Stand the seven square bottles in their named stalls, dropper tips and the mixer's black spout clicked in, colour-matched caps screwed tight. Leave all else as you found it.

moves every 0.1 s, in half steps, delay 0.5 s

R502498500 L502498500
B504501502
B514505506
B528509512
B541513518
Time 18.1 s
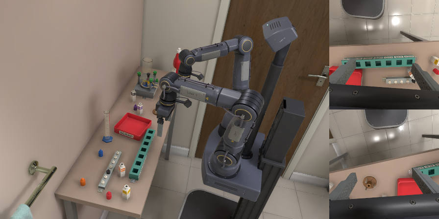C535 R539696559500600500466500406110e611624587 L516691485500600500466500406110e583626446

B550516522
R496502500 B554518524
B554518524
B551517523
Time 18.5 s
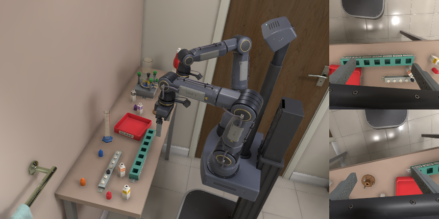C535 R532695557500600500468500405110e603624587 L511690483500600500468500405110e578626445

B543514520
B534511516
L506498502 B520506509
hold
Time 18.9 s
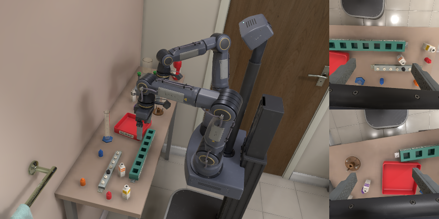C535 R504696551500600500475500403110e573624585 L488690476500600500475500403110e559626443

hold
hold
hold
hold
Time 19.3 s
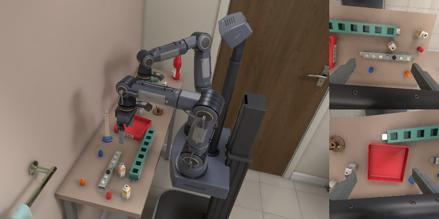C535 R486696546501600500480500402110e555624583 L474691469501600500480500402110e547626440

hold
hold
R509504519500500502460 L505504520500502500460
R513508541500502504460 L505510542500504500460
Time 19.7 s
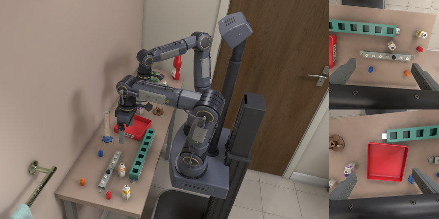C535 R487696546500600500480500402110e555624583 L475690470500600500480500402110e547626440

R520514569500504506460 L506518570500508500460
R528520588502504506460 L510524590500508500460
R530522596503504508460 L512526599500510500460
R531522602503504508463 L511526604500510502460
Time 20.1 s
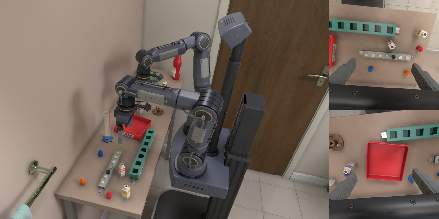C535 R488696547500600500480500402110e556624584 L475691471500600500479500402110e546626440

R531522602503506508500 L511528602500510502474
R530522598503506508500 L510528600502510500500
R532522596503504508500 L510526598502510500500
R532522598502504506500 L510526600500510500500
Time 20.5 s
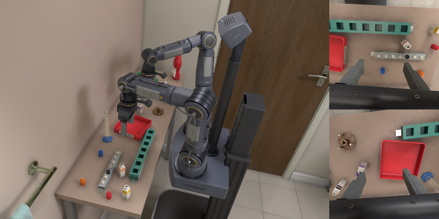C535 R492701565495600501477500403059e567625592 L476696489500600500473500404062e538626444

R530520596502504506500 L510526598500510500500
R530520596503504508500 L510526598502510500500
R530522598505506508500 L510528600502510500500
R530522600505506508500 L510528600502512502500
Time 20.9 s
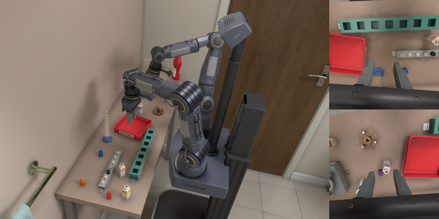C535 R499706588489599503473500404036e580627597 L478703512500600500466500406036e526626453

R530522598505504508500 L510528600502512502500
R532522598505504508500 L510526600500510500500
R530522596503506508500 L510526598500510500500
R530522598503506508500 L510528600502510500500
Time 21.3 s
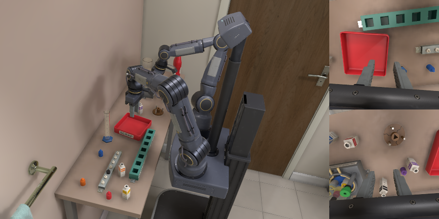C535 R505711610484599505470500405036e588628597 L480709534501600499458500409036e515629468

R530520598505504508500 L508528598502510502500
R530520598505504508500 L510528596502510502500
R528524590504504506500 L510530590502510500500
R523526577504504506500 L507530578500508500500
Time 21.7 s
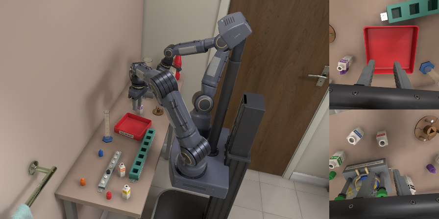C535 R512716632478597507466499406036e589627595 L482715557500600499451499413036e508635487

R515522551 L505526552500506500500
R512518527502502502500 L504520526
R507508510 L503510508
L502502500502500502500
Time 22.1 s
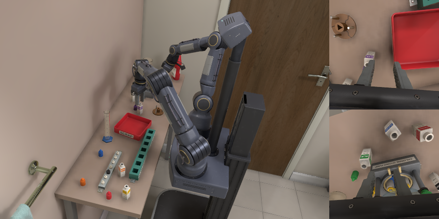C535 R518722653473596510463499407036e578626596 L483722578500600500444500417036e506644506

R500498496
hold
hold
hold
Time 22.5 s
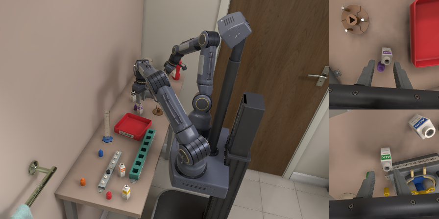C535 R520726662472595512461500408036e569627598 L484727587500600499442500418036e505650513

R502496494 L502498496
L502496494
hold
R502496496
hold
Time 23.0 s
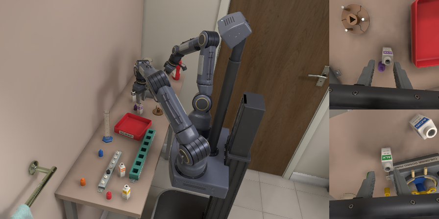C535 R520726662472595512461500408036e569627598 L484727587500600500442500418036e505650513

hold
L501512492
L501526488
R502498498 L501538490
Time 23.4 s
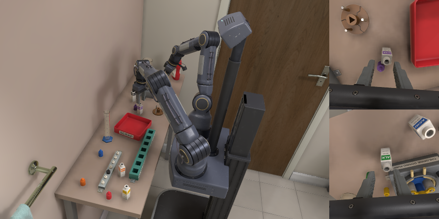C535 R520726661472595512462500408036e570627598 L484726586500600500442500418036e505649513

L502542494
L502536498
L502522498
L502510498
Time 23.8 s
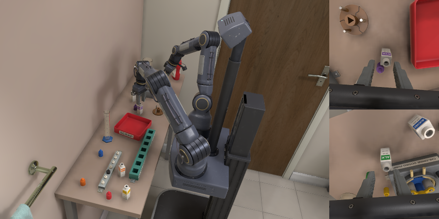C535 R520726661472595512462500408036e570627598 L484729585500600500442500418036e505650512

hold
hold
L502498498500502500484
hold
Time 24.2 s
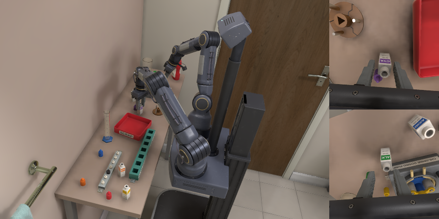C535 R520726661472595512461500408036e570627598 L484737585500600500442500418036e504652513

hold
hold
hold
hold
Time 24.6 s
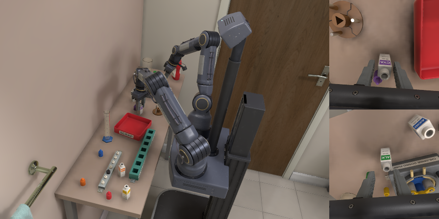C535 R520726661472595512461500408036e570627598 L484738585500600500442500419036e504652514

hold
hold
R502494496502498504500 L502480496500498500497
R502488494505498510500 L501458490
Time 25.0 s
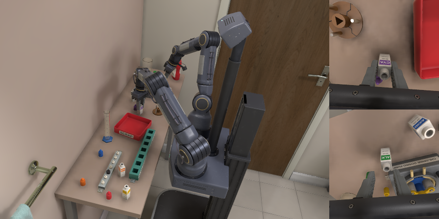C535 R520726661472595512461500408036e570627598 L484738585500600500441500419023e504652514

R501486492507500516500 L502436472500498500500
R499486490507500518500 L505428450500496500500
R499496490505500512500 L505444422500492500500e505452426
R502506494502500506500 L506470403500490500500
R500506498 L505488395500488500500
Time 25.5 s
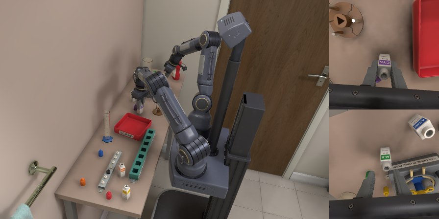C535 R520725661468594513462500407036e573626597 L484733584500600500442500418023e504650512

R502502498 L507494393500488500500
L507496391500488500500
L507498391500488498500
L507500391500488498500
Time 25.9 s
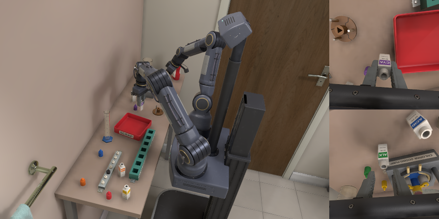C535 R520725659460590516462500407036e578626596 L485722568500600500447500415023e506639497

L507498393498490500500
L507498395498490500500
L507498393500488500500
L507498391500488500500
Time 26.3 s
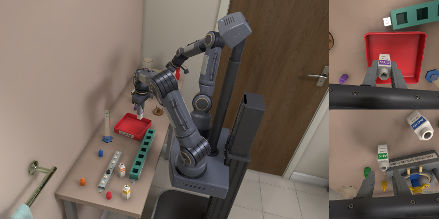C535 R520725660460590516462500407036e577626596 L486721545500600500455500411023e512631478

L507498393500490500500
L507498393498490500500
L507498395498488500500
L507500393500488498500
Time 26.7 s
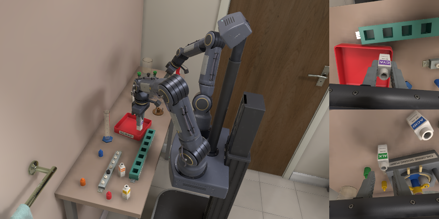C535 R520725660460590516462500407036e577626596 L487721522500600500463500407023e521627460

L507502395500488498500
L508510401498490500500
L507520415498492500500
L503524446498494500500
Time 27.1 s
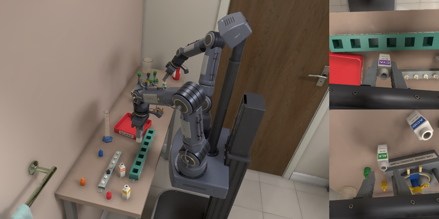C535 R520725659460590516462500407036e577626596 L489721498500600500471500404023e535626446

L500522474
L501514490
hold
hold
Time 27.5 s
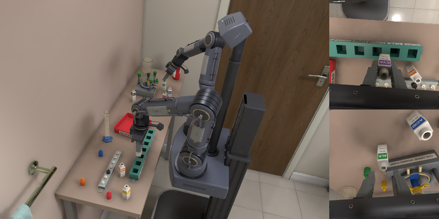C535 R520725659460590516462500407036e577626596 L490724477500600500478501402023e547626440

hold
hold
L502500500
R502498502
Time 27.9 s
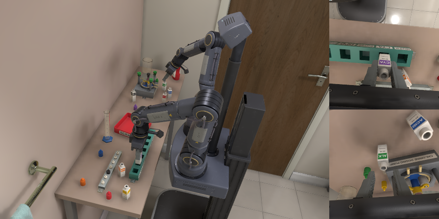C535 R520725659460590516462500407036e577626596 L490727474500600500479500402023e547626440

L502500500
R502500500
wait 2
L500500500
R502504498 L500502500
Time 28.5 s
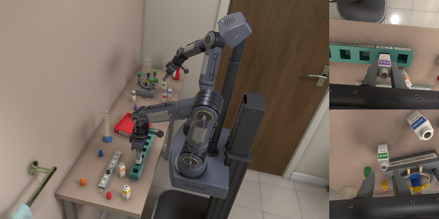C535 R520725660460590516462500407036e577626596 L490727474500600500479500402023e547626440

R500508498 L500504500500498500500
R500510498 L500506500
R502510500 L502506500
R502510500 L502506500
R502510498 L502508498
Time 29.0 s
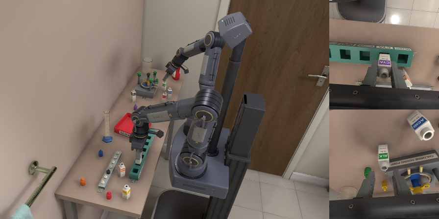C535 R520726660460590516462500407036e577626596 L490727474500600500479500402023e546626440

R500510498 L502510498
R500508500 L502508500
R502510500 L500508500
R502510498 L500508500
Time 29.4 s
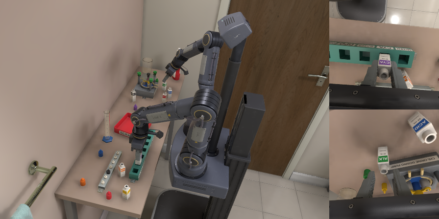C535 R520728660460590516462500407036e574626597 L490729474500600500480500402023e545626441

R502510498 L502508500
R502510498 L502506498
R502510500 L502508498
R502510500 L502508500
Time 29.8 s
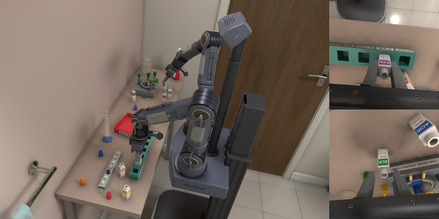C535 R520731660460590516462500407036e571627598 L490731474500600499480500402023e543626441

R502510500 L502508500
R500510498e484502501 L502508500
R500508498e484502501 L502508500
R502508500 L502508500502500500500
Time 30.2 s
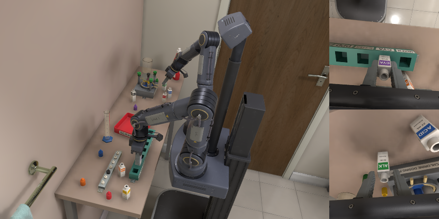C535 R520733660460590516462500407036e569627599 L490733474500600500480500402023e542626442

R504510500 L502508500
hold
R502502500
hold
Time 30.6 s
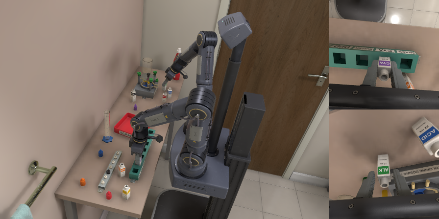C535 R520736659460590516462500407036e566627599 L490735474500600499480499402023e541626442

hold
R500498498500500502485 L502500500500500500512
hold
hold
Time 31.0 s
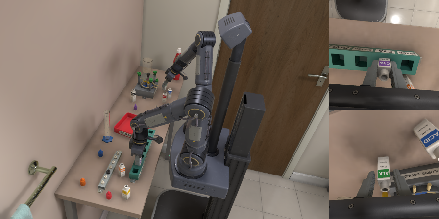C535 R520737660460590516462500407036e565628600 L490736474501600500480500402023e540626443

hold
hold
hold
R502498500500500500496
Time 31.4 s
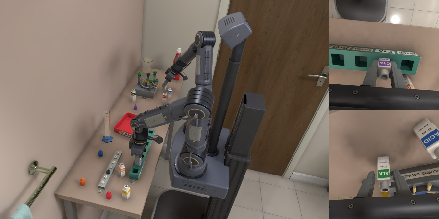C535 R520737660459590516462500407027e565628600 L490736474501600500480500402023e539626443

hold
R502488498 L502490498
R502470498 L502470498
R499444492500502500500 L500452496500498502500
R499418484500504500500 L496440494500492500500
R498406472500506500500 L489440491500484500500
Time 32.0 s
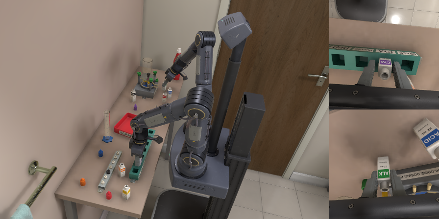C535 R520737660459590516462500407023e565628600 L490736474501600500480500402035e539626443

R497412454500514500500 L481458485500474500500
R494432436500522500500 L475480480500466500500
R489464417500526498500 L471496478500464500500
R484488401500528498500 L469502478500464500500
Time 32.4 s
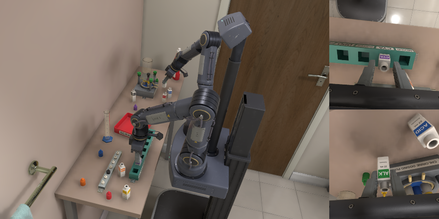C535 R519726658459590517461500408023e578626596 L489727474500600500483500401035e546626440

R483502395500530500500 L469504478500464500500
R485508393500532502500 L471504480500464500500
R485508393498532502500 L473502480500462500500
R483508395498532500500 L473504480500464502500
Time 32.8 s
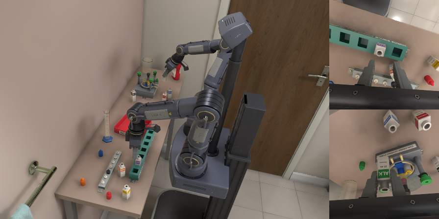C535 R518711644463590523448500414023e599629590 L484721470500600500506500400035e547626440

R483510395498530500500 L473508482500468502500
R483510393498530502500 L477512483500472500500
R485508393498530500500 L487514489500480500500
R485508393498530500500 L494512494500490500500
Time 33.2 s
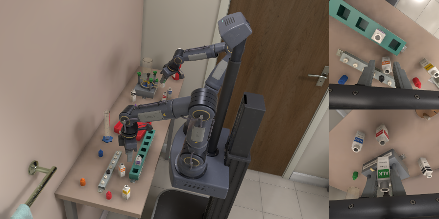C535 R514712621469590532430501429023e602629585 L477722465501600500534500406035e542626442

R485510391498532500500 L498506498
R485510393496532500500
R485510391496532500500
R487510391498532500500
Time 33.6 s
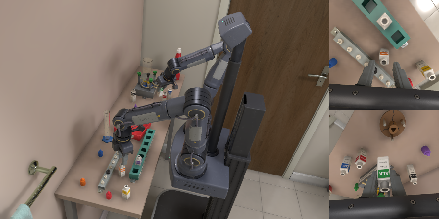C535 R511714599477589538415501447023e593627590 L472725462500600500553500415035e537627443

R487510389500532500500
R487508393500530500500
R489508392498530500500
R489508392498532500500
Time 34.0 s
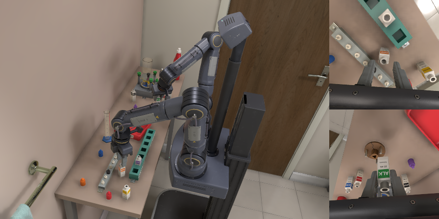C535 R507716575486590542405500468023e566627598 L472725462500600500554500416035e536627443

R487510395500532500500
R487514399500530500500e442522410
R490524404498526502500e468514400
R493528424498520502500e490506410
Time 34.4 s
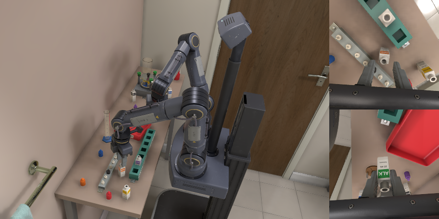C535 R504718551496590544400500491023e537631588 L472726462500600500554500416035e536627443

R495528454498514502500e500504434
R497522484e504502468
R500512498e503500486
hold
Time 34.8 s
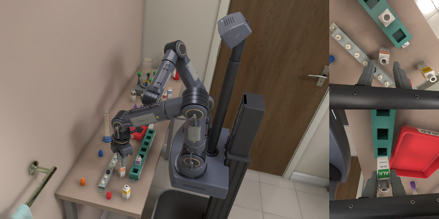C535 R501722528507589544401500514023e524636568 L472726462500600500554500416035e536627443

R504498502500500500500
hold
hold
hold
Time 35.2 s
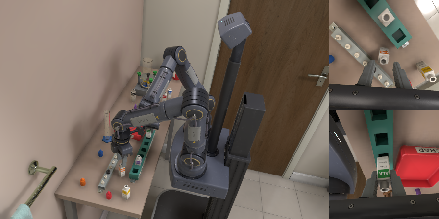C535 R500727522509590543402500520023e524636558 L472726462500600500554500416035e536627443

R502498504 L504498504
hold
hold
R502500502
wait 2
R502500502 L502502504
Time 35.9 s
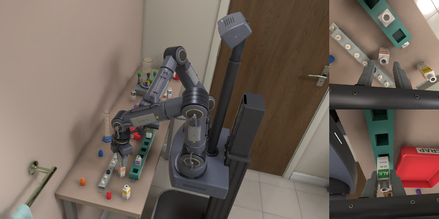C535 R500727522509590543402500520023e524636558 L472726462500600501554500416035e536627443

R500502502e502500494 L502508504500504500500
R500506502e505498490 L502510504
R502506500e505498490 L502510502
R502508502e505498490 L504508502
R502508502e505498490 L504508500
R502508502e503500490 L502510500
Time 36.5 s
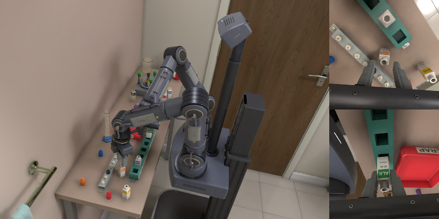C535 R500727522509590544402500520023e524636558 L472727462501600501553500415035e536627443

R502508502e503500492 L502510502
R502506502e503500490 L502510502
R502506502e505498490 L502510502
R502508502e503500490 L502508502
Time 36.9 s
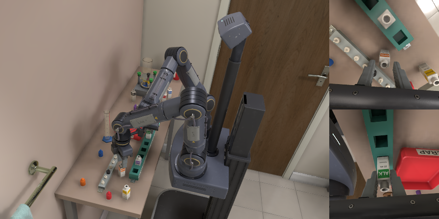C535 R500729522509590544402500520023e526636556 L472729462501600501552500415035e535627443

R502508502e503500490 L502508502
R502508502e505500488 L502510502
R502508502e505500488 L502510502
R502508502e501500492 L502508502
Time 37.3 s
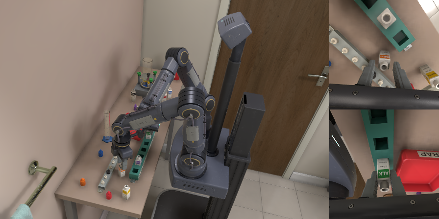C535 R500731522509590543402500520023e527635554 L472732462501600501552500415035e533627444

R504508502e498502494 L502508502
R504508502e498502494 L502510502
R502506502e499502492 L504510502
R502508502e501502490 L504510502
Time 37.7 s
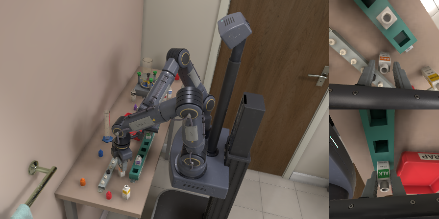C535 R500733522509590543402500520023e528635551 L472734462501600501552500415035e531627444

Re501502492 L502506500
hold
R502500502
hold
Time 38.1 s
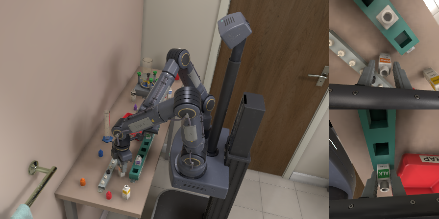C535 R500735522509590543402500520023e528635550 L472736462501600501552500415035e530628444

R502500502500502500512 L502498502498500502486
hold
hold
hold
hold
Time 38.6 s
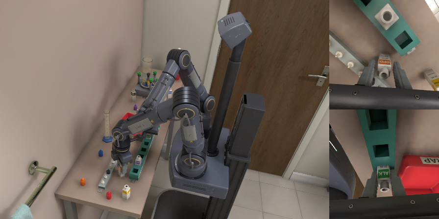C535 R500736522509590543402500520023e528636549 L472737462501600501552500415035e529628444

hold
hold
L502498502500500500497
hold
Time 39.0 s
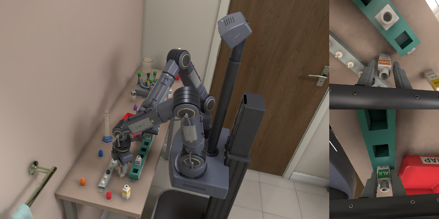C535 R500736522509590543402500521035e528636549 L472737462500600500552500415025e529628445

hold
R502478502 L502480502
R502456504 L504458504500502500500
R507432512498498500500 L509432509500506500500
R510418525496496500500 L513416517500510500500
R516432555494492502500 L520420531500516500500
R521460583492490503500 L529440542500524500500
R524484599490488501500 L533464552500530500500
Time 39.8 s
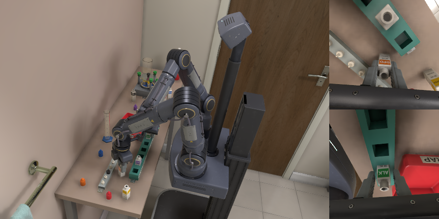C535 R500733522509590543402500521035e530634551 L472735462500600500552500415023e532627444

R526498601488488501500 L538486556500532498500
R527504603488488501500 L538496558500536498500
R529504602490486501500 L540498558500536500500
R528504600490486501500 L538498556500534500500
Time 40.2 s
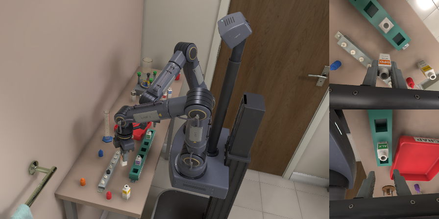C535 R502718531506591540401500516035e541627565 L475718467500600500543500410023e542626442

R528504598490488501500 L538498556500534500500
R526504599490488501500 L538506556500534500500
R526504601488486499500 L538516554502532500500
R528504598488486499500 L529534544502526500500
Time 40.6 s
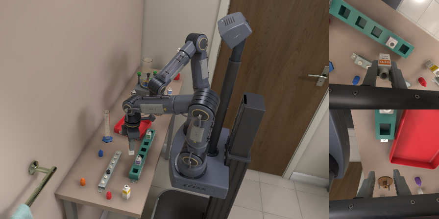C535 R507718553502595532400500507035e557624584 L483715479500600500518500402023e544626441

R528504600490488499500 L522550533500520500500
R527504603490488499500 L513546517500512500500
R526504601490486499500 L506532506
R528502600490486499500 L502516500
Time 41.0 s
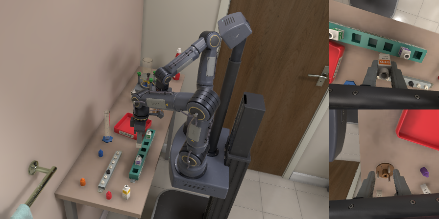C535 R513719576499597524400500497035e576626596 L491716492500600499492499400023e542626443

R528502598490486499500
R527504603490486499500
R527504603492486497500
R524506595492488497500
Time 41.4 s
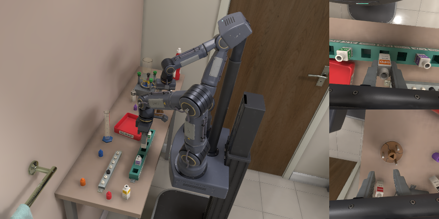C535 R519721598498599514401500487035e591629597 L495726498500600500479500402023e536626446

R523510583492488497500
R516514557496492498500 L502500498
R510516531498496498500
R505508512
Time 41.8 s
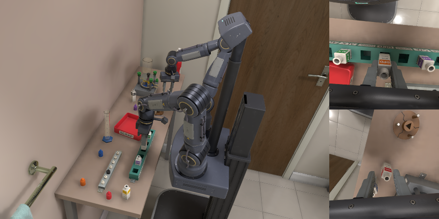C535 R525722620498600505403499477035e592628595 L495727498500600500480500402023e535626446

hold
hold
hold
hold
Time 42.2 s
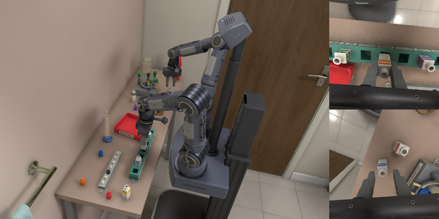C535 R529724636500600500405500470035e583626596 L495727498500600500480500402023e535626446

R500500498
R500500496 L500500496
hold
R500498496
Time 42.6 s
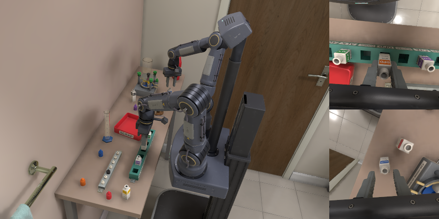C535 R529725637500600500405500470035e582626596 L495727498500600500480500402023e535626446

hold
hold
R502500498
R504504498500498500500 L502502500
R504508498 L502504500
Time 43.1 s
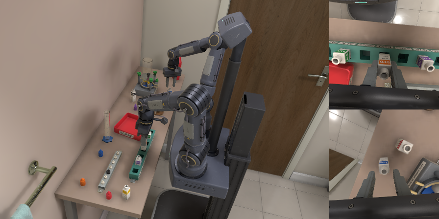C535 R529725636500600500405500470035e582626596 L495727498500600500480500402023e535626446

R502510500 L502506498
R502510500 L502508498
R502510498 L502508498
R502510498 L502508498
R502510500 L500508500
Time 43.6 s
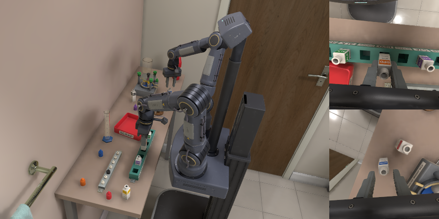C535 R529726636500600500405500469035e582626596 L495728498500600500480500402023e535626446

R502510500 L500508500
R502510498 L502508498
R500510498 L502508498
R500510500 L502508498
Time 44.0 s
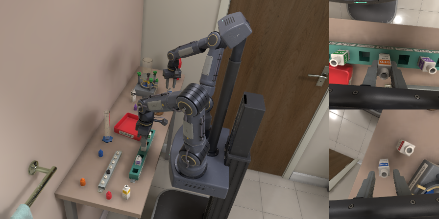C535 R529729636500600500405500469035e580626596 L495729498500600500480500402023e534626447

R502510500 L502508500
R502510498 L502508500
R502510498 L502506498
R502508498 L502506498
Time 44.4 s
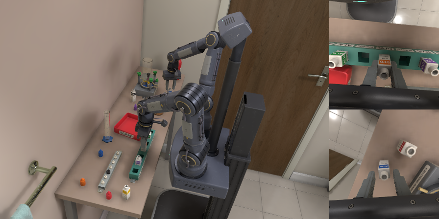C535 R529731636500600500405500469035e577626596 L495731498500600500480500402023e533626448

R502508498 L502508498
R502510500 L500508500
R502510500 L500508500
R502508500 L502506498
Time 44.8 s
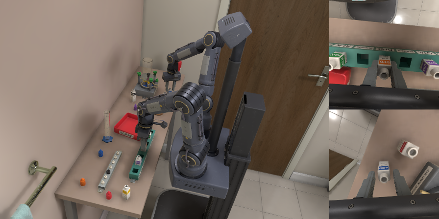C535 R529734636500600500405500469035e575626596 L495733498500600500480500402023e531626449

R502504498 L502504498
hold
hold
R502498500500500500486 L502500500500500500512
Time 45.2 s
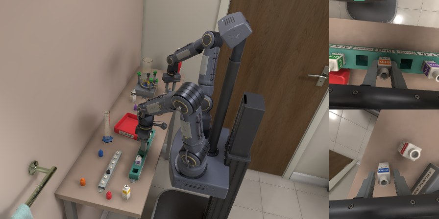C535 R529736636500600500405500469035e573626597 L495735498500600500480500402023e530626449

hold
hold
hold
R500500498500500502496
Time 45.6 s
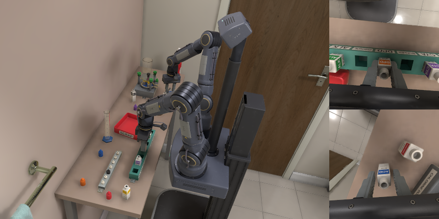C535 R529737636500600500405500469035e572626597 L495736498500600500480500402023e529626450

hold
hold
R502478498 L502480498
R502454494500498500500 L502458498
R499426486500496500500 L501432492
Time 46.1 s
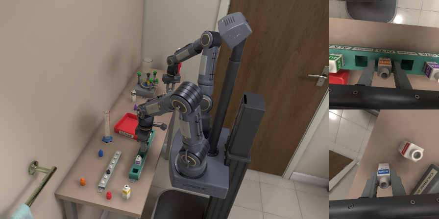C535 R529737636500600500405500469023e572626597 L495736498500600500480500402035e529626450

R494408472500492500500 L499414482500502500500
R489414449500486500500 L494412462500506500500
R483434425500478500500 L488426441500508500500
R476466407500474498500e537516512 L483452419500510500500
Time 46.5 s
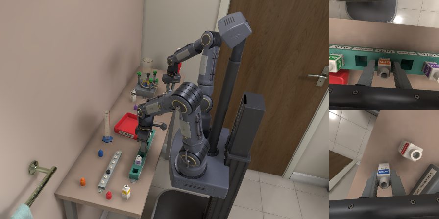C535 R529734636500600500405500469023e577626596 L495733498500600500480500402035e533626448

R473490397500472498500e515510515 L480474407500512500500
R473502392498468500500 L480486401500512500500
R473504392498468500500 L477492397498512500500
R473506392498470500500 L479494397498512500500
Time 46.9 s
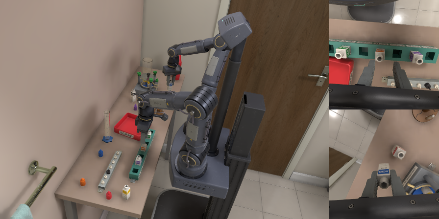C535 R527716628499600500408500461023e594629595 L494715492500600500477500403035e547626440

R473506392498468500500 L479494397498512500500
R473506392498468500500 L478494399498512500500
R471506394498470500500 L478500403498512500500
R471506394498470502500 L480518407500512500500
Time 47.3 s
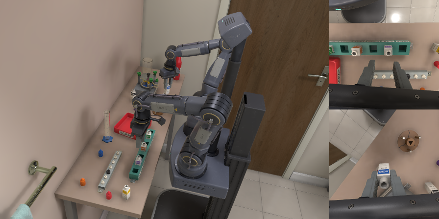C535 R521714606500600500419500441023e594630598 L489710471500600501469501405035e556627437

R471506392498470502500 L483538417500512500500
R473504394498470500500 L488556443498508500500
R473504394498468500500 L494566466
R473508394498468500500 L499556484498502502500
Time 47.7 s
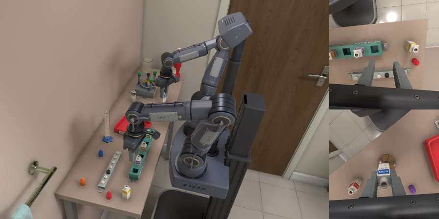C535 R515715582501600501435501424023e584628598 L484709449500600500460500408035e558627438

R473514395498470500500 L502536496
R476526405498474500500 L502516500
R481538423498478502500 L502504502500500500500
R489540455498486502500
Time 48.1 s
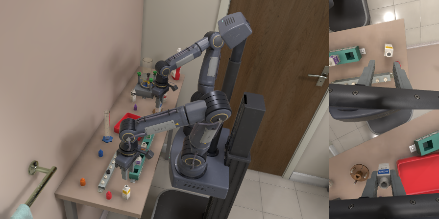C535 R509716558500600501455501411023e569625592 L481718433501600500454501411035e550626440

R495534482500494500500 L502498502
R500518498
hold
R502498502
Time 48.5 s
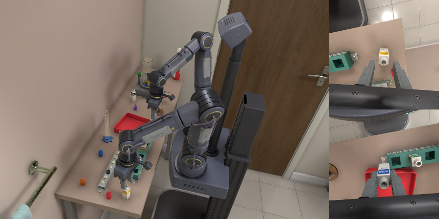C535 R504721536501600500475501403023e553624581 L481726432500600500453500412035e547626441

hold
hold
hold
R502498504 L502498502
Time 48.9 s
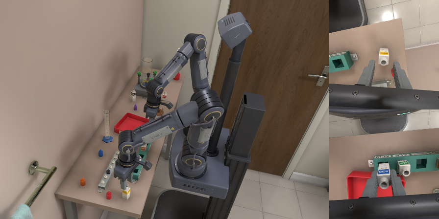C535 R502727532500600500480501402023e548625578 L480726432500600500453500412035e547626441

R504500506 L502496504
R504500504
L504498502
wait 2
L502500500
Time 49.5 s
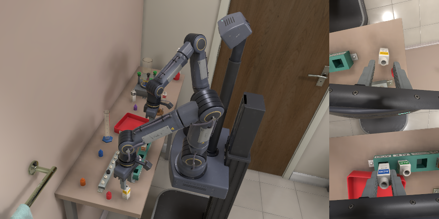C535 R502727533500600500480500402023e549625578 L480725432500600500453500412035e547626441

R502502502 L502506500
R502504502 L502510502
R502506502 L502510502
R502508502 L502508500
R502508502 L502508500
R502508502e499498492 L502510502
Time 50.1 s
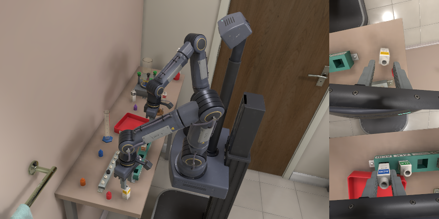C535 R502727533500600500480500402023e549625578 L481726432500600500453500412035e547626441

R502508502 L502510502
R502508500 L504508502
R502508500 L502510502
R502508502 L502510502
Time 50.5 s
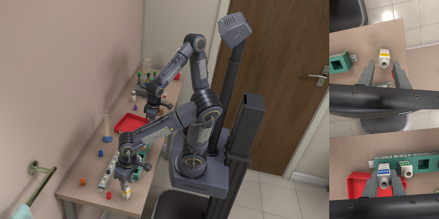C535 R502729533500600500480500402023e548625577 L481728432500600500453500412035e545626441

R502508502 L502510500
R502508502 L502508500
R502506500 L502508502
R502506500 L504510502
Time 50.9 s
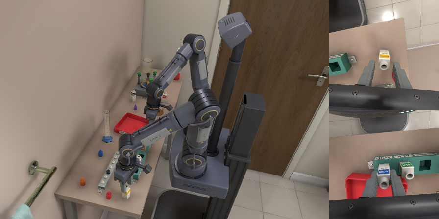C535 R502731533500600500480500402023e547625576 L481731432500600500453500412035e543626441

R502508502 L504510500
R504508502 L502510500
R502508502 L502510502
R502508500 L502508502
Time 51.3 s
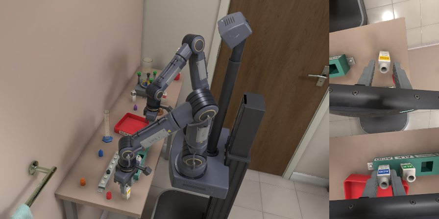C535 R502733533500600500480500402023e546625575 L481733432500600500453500412035e541626441

R502506500 L502506502
L502504502
hold
hold
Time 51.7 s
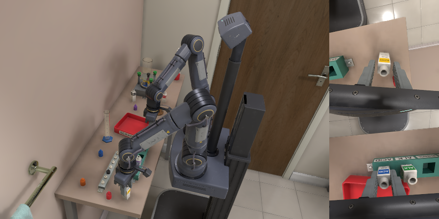C535 R502735533500600500480500402023e545626575 L481736432500600500453500412035e539627441

R502502502498500502512 L502498500500500500486
hold
R502502502500500500500
L502498502
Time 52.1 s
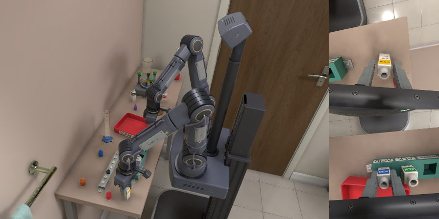C535 R502736533500600501480501402023e544626574 L481737432500600500453500412035e538627441

hold
hold
L502498502500500500497
hold
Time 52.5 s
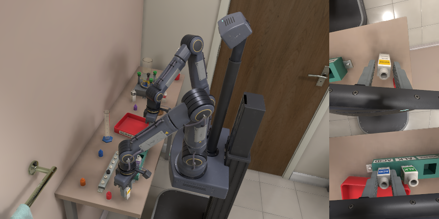C535 R502736533500600500480500402026e544626574 L481737432500600500453500412031e538627441

hold
R504478500 L504478504
R502454502 L505454510
R493428508500502500500 L510434533500496502500
R479414517500506500500 L516426559500490500500
R458426535500512500500 L519432581500488500500
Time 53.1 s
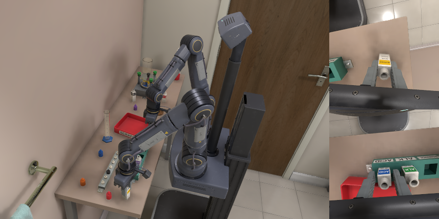C535 R502736533500600500480500402035e544626574 L481737432500600500453500412023e538627441

R437454550500518500500 L522448593500486500500
R424480563500522500500 L522460599500484500500
R423496573500524500500 L523464603500484500500
R429504581500524500500 L525466605502486498500
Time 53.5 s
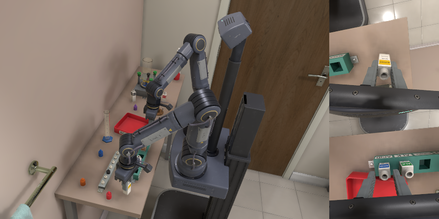C535 R501724534500600500478500402035e551624579 L482727437500600500455500411023e550626440

R435504586500524500500 L525472603502486498500
R444504592500524502500 L522494595502486500500
R454506595500524502500 L519522583502486500500
R464504602502524502500 L516552563502490500500
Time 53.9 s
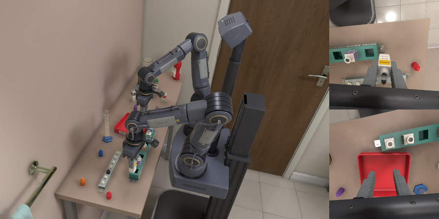C535 R486716545500600500465500406035e547626581 L486716457499600499465499406023e556627438

R475504604502524500500 L510570537500496500500
R485504605500524500500 L507560518500498500500
R495504607500524502500 L502540506
R505504608500524502500 L502520500
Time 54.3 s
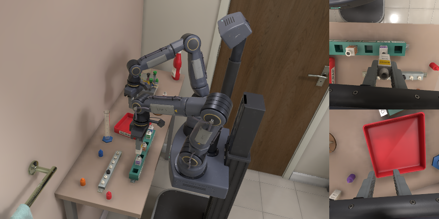C535 R472717565500600499448500415035e541628584 L491713479500600500476500403023e551627438

R513504603500522500500
R516508599502522500500
R520512589502520500500 L502498500
R518514561500514500500
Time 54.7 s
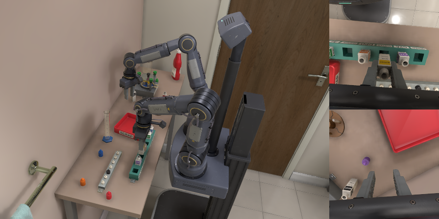C535 R467718588501600499433500426035e540630590 L492726486500600499479499402023e542626442

R512516533500508500500
R507510512
R502502502
hold
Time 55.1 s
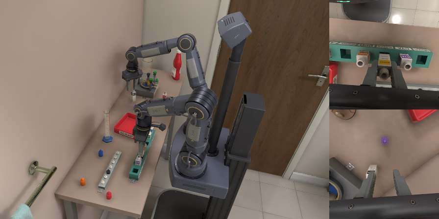C535 R469720611500600500421500438035e540632595 L492727486500600500479500402023e542626442

hold
hold
hold
R502498496 L502500498
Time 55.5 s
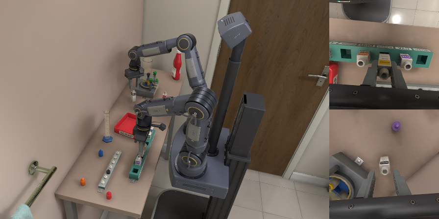C535 R471723617500600499418500442035e540633596 L492727486500600500479500402023e542626442

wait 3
R502502498 L502500498
R500506498 L502502498
R500508500 L502504500
R502510500 L502506500
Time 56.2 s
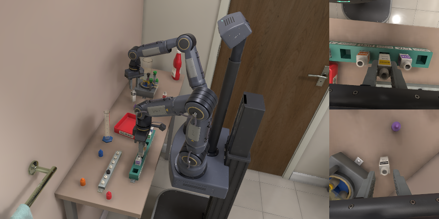C535 R471722617500600500418500442035e540633596 L492727486500600500479500402023e542626442

R502510500 L502508500
R502508500 L502508500
R502510500 L502508498
R502510498 L502506498
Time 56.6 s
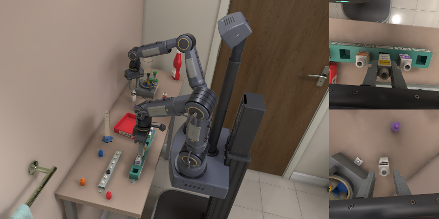C535 R471724617500600500418500442035e539633596 L492728486500600500479500402023e541626442

R502510498 L502506500
R502510500 L502508500
R502510500 L502508500
R502510500 L502508500
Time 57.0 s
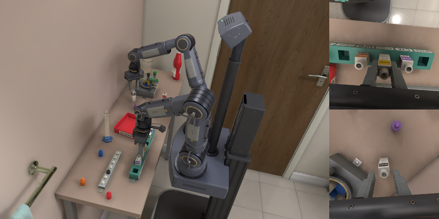C535 R471726617500600500418500442035e538633597 L492730486500600500479500402023e540626443

R502510500 L502508500
R502510500 L502508498
R502508500 L502508498
R502508498 L502508500
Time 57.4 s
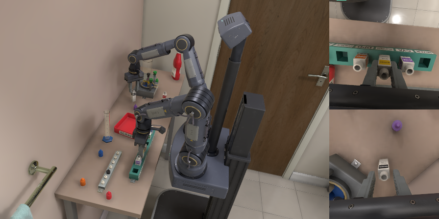C535 R471729617500600500418500442035e537634597 L492732486500600500479500402023e539626444

R502510498 L502508500
R502510500 L502508500
R502510500 L502506498
R502508500 L502506498
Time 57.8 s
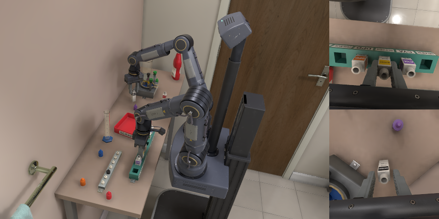C535 R471731617500600500418500442035e536635597 L492734486500600500479500402023e537626444

hold
R502500498 L502500500
hold
hold
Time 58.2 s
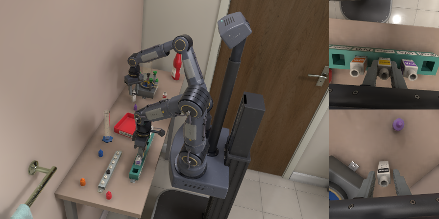C535 R471734617500600500418500442035e535635597 L492736486500600500479500402023e536626445

R502498500500500502486 L502500500500500500512
hold
hold
hold
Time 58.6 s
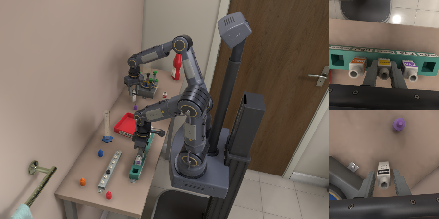C535 R471735617500600500418500442035e535635597 L492736486500600500479500402023e535626445

hold
hold
R502498500500500500497
hold
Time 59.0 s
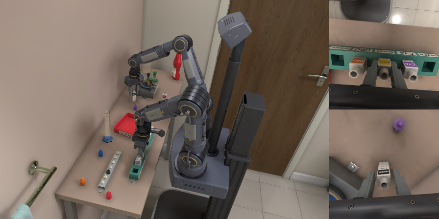C535 R471734617500600500418499442024e535635597 L492736486500600500479500402023e535626445

hold
R502478496 L502482500
R501454490500498500500 L500460498
R506432470500494500500 L499432492
R509426445500492500500 L495414484
R511442419500490500500 L486418467
R512466401500486500500 L475436448
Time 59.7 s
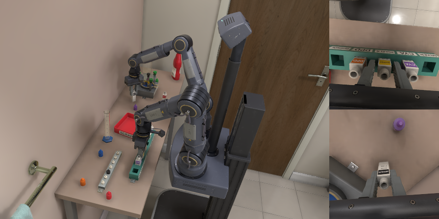C535 R471734617500600500418500442023e536635597 L493736486500600500479500402035e536626445

R511480393500486500500 L463464428
R513488393500486500500 L458488414
R513490391500484500500 L456502409
R513490393500484500500 L458508410
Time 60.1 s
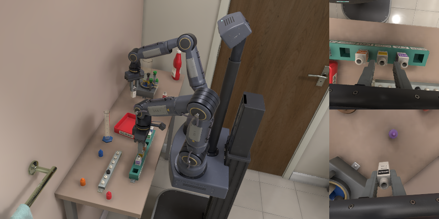C535 R472720608499600500421499439023e544630593 L491720483500600500479500402035e548626440

R515490391500486498500 L458508408
R515490393500486498500 L458508410
R513490393498484500500 L456510411
R513490391498484500500 L456510409
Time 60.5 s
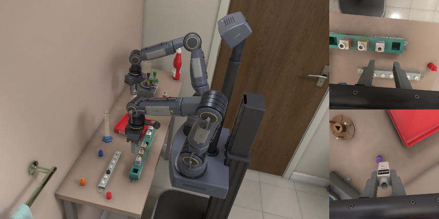C535 R474716585500600500428500430023e547627588 L483714467500600500479500402035e550626439

R513490393500486500500 L458508410
R515490391500484500500 L458508412
R513490393498484500500 L461508416
R513490391498484500500 L465506424
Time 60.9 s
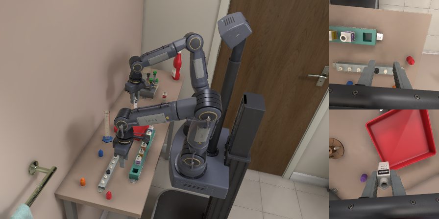C535 R477714560500600501437501422023e546626582 L473716447500600500479500402035e543626441

R513490393500486500500 L475504450
R515490391500486500500 L486502469
R515490397498486500500 L495500488
R515490395498484500500
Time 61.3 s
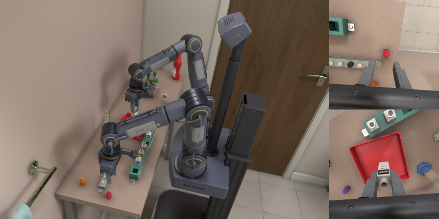C535 R480712536500600500447500415023e542627573 L463718427500600500479500402035e532628441

R513490395500484502500
R513492393500484502500 L502498502
R513492393498484500500
R515494393498486500500
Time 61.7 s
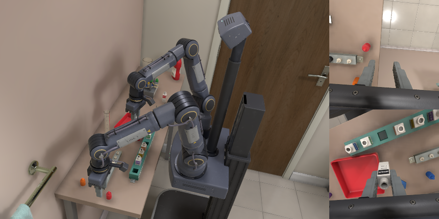C535 R482710512500600501457501410023e537629561 L458719416500600500479500402035e526630440

R514508399498486500500
R512528409500486500500
R510554431500490500500
R507570457498494500500
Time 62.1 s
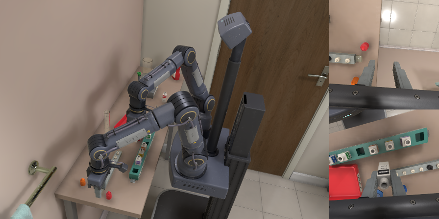C535 R485708488500600501468501405023e532634545 L458719416500600500479500402035e526630440

R503560482
R502538496
R502518502
hold
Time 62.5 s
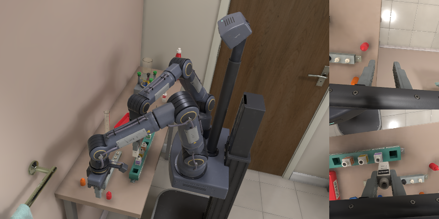C535 R487712466500600501478501402023e529643530 L458719416500600500479500402035e526630441

R502498502
hold
hold
hold
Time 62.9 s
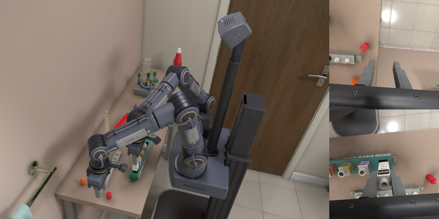C535 R488724462501600500480500402023e527646527 L458719416500600500479500402035e526630441

R502498504
R502498506 L504496504
hold
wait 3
R504502502
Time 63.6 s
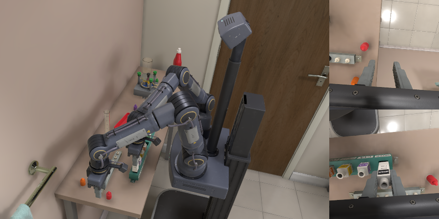C535 R488724462500600500480500402023e527646527 L458719416500600500479500402035e526630441

R504504502
R502506502
R502508502
R502510502
R502510502
R502510502
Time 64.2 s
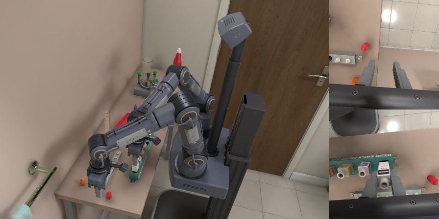C535 R488725462500600500480500402023e527646527 L458719416500600500479500402035e526630441

R502508502
R502508502
R502510502
R502510502
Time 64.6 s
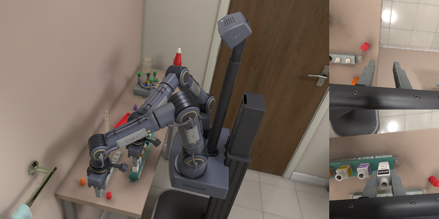C535 R488727462500600500480500402023e527647527 L458719416500600500479500402035e526630441

R502508502
R502508502
R504510502
R504510502
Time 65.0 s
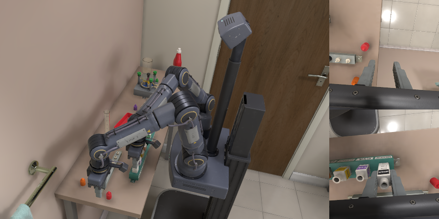C535 R488729462500600500480500402023e526647527 L458719416500600500479500402035e526630441

R502510502
L502498502
hold
hold
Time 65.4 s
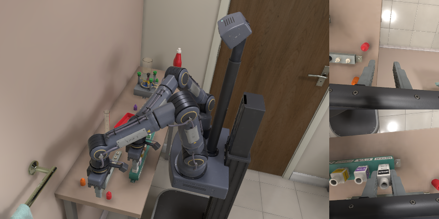C535 R488731462500600500480500402023e526648526 L458719416500600500479500402035e526630441

R502500502500500502512
hold
hold
hold
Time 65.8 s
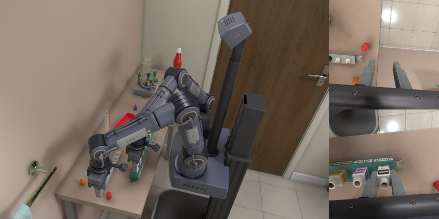C535 R488733462500600500480500402023e526648526 L458719416500600500479500402035e526630441

hold
hold
R502494502
R502478502
R502454502 L502498504500500500475
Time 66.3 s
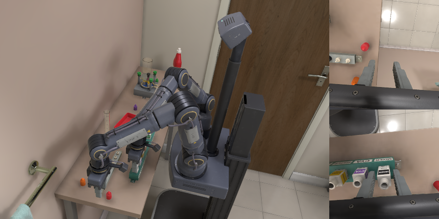C535 R488733462500600500480500402035e526648526 L458719416500600500479500402035e526630441

R500424506500502500500 L501502514
R495404516500504500500 L498510530
R486408537500510500500 L495518554
R476426558500516500500 L493526573
R467456578500520500500 L489530581
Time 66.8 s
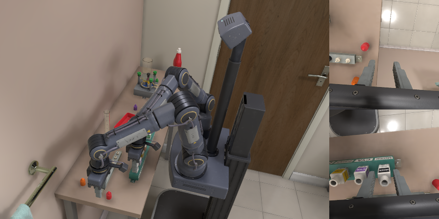C535 R488729463500600500480500402035e527647527 L458719416500600500479500402035e526630441

R464482596500526500500 L489532583
R465498604500528500500 L493530573
R469504604500528500500 L496530560
R473508606502528500500 L499526540
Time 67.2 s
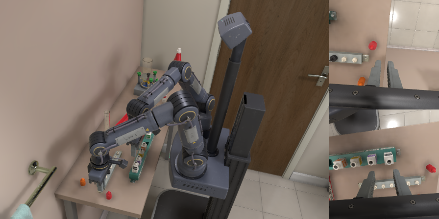C535 R484710470500600500473500404035e529641534 L456723427500600500479500402010e525630442

R477508608502528500500 L499518520
R481506607500526500500 L501508508
R487506607500526500500
R493506609500528500500
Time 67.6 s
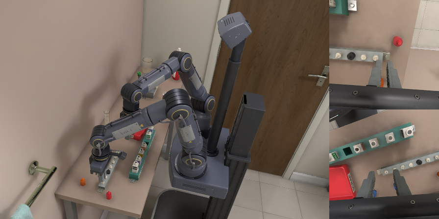C535 R476708492500600500454499411035e530635547 L454731443500600500479500402010e521630445

R497506610500528500500
R503506608500526500500
R509508610502528500500
R515508611502528500500
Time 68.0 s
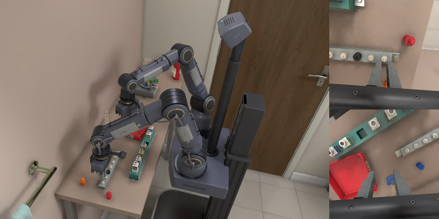C535 R471710515500600500436500423035e533631560 L454734445500600500479500402010e519631446

R523506611500528500500
R529506608500528500500
R535506604500526500500
R541506602500526500500
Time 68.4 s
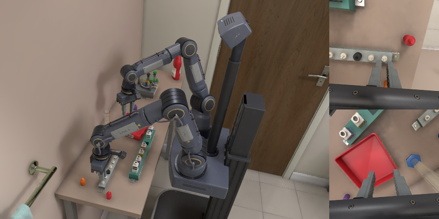C535 R471712539500600500421500439035e538628571 L454734445500600500479500402010e519631446

R547508601502528500500
R550508597502528500500
R556506595500528500500
R562506594500528500500
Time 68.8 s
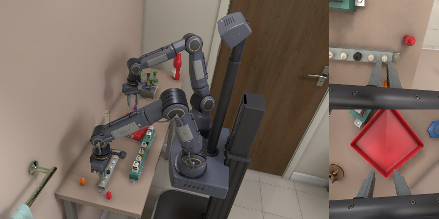C535 R477714563500600499410500456035e547626582 L454733445500600500479500402010e519631446

R566508590500528500500
R570508586502526500500
R571508584502526500500
R575508581500528500500
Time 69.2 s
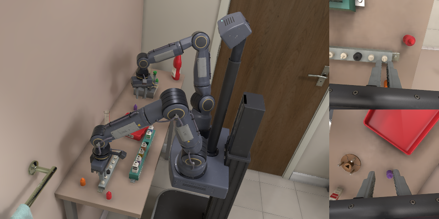C535 R487715585500600500403500477035e559625590 L454733445500600500479500402010e519631446

R577510575500528498500
R575518569502526498500
R566526558502522500500
R544528537500514500500
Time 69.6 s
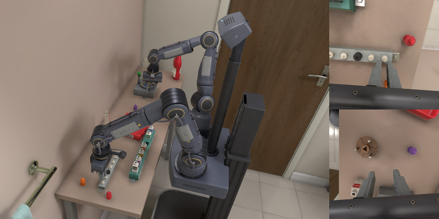C535 R502717605499600500400499498035e573626595 L454733445500600500479500402010e519631446

R523526517500506500500
R506514506
R502504502
hold
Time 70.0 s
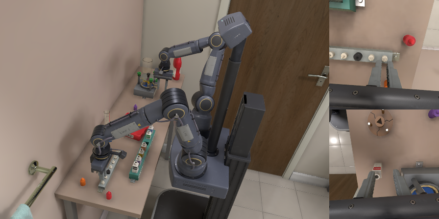C535 R518722620500600500402500517035e584627596 L454733446500600500479500402010e519631446

hold
hold
R502498498
R500498496 L502500498
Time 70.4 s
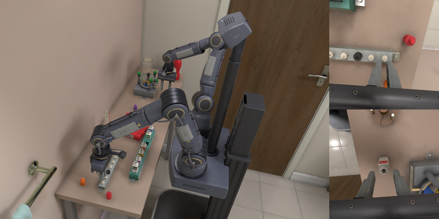C535 R521725622500600500402500520035e583627596 L454733446500600500479500402010e519631446

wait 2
R502500500
hold
R502502500
R504518500
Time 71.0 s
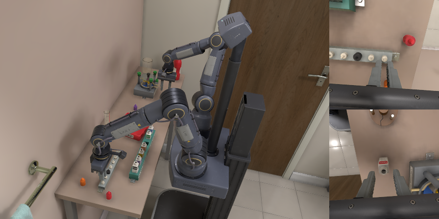C535 R520725622500600500402500520035e583627596 L454734445500600500479500402010e519631446

R504536500
R502544500
R502542500
R502532500
R502520498
R502508500
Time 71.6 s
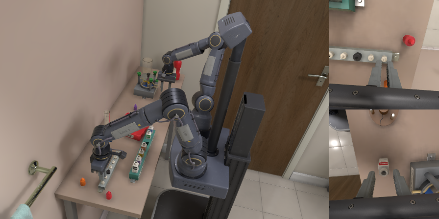C535 R521730622500600500402500520035e580626596 L454734445500600500479500402010e519631446

hold
hold
R502498500500500500486
hold
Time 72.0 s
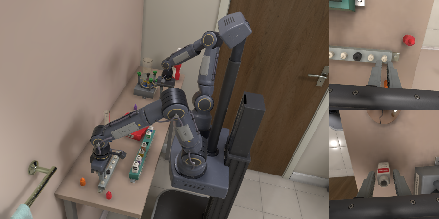C535 R521737622500600500402500520035e573626596 L454734445500600500479500402010e519631446

hold
hold
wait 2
R502500500500500500497
hold
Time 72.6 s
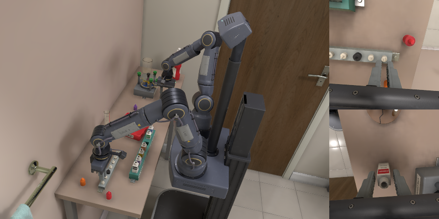C535 R521737622500600500402500520028e573626596 L454734445500600500479500402010e519631446

hold
R502478498
R501454492500498500500
R496434472500490500500
R491426450500480500500
R488442431500472500500
R485464415500466500500
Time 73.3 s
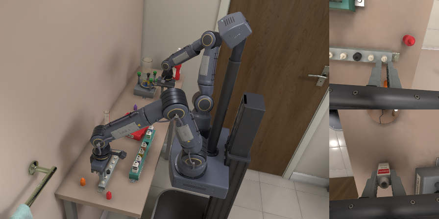C535 R521736622500600500402500520023e574626596 L454734445500600500479500402010e519631446

R482480409500464500500
R482488407500464500500
R482490407498464500500
R484490407498462500500
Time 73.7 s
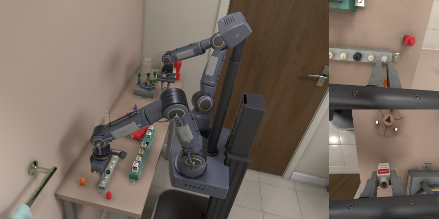C535 R519722612500600500400500506023e587628597 L454734445500600500479500402010e519631446

R484488405500462500500
R482488405500462500500
R482488405498462500500
R482490407498464500500
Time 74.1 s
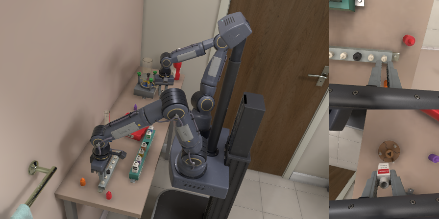C535 R514718591500600500402500478023e586628598 L454734445500600500479500402010e519631446

R484490409498464500500
R482488409498464500500
R482488409500464500500
R482490407500462500500
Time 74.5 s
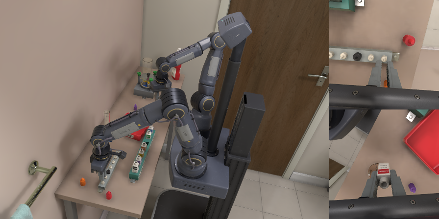C535 R510716570500600501413500451023e577626596 L454734445500600500479500402010e519631446

R482490405498462500500e451496451
R482490407498462500500 L502498500
R482488409498464500500
R484492409498464500500
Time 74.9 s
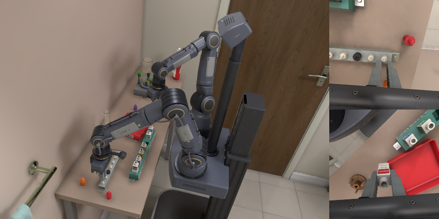C535 R506713550500600501430501429023e566624589 L454734445500600500479500402010e519631446

R484508413500464502500
R485526419500466502500
R490550441498476500500
R494568464498486500500
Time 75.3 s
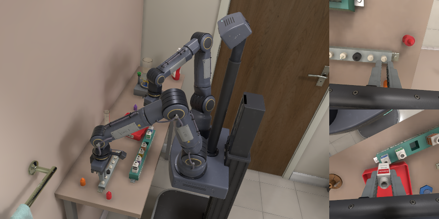C535 R501711529500600500454501411023e554624578 L454734445500600500479500402010e519631446

R497562486498492500500
R502542496
R502518502
hold
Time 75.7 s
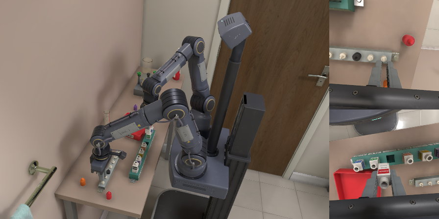C535 R498717511500600501476501403023e543626566 L454734445500600500479500402010e519631446

hold
hold
hold
hold
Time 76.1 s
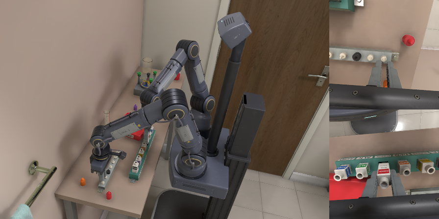C535 R497727509500600500480500402023e538628562 L454734445500600500479500402010e519631446

R504498504
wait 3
R502500502 L502500502
R502504502 L504504502
R502506502 L504506502
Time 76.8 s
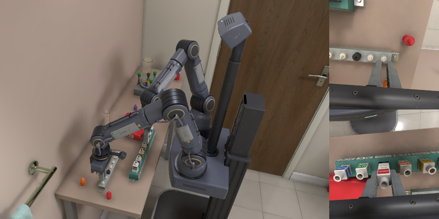C535 R497727509500600500480500402023e539628562 L454734445500600500479500402010e519631446

R502508502 L502506502
R502510502 L502506502
R502510502 L502506502
R502508502 L502506502
R502508502 L502506502
R502510502 L502506502
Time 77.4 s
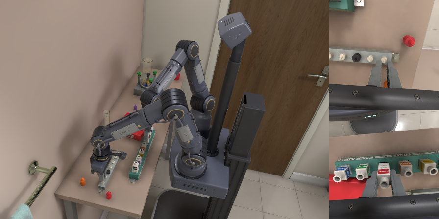C535 R497728509500600500480500402023e538628562 L454735445500600500479500402010e518631446

R502510502 L502506500
R502510500 L502506500
R502508500 L502506502
R502508502 L502506504
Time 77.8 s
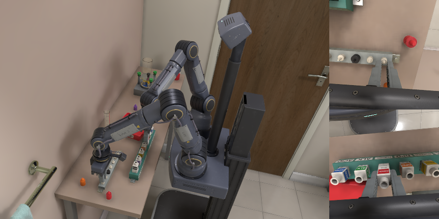C535 R497731509500600500480500402023e537629561 L454737445500600500479500402010e517632446

R504508502 L504506502
R504510502 L504506502
R502510502 L502506502
R502506502 L502504502
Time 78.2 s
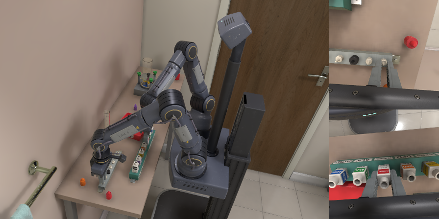C535 R497733509500600500480500402023e536629560 L454739445500600500479500402010e516632446

hold
hold
R502500502500500500512 L502502502500500500497
hold
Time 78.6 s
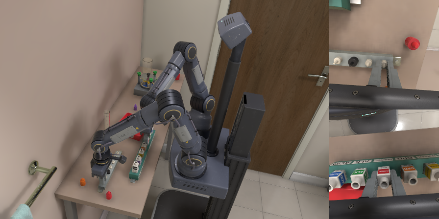C535 R497735509500600500480500402023e535630559 L454740445500600500479500402010e515633446

hold
hold
L502502500500500500497
hold
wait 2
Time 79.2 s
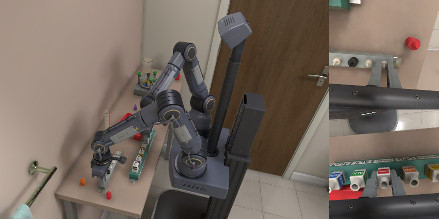C535 R497736509500600500480500402028e535630559 L454740445500600500479500402005e515633446

R502478500 L502482502
R500454500 L508460505500500500506
R498426506 L532444524
R493408512 L555440543
R478412527 L572446558
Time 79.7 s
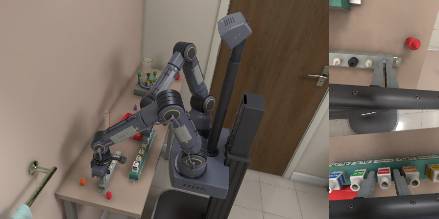C535 R497736509500600500480500402035e535630559 L454740445500600500479500402003e515633446

R459430543 L582456565
R442464558 L584462567
R430492569 L584466567
R427510573 L580472565
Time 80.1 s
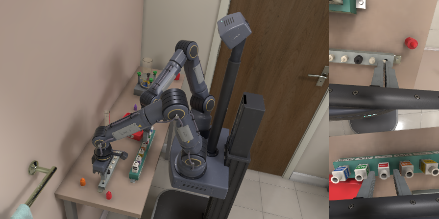C535 R496724510500600500480500402035e541627564 L458732448500600500479500402003e526629445

R425516575 L576478559
R427518573 L555490543
R426518571 L534502528
R428518569 L517504513
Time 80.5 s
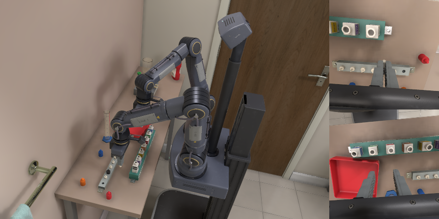C535 R486712520500600500480500402035e540628570 L475722462500600500479500402004e543626441

R438516562 L506500504
R457510545
R474504528
R489502513
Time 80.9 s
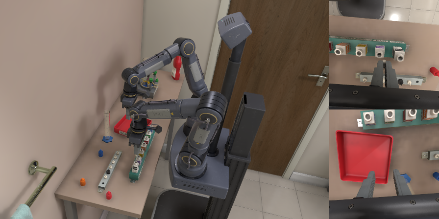C535 R469716536501600500480500402035e531632574 L489719473500600500479500402004e551627438

hold
hold
R504498500
hold
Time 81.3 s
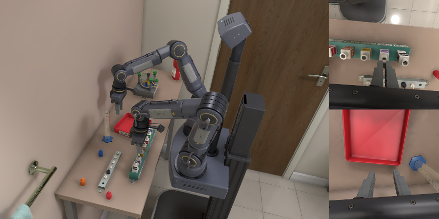C535 R456719548501600500480500402035e525636576 L490720474500600500479500402004e551627438

hold
R502498500 L502500502
R502498498
L502498502
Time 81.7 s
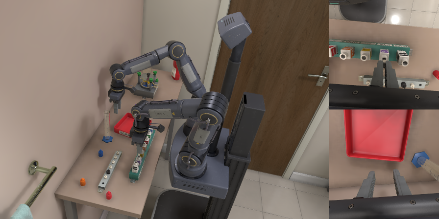C535 R455719549500600500480500402035e525636576 L490720474500600500479500402004e551627438

hold
hold
hold
L502506500
L502514500
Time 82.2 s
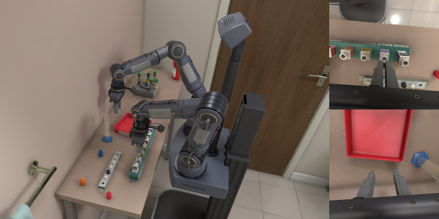C535 R455719549500600500480500402035e525636576 L490720474500600500479500402004e551627438

L502518502
L502518502
L502518500
L502520500
L502520502
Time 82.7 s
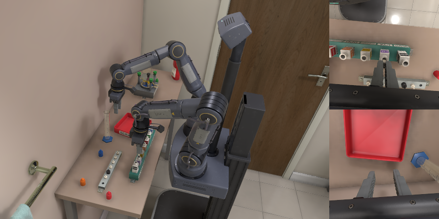C535 R455719548500600500480500402035e525636576 L490721474500600500479500402004e550627439

L502522502
L502522502
L504518502
L504520502
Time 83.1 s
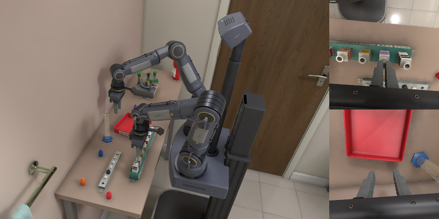C535 R455719548500600500480500402035e525636576 L490724474500600500479500402004e548626439

hold
L502510502
L504502502502500500514
L504500502
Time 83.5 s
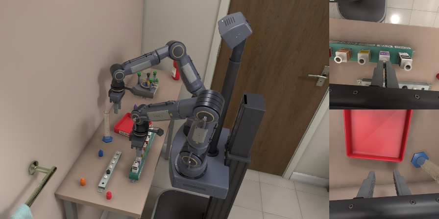C535 R455719549500600500480500402035e524636576 L490725474500600500479500402004e548626440

L504500502500500500500
hold
hold
L502500500
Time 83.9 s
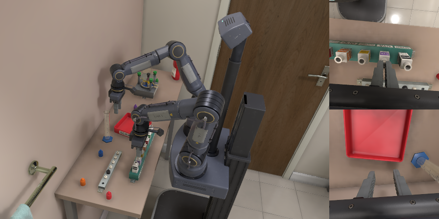C535 R455719549500600500480500402035e524636576 L490725474500600500479500402004e548627440

hold
hold
L502484500
L498470498500500500493
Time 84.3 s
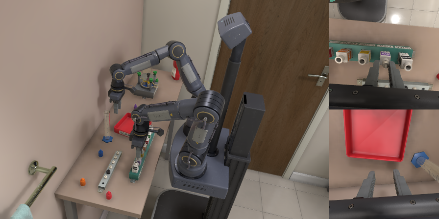C535 R455719549500600500480500402035e525636576 L490725474500600500479500402018e548627440

L482470493
L459480485
L436500474
L422520467
L418532465
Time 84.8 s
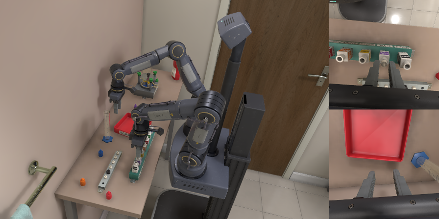C535 R455719548500600500480500402035e525636576 L490722474500600500479500402018e550627439

L422536467
L426538469
L436536472
L459530483
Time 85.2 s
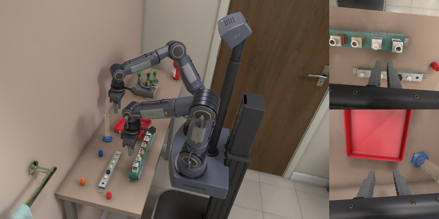C535 R455719549500600500480500402035e525636576 L476722469501600500479500402011e540626443

L481520491
L494508496
L500502500
hold
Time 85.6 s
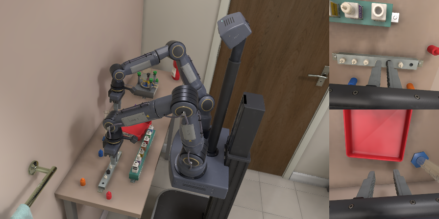C535 R455719548500600500480500402035e525636576 L460730462501600500479500402011e524629447

hold
L502514504
L504530504
L504532502
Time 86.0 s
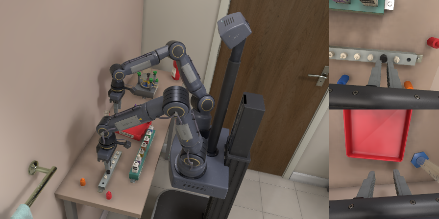C535 R455719548500600500480500402035e525636576 L457733460500600500479500402011e521630448

L502526502
L502514500
hold
L502500500500498500497
hold
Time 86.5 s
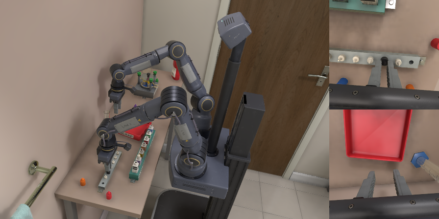C535 R455719548500600500480500402035e525636576 L457738461500600500479500402011e518631449

L502500502500500500500
L504500502500500500497
hold
hold
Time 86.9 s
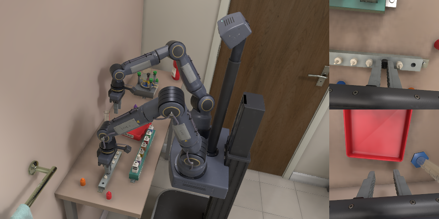C535 R455719549500600500480500402035e525636576 L457740461500600500480500402011e517631449

hold
hold
L504480500500500500506
L510458501
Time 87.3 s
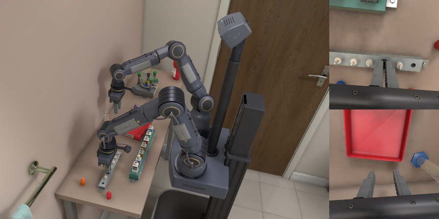C535 R455719548500600500480500402035e525636576 L457740461500600500480500402004e517631449

L532438504
L558430504
L578434505
L591438506
L591448506
L584460505
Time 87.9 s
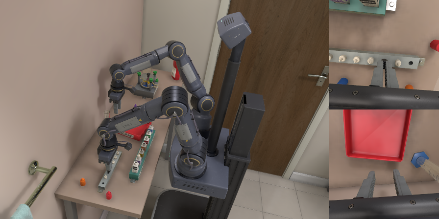C535 R455719548500600500480500402035e525636576 L460732461500600500480500402004e524629447

L562478504
L538494504
L518502503
L506500502
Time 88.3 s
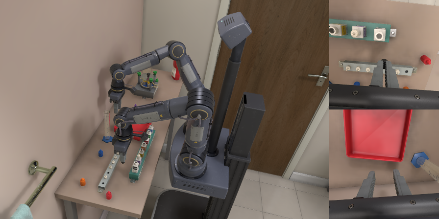C535 R455719548500600500480500402035e525636576 L478719462499600500480500402004e546626440

hold
hold
L502506500
L502514500
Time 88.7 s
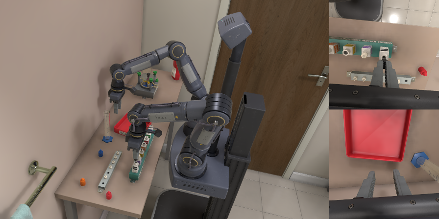C535 R455719548500600500480500402035e524636576 L487716462500600500480500402004e555627437

L502516502
L500516502
L502518502
L504518500
L502514500
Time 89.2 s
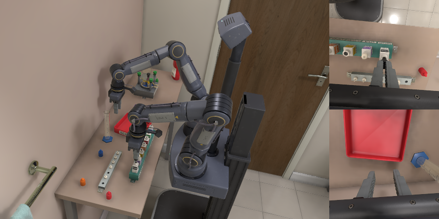C535 R455719548500600500480500402035e525636576 L487717462500600500480500402004e555627438

L502514502
L502516500
L502520500
hold
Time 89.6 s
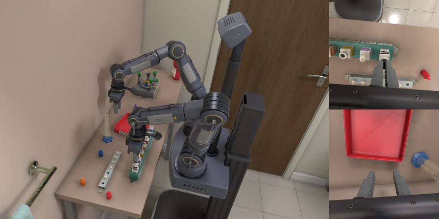C535 R455719548500600500480500402035e525636576 L487721463500600500480500402004e553627438

hold
L502510500
L502502500500502500518
L502500500
L504500502500500500500
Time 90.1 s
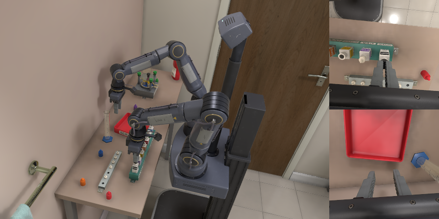C535 R455719549500600500480500402035e524636576 L487721462500600500480500402004e552627438

hold
hold
L502500500
hold
hold
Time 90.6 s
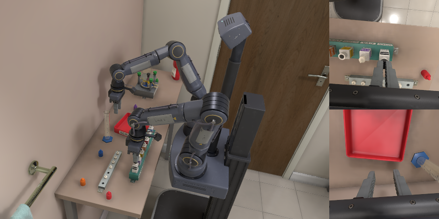C535 R455719549500600500480500402035e524636576 L487721462500600500479500402007e553627438

L502484500
L498470498500500500488
L482470495
L463482490
L441508484
L424530477
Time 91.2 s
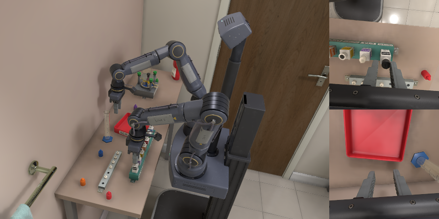C535 R455719549500600500480500402035e525636576 L487721463500600500480500402022e553627438

L418544475
L420548477
L428548479
L439546482
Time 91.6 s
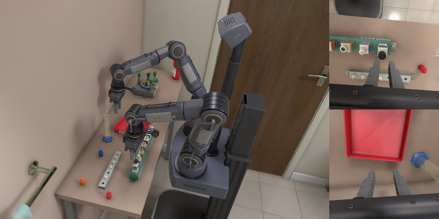C535 R455719548500600500480500402035e525636576 L481716461500600500480501402010e548626440

L459536487
L480524493e469508512
L494510498
hold
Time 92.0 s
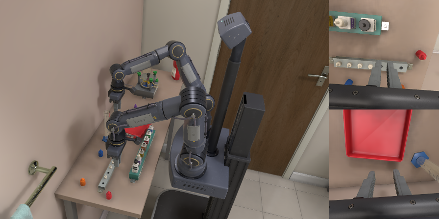C535 R455719548500600500480500402035e525636576 L463726455501600500479501402010e528628445

hold
L504514502
L504530502
L502532500
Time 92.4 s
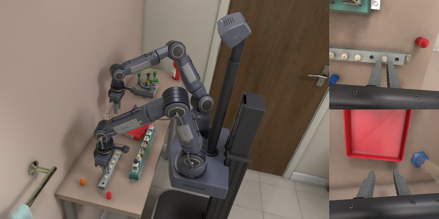C535 R455719548500600500480500402035e525636576 L455734453501600500479500402010e520630448

L502526500
L502514502
hold
hold
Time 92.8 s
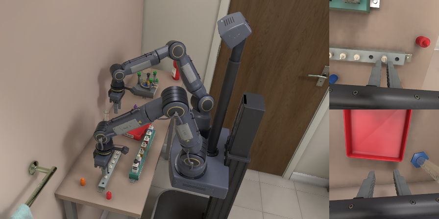C535 R455719548500600500480500402035e525636576 L455736453500600500479500402010e518631448

L504502502500500500497
hold
hold
L502502502500500500497
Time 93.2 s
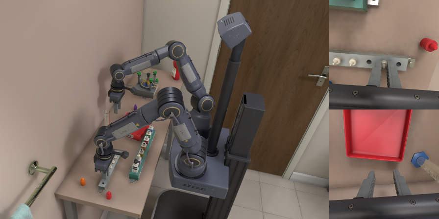C535 R455719548500600500480500402035e525636576 L455740453500600500480500402010e516632448

hold
hold
hold
hold
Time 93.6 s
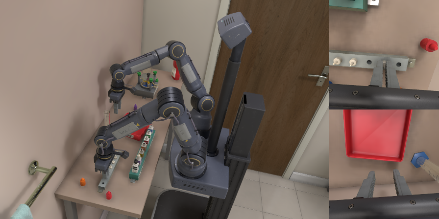C535 R455719548500600500480500402035e525636576 L455740453500600500480500402005e516632448

L502484502500500500506
L504464504
L519442517
L538434532
L555442547
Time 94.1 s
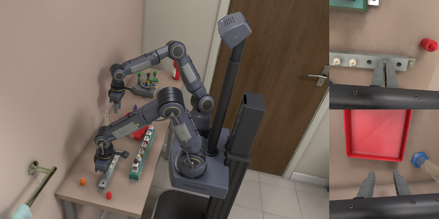C535 R455719548500600500480500402035e525636576 L455740453500600500480500402003e516632448

L568456558
L574468563
L574474565
L574478565
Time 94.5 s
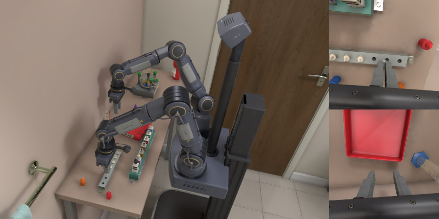C535 R455719548500600500480500402035e525636576 L459730456500600500480500402003e525628447

L574478563
L570482560
L564488554
L545500539
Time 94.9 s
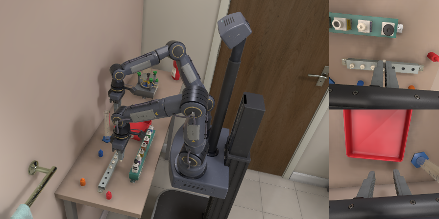C535 R455719548500600500480500402035e525636576 L475722470499600500480500402004e539626444

L525506522
L511506509
L504502504
hold
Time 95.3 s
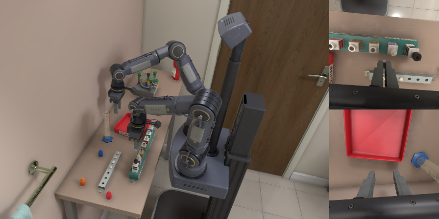C535 R455719549500600500480500402035e525636576 L489718483499600500480500402004e546626440

hold
L502506502
L500514502
L500516500
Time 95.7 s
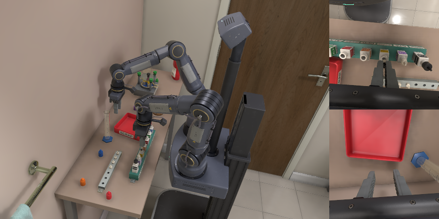C535 R455719549500600500480500402035e525636576 L493720486500600500480500402004e546626440

L502516500
L502518500
L502520500
L502520500
L502520500
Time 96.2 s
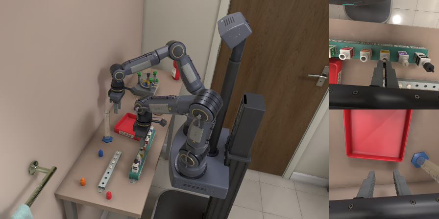C535 R455719549500600500480500402035e525636576 L492722486500600500480500402004e545626441

L502522502
L502518502
hold
hold
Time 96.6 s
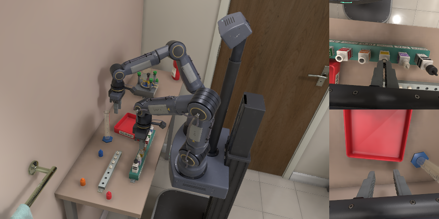C535 R455719548500600500480500402035e524636576 L492724486500600500480500402004e543626442

L502510500
L502500500500500500514
hold
L504498502
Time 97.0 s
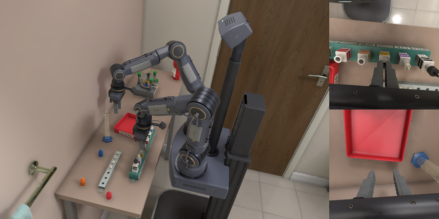C535 R455719548500600500480500402035e524636576 L492725486500600500480500402004e543626442

hold
hold
hold
hold
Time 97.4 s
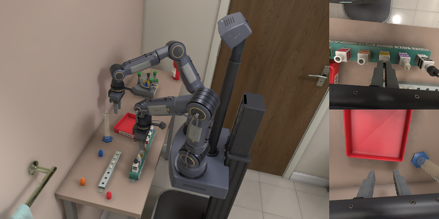C535 R455719549500600500480500402035e524636576 L492725486500600500480500402004e543626442

hold
L500482500
L496468498500500500493
L479472487
L456484477
L436506466
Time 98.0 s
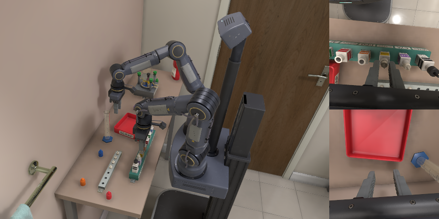C535 R455719549500600500480500402035e525636576 L492725486500600500480500402018e543626442

L421522459
L417532457
L419538459
L425540461
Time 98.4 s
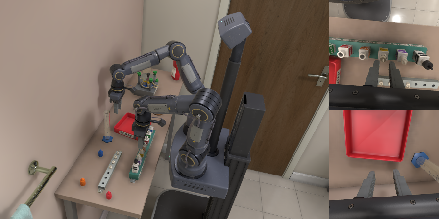C535 R455719549500600500480500402035e525636576 L489720484500600500480500402011e544626442

L436538464
L456532475
L477522489
L494510496
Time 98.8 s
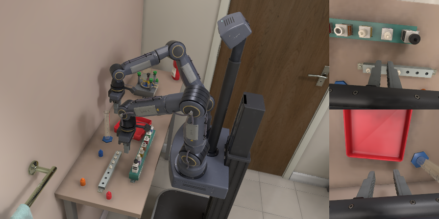C535 R455719549500600500480500402035e525636576 L471725475501600500480500402011e531627448

hold
hold
L502500502
L502502502
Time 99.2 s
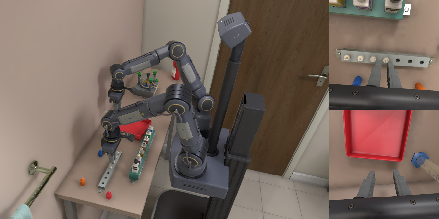C535 R455719548500600500480500402035e525636576 L459733468501600500480500402011e520629450

L502516502
L502528502
L502530502
L504526502
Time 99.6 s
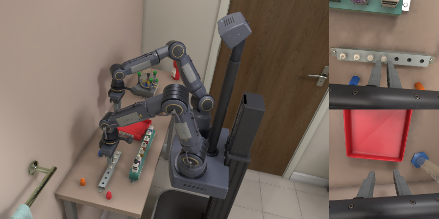C535 R455719548500600500480500402035e525636576 L458734468500600500480500402011e520629450

L504514500
L502502500
L502502500500500500497
hold
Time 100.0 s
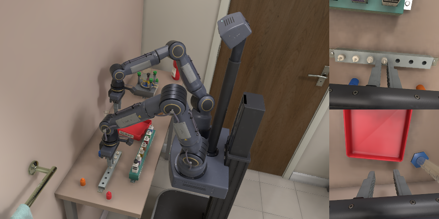C535 R455719548500600500480500402035e525636576 L458738468500600500480500402011e517630451

hold
L502502502500500500497
hold
L502502500
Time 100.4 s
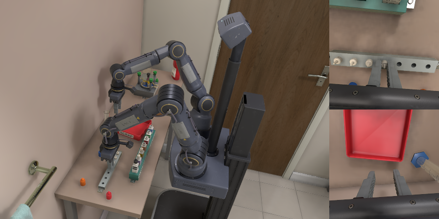C535 R455719549500600500480500402035e525636576 L459740468500600500480500402011e516631452

hold
hold
L502482502500500500506
L508460505
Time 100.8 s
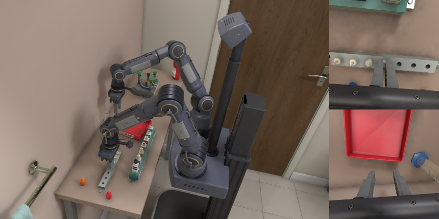C535 R455719549500600500480500402035e525636576 L459740468500600500480500402003e516631452

L530444524
L555440543
L572448558
L582458565
L584464567
L582466567
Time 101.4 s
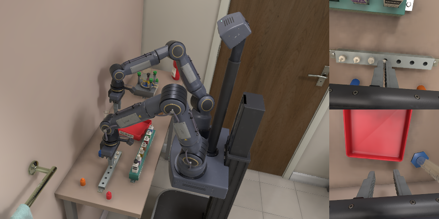C535 R455719548500600500480500402035e525636576 L461733471500600500480500402003e522629450

L580470565
L576478559
L555492545
L532502526
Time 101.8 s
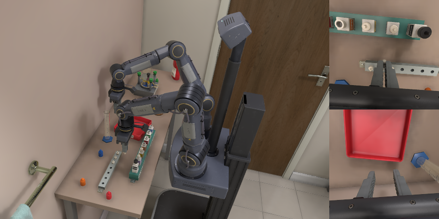C535 R455719549500600500480500402035e525636576 L478723484499600500480500402004e535626447

L515504511
hold
hold
hold
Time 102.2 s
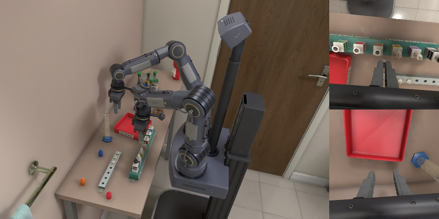C535 R455719549500600500480500402035e525636576 L493719496500600500480499402004e540625445

L502506502
L500514502
L500518500
L502516500
L502516500
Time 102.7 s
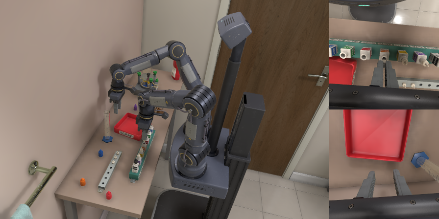C535 R455719549500600500480500402035e525636576 L495720498500600500480500402004e540625445

L502520500
L502522500
L502522500
L502520500
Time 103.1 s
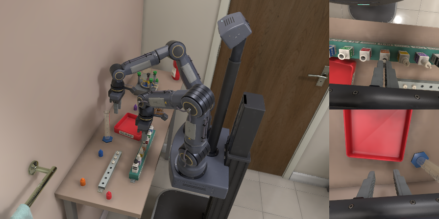C535 R455719549500600500480500402035e525636576 L494723498500600500480500402004e539625446

L502518500
L502520500
L502518500
L502510500
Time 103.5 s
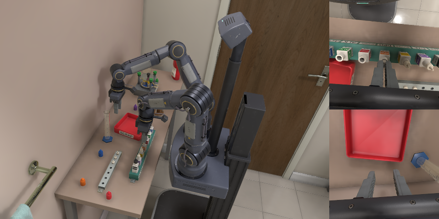C535 R455719548500600500480500402035e524636576 L494725498500600500480500402004e537625447

L504502500500500500514
L504500500
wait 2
L502498500
hold
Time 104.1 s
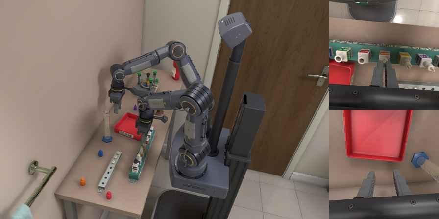C535 R455719549500600500480500402035e524636576 L494725498500600500480500402004e538625447

hold
L500482500
L498468498500500500492
L481472491
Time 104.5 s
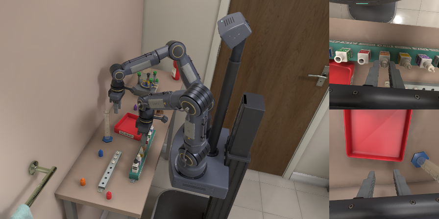C535 R455719549500600500480500402035e525636576 L495725498500600500480500402018e538625447

L461482482
L438502474
L424522467
L417534463
L420538465
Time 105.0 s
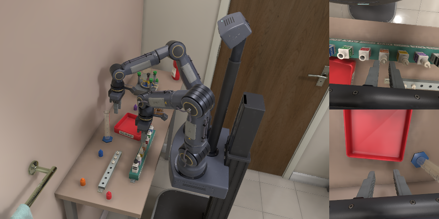C535 R455719549500600500480500402035e525636576 L492720497500600500480500402018e539625446

L426540469
L438538472
L461530482
L479522491
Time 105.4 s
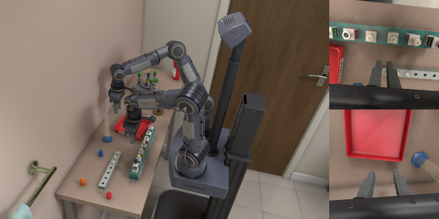C535 R455719549500600500480500402035e525636576 L476724490501600500480500402009e531626450

L494510496
L500502500
hold
hold
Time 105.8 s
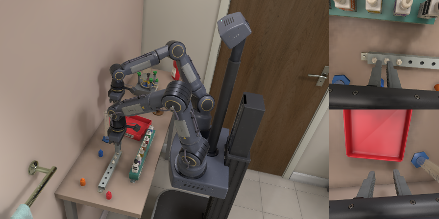C535 R455719549500600500480500402035e525636576 L463732484501600500480500402009e520629454

L504514502
L504530502
L504532500
L502524500
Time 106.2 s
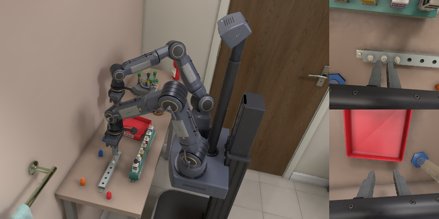C535 R455719548500600500480500402035e525636576 L462734484500600500480500402009e518629455

L502514500
hold
hold
L502502500500500500497
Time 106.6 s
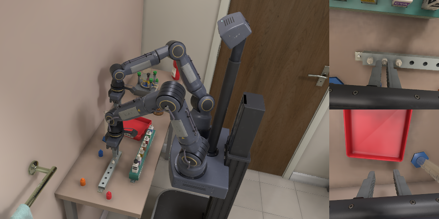C535 R455719549500600500480500402035e525636576 L462739484500600500480500402009e515630456

hold
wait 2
L502502500500500500497
hold
hold
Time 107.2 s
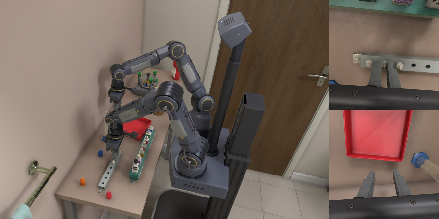C535 R455719549500600500480500402035e525636576 L462740484500600500479500402009e514631456

L502502500500500500506
hold
hold
hold
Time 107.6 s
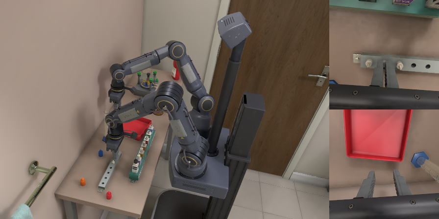C535 R455719549500600500480500402035e525636576 L462740484500600500479500402003e514631456

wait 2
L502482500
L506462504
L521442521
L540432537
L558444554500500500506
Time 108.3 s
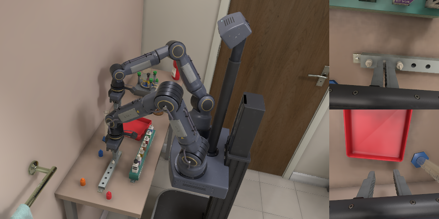C535 R455719549500600500480500402035e525636576 L462740484500600500479500402004e514631456

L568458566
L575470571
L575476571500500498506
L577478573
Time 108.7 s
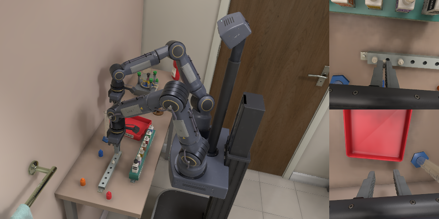C535 R455719548500600500480500402035e525636576 L466729488500600500479500402005e522628454

L577478573
L570482568
L564490560
L547500543
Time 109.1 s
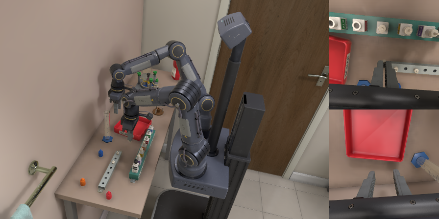C535 R455719549500600500480500402035e525636576 L481722503500600500480500402004e529625454

L526506524
L513506511
hold
hold
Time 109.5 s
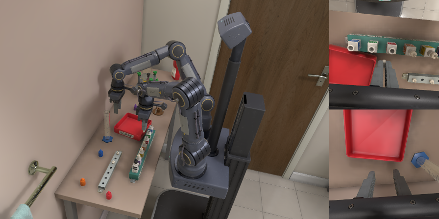C535 R455719549500600500480500402035e525636576 L497719518500600500480500402004e531624457

hold
L498506498
L498512498
L500516500
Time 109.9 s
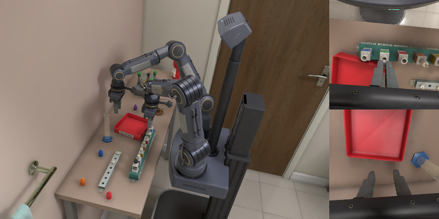C535 R455719549500600500480500402035e525636576 L500720521501600500480500402004e530624459

L502518500
L502518500
L502518500
L502520498
L502520498
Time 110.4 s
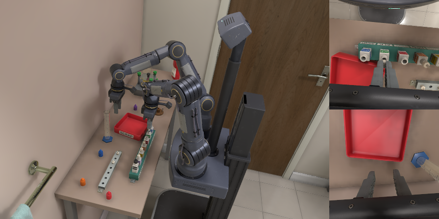C535 R455719549500600500480500402035e525636576 L500722521501600500480500402004e529624460

L502522500500500500500
L502520500
L502518498
hold
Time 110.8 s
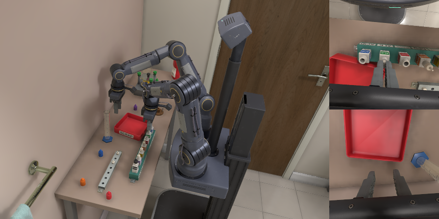C535 R455719549500600500480500402035e525636576 L500724521500600500480500402004e529624461

L502508498
L502500498500500500514
L502498498
hold
hold
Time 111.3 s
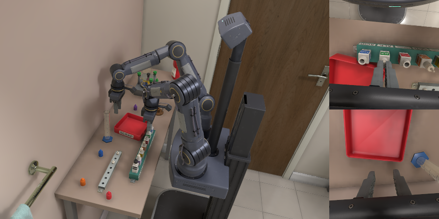C535 R455719549500600500480500402035e524636576 L499725521500600500480500402004e528625462

hold
hold
hold
hold
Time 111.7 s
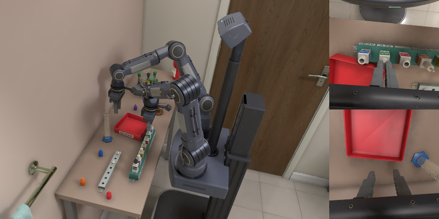C535 R455719549500600500480500402035e525636576 L499725521500600500480500402017e529625461

L502482500
R502496500 L498468494
R502480500 L478470469
R502458498 L456480443
R502430494 L443488425
R503408488500500500475 L437494418
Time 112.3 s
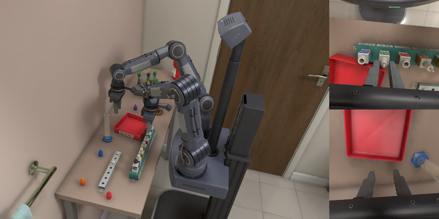C535 R455719549500600500480500402035e525636576 L499723521500600500480500402018e529624460

R505402478 L434498414
R506408466 L432500414
R507430447 L432500414
R506458431 L432500414
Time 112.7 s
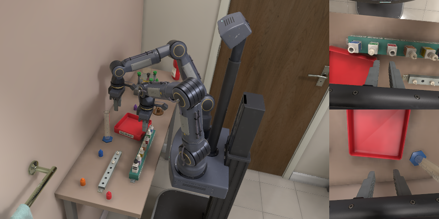C535 R455710548500600500480500402035e527635576 L491719510500600501480501402018e532625453

R507494417 L432500414
R508520407 L434500416
R510532403 L436500416
R510534405 L437500418
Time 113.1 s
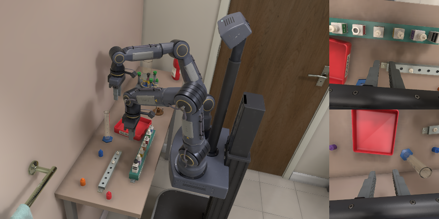C535 R456691541500600500480500402018e528633572 L476719491501600501480501402018e532626449

R510536403 L432500416
R508534405500500502500 L432500416
R508536403 L434498416
R510536405 L435498418
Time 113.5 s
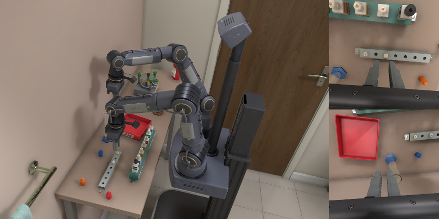C535 R457693521500600500480500402010e524636561 L461719472501600501480501402018e528627449

R510546409 L437500420
R509558417 L443500427
R506572435 L461498450
R505582454 L478498471
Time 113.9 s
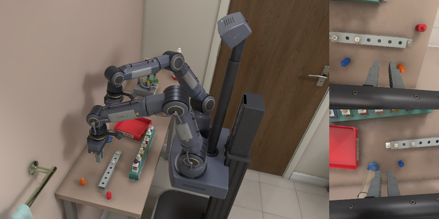C535 R458701499500600501480501402010e520642547 L445719453501600501480501402018e518631448

R504586472 L491496489
R505582484
R504560494 L502498502
R502536500
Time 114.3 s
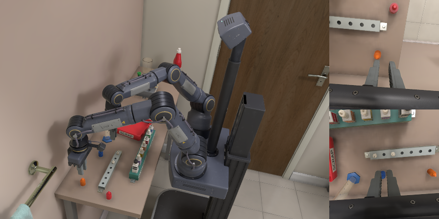C535 R460714480500600501480501402010e517651534 L433719437501600501480501402018e507637447

R502516502
hold
hold
hold
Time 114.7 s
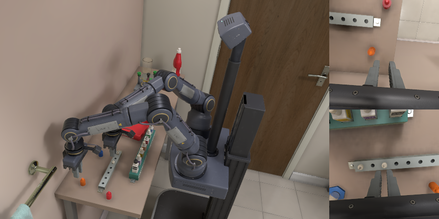C535 R460731476500600500480500402010e514656530 L431719435500600500480501402018e506638446

hold
R502498502
R502498504 L502496504
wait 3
R502514502
R502530502
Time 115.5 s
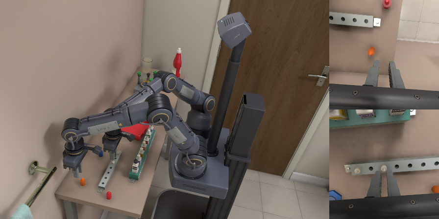C535 R460734476500600500480500402010e514656530 L431719436500600500480500402018e506638446

R504534502
R502524500
R502512502
hold
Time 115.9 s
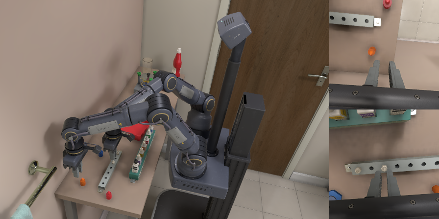C535 R460735476500600500480500402010e514657530 L431719436500600500480500402018e506638446

hold
R502502502500500500497
hold
hold
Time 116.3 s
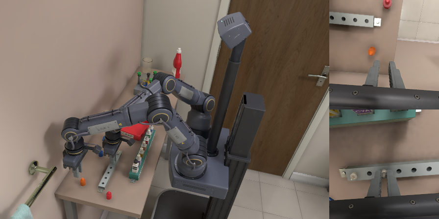C535 R460740476500600500480500402010e513658530 L431719436500600500480500402018e506638446

R504502502500500500497
hold
hold
hold
hold
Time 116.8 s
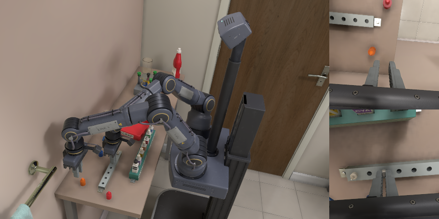C535 R460740476500600500480500402005e513658530 L431719436500600500480500402018e506638446

R502484502500500500506
R506464506
R523446521
R544440537
R559444552
R568454562e542434563
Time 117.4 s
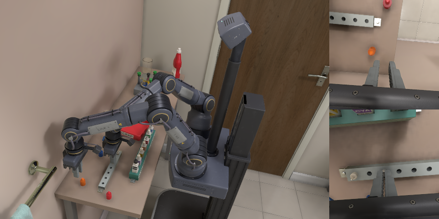C535 R460740476500600500480500402003e513658530 L431719436500600500480500402018e506638446

R572462566e544438567
R574464567
R574466565
R576468565
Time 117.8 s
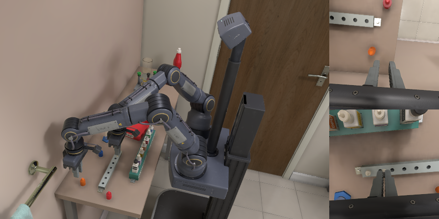C535 R468728483499600500480500402004e520646538 L431719436500600500480500402018e506638446

R572478562
R562490554
R542504537
R523514521
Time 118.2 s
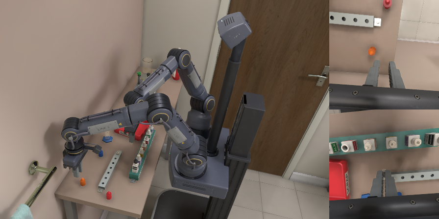C535 R484720497499600500480500402004e532632553 L431719436500600500480500402018e506638446

R508512507
hold
hold
hold
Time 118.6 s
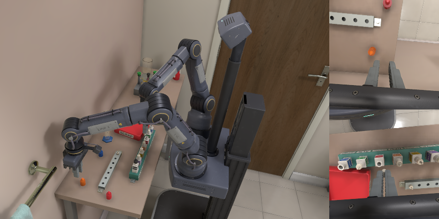C535 R497718509499600500480500402004e542626564 L431719436500600500480500402018e506638446

R502506502
R500514502
R500518502
R502518502
R502518502
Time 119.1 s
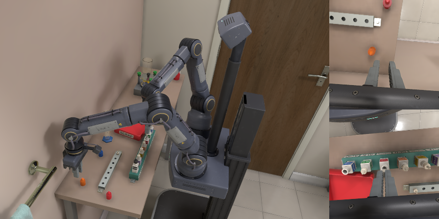C535 R497720509500600500480500402004e542626564 L431719436500600500480500402018e506638446

R502520502
R502520502
R502522502
R502520502
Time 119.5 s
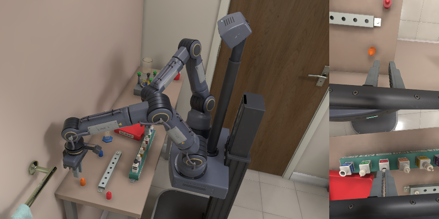C535 R497723509500600500480500402004e541627563 L431719436500600500480500402018e506638446

R502518502
R502520502
hold
R502510502
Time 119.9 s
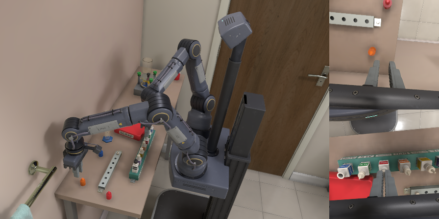C535 R497725509500600500480500402004e540627562 L431719436500600500480500402018e506638446

R502502502500500500514
R502500502
R502500502500500500500
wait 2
R502498502
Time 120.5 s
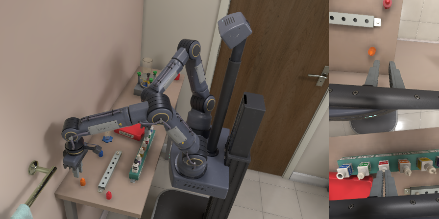C535 R497725509500600500480500402004e540627562 L431719436500600500480500402018e506638446

hold
hold
hold
R502482502 L503506508500496500517
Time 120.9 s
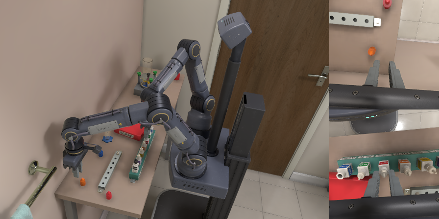C535 R497725509500600500480500402018e540627562 L431719436500600500480500402018e506638446

R498468498500500500492 L503516516500488500500
R479470489 L504528526500480500500
R458482477 L504540534498474500500
R436504466 L502544534498474500500e485504523
R421522459 L502542530500478502500e485506521
R419534457 L503534520500486502500
R421538457 L505522510500494500500
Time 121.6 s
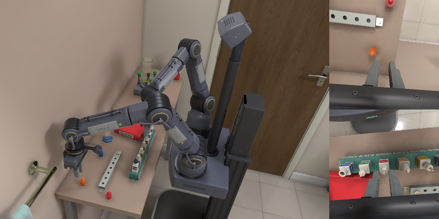C535 R496721509500600500480500402018e540627562 L431722438500600500486500401028e505638448

R427538463 L502510506
R436538468
R457532479
R479522489
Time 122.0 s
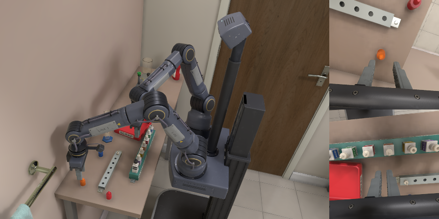C535 R481723501501600500480501402010e528635552 L431731445500600500504500400035e502639451

R492510497
R500502500
hold
hold
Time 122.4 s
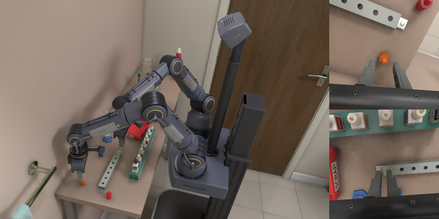C535 R465731492501600501480501402010e517646543 L431734445500600500505500400035e502639452

R502514502
R502530502
R502534502
R502526502
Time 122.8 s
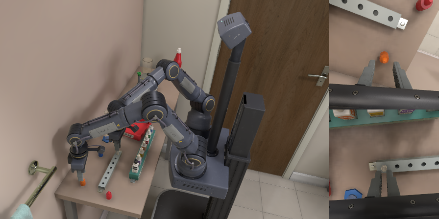C535 R463734491500600500480500402010e516647542 L432734445500600500505500400035e502639452

R502512502
hold
hold
R504502502500500500497
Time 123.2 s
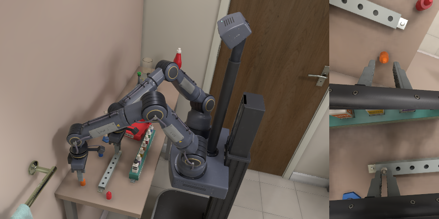C535 R463739491500600500480500402010e515649541 L432734445500600500505500400035e502639452

hold
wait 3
R504502502500500500497
hold
hold
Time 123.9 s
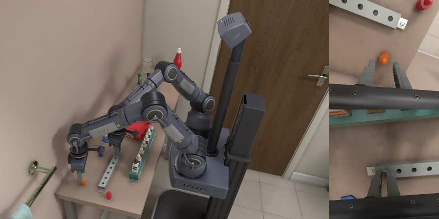C535 R463740491500600500480500402010e515649541 L432734445500600500505500400035e502639452

R502502502500500500506
hold
hold
hold
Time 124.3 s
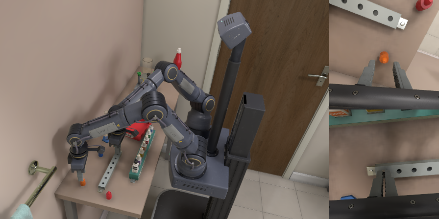C535 R463740491500600500480500402003e515649541 L432734445500600500505500400035e502639452

hold
hold
R504482502
R508460507
R528444526
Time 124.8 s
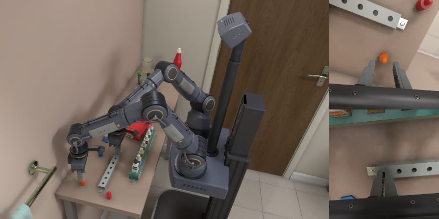C535 R463740491500600500480500402004e515649541 L432734445500600500505500400035e502639452

R547440549
R562446566
R571456576
R575462579
R575466579
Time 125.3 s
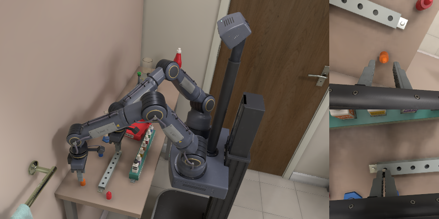C535 R466734494500600500480500402004e518645544 L431734445500600500505500400035e502639452

R575468579
R573470579
R573476577
R564488568
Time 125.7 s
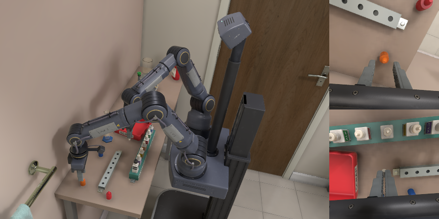C535 R480723509499600500480499402004e532632559 L432734445500600500505500400035e502640452

R545506549
R524518527
R509512509
R504502502
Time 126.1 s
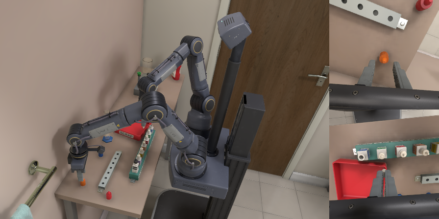C535 R496717526499600500480500402004e548625575 L432734445500600500505500400035e501640452

hold
hold
R502508500 L504516502
R500516500 L506534502
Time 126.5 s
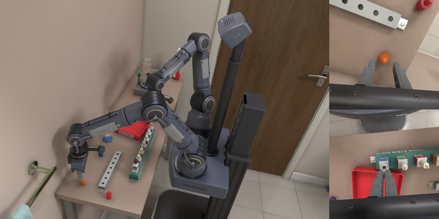C535 R502720533500600500480500402004e553624579 L432734445500600500505500400035e501640452

R500518502 L504542500
R502518502 L502540500
R502518500 L502530502
R502520500 L502518502500498500496
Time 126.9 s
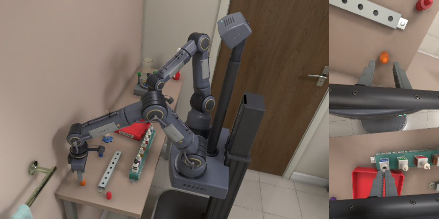C535 R502720533500600500480500402004e553624579 L432735446500600500505500400035e501640452

R502520502
R502522502
R502522502 L502498500500500502496
R502518502
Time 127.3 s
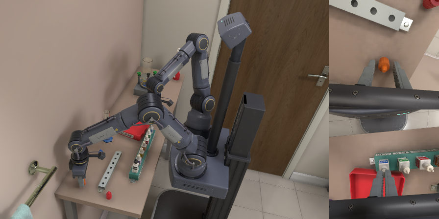C535 R502724533500600500480500402004e551624578 L432744445500600500505500400035e498642452

R502520502 L500498500500500500496
hold
R502510502 L500498502500500500496
R502502502500500500514
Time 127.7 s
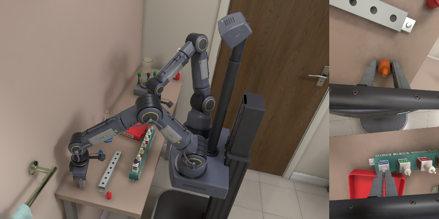C535 R502725533500600500480500402004e550624578 L432745446500600500506500400027e497643452

R502500502
L502498500500500500496
L504498500
hold
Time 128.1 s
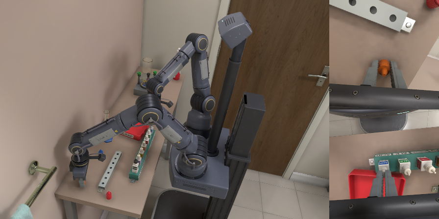C535 R502725533500600500480500402004e551624578 L432745445500600500506500400021e497643452

hold
R504498500
hold
hold
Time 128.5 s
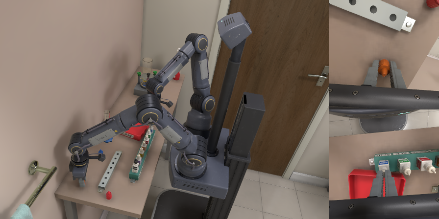C535 R502725533500600500480500402018e551625578 L432745445500600500506500400021e497643452

hold
hold
hold
R500500500
hold
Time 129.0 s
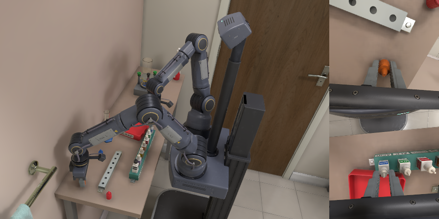C535 R502725533500600500480500402018e551624578 L432745445500600500506500400021e497643452

R502500502
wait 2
R502478502 L504480504500500500490
R502454506500498500517 L508460507500496500500
R504436528500492500500 L527448522500488500500
R506432556500484500500 L546444537500478500500
R505446584500476500500 L559452548500470500500
R507470604500468500500 L563464552500468500500
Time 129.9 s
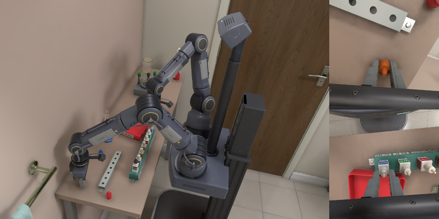C535 R502725533500600500479500402018e551624578 L432745445500600500506500400021e498642452

R507488612500466500500 L566472554500466500500
R507494612502466500500 L566476554500466498500
R505494610502466500500 L566478554500466498500
R505494610500466500500 L566478554500466500500
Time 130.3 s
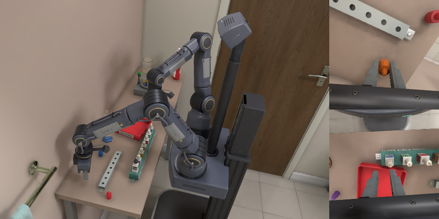C535 R502711541500600500488500401035e562624587 L439734451500600500518500402020e509634453

R507496610500466500500 L565476552500466500500
R507496612502466500500 L568476554500466500500
R505494612502466500500 L566476554500466498500
R505494612502464500500 L566476554502464498500
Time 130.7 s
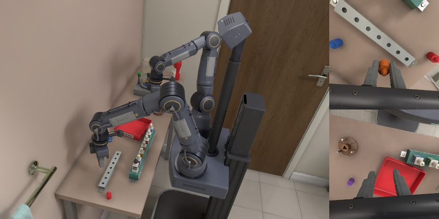C535 R503708565500600500514500401035e573626595 L453728463500600500543500410020e521628454

R505496612502464500500 L566478554502464500500
R505494610502466502500 L567478552500466500500
R505494608502466502500 L565478550500466500500
R505496608502466500500 L565480552500466498500
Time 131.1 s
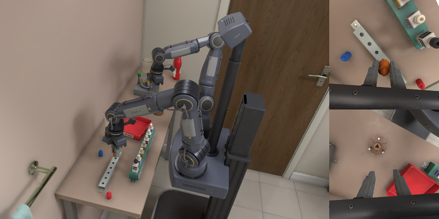C535 R504707590500600499538499408035e579626596 L467723475499600500564500423020e533625451

R505496608502466500500 L561490548500468498500
R505494612500464500500 L555502543502472500500
R505494612500464500500 L536514528502482500500
R505494610502464502500 L519518513500486500500
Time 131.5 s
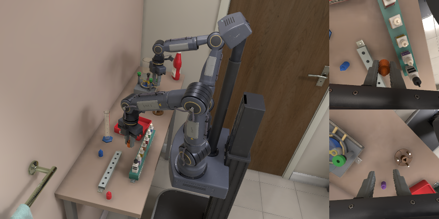C535 R505706615500600499561500421035e577626596 L482718487499600500582500443020e540625446

R505496608502466502500 L506512506500474500500
R507498610502466500500 L502504500500456500500
R505512604502466500500 L502500498500436500500
R504530598500468500500 L502500498500420500500
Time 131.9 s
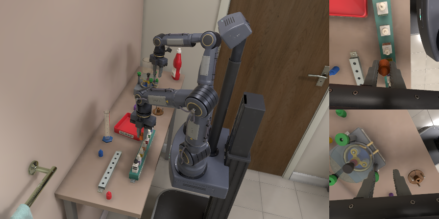C535 R506705640501600499580499440035e567627598 L494717497500600500593500462020e542625445

R505558574500476502500 L502500498500414500500
R505586554502482502500 L502498498500416500500
R504594530502490500500 L502498498500450500500
R501590514502496500500e471528522
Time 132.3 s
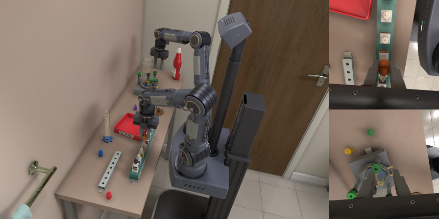C535 R507705664500600500593500462035e553633606 L495719498500600500599500488020e541625446

R500566504502498502500e479518513
R500540500
R502518498
R502504498500500500500
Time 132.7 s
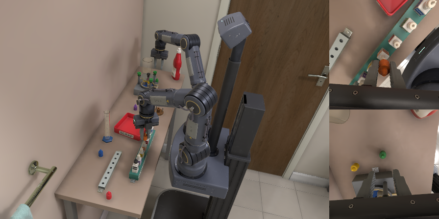C535 R508720680500600499598500478035e545641615 L495719498500600500589500546020e542625446

hold
hold
hold
hold
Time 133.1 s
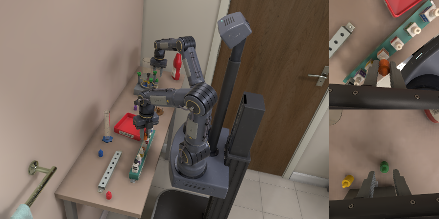C535 R508734681500600500598500480035e542644618 L495719498500600500587500549020e541625447

R502496496 L502500496
R502496494 L502500494
L502500494
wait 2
L500508500
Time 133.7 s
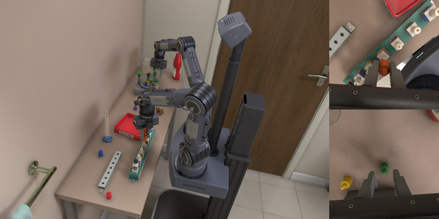C535 R508734681500600500598500480035e542644618 L495719498500600500587500549020e541625447

L498518500
L498524498
L500524498
L502520498
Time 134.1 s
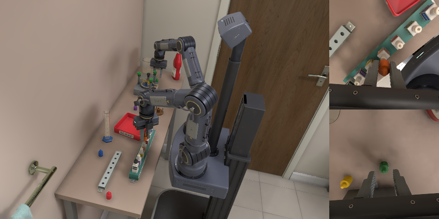C535 R508734681500600500598500480035e542644617 L495719498500600500587500549020e542625446

L502516498
L502512498
L502510498
hold
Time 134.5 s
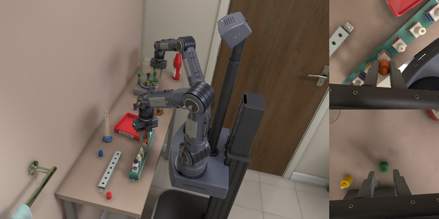C535 R508734681500600500598500480035e542644617 L494724498500600500587500549020e539624449

hold
L502504498500528500500
L502504498500558500500
L502504498500580500500
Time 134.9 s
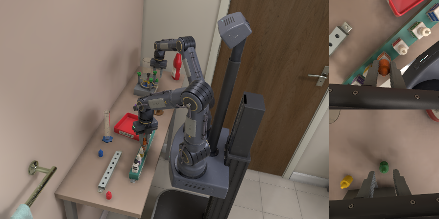C535 R508734681500600500598500480035e542644617 L494727498500600500587500549020e538624451

L502504498502596500500
L502504498502604500500
L502504498500604500500
L502504498500604500500
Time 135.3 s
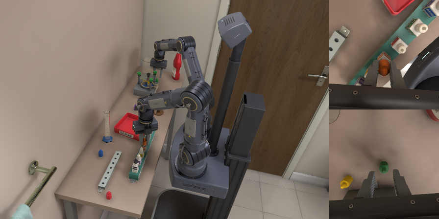C535 R508734681500600500598500480035e542644617 L494727498500600500596500529020e538624451

L502504498500606500500
L502504496502606500500
L502504496502604500500
L502504498500604502500
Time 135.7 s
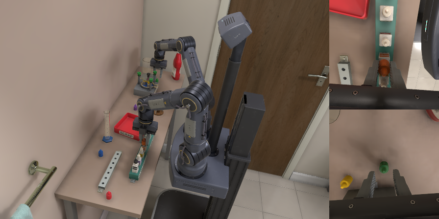C535 R508734681500600500598500480035e542644617 L495727498500600500590500457020e538624450

L502504498500604502500
L500504496500604500500
L500504496500604500500
L500504498500606500500
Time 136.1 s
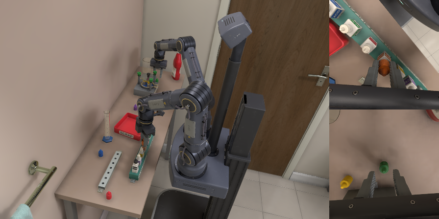C535 R508734681500600500598500480035e542644617 L495727498501600500533500406020e537625449

L500504498500604500500
L500504498502602502500
L500504498502604502500
L500504498500604500500
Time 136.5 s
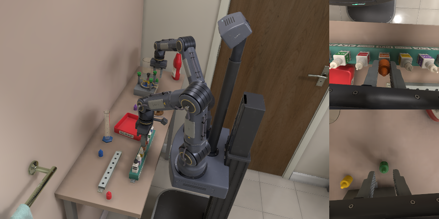C535 R508734681500600500598500480035e542644617 L495727498500600500456500410020e537625448

L500504498500606500500
L500504498500606502500
L500504498502604502500
L500504498502604500500
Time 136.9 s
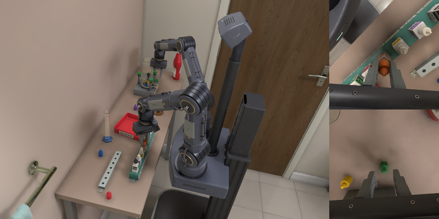C535 R508734681500600500598500480035e542644617 L494728497500600500406500467020e536625448

L500504498500604500500
L502504500500606502500
L502504500500604502500
L502504498500604500500
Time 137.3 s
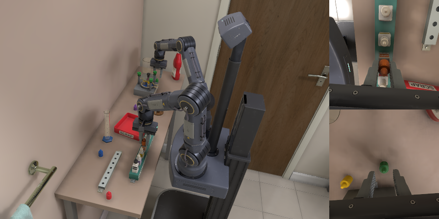C535 R508734681500600500598500480035e542644617 L494728497500600500410500545020e536625447

L502504498500604500500
L502504498502604500500e500498504
L502504498500598500510
L502504498500562500509
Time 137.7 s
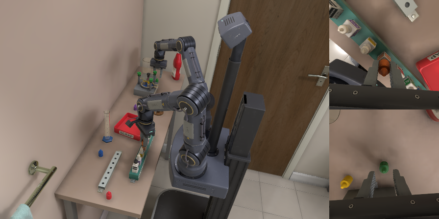C535 R508734681500600500598500480035e542644617 L494728498500600500468500595020e535626447

hold
L502504498500504500500
R502496498 L502500498500496500500
L502498498500470502500
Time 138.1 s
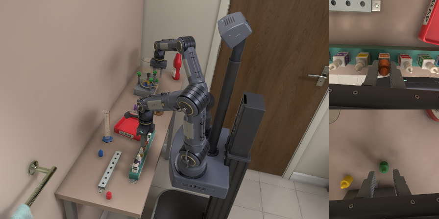C535 R508734681500600500598500480035e542644617 L494728498500600500543500590020e535625447

L502498498500440502500
L502498498500416500500
L502498498500402500500
L502500498500392500500
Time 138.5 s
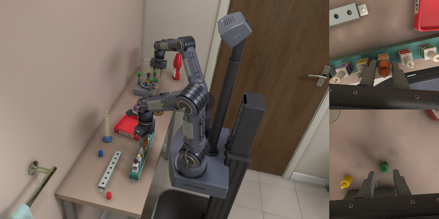C535 R508734681500600500598500479035e542644617 L494728498500600500550500587029e534626447

L502500498500390500500
L502498498500392500500
L502498498500392500500
L502500498500394500500
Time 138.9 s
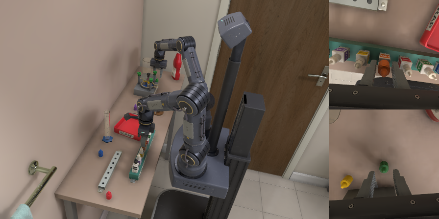C535 R508734681500600500598500480035e542644617 L494728498500600500493500600029e535625447

L502500498500392500500
L502498498500390500500
L502498498500392500500
L502500498500394500500
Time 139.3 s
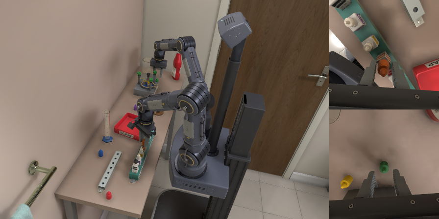C535 R508734681500600500598500480035e542644617 L494728498500600500422500563029e535625448

L502500498500392500500
L502498498500394500500
L502498498500390500500
L502498498500392500500
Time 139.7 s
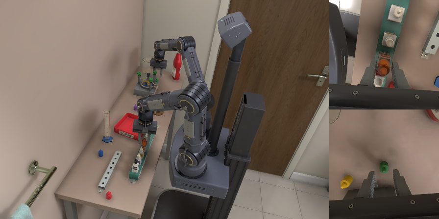C535 R508734681500600500598500480035e542644617 L494728498500600500401500486029e536625448

L502500498500392500500
L502500498500394500500
L502498498500394500500
L500498498500392500500
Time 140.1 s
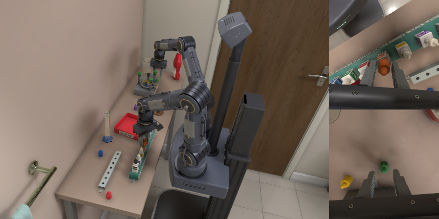C535 R508734681500600500598500480035e542644617 L494728498500600500443500418029e536625449

L502498498500392500500
L502500498500392500500
L502500498500394500500
L502500498500390500500
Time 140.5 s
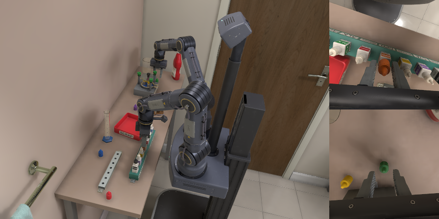C535 R508734681500600500598500480035e542644617 L494728498500600500521500402029e537625449

L502498498500390502500
L502498498500390500500
L502498498500400500500
L502500498500438500500
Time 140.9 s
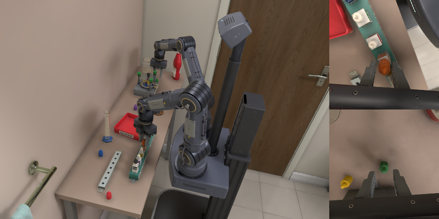C535 R508734681500600500598500480035e542644617 L494728498500600500586500449029e537624450

L502500498
hold
L502498498500500500484
hold
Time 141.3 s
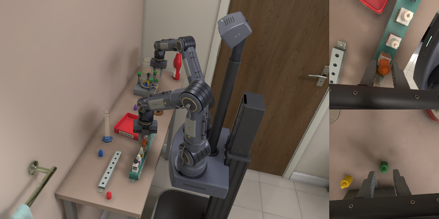C535 R508734681500600500598500480035e542644617 L494728498500600500596500527029e538624450

hold
hold
hold
hold
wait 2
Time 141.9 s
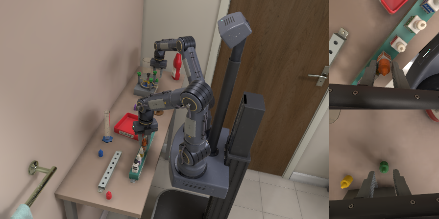C535 R508734681500600500598500480035e542644617 L494728498500600500593500536029e538624450

R500516498 L500500498500526500490
R500534498 L500500498500556500500
R502542498 L502500498500578502500
R502538498 L502500498500590502500
R502528498 L502500498500596500500
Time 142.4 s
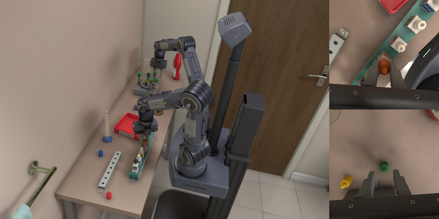C535 R508734681500600500598500480035e542644617 L494728498500600500593500536020e538624450

R502518498 L500500498500600500500
R502508498 L500500498502600500500
L502500498500600500500
L502500498500600500500
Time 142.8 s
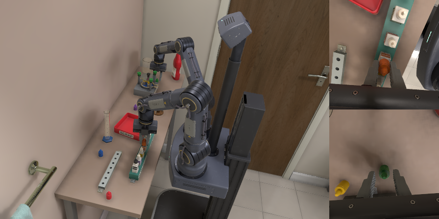C535 R508742681500600500598500479035e540647620 L495728498500600500598500482020e538624450

L502500498500598500500
L502500498500598500500
L500500498500596500500
L500500498500598500500
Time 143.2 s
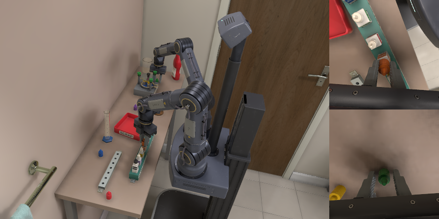C535 R508745681500600500598500480035e540648620 L494728498500600500559500419020e537625449

L502500498500598500500
L502500498500600500500
L502500498500600500500
L502500498500600500500e502500504
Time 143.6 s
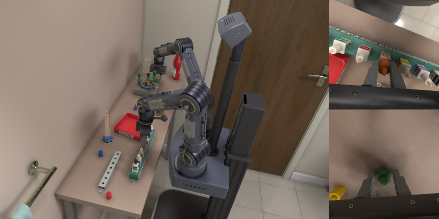C535 R508745681500600500598500480035e540648620 L494728498500600500487500401020e536625449

L502500498500596500500
L500500498500584500500
L500500498502568500500
L502500498502562500500
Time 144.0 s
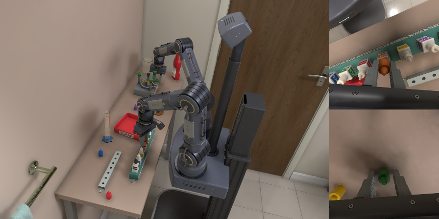C535 R508745681500600500598500480035e540648620 L494728498500600500423500437020e536625448

L502500498500562502500
L502500498500562502500
L500500498500562500500
L500500498500562500500
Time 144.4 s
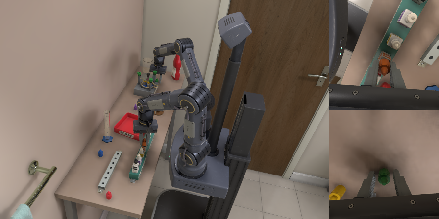C535 R508745681500600500598500479035e540648620 L494728498501600500400501494020e536625448

L500500498500562500500
L500500498500560502500
L500500498500560502500
L500500498500564502500
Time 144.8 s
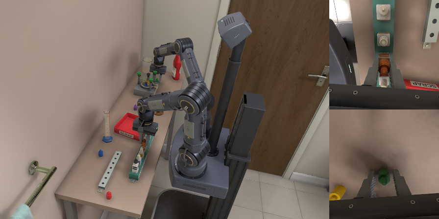C535 R508745681500600500598500480035e540648620 L495728498500600500409500541020e536625448

L502500498500482500500
hold
hold
hold
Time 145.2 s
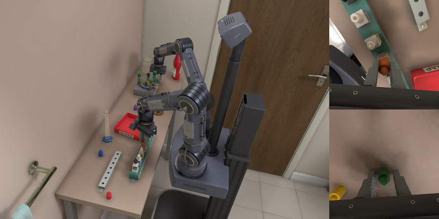C535 R508745681500600500598500480035e540648620 L494728498500600500435501576021e535625448

hold
L502500498500526500500
L502500498502552500500
L502500498502560500500
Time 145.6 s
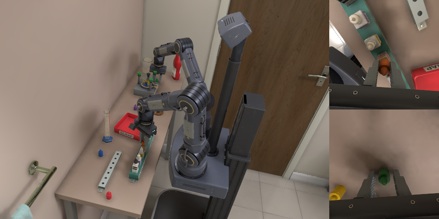C535 R508745681500600500598500480035e540648620 L494728498500600499429501571021e536625448

L502500500500558500500
L502500498500542500500
hold
hold
hold
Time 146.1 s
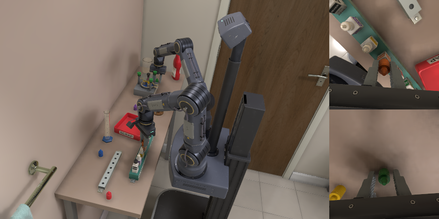C535 R508745681500600500598500480035e540648620 L494728498500600500452500588021e536625447

R502498498500500500479 L502500498500504500514
hold
hold
hold
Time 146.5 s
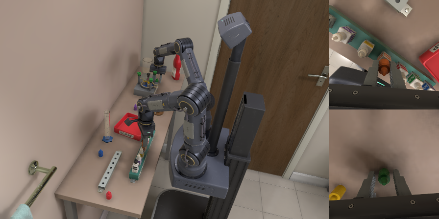C535 R508745681500600500598500480035e540648620 L495728498500600500467500594020e536626447

hold
hold
L502498498500502500500
R502498498500500500490
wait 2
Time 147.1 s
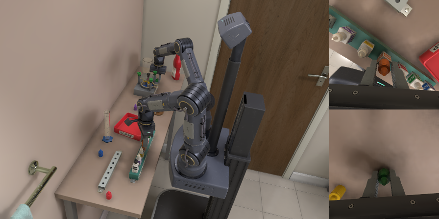C535 R508745681500600500598500479021e540648620 L495728498500600500468500595034e535626447

hold
hold
hold
hold
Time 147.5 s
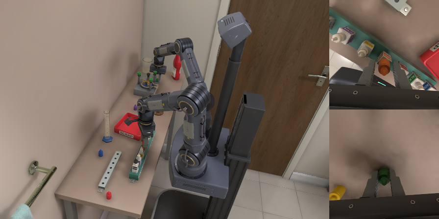C535 R508745681500600500598500479021e540648620 L495728498500600500469500595034e535626447

R500478498 L502482498
R500454498 L500464498
R502422496 L490450497500496500500
R501402492500498500500 L476448496500488500500
R501394486500496500500 L453468491500478500500
R501394482500494500500 L435490488500472500500
R498398472500490500500 L427506489500468500500
R499402460500486500500 L423516489500466500500
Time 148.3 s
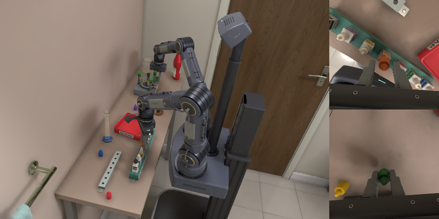C535 R508735680500600500598500480021e542644618 L493721497500600500468500595034e539626445

R500426444500480500500 L427520487500468500500
R499448426500474500500 L427520487500468502500
R496478410500470500500 L427518489500466502500
R496498404498466500500 L427518489500466502500
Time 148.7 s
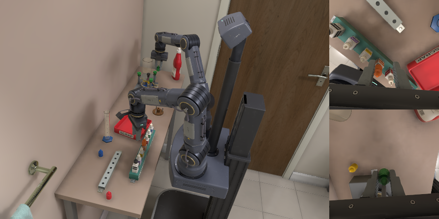C535 R507712677500600500599500485021e549637612 L480718496501600500449501586034e533626448

R497506398498464498500 L423522489500466502500
R497508396500464500500 L425526489500468502500
R497508398500464500500 L437530490500472500500
R498508400500464500500 L449534493500478500500
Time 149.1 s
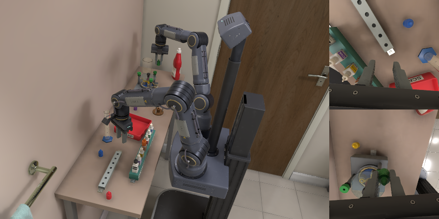C535 R507701661500600501600500503021e559630603 L464722493501600500429501571034e521628454

R496508400498464500500 L468532494500486502500
R495506398498464500500 L488526497500494502500
R498506400500464500500 L498512498500498502500
R497508398500464500500
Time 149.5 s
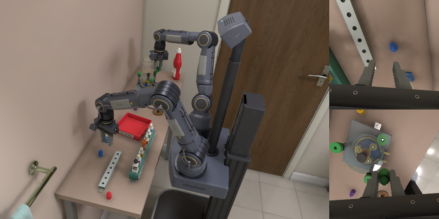C535 R506703639500600500595500531021e571627598 L447728491501600500414501551034e509633460

R497508398498464500500
R498508400498464500500
R498508400500464500500 L502500500
R495508398500464500500
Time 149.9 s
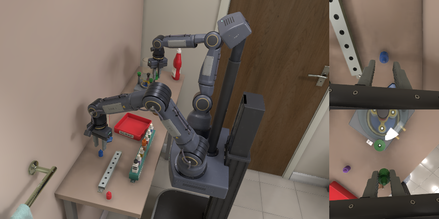C535 R504705617500600501583500556021e578626596 L443734491501600500411501545034e504636462

R496508400498464500500
R498508400498464500500
R497508398498464500500
R498508400498466500500
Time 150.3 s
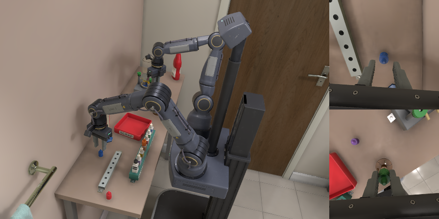C535 R503707594500600501564499577021e579626596 L442734491500600500411500545034e504636461

R497508398500464500500
R495508398500464500500
R496508400498464500500
R498508402498464500500e446498465 L502498500
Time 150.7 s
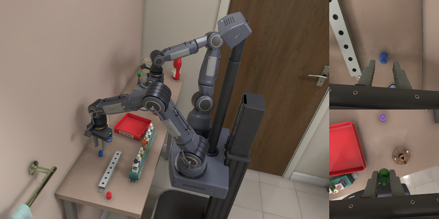C535 R502709572500600500540500592021e573626596 L442734491500600500411500545034e504636462

R498508400498464500500
R496510402500466500500
R496518410500468500500
R499528420498470500500
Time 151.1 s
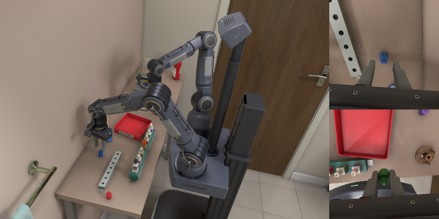C535 R501711549500600501513499599021e561625592 L442734490500600500411500545034e504636462

R501530450498482502500
R501526478498490502500
R502514494498482500500
R502504500500466500500
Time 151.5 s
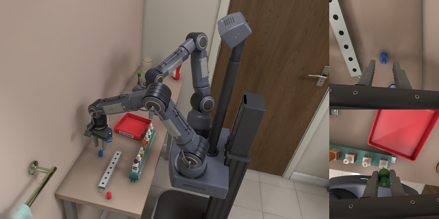C535 R500714528501600501487499599021e548626582 L442734490500600500411500545034e504636461

R502498502500448500500
R502498502500438500500
R502498502500458500500
hold
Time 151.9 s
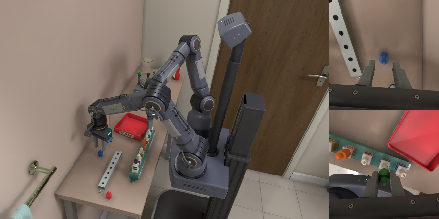C535 R500720521500600500473500596021e542627578 L442734490500600500411500545034e504636461

hold
R502500500
hold
hold
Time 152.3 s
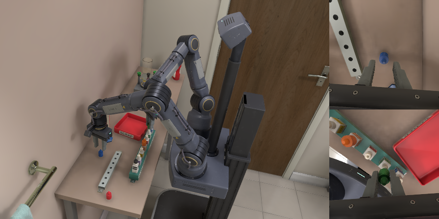C535 R500719521500600500440500580021e540628579 L442734490500600500411500545034e504636461

R502500502 L502498502
R502500504 L502498504
hold
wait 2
R502508500
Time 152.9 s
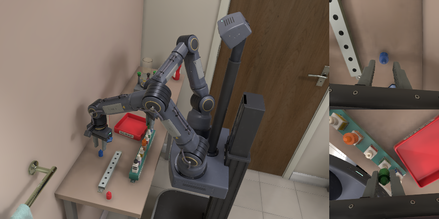C535 R500720521500600500439500579021e540628580 L442734491500600500411500545034e504636461

R500518500
R500522500
R502522500
R504522500
R502518500
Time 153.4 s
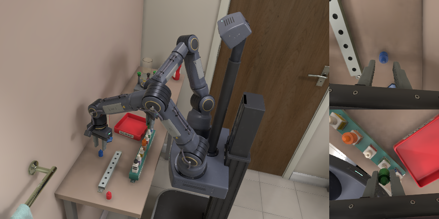C535 R500720521500600500439500579021e540628580 L442734491500600500411500545034e504636462

R502512500
R502508502e500498494
hold
hold
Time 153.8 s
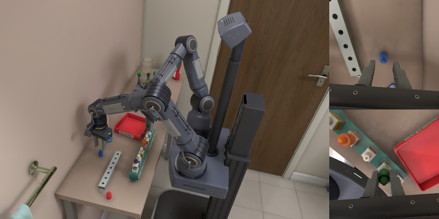C535 R500725521500600500439500579021e537629578 L442734491500600500411500545034e504636462

hold
hold
R502504500500530500500
R502504500500564500500
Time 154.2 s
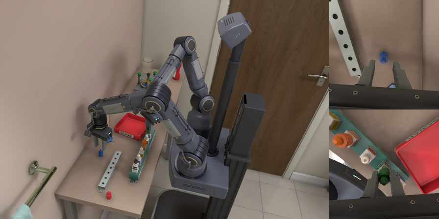C535 R500727521500600500439500579021e537629577 L443734491500600500411500545034e504636462

R502504500500588500500
R502506502500602502500
R502506502500610502500
R502506500500610500500
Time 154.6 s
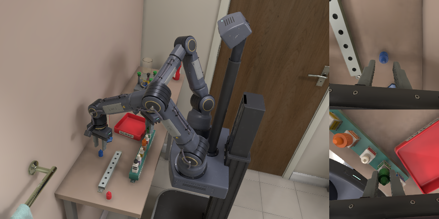C535 R499727521500600500446500584021e537629577 L443734491500600500411500545034e504636462

R502506500500610500500e518492473
R502506500500610502500
R504504500500610502500
R502506500500612500500
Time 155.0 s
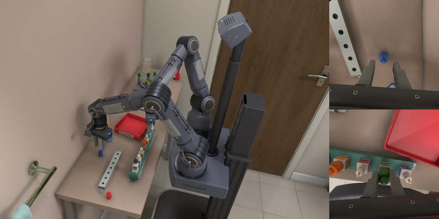C535 R500727521500600500516500599021e540627573 L443734491500600500411500545034e504636462

R502506500500608500500
R502504500500608500500
R502506500500610500500e518496469
R502506500500612500500
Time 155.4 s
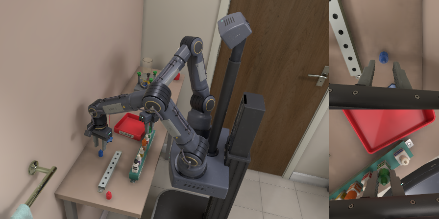C535 R500727521500600500584500554021e545626568 L443734491500600500411500545034e504636462

R502506500500610502500
R502506500500610500500
R502506500500612500500
R502506500500610500500
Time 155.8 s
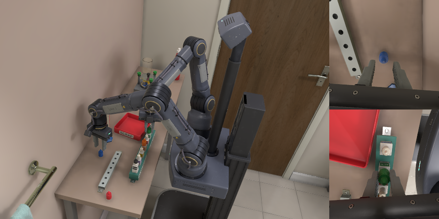C535 R499727521500600500597500475021e548625563 L442734491500600500411500545034e504636462

R502506500500608502500e522500461
R502506500500610502500
R502506500500612500500 L502498500
R502506502500612500500
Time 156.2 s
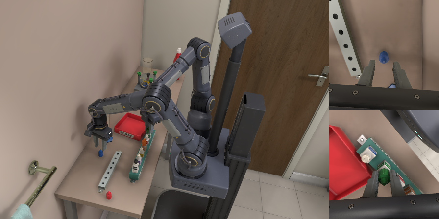C535 R499727521500600500546500411021e552624558 L443734491500600500411500545034e504636462

R502506502500612502500
R504506502500610502500e525510452
R504506500500610500500
R502506500500608500500
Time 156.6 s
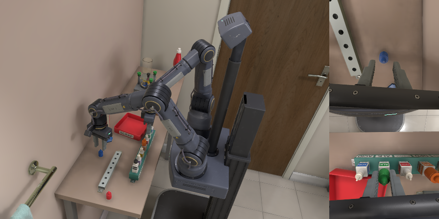C535 R499728521500600500467500406021e557624550 L443734491500600500411500545034e504636462

R502506502500610500500
R504504502500604500510
R504504500500564502509
R502504500500522502500
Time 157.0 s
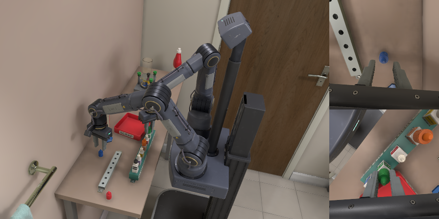C535 R499728521500600500408500461021e562626541 L443734491500600500411500545034e504636462

R502504500500504500500
hold
hold
R504498502500496500500
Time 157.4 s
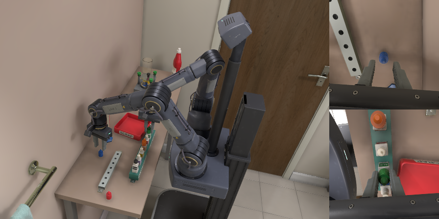C535 R499728521500600500404500528021e566629533 L442734491500600500411500545034e504636462

R504498502500472500500
R502500502500444500500
R502500502500420500500
R502498502500406500500e482488537
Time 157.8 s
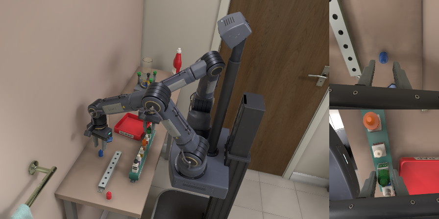C535 R499728521500600500404500529030e566629532 L442734491500600500411500545034e504636462

R502498502500400500500
R502498500498398500500
R502498500498398500500
R502498502500398500500
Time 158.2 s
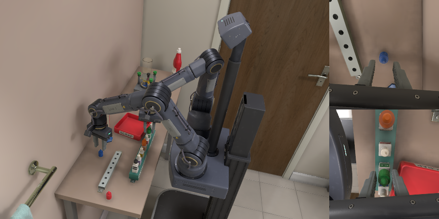C535 R499729521500600501400500491030e563627537 L442734491500600500411500545034e504636462

R502498502500400500500
R502498500500400500500e482498527
R502500500500400500500
R502498500500398500500
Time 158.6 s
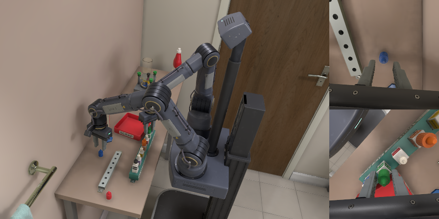C535 R499728521500600500435500424030e559625547 L442734491500600500411500545034e504636462

R502498502500396500500
R502498502500398500500
R504498500500398500500
R502500500500396500500
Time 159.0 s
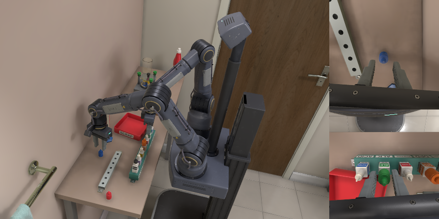C535 R499728521500600500507500400030e554624554 L442734491500600500411500545034e504636462

R502500502500396500500e485504519
R502498502500398500500 Le501500508
R504498500500398500500
R502498500500400500500
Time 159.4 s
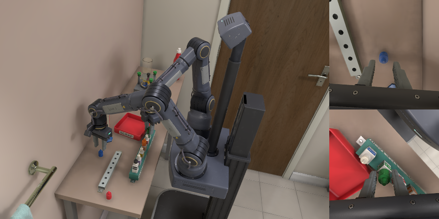C535 R499728521500600500575500434030e550624560 L442734491500600500411500545034e504636462

R502498502500400500500
R502498502500396500500
R502500500500398500500
R502500500500400500500
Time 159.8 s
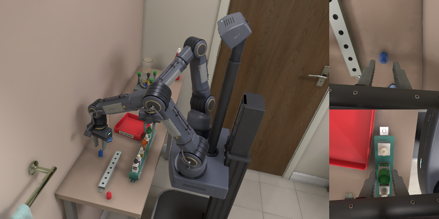C535 R500728521500600500600500508030e547625565 L442734491500600500411500545034e504636463

R502498500500398500500e485506515
R504498502500404500500
R504500500500440500500
R502500502500480500500
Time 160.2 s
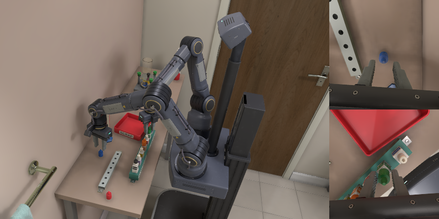C535 R499728521500600500566500575030e543626570 L442734491500600500411500545034e504636463

hold
R502498500500502500484
hold
hold
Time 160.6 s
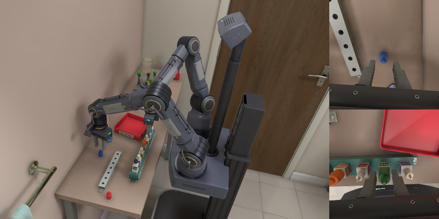C535 R500728521500600500508500600030e540628573 L442734491500600500411500545034e504636463

hold
hold
hold
hold
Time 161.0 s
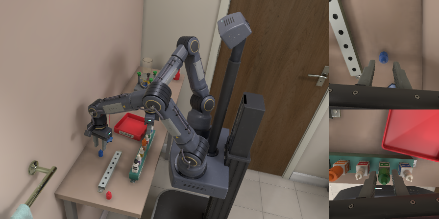C535 R500728521500600501507499600030e540628573 L442734491500600500411500545034e504636463

R502500502500500500490
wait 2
R502500500500528500500 L502516500
R502500500500558500500 L504534498
R502500500500580502500 L504542498
R502500500500594502500 L502538500
R502500502500600500500 L502528502
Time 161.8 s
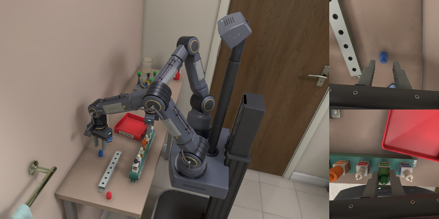C535 R500728521500600500507500600021e540628574 L442734491500600500411500545034e504636463

R502500502500604500500e518492475 L502520502
R502500500500600500500 L502508500
R502500500502602500500
R502500500500602500500
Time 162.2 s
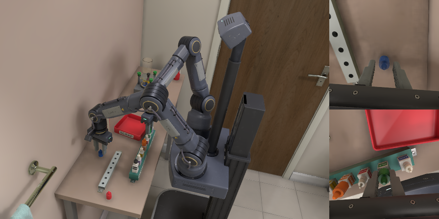C535 R500728521500600500560500580021e542626571 L443742491500600500411500545034e501638464

R502500502500604500500
R502500502500602500500
R502500500500602500500e518498471
R504500500500602500500
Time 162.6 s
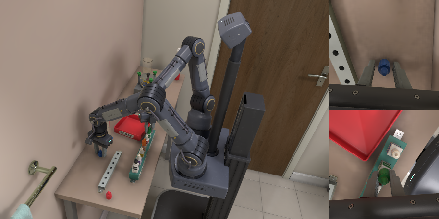C535 R499728521500600500599500515021e546625566 L443745491500600500411500545034e499639464

R504500500500602500500
R502500502500604500500
R502500502500604500500
R502500500500604500500
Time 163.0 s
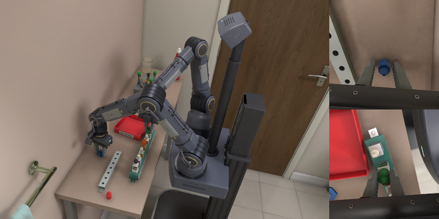C535 R499728521500600500580500440021e550624561 L443745491500600500411500545034e499639464

R502500500500602500500e520502461
R502500500500602500500
R504500500500604500500
R502500500500602500500
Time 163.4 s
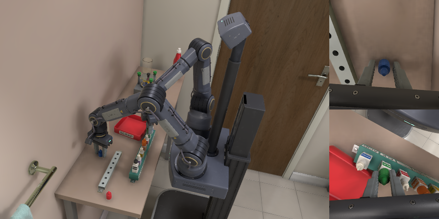C535 R499728521500600500515500401021e554624555 L443745491500600500411500545034e499639464

R502500500500600500500
R502500500500584502500
R502500500498566502500
R502500500498558500500
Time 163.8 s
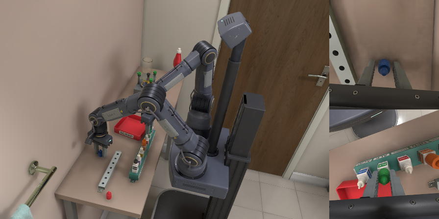C535 R499728521500600501440501420021e558625547 L443745491500600500411500545034e499639464

R502500500500554500500e512510471
R502500500500538500500
hold
hold
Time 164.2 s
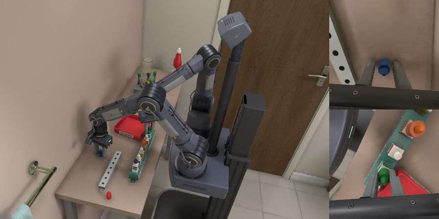C535 R500728521500600501404500471021e562626540 L443745491500600500411500545034e499639464

R502500502500506500514 L502498502500500500479
hold
hold
hold
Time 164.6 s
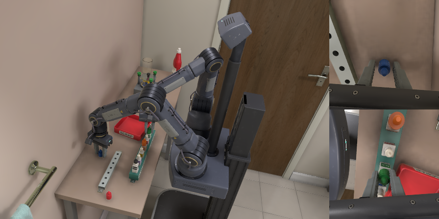C535 R500728521500600500400500494021e564627537 L443745491500600500411500545034e499639464

hold
hold
hold
L502498500500500500490
hold
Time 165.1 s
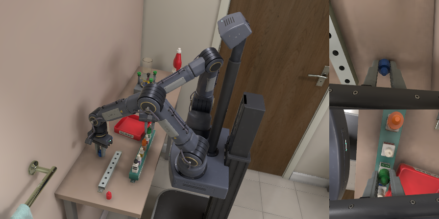C535 R499728521500600500400500495032e564627537 L443745491500600500411500545021e499639464

hold
hold
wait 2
R502478500 L502478502
R502456504500498502500 L504452502
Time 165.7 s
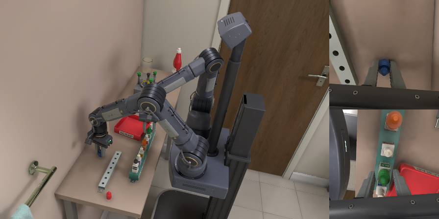C535 R499728521500600500400500497035e564628536 L443745490500600500411500545020e499639464

R501448516500490502500 L506422504500498500500
R500452530500482500500 L510402507500496500500
R497464548500472500500 L517392513500492500500
R494478561500466500500 L525396518500488500500
R494488565500462500500 L540414530500480500500
R496492562500462500500 L554442537498474498500
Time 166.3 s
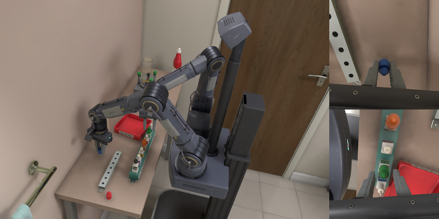C535 R499721522500600500400500493035e567626541 L443735491500600500411500545020e504636462

R496492562500462500500 L565472544498468498500
R494492563500464500500 L571496550500466500500
R494494563502462500500 L576506553500462500500
R496494560502462500500 L573508551500462500500
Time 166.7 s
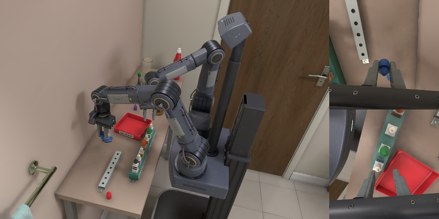C535 R498715534500600500405500470035e566623553 L448714495500600501407500536020e514630460

R496492562500462500500 L576510553502462500500
R494492563500464500500 L576510553502462500500
R494492561500464500500 L573508551500462500500
R494492561500462502500 L573508549500464498500
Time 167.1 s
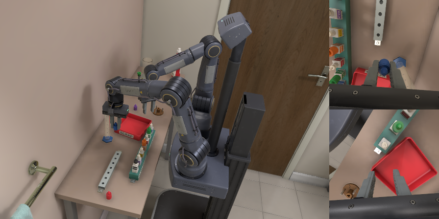C535 R496714548500600500417500444035e565621564 L463711505500600500401500510020e522627460

R496492562502462502500 L575510551500462498500
R496494562502462500500 L578512553500462500500
R494494561500462500500 L571512550500464500500
R494492561500462500500 L563514542502468500500e516496529
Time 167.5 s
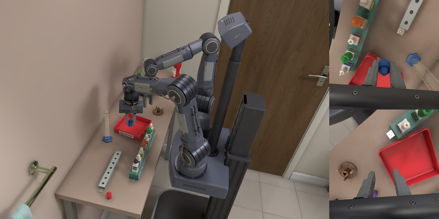C535 R495713562500600500437500423035e565622573 L479713517499600500402499481020e527625462

R494492561502462500500 L544518527502478500500
R496492560502462500500 L525516516500482500500
R494492559500464500500 L512510505500464498500
R494492561500462500500 L504502502500438500500
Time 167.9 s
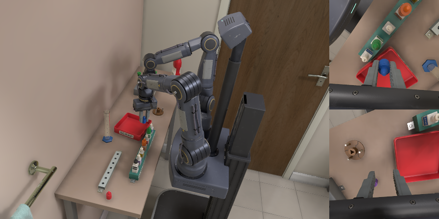C535 R493711576500600500462500407035e565622580 L496716528500600500411499455020e530624467

R496492560502462502500e490502503 L502498498500416500500
R496492560502462502500 L502498498500400500500
R494492559500462500500 L502500498500392500500
R494492561500462500500 L500500500500392500500
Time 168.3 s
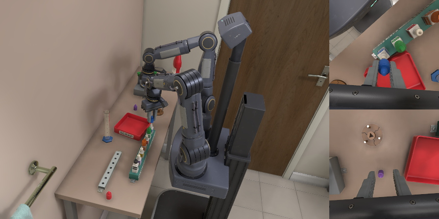C535 R491710589500600500490500400035e564623584 L502719533500600500423500436020e532623471

R494492561502462500500 L502498498500390500500
R494492561502462500500 L502498498500390502500
R496492560500462500500 L502498498500392502500
R494492561500462500500 L502500498500390500500
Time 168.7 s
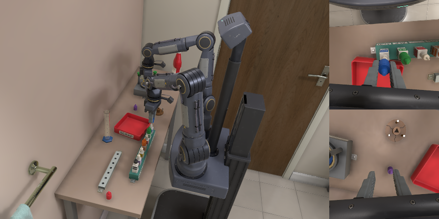C535 R490708603500600500519500402035e562623585 L502719533500600500484500401020e535623473

R494492561500462502500 L502500500500388500500e525498520
R494492561500462502500 L502498498500388500500
R496492560502462500500 L502498498500392500500
R494492561502462500500 L502500498500400500500
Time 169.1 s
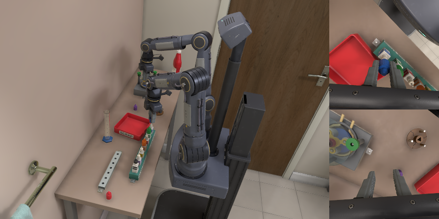C535 R488707617500600500546500411035e557625587 L502719533500600500562500421020e539622476

R494492561500462500500 L502500498500438500500
R494492561500462500500 L502498498500478500500
R496492558502462500500
R496492558502462502500
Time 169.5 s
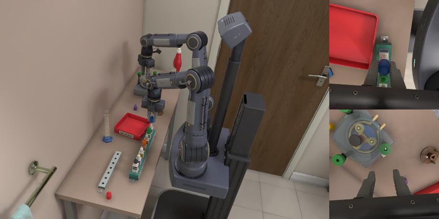C535 R487705631500600500570500428035e551627590 L502719533500600500600500494020e544622480

R494492559500464502500
R494492559500462500500
R494492559500462500500
R494492561502462502500
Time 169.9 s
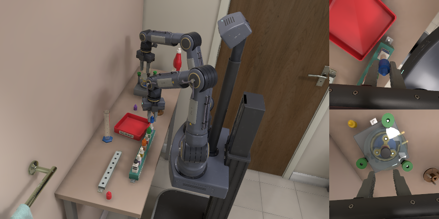C535 R485704645501600500588499452035e543631595 L502719533501600500597499522020e546622481

R496492560502462502500
R496496558500462500500
R495518554500466500500
R495544546500470500500e472542532
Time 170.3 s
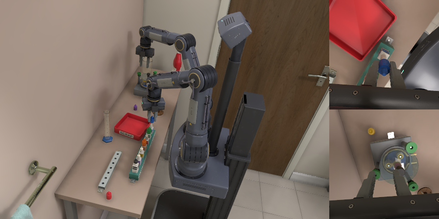C535 R483703658500600499598500479035e537637602 L502719533500600500598500522020e546622481

R496572534502476500500e475536524
R498592524502484502500e483530519
R501598512500492502500
R500592506500496500500
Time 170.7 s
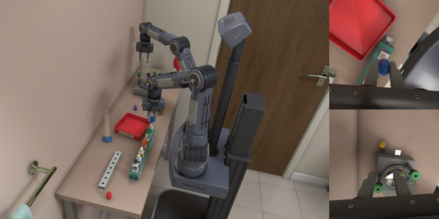C535 R482704672500600499600500506035e532645611 L502719533500600500598500522020e546622481

R500568500502498500500
R502540498
R502514498
R502502498
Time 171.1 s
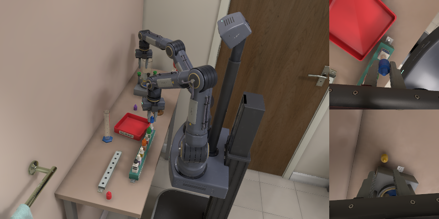C535 R481723678500600499598500520035e527652616 L502719533501600500598499522020e546622481

hold
hold
hold
hold
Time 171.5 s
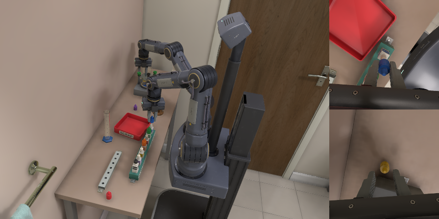C535 R481734678500600500598500521035e526655617 L502719533501600500598499522020e546622481

R502496496 L502500496
hold
R502496496
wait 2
L500508496
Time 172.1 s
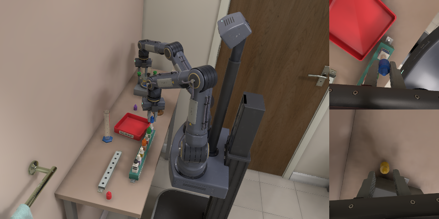C535 R481734678500600500598500521035e526655617 L502719533501600500598499522020e546622481

L500518496
L500524498
L502524498
L502520498
L502516498
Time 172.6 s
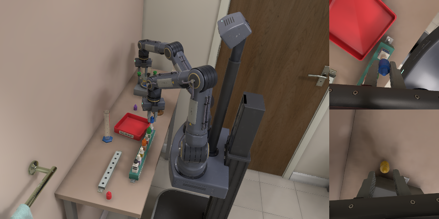C535 R481733678500600500598500521035e526654617 L502720533501600500598499522020e546622481

L502512498
L502510498
hold
hold
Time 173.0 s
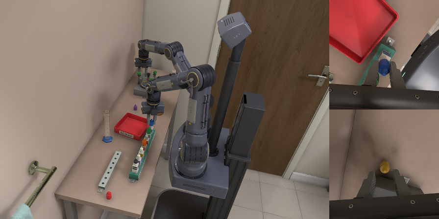C535 R481733678500600500598500521035e526654617 L502725533501600500598499522020e545623484

hold
L502504498500530500500
L502504498500562500500
L502504498502584500500
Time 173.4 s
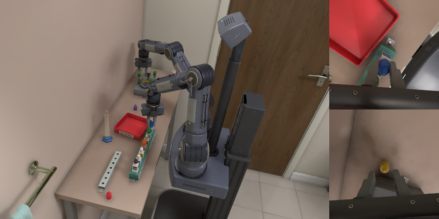C535 R481733678500600500598500521035e526654617 L502727533500600500598500522020e545623485

L502504498502598500500
L502504498500604500500
L502504498500606500500
L502504496500604500500
L502504496500604500500
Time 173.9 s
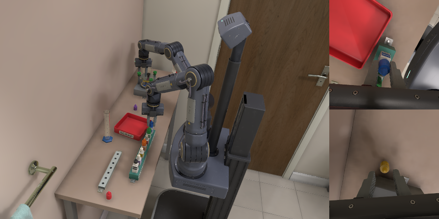C535 R481733678500600500598500521035e526654617 L502727533500600500600500491020e542623483

L500504496500606498500
L500504498500606498500
L502504496500606500500
L502504496500608500500
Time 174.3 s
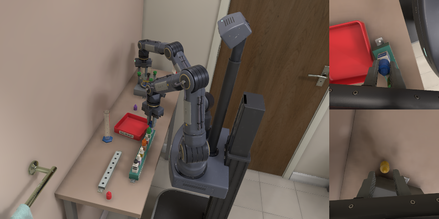C535 R481734678500600500598500521035e526654617 L502727533500600500564500423020e536623479

L502504496500608500500
L502504498500606500500
L502504496500606500500
L502504496500608500500e484504495
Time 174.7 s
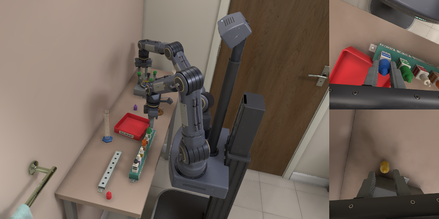C535 R481733678500600500598500521035e526654617 L502727533500600500490500400020e531624475

L500504496500606500500
L500504496500606500500
L502504496500608500500
L502504498500606500500
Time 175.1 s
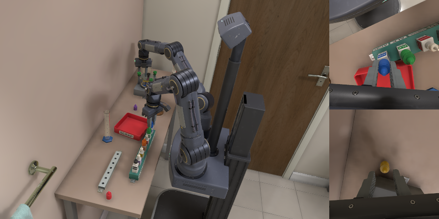C535 R481733678500600500598500521035e526654617 L502727533500600500422500438020e527625472

L502504498500606500500
L500504496500608500500
L500504496500606500500
L502504498500606500500
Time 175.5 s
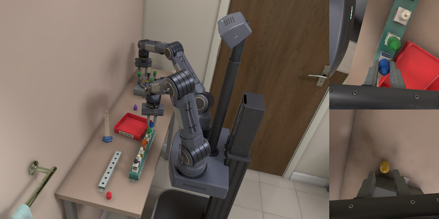C535 R481733678500600500598500521035e526654617 L502727533501600500401500514020e523626470

L502504498500606500500
L500504496500606500500
L500504496502608500500
L500504496502600500510
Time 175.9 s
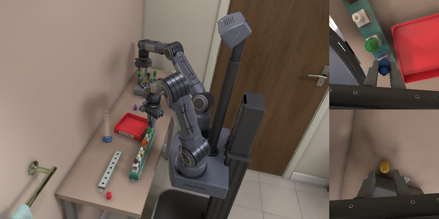C535 R481733678500600500598500521035e526654617 L502728533501600500441500581020e518628468

L502504498500562500509
L502504498500524500500
hold
hold
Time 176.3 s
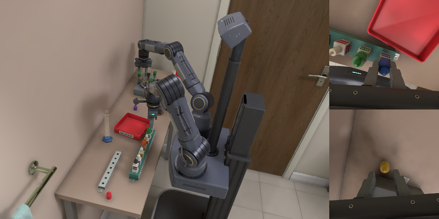C535 R481733678500600500598500521035e526654617 L502728533500600500517500599020e514630466

hold
L500498496500494502500
L500498498500470502500
L502498498500442500500
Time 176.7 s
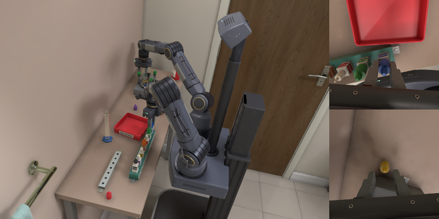C535 R481733678500600500598500521035e526654617 L502728533500600500553500585028e512631465

L502498500500418500500
L502498498500400500500
L502498498500394500500
L502498498500394500500e527488514
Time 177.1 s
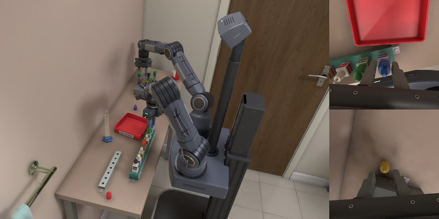C535 R481733678500600500598500521035e526654617 L502728533500600500548500587029e512631465

L502498498500396500500
L502498498500394500500
L502498496500394500500
L502498496500392500500
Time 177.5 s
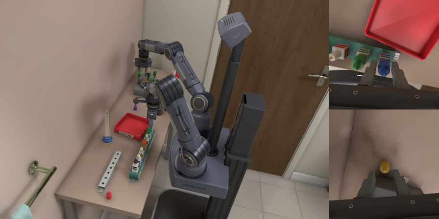C535 R481733678500600500598500521035e526654617 L502728533500600500485500599029e516629467

L502500498500394500500
L500500498498396500500
L500498498498394500500
L502498498500392502500
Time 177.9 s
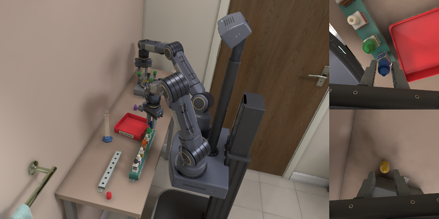C535 R481733678500600500598500521035e526654617 L502728533501600500418500557029e522627470

L502498498500394502500
L502498498500394500500
L502498498500394500500
L502500498500394500500
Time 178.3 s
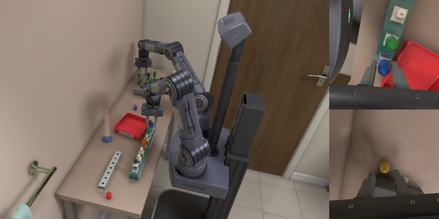C535 R481733678500600500598500521035e526654617 L502728533501600500402500480029e525625472

L502500498500392500500
L502498498500394500500
L502498498500394500500
L502498498500394502500e527496520
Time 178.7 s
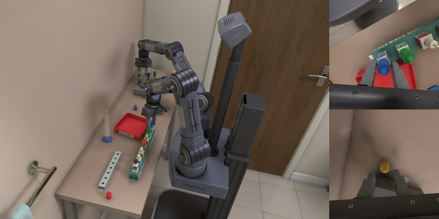C535 R481733678500600500598500521035e526654617 L502728533500600500446500416029e530624475

L502498498500392502500
L502498498500394500500
L502500496500394500500
L502500496500404500500
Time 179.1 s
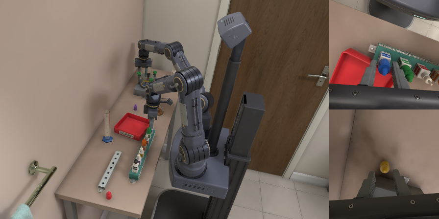C535 R481733678500600500598500521035e526654617 L502728533501600500525499403029e534623478

L502498498500438500500
hold
L500500498500498502500
L502500498500500502485
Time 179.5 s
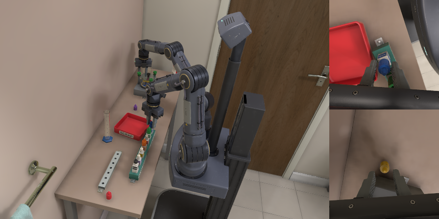C535 R481733678500600500598500521035e526654617 L502727533500600500587499451029e540623482

hold
hold
hold
hold
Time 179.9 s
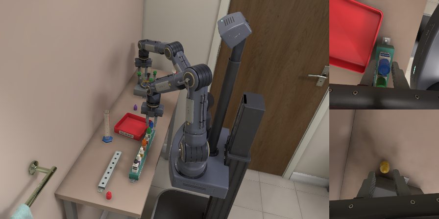C535 R481733678500600500598500521035e526654617 L502727533500600500599500486029e542623483

hold
hold
hold
R502516498 L502500496500530500490
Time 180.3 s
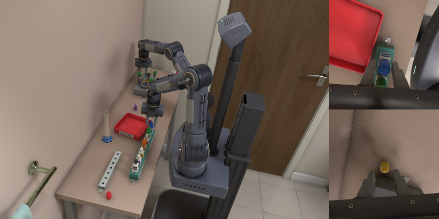C535 R481733678500600500598500521035e526654617 L502728533500600500599500487026e542623483

R504534498 L502500496500562500500
R504540498 L500500498500584498500
R502538498 L500500498500600498500
R500528498 L502500496500604500500
R500518498 L502500496502608500500
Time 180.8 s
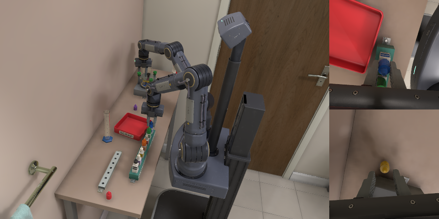C535 R481735678500600500598500521035e526655617 L502728533500600500597500477020e541623483

L502500496500606500500
R502500498 L502500498500608500500
L502500498500608500500
L502500498500608500500
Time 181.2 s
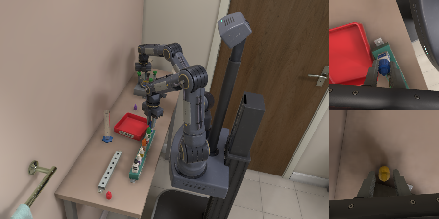C535 R481743678500600500598500521035e525657618 L502728533500600500558500419020e536623479

L502500498500606500500
L500500498500608500500
L500500498500606500500
L502500498500606500500
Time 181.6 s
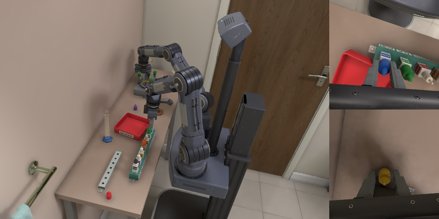C535 R481745678500600500598500521035e524658619 L502728533500600500480500402020e531624475

L502500498500606502500e488504493
L502500498500606502500
L500500498500608500500
L500500496500606500500
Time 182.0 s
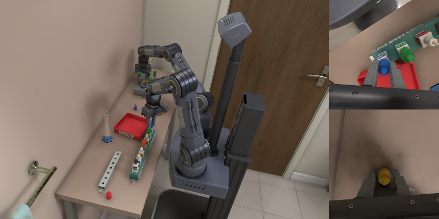C535 R481745678500600500598500521035e524658619 L502728533501600500415501447020e526625473

L500500496502608500500
L502500498502606500500
L502500498500608500500
L502500498500604502500
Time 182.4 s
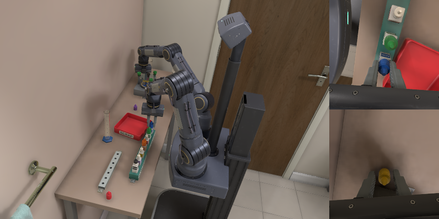C535 R481745678500600500598500521035e524658619 L502728533500600499403500525020e522626471

L500500498500586502500
R502498496 L500500498500568500500
L500500498502560500500
L502500498502556502500
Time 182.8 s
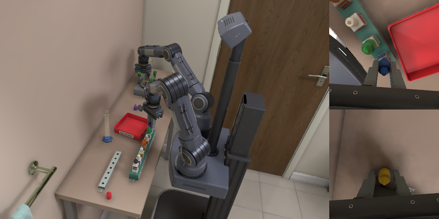C535 R481745678500600500598500521035e524658619 L502728533501600500453501588020e518628468

L504500498500540500500
hold
hold
R502498498500500500479 L502500498500504500514
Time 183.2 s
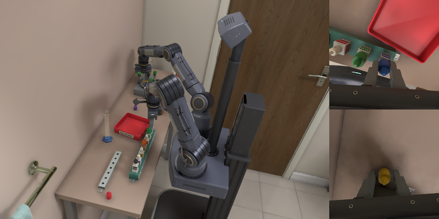C535 R481745678500600500598500521035e524658618 L502728533500600500504500600021e515630466

hold
hold
hold
L502498498
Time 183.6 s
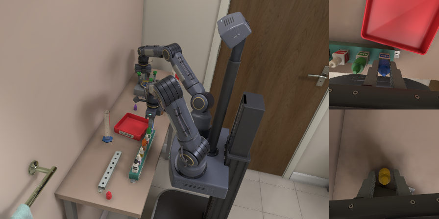C535 R481745678500600500598500521035e524658618 L502728533500600500520500598021e514630466

hold
R502496498
hold
hold
hold
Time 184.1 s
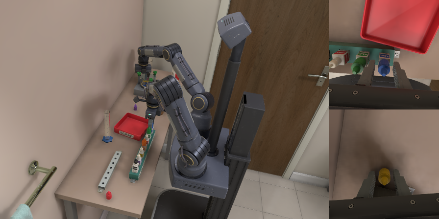C535 R481745678500600500598500521034e524658619 L502728533500600500522500598035e514630466

R502476498500500500490 L502480496
R502450496 L502458494
R502420494 L497440482500494500500
R501398490500498500500e513470481 L490430469500488500500
R503390482500496500500e515468477 L482448445500478500500
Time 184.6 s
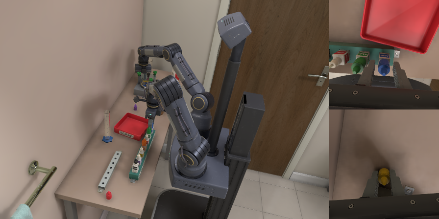C535 R481745678500600500598500521021e524658619 L502728533500600500522500598035e514630466

R502392474500494500500e519468477 L473474426500470500500
R505400460500490500500e522462473 L469492416500466500500
R504412444500484500500 L468502414500464500500
R505440424500478500500 L470508414500464500500
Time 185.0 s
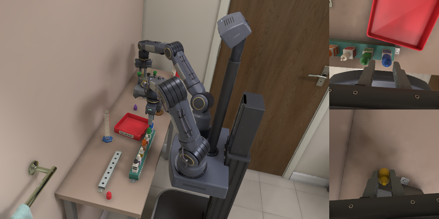C535 R481729677500600500598500521021e527652616 L500716529500600500517500599035e520628459

R508470405500476500500 L470508414500466500500
R509490393500472500500 L468508412498464500500
R509500391498470498500 L468508414498466500500
R507504387498470498500 L468508414500466500500
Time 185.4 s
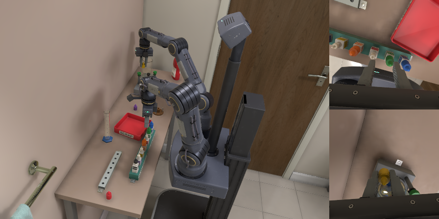C535 R482707669500600500596500529021e533643609 L494713512500600500492500600035e530626448

R507506389500470500500 L471508416500466502500
R509506387500470500500 L468508412498464502500
R509504391500472500500 L471508416498464500500
R507504387498470500500 L468508414500464500500
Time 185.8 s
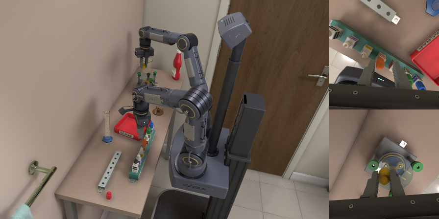C535 R483704647500600500587500549021e545632599 L486715493501600500465500594035e538626443

R507504389498470500500 L468508414500466500500
R509504391500470500500 L469508416498466500500
R509506391500470500500 L469508416498464502500
R509506389498470500500 L468508414498464502500
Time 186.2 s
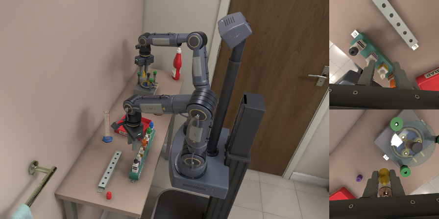C535 R485705622500600501574500567021e556627595 L479717474501600500441500581035e543626441

R509504391498472500500e499494482 L471508416500466500500
R507504389500472500500 L471514418500466500500
R507506389500470500500 L471524420498466500500
R509506389498470500500 L476542433498472500500
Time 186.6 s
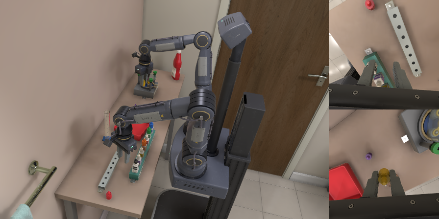C535 R486706597500600501556500583021e561626593 L472719455500600500422500562035e541627441

R509506391498470500500 L483554453500480502500
R509506389500470500500 L492548474
R509504389500470500500 L499534490498496500500
R509504391498470500500 L502516500
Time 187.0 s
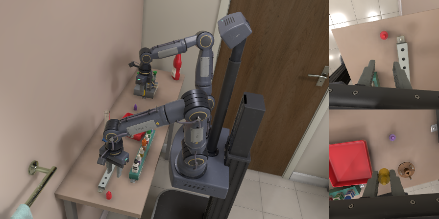C535 R487708573500600501536499593021e560624589 L465723436501600500408500539035e534628440

R509506391498470500500
R509506391498470500500e466504446
R509504389498470500500
R509504389500470500500
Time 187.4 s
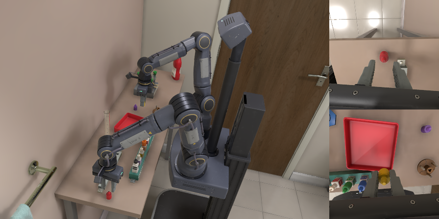C535 R489709548500600501514499599021e554624583 L462733430501600500405500530035e527631439

R507506393500470500500
R507506393498470500500
R509508393498470500500
R510516401498472502500
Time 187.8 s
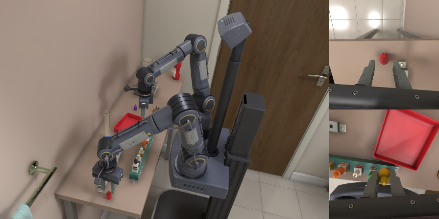C535 R490711524500600500491500600021e547625571 L462734430500600500405500530035e526631439

R507524415498476502500e476524435
R504528442498484500500
R504526474500490500500
R504514494500482500500
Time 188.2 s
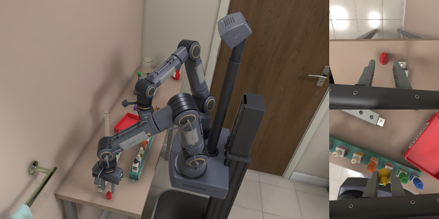C535 R492712499501600500468500595021e538629557 L462734430500600500405500530035e526631439

R502504500498466500500
R502498502498448500500
R502498504500438500500e473510520
R502498502500460500500
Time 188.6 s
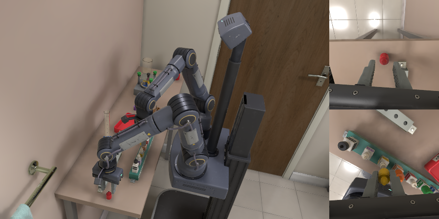C535 R493718486500600500456500590021e534633547 L462734430500600500405500530035e526631439

R500498502500486500500
hold
hold
hold
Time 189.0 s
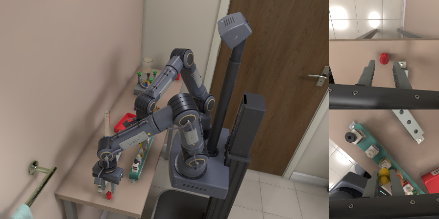C535 R493719485500600500427500568021e530634550 L462734430500600500405500530035e526631439

hold
R504500506 L502498504
hold
L502496504
hold
L502498502
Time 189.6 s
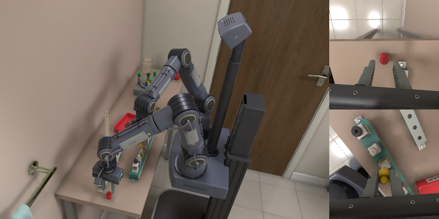C535 R492719486500600500423500563021e529635550 L462734430500600500405500530035e526631439

R502500502
R502508502e490504503
R500516500e484508503
R498522500e482512501
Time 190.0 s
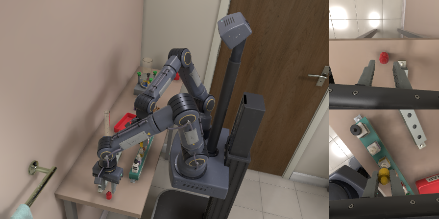C535 R493719486500600500423500563021e529635551 L462734430501600500405501530035e527631439

R502526502e482512501
R502522502e488508501
R502516502
R502512502
R502510502
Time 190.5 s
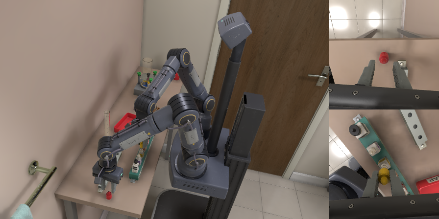C535 R492722486500600500423500564021e526636551 L462734430500600500405500530035e526631439

hold
hold
R502504502500528500500
R502504502500558500500
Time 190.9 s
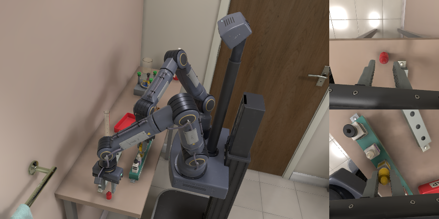C535 R492726486500600500423500564021e525638551 L462734430500600500405500530035e527631439

R504504502500582500500
R504504502500596500500
R502504502500602500500
R502504502500604500500e528492472
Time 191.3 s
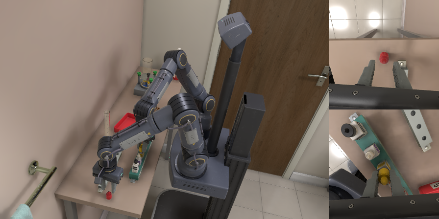C535 R492727486500600500424500565021e525637550 L462734430500600500405500530035e526631439

R504504502500606500500
R504504500500604500500
R502504500500604500500
R502504500500604500500
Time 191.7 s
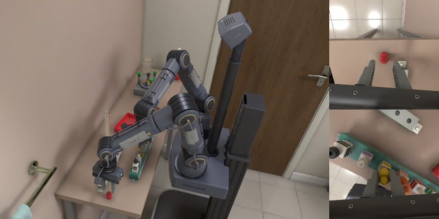C535 R492727486500600500479500598021e529635547 L462734430501600500405501530035e526631439

R502504502500604500500e528498470
R502504502500604500500
R502504500500604502500
R502504500500606500500
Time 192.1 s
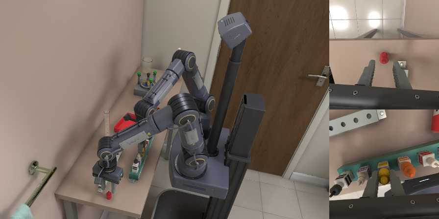C535 R492727486500600500555500584021e536634541 L462734430501600500405501530035e526631439

R502504500500604500500
R502504502500604502500e530504466
R502504502500604502500
R502504502498606500500
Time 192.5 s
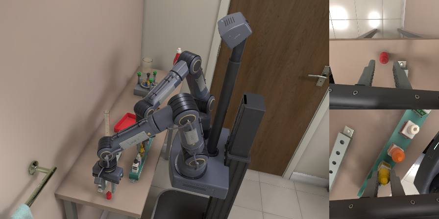C535 R492727486500600500598500521021e542633536 L462734430500600500405500530035e526631439

R502504502500606500500
R502504500500604500500e530514462
R502504502500608500500
R502504502500606502500
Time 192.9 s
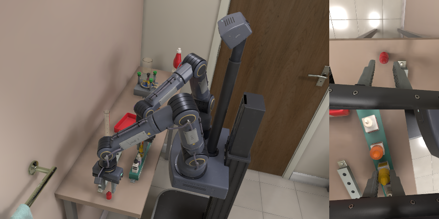C535 R492727486500600500584500446021e547634530 L462734430500600500405500530035e526631439

R502504502500606500500
R502504502500604500500
R502504502500604500500e526522462
R502504502500604500500
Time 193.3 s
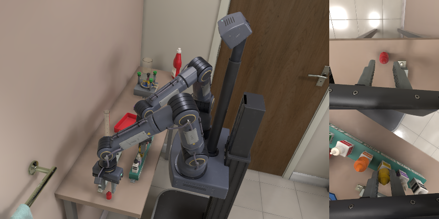C535 R492727486500600500520500402021e553636523 L462734430501600500405501530035e526631439

R502504502500606500500e513514481
R502504502500604500500e502504498
R502504502500604500500e498500500
R502504502500600500510e502504496
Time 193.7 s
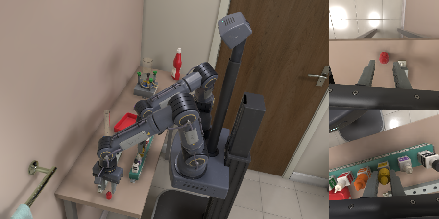C535 R492727486500600500445500417021e558640516 L462734430501600500405501530035e526631439

R502504502500562500508
hold
R502504502500504500500
R504498502500496500500
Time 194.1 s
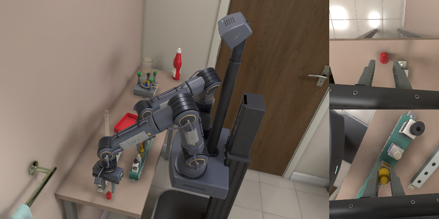C535 R492728486500600500402500480021e560641514 L462734430501600500405501530035e526631439

R504496502500470502500
R502498500500440502500
R502498500500414500500
R502498502500400500500
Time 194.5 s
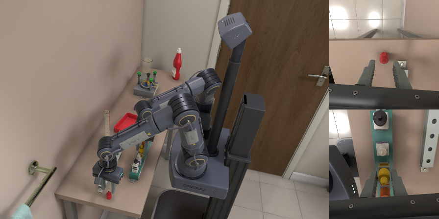C535 R492728486500600500401500517031e560642514 L462734430501600500405501530035e526631439

R502498502500392500500
R502498502500392500500
R502498502500392500500
R502498502500392500500e476490526
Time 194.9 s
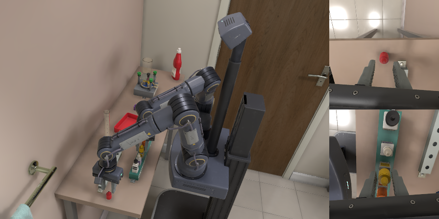C535 R492728486500600500401500486029e558639517 L462734430500600500405500530035e527631439

R502498502500392500500
R504498502500394500500
R502498502500390500500
R502498502500394500500
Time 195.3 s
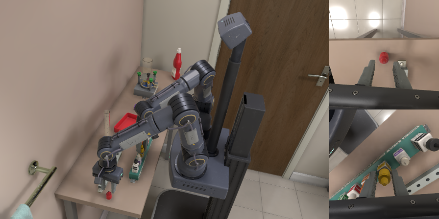C535 R492728486500600500442500418029e551636525 L462734430500600500405500530035e527631439

R502498500500392500500
R502498502500392500500e475500522
R502500502500392500500
R504500502500394500500
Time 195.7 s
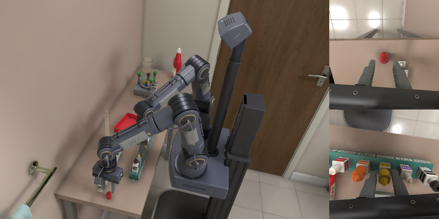C535 R492728486500600500522500402029e546634532 L462734430500600500405500530035e526631439

R502498502500392500500
R502498502500392500500
R502498502500392500500
R502498502500390500500
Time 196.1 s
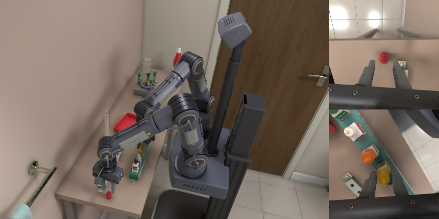C535 R492728486500600500587500450029e540633537 L462734430500600500405500530035e526631439

R502498500500390500500e475508520
R504498500500390500500
R504498502500392500500
R502500502500400500500
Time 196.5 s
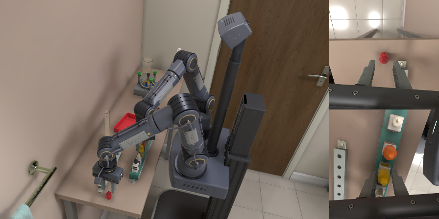C535 R492728486500600500596500529029e533634544 L462734430500600500405500530035e526631439

R502500502500438500500
hold
hold
R502498502498500500485
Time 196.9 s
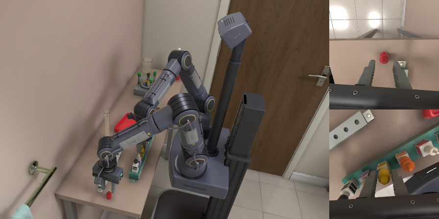C535 R492728486500600500542500591029e527637548 L462734430500600500405500530035e526631439

hold
hold
hold
hold
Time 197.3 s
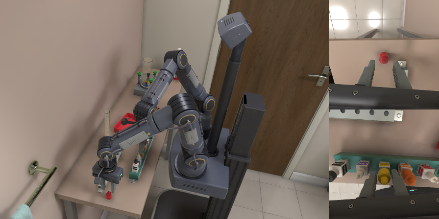C535 R492728486500600501505499600029e525638550 L462734430500600500405500530035e527631439

hold
hold
R502500502500500500490
hold
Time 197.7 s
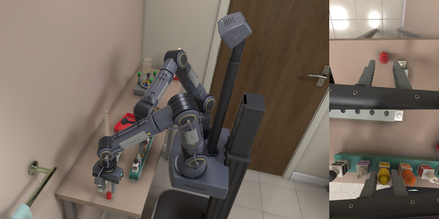C535 R492728486500600500505500600021e525637550 L462734430500600500405500530035e526631439

hold
R502500502500528500500 L502516502
R502500502500556500500 L504534502
R502500502500580500500 L504542502
R504500502500594500500e528490474 L502538502
R504500502500600502500 L502530502
R502500502500600500500 L502518502
R502500502500598500500 L502506502
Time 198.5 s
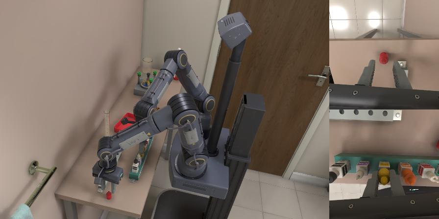C535 R492728486500600500520500598021e526637549 L462736430501600500405501530035e524632438

R502500502500602500500
R504500502500600500500
R502500502500598500500
R502500502500598500500
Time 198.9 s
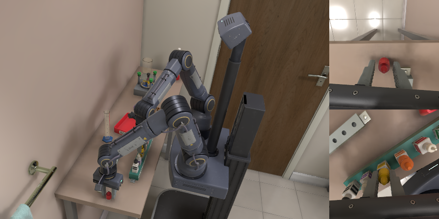C535 R492728486500600500578501562021e532635544 L463744430501600500405501530035e520633438

R502500502500602500500e528500468
R502500502500600500500
R502500502500598500500
R504500502500600500500
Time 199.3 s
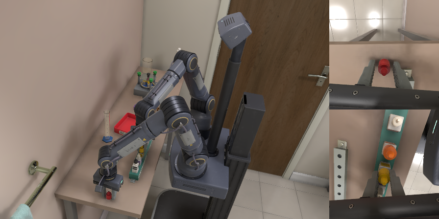C535 R492728486500600500600500491021e538634540 L463745430501600500405501530035e520634438

R504500502500600500500
R504500502500598500500
R502500502500598498500e526510466
R502500502500598498500
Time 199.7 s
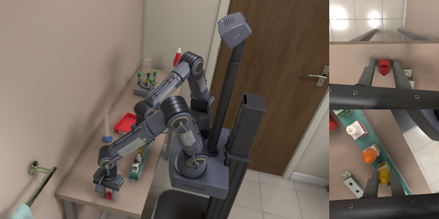C535 R492728486500600500565500424021e544633534 L463745430500600500405500530035e520633438

R504500502500600500500
R504500502500600500500
R504500502500598500500
R502500502500582500500
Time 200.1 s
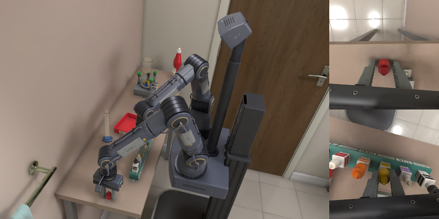C535 R492728486500600500494500400021e549635528 L462745430501600500405501530035e520633438

R504500502500566500500
R504500502500558500500
R504500502500556500500
R502500504500538500500
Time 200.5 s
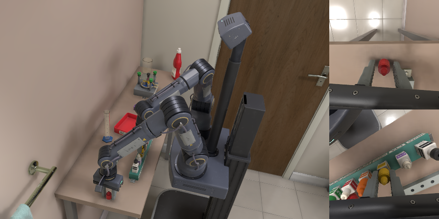C535 R492728486500600500427500431021e555637521 L463745430501600500405501530035e520633438

hold
hold
R502498502500500500500
hold
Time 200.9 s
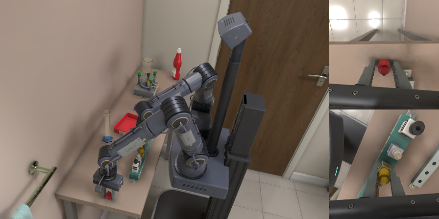C535 R492728486500600500404500472022e558639518 L463745430501600500405500530035e520633438

hold
hold
R502498502500502500514 L502500500500500500479
hold
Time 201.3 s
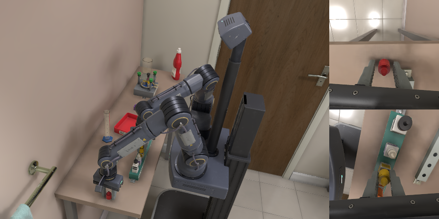C535 R492728485500600500402500482021e558639517 L463745430501600500405500530035e520633438

L502498502
hold
hold
hold
hold
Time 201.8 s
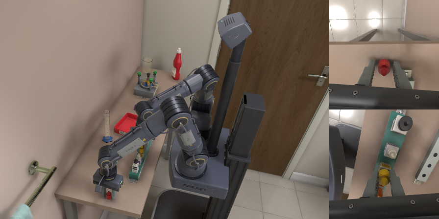C535 R492728485500600500402500482021e558639517 L462745430501600500405501530035e520634438

hold
R502480504500504500500 L502478502500500502490
R503460508 L504454504
R503440520500496500500 L509426513500496500500
R500434534500488500500 L512412527500490500500
R494452561500478500500 L519416545500480500500
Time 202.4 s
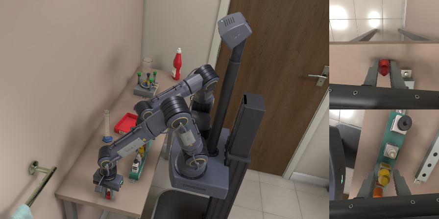C535 R492728485500600500402500483035e558639517 L462745430501600500405501530021e520634438

R491478583500470500500 L528430560500474498500
R490500593500466500500 L535454572500470498500
R490512595500466500500 L535472578500466500500
R490516597500466500500e489480551 L537480582500464500500
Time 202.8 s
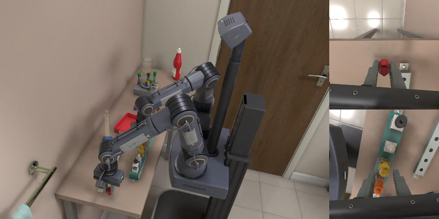C535 R492718488500600500402500482035e559635523 L463733432500600500404500528021e530629439

R492516597500464500500e489484549 L539482584502464500500
R492516595500464500500 L539482582502464500500
R490516595500466500500 L537482584500462500500
R490514595500466502500 L537484584500464500500
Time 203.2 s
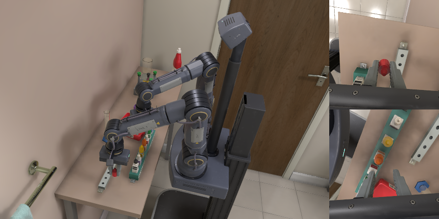C535 R490715506500600500408500460035e558629536 L469720445500600500400500508021e540627441

R490516595502466502500 L537484582500464500500
R492516595502466500500 L539482582502464500500
R492516595500464500500 L537482582502464498500
R490516593500464500500 L537484582502464498500
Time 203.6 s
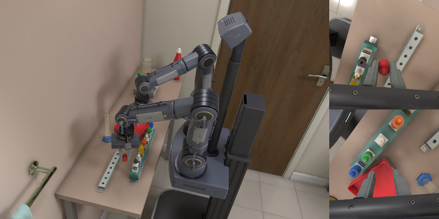C535 R487719527500600499423500437035e554625548 L477716464500600500402500480021e546626441

R490514593502466500500 L537484582500464500500
R490514595502466500500 L539488582500462500500
R492516593500466502500 L537498578502464500500
R490516593500464502500 L532520568502470500500
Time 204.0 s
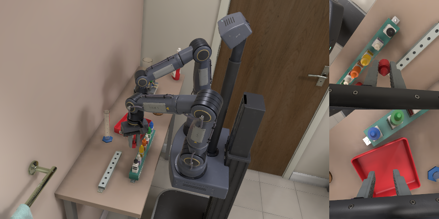C535 R485723548500600500442500419035e551624560 L485713482499600500411499454021e545626441

R490518593500464500500e476510532 L525540552500476500500
R492520589500468500500 L514542529500486500500
R493520575502472500500 L505532510502490500500
R497520552502480500500 L504518502502468500500
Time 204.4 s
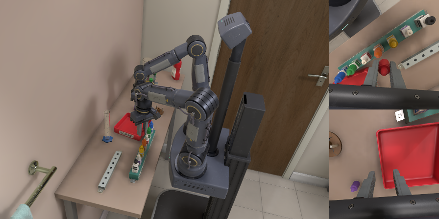C535 R482726569500600500465500406035e547625570 L493710500500600500427499431021e539626444

R498518526500490500500 L502504500500440500500
R501510510500496502500 L502498500500416500500
L502498498500400500500
L502498498500394500500
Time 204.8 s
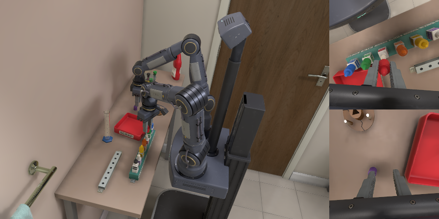C535 R480731589500600499490499400035e542627577 L497718509500600500438500421021e532626448

L502498500500392500500
L502500500500390500500
L502500500500392500500
L502498498500394500500
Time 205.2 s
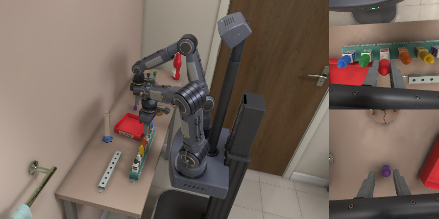C535 R479734594500600500498500400035e540628579 L497719510500600500484500401021e533626449

L502498500500394502500
L502500500500394502500
L502500500500400500500
L502498500500430500500
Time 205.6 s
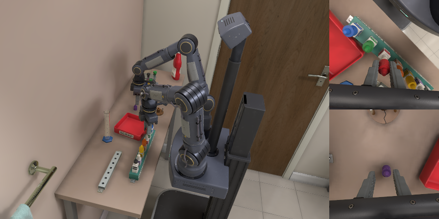C535 R479734594500600500498500400035e540628579 L497719510500600500562500421021e533625450

L502498498500464500500
L502498498500478500500
L502500500500482500500
L502500500500482500500
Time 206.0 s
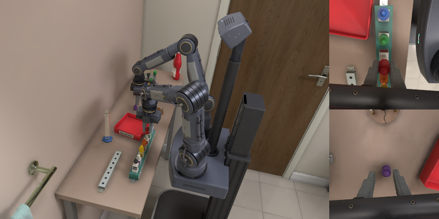C535 R479734594500600500498500400035e540628579 L497719510500600500600500490021e534625450

L502498500500482500500
L502498500500482500500
L502500500500484500500
L502500500500482500500
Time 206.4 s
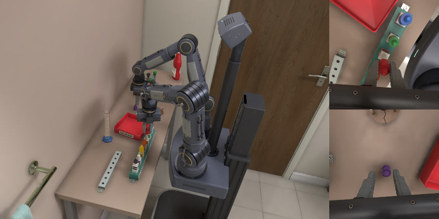C535 R479734594500600500498500400035e540628579 L497719510500600500598500520021e535625451

L502500498500482500500
L502500498500482500500e515494515
L502498500500486500500e523490523
L502496502500492502500
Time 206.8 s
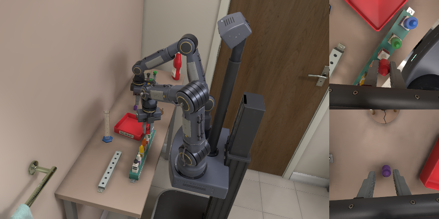C535 R479734594500600500498500400035e540628579 L497719510500600500594500533021e535625451

hold
L502500498
hold
hold
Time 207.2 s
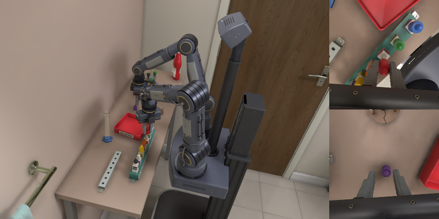C535 R479734594500600500498500400035e540628579 L497719509501600500589499545021e537624453

hold
R500498498 L502500498
R500498496
hold
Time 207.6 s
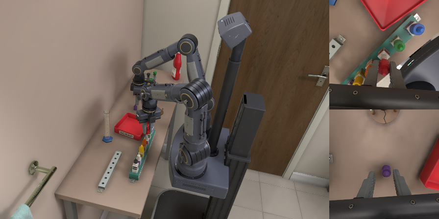C535 R479734594500600500498500400035e540628579 L497719510500600500588500547021e538624453

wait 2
L502508500
L500518500
L500524498
L502524498
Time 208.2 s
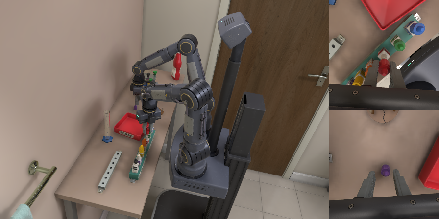C535 R479734594500600500498500400035e540628579 L497719509500600500588500547021e538624453

L502520500
L502516500
L502512500
L502508498
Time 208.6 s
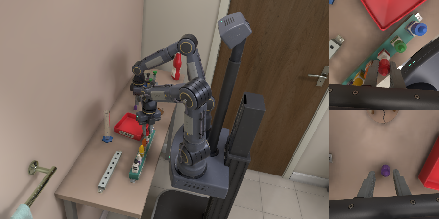C535 R479734594500600500498500400035e540628579 L497723509500600500588500547021e536624455

L502504500
hold
hold
L502504500500528500500
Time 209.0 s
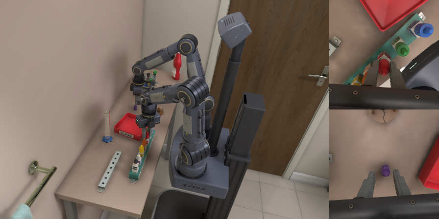C535 R479734594500600500498500400035e540628579 L497727509500600500588500547021e535624457

L502504498500560500500
L502504498500584500500
L502504498500600500500
L502504498500604500500
L502504498500608500500
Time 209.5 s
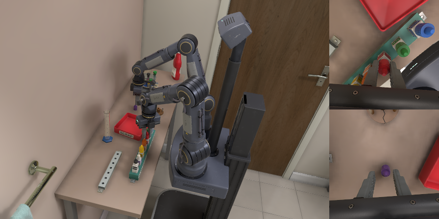C535 R479734594500600500498500400035e540628579 L497727509500600500592500540021e535624457

L502504498500608500500
L500504498500606500500
L500504498500606500500
L502504498500608500500
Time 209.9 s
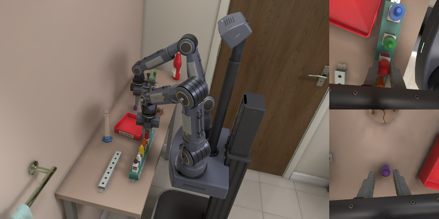C535 R479734594500600500498500400035e540628579 L497727509500600500596500471021e534624456

L502504500500608500500
L502504500500608500500
L502504498500608500500
L502504498500606502500
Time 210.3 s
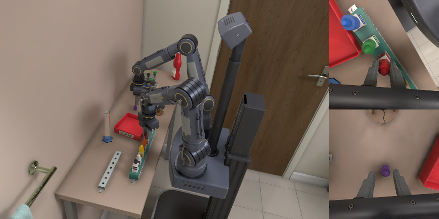C535 R479734594500600500498500400035e540628579 L497727509500600500546500411021e532625455

L502504500500608502500
L500504500500608500500
L500504500500606500500
L502504500500604502500
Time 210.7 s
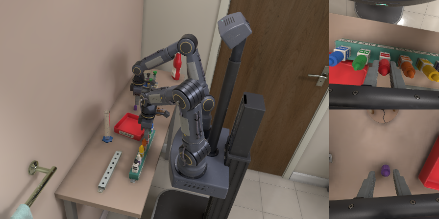C535 R479734594500600500498500400035e540628579 L497727509500600500468500405021e531625454

L502504500500606502500
L500504500500608500500
L502504500500608500500
L502504500500608502500
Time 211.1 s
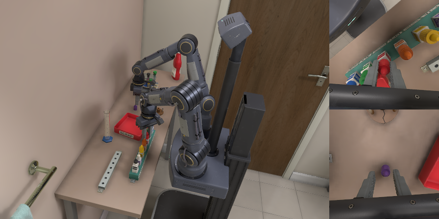C535 R479734594500600500498500400035e540628579 L497727509501600500410501457021e529626452

L502504500500608502500
L502504500500608500500
L502504500500608500500
L502504500500606500500
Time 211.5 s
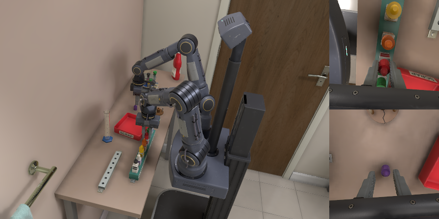C535 R479734594500600500498500400035e540628579 L497728509500600500406500535021e528626451

L502504500500606500500
L502504500500608500500
L502504500502608500500
L502504500502598500510
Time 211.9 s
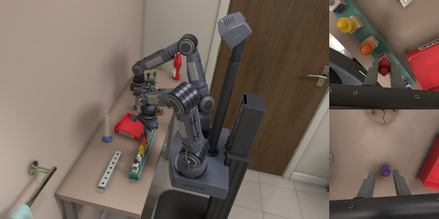C535 R479734594500600500498500400035e540628579 L497728509500600500461500592021e526627450

L502504500500560500509
L502504500500522500500
hold
L502500500500496500500
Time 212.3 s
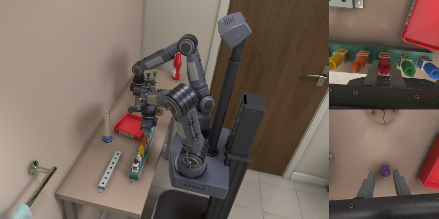C535 R479734594500600500498500400035e540628579 L497728509500600500539500592021e524628449

R502498500 L502498500500470500500
L502498500500440500500
L502498500500416502500
L502498500500402502500
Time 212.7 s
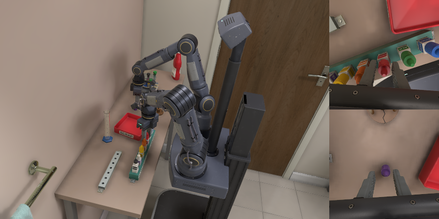C535 R479734594500600500498500400035e540628579 L497728509500600500562500578030e523629448

L502498500500396500500
L502498498500394500500
L502498500500394500500
L502498500500394500500
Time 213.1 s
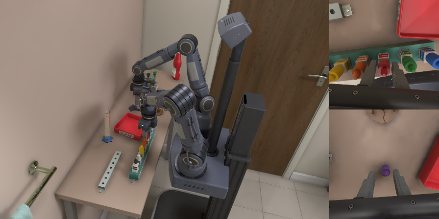C535 R479734594500600500498500400035e540628579 L497728509500600500526500597030e524628449

L502498500500392500500
L502498500500392500500
L502498500500392500500
L502500500500394500500
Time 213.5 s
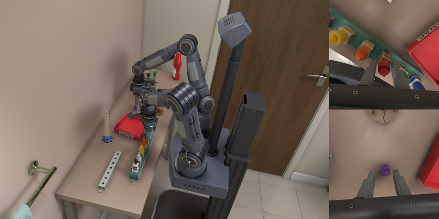C535 R479734594500600500498500400035e540628579 L497728509500600500449500586030e526627450

L502500498500394500500
L502498498500394500500
L502498500500392500500
L502498500500394500500
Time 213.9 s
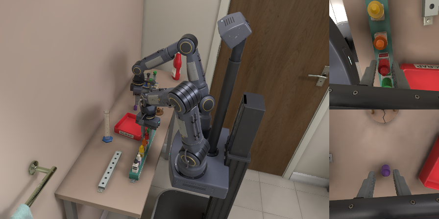C535 R479734594500600500498500400035e540628579 L497728509500600500402500522030e528626452

L502498500500394500500
L502498500500394500500
L502500500500392500500
L502500500500394500500
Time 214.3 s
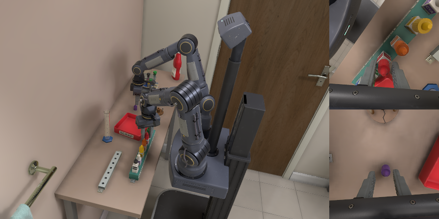C535 R479734594500600500498500400035e540628579 L497728509500600500417500444030e529626453

L502498498500392500500
L502498498500392500500
L502498500500394500500
L502498500500402500500
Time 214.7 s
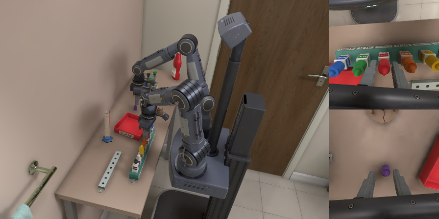C535 R479734594500600500498500400035e540628579 L497728509500600500483500401030e531625454

L502498500500440500500
L502500500500478500500
hold
L502500500500502500484
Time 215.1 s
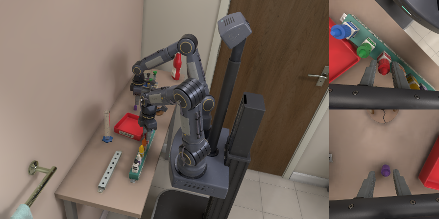C535 R479734594500600500498500400035e540628579 L497728509500600500561500421030e532624455

hold
hold
hold
hold
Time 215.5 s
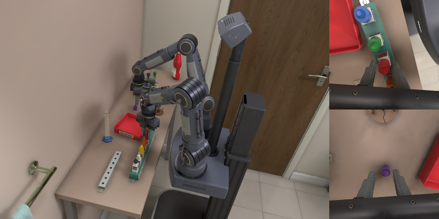C535 R479734594500600500498500400035e540628579 L497728509500600500580500440030e532624456

hold
hold
hold
L502498498500530500490
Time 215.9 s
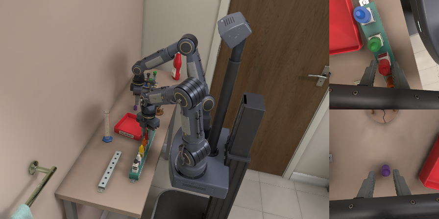C535 R479734594500600500498500400035e540628579 L497728509500600500580500440021e532624456

L502498498500562500500
L502500500500586500500
L502500500500600500500
L502500500500604500500
L502498500500606500500
L502498500500608500500
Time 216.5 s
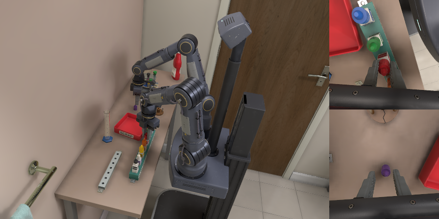C535 R479734594500600500498500400035e540628579 L497728509500600500569500428021e532624455

L502500500500608500500
L502500500502610500500
L502500500502606500500
L502498500500608500500
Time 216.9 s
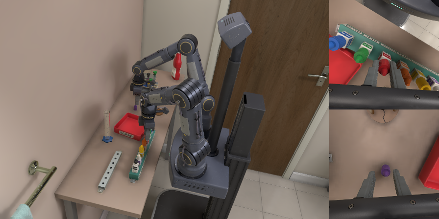C535 R479734594500600500498500400035e540628579 L497728509500600500501500400021e531625454

L502498500500610500500
L502500500500608500500
L502500500500608500500
L502500500502610500500
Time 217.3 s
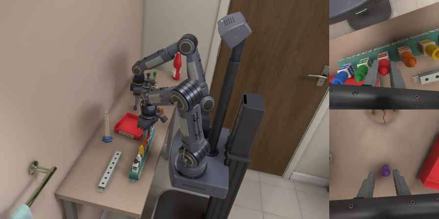C535 R479734594500600500498500400035e540628579 L497728509500600500428500431021e529626453

L502498500502608500500
L502498500500608502500
L502500500500608500500
L502500500500608500500
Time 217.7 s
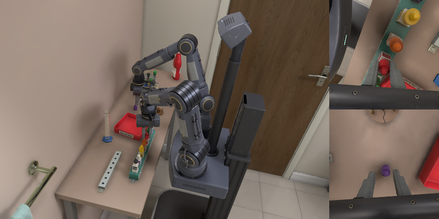C535 R479734594500600500498500400035e540628579 L497728509500600500400500506021e528626452

L502500500500606500500
L502500500502588500500
L502500500502566500500
L502498500500560500500
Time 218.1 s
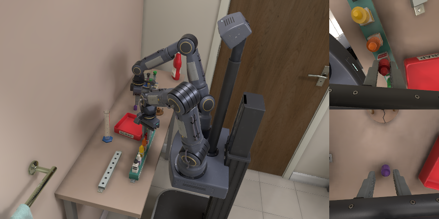C535 R479734594500600500498500400035e540628579 L497728509500600500436500577021e526627450

L502498500500556500500
L502500500500538500500
hold
L502500500500506500500
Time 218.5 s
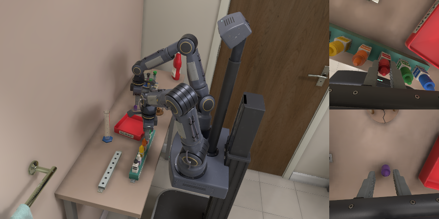C535 R479734594500600500498500400035e540628579 L497728509500600500502500600021e525628449

hold
L502500500500504500514
hold
hold
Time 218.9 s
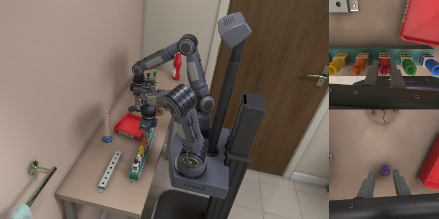C535 R479734594500600500498500400035e540628579 L497728509500600500531500595020e524628449

hold
L502498500
hold
hold
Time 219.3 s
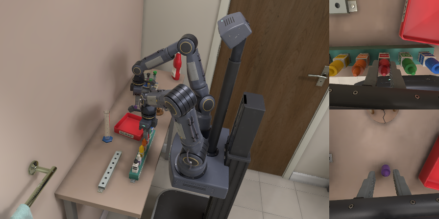C535 R479734594500600500498500400035e540628579 L497728509500600500532500595030e524628449

hold
R494522496
R486546495
R490550497502500498500
R498540498
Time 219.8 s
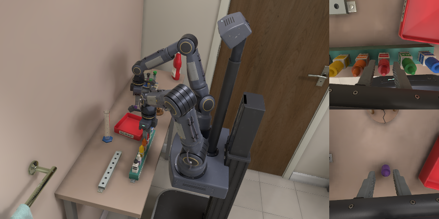C535 R479734594500600500498500400035e540628579 L497728509500600500533500594034e524628449

R504524498
R504506500
hold
R502498500500500500479
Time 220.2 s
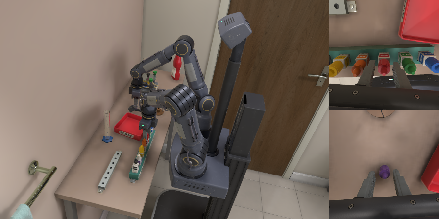C535 R476742593501600500498500400035e533631578 L497728509500600500533500594034e524628449

hold
hold
hold
hold
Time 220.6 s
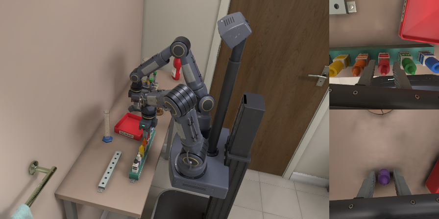C535 R477745593501600500498500400035e531632578 L497728509500600500533500594034e524628449

hold
hold
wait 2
R502498500500500500490
hold
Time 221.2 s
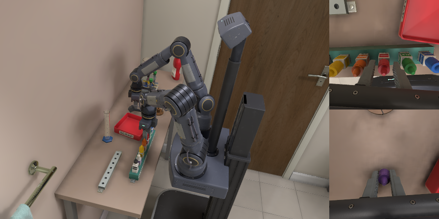C535 R477745593501600500498500400021e531632578 L497728509500600500533500594034e524628449

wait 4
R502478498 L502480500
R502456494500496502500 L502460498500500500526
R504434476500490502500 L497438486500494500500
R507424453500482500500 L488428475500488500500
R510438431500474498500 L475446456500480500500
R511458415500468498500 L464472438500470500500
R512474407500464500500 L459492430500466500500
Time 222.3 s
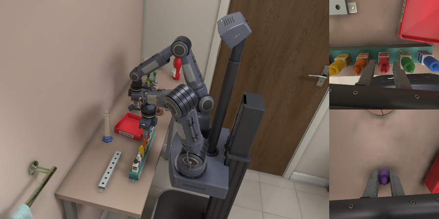C535 R477740593500600500499500400021e534630578 L497724509500600500533500594034e527628447

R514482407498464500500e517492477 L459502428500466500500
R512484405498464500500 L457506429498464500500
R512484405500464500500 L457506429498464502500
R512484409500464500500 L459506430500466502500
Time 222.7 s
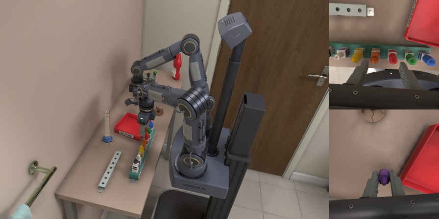C535 R478727579500600501518501402022e544626576 L491712500500600500518500598060e537627443

R512484407498462500500 L459506428500464500500
R512486405498464500500 L459508428498464500500
R512486407500464500500 L459508430498466500500
R512484407500464500500 L459506430500466500500
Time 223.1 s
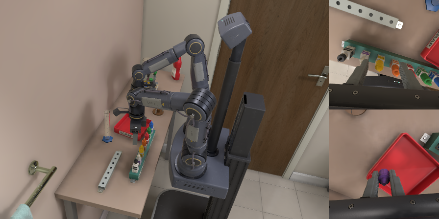C535 R481723558500600501544500410021e547625571 L482714484500600500491500600060e541626441

R514484407498464500500 L457506429500464502500
R514484407498464500500 L457506429498466502500
R514484407500464500500e491508456 L459506430498466500500
R512484407500464500500e491510452 L459506430500464500500
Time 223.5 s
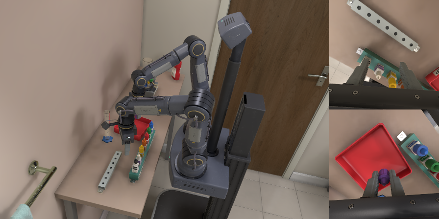C535 R483720537500600501567500426021e546625565 L472715469501600500465500594060e539627441

R512484409498464500500 L460506432500466502500
R512484411498464500500 L462504438498468500500
R514484407500462500500 L466504444498470500500
R514486407500464500500 L477504459500480500500
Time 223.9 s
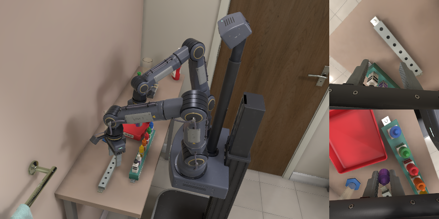C535 R485717516500600501585500448021e544626557 L462717452500600500441500581060e534628440

R514492409498464500500 L486500475500488502500
R511508419498468500500 L495498490498494502500
R509522429498472500500
R507530457498482502500 L502498502
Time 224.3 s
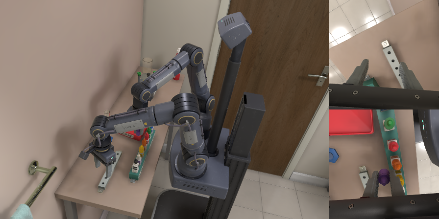C535 R488713495500600501596500474021e541630547 L454719438501600500423500563060e526631438

R505528484498488502500
R504516498500472500500
R502506502500448500500
R500500502500426500500e487504509
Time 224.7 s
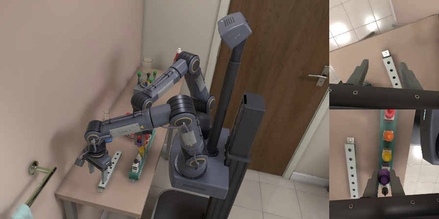C535 R490715477501600500600499498021e537636536 L451719434500600500419500559060e525632438

R502498502500408500500
R504498502500402500500
R502498502500400500500
R502498502500402500500
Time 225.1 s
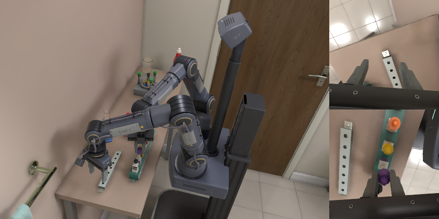C535 R490719474500600500598500522021e534637535 L451719434500600500419500559060e525632438

R502498502498402500500
R502498502498404500500
R502498502500402500500
R502500502500402500500
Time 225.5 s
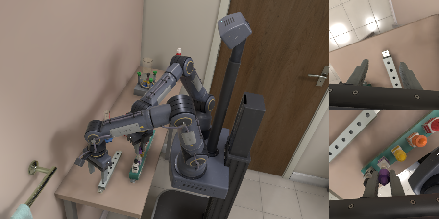C535 R490719474500600500559500581021e530638538 L451719434500600500419500559060e525632438

R502500502500402500500e483510511
R502498502500402500500
R504498502500408500500
R502498502498442500500
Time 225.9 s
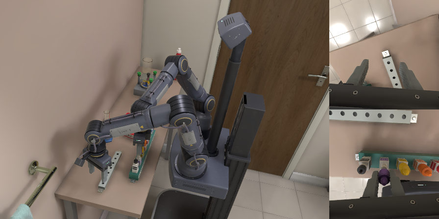C535 R490719474500600500488500599021e524641542 L451719434500600500419500559060e525632438

R502498502498480500500
hold
hold
hold
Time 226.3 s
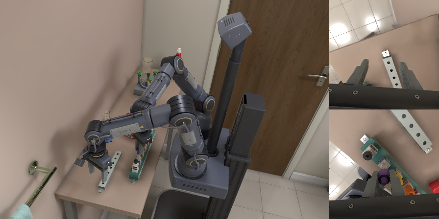C535 R490719474500600500425500566021e520643544 L451719434500600500419500559060e525632438

hold
hold
R504500504 L502498504
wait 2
R502498502
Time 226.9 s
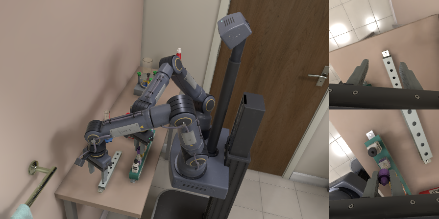C535 R490719474500600500420500559021e519643545 L451719434500600500419500559060e525632438

hold
R502504500
R500512500
R498520500
R500524500
R502522500
R502518502
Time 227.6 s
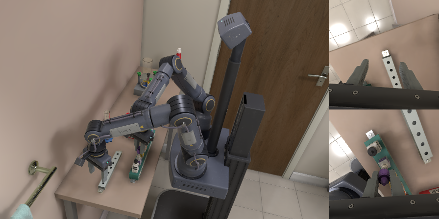C535 R490719474500600500420500559021e519643545 L451719435500600500419500559060e525632438

R502514502
R502510502
R502506502
hold
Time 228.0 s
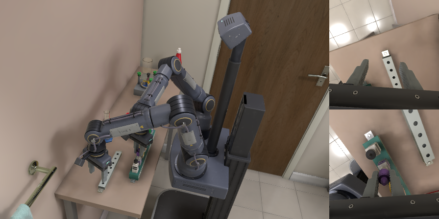C535 R490724474500600500420500559021e518645544 L451719435500600500419500559060e525632438

hold
R502502502500526500500
R502502502500558500500
R502502502502582500500
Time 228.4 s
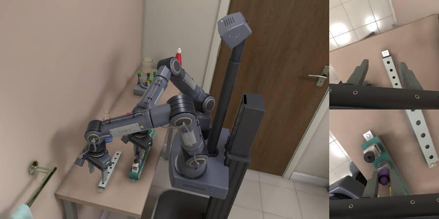C535 R490727474500600500420500559021e517645544 L451719435500600500419500559060e525632438

R502502502502596500500
R502502502500602500500
R504502504500604500500
R504502502500604500500e531488476
R504502502500604500500
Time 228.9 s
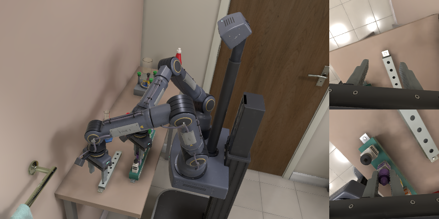C535 R490727474500600499440501580021e520644542 L451719435500600500419500559060e525632438

R504502502500604500500
R504502502500604500500
R504502502500604500500
R504502502500604500500
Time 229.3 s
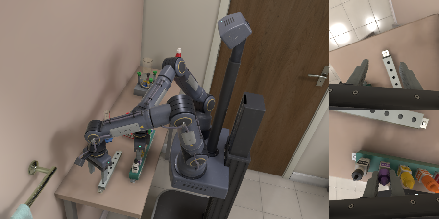C535 R490727474500600499512501599021e525641539 L451719435500600500419500559060e525632438

R504502500500606498500
R504502500500602498500e526498472
R504502500500606500500
R504502500500606500500
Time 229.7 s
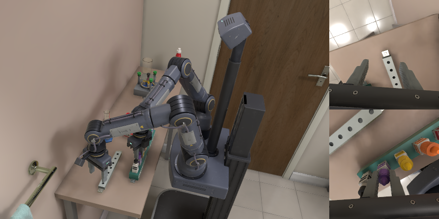C535 R490727474500600500578500562021e531639535 L451719435500600500419500559060e525632438

R504502500498606500500
R504502500498602500500
R504502500500604500500
R502502500500606500500e528508470
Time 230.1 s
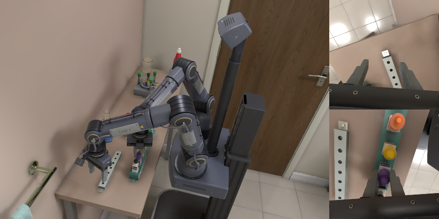C535 R490727474500600500599500489021e537639529 L451719435500600500419500559060e525632438

R502502500500604500500
R502502500500604502500
R502502500500604502500
R502502500500602500500
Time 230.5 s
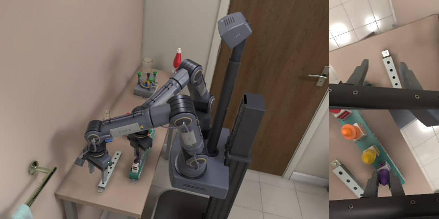C535 R490727474500600500562500422021e542639525 L451719435500600500419500559060e525632438

R502502502500604500500e526516470
R502502502500604502500
R502502502500606502500
R502502502500604502500
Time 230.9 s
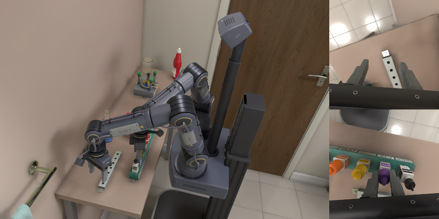C535 R490727474500600500488500401021e548641519 L451719435500600500419500559060e525632438

R502502502500602500500
R502502502500596500510
R502502502502560500509
R502502502502524500500
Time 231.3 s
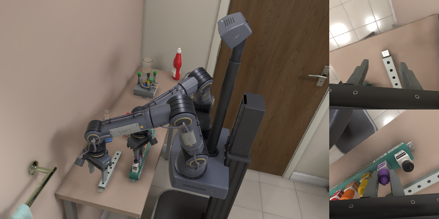C535 R490728474500600500421500438021e553644513 L451719435500600500419500559060e525632438

hold
hold
hold
R504498502500494502500
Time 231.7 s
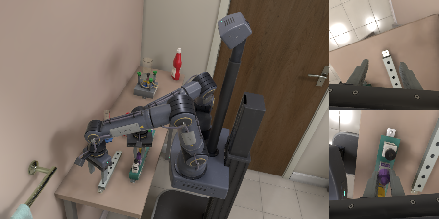C535 R490728474500600499400500505021e556647509 L451719435500600500419500559060e525632438

R502498502500472502500e500498500
R502498502500446500500
R502498502500424500500
R502498502498408500500 L502498502
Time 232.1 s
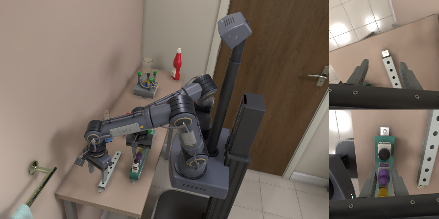C535 R490728474501600500400501510030e556647509 L451719435500600500419500559060e525632438

R502498502500402500500
R502498502500400500500e479490519
R502496500500398500500
R502498502500400500500
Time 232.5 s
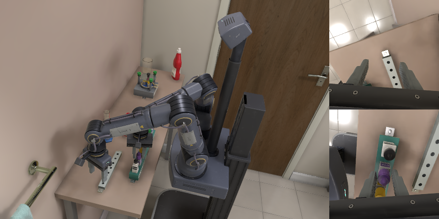C535 R490728474500600500402500480030e555645511 L451719435500600500419500559060e525632438

R502498502500402500500
R504498502500398500500
R504498502500400500500
R502498502500400500500e477496519
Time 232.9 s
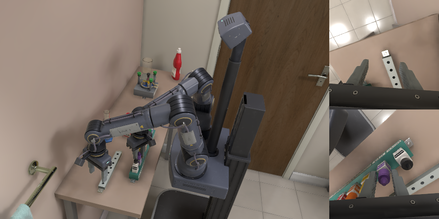C535 R490728474500600500443500418030e550642516 L451719435500600500419500559060e525632438

R502498502500400500500
R502498500500400500500
R502498502500400500500
R502498502500398500500
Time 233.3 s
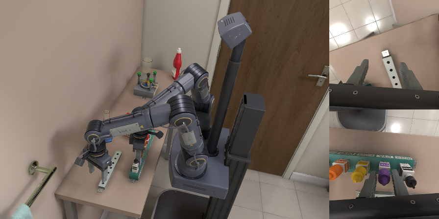C535 R490728474500600500516500401030e544640522 L451719435500600500419500559060e525632438

R502500502500400500500
R502498502500402500500e479502517
R502498502500402500500
R504498502500398500500
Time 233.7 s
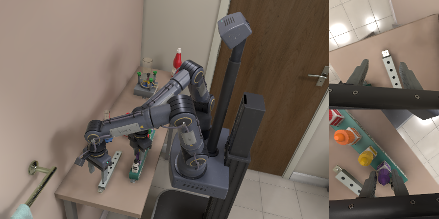C535 R490728474500600500580500440030e539639527 L451719435500600500419500559060e525632438

R502498502500400500500
R502498502500400500500
R502498502500398500500
R502498502500398500500
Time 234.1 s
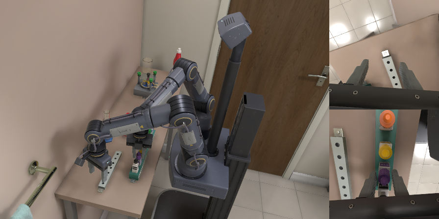C535 R490728474500600500599500512030e534639532 L451719435500600500419500559060e525632438

R502500502500400500500e479508515
R504500502498406500500
R504498502500442500500
R502498502500480500500
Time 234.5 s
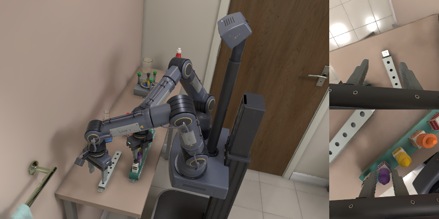C535 R490728474500600500563500578030e528640537 L451719435500600500419500559060e525632438

hold
R502498502500500500485
R502498502
hold
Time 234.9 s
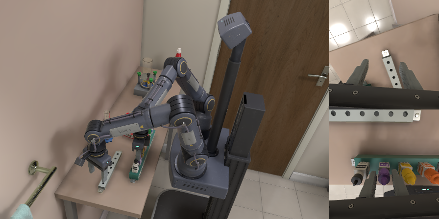C535 R490728474500600500497500600030e524642540 L451719435500600500419500559060e525632438

hold
hold
hold
hold
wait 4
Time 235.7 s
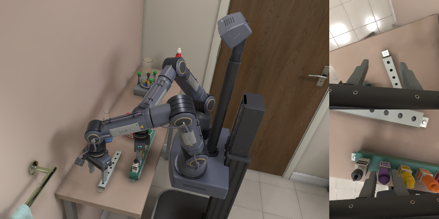C535 R490728474500600500493500600030e523642540 L451719435500600500419500559060e525632438

hold
R502498502500528500490
R502500502500558500500
R502500502500580500500
R502500502500592500500
R502500502500598500500
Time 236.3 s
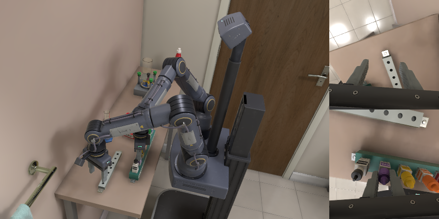C535 R490728474500600500493500600021e523642540 L451719435500600500419500559060e525632438

R502500502500602500500e531492476
R502500502500600500500
R502500502502600500500
R502500502502600500500
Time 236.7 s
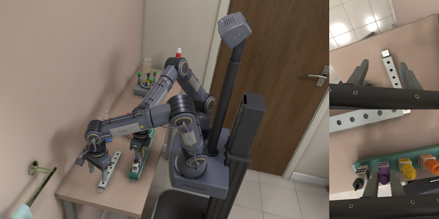C535 R490728474500600500547500588021e527641537 L451719435500600500419500559060e525632438

R504500502500602500500
R504500504500602500500
R504500502500600500500
R502500502500600500500
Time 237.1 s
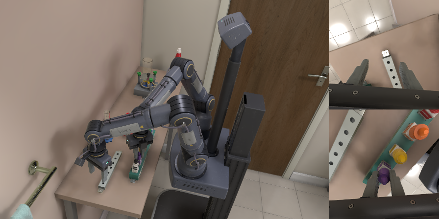C535 R490728474500600500595500530021e533639533 L451719435500600500419500559060e525632438

R502500502500602500500e528506470
R502500502500602500500
R502500502500600500500
R502500502500600500500
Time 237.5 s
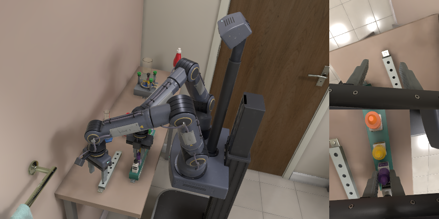C535 R490728474500600500589500455021e538639528 L451719435500600500419500559060e525632438

R504500502500600500500
R504500502500602500500
R504500502500600500500e524514470
R502500502500598500500
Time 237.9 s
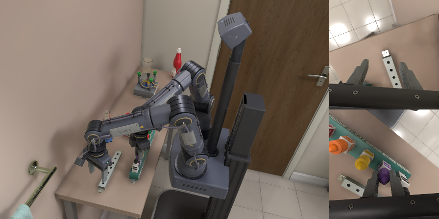C535 R490728474500600500532500405021e544640523 L451719435500600500419500559060e525632438

R502500500500596500500
R502500502500584500500
R504498502500566500500
R504498502500558500500
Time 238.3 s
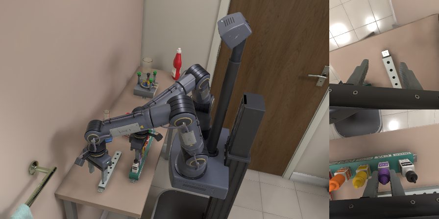C535 R490728474500600500457500410021e550642517 L451719435500600500419500559060e525632438

R502498502500554500500
R502498504500538500500
hold
hold
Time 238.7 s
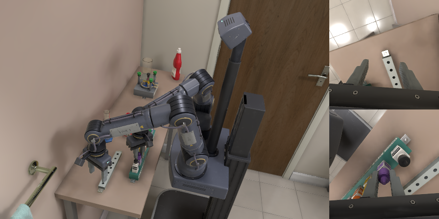C535 R490728474500600500412500452021e553644513 L451719435500600500419500559060e525632438

R502498504500506500514
hold
hold
hold
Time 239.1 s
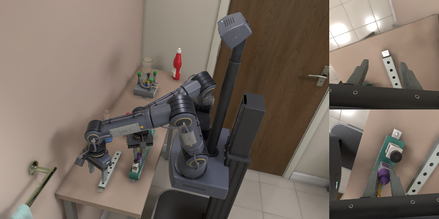C535 R490728474500600500404500473021e555645512 L451719435500600500419500559060e525632438

hold
hold
R502500500500502500500
Re503506492
hold
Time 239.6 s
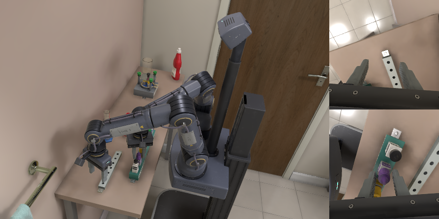C535 R490728474500600500403500475035e555645512 L451719435500600500419500559060e525632438

hold
hold
R502480502
R504458504500498500535
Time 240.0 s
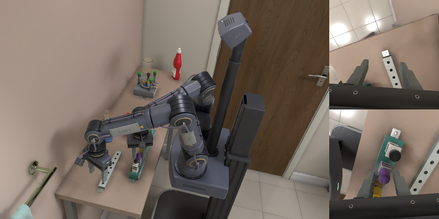C535 R490728474500600500403500476035e555645511 L451719435500600500419500559060e525632438

R507436516500494500500
R508422532500490500500
R512428555500482500500
R517446575500474500500
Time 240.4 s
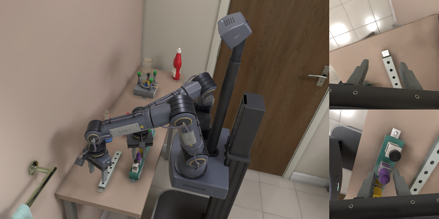C535 R490727474500600500403500476035e555645511 L451719435500600500419500559060e525632438

R522464587500468500500
R522474593500466500500
R520482587500468500500e524466561
R519484577502472500500
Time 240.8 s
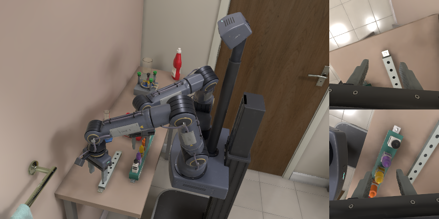C535 R491712481500600500405500468062e558638519 L451719435500600500419500559060e525632438

R514488557502480500500
R508492536500488500500
R505496516
R504498506
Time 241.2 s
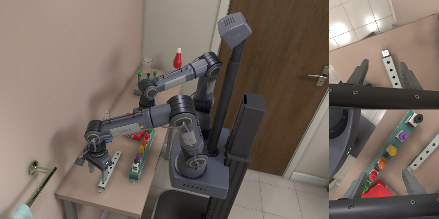C535 R495706500500600499416500446070e563628534 L451719435500600500419500559060e525632438

hold
hold
hold
hold
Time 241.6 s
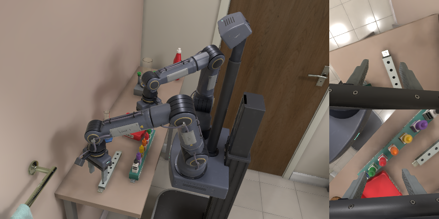C535 R497704508500600499422500437070e565625541 L451719435500600500419500559060e525632438

hold
hold
hold
hold
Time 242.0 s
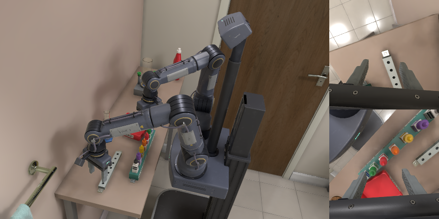C535 R497704508500600500422500438070e566625541 L451719435500600500419500559060e525632438

hold
hold
hold
hold
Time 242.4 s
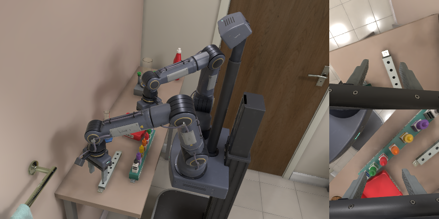C535 R497704508500600500422500438070e566625541 L451719435500600500419500559060e525632438

done
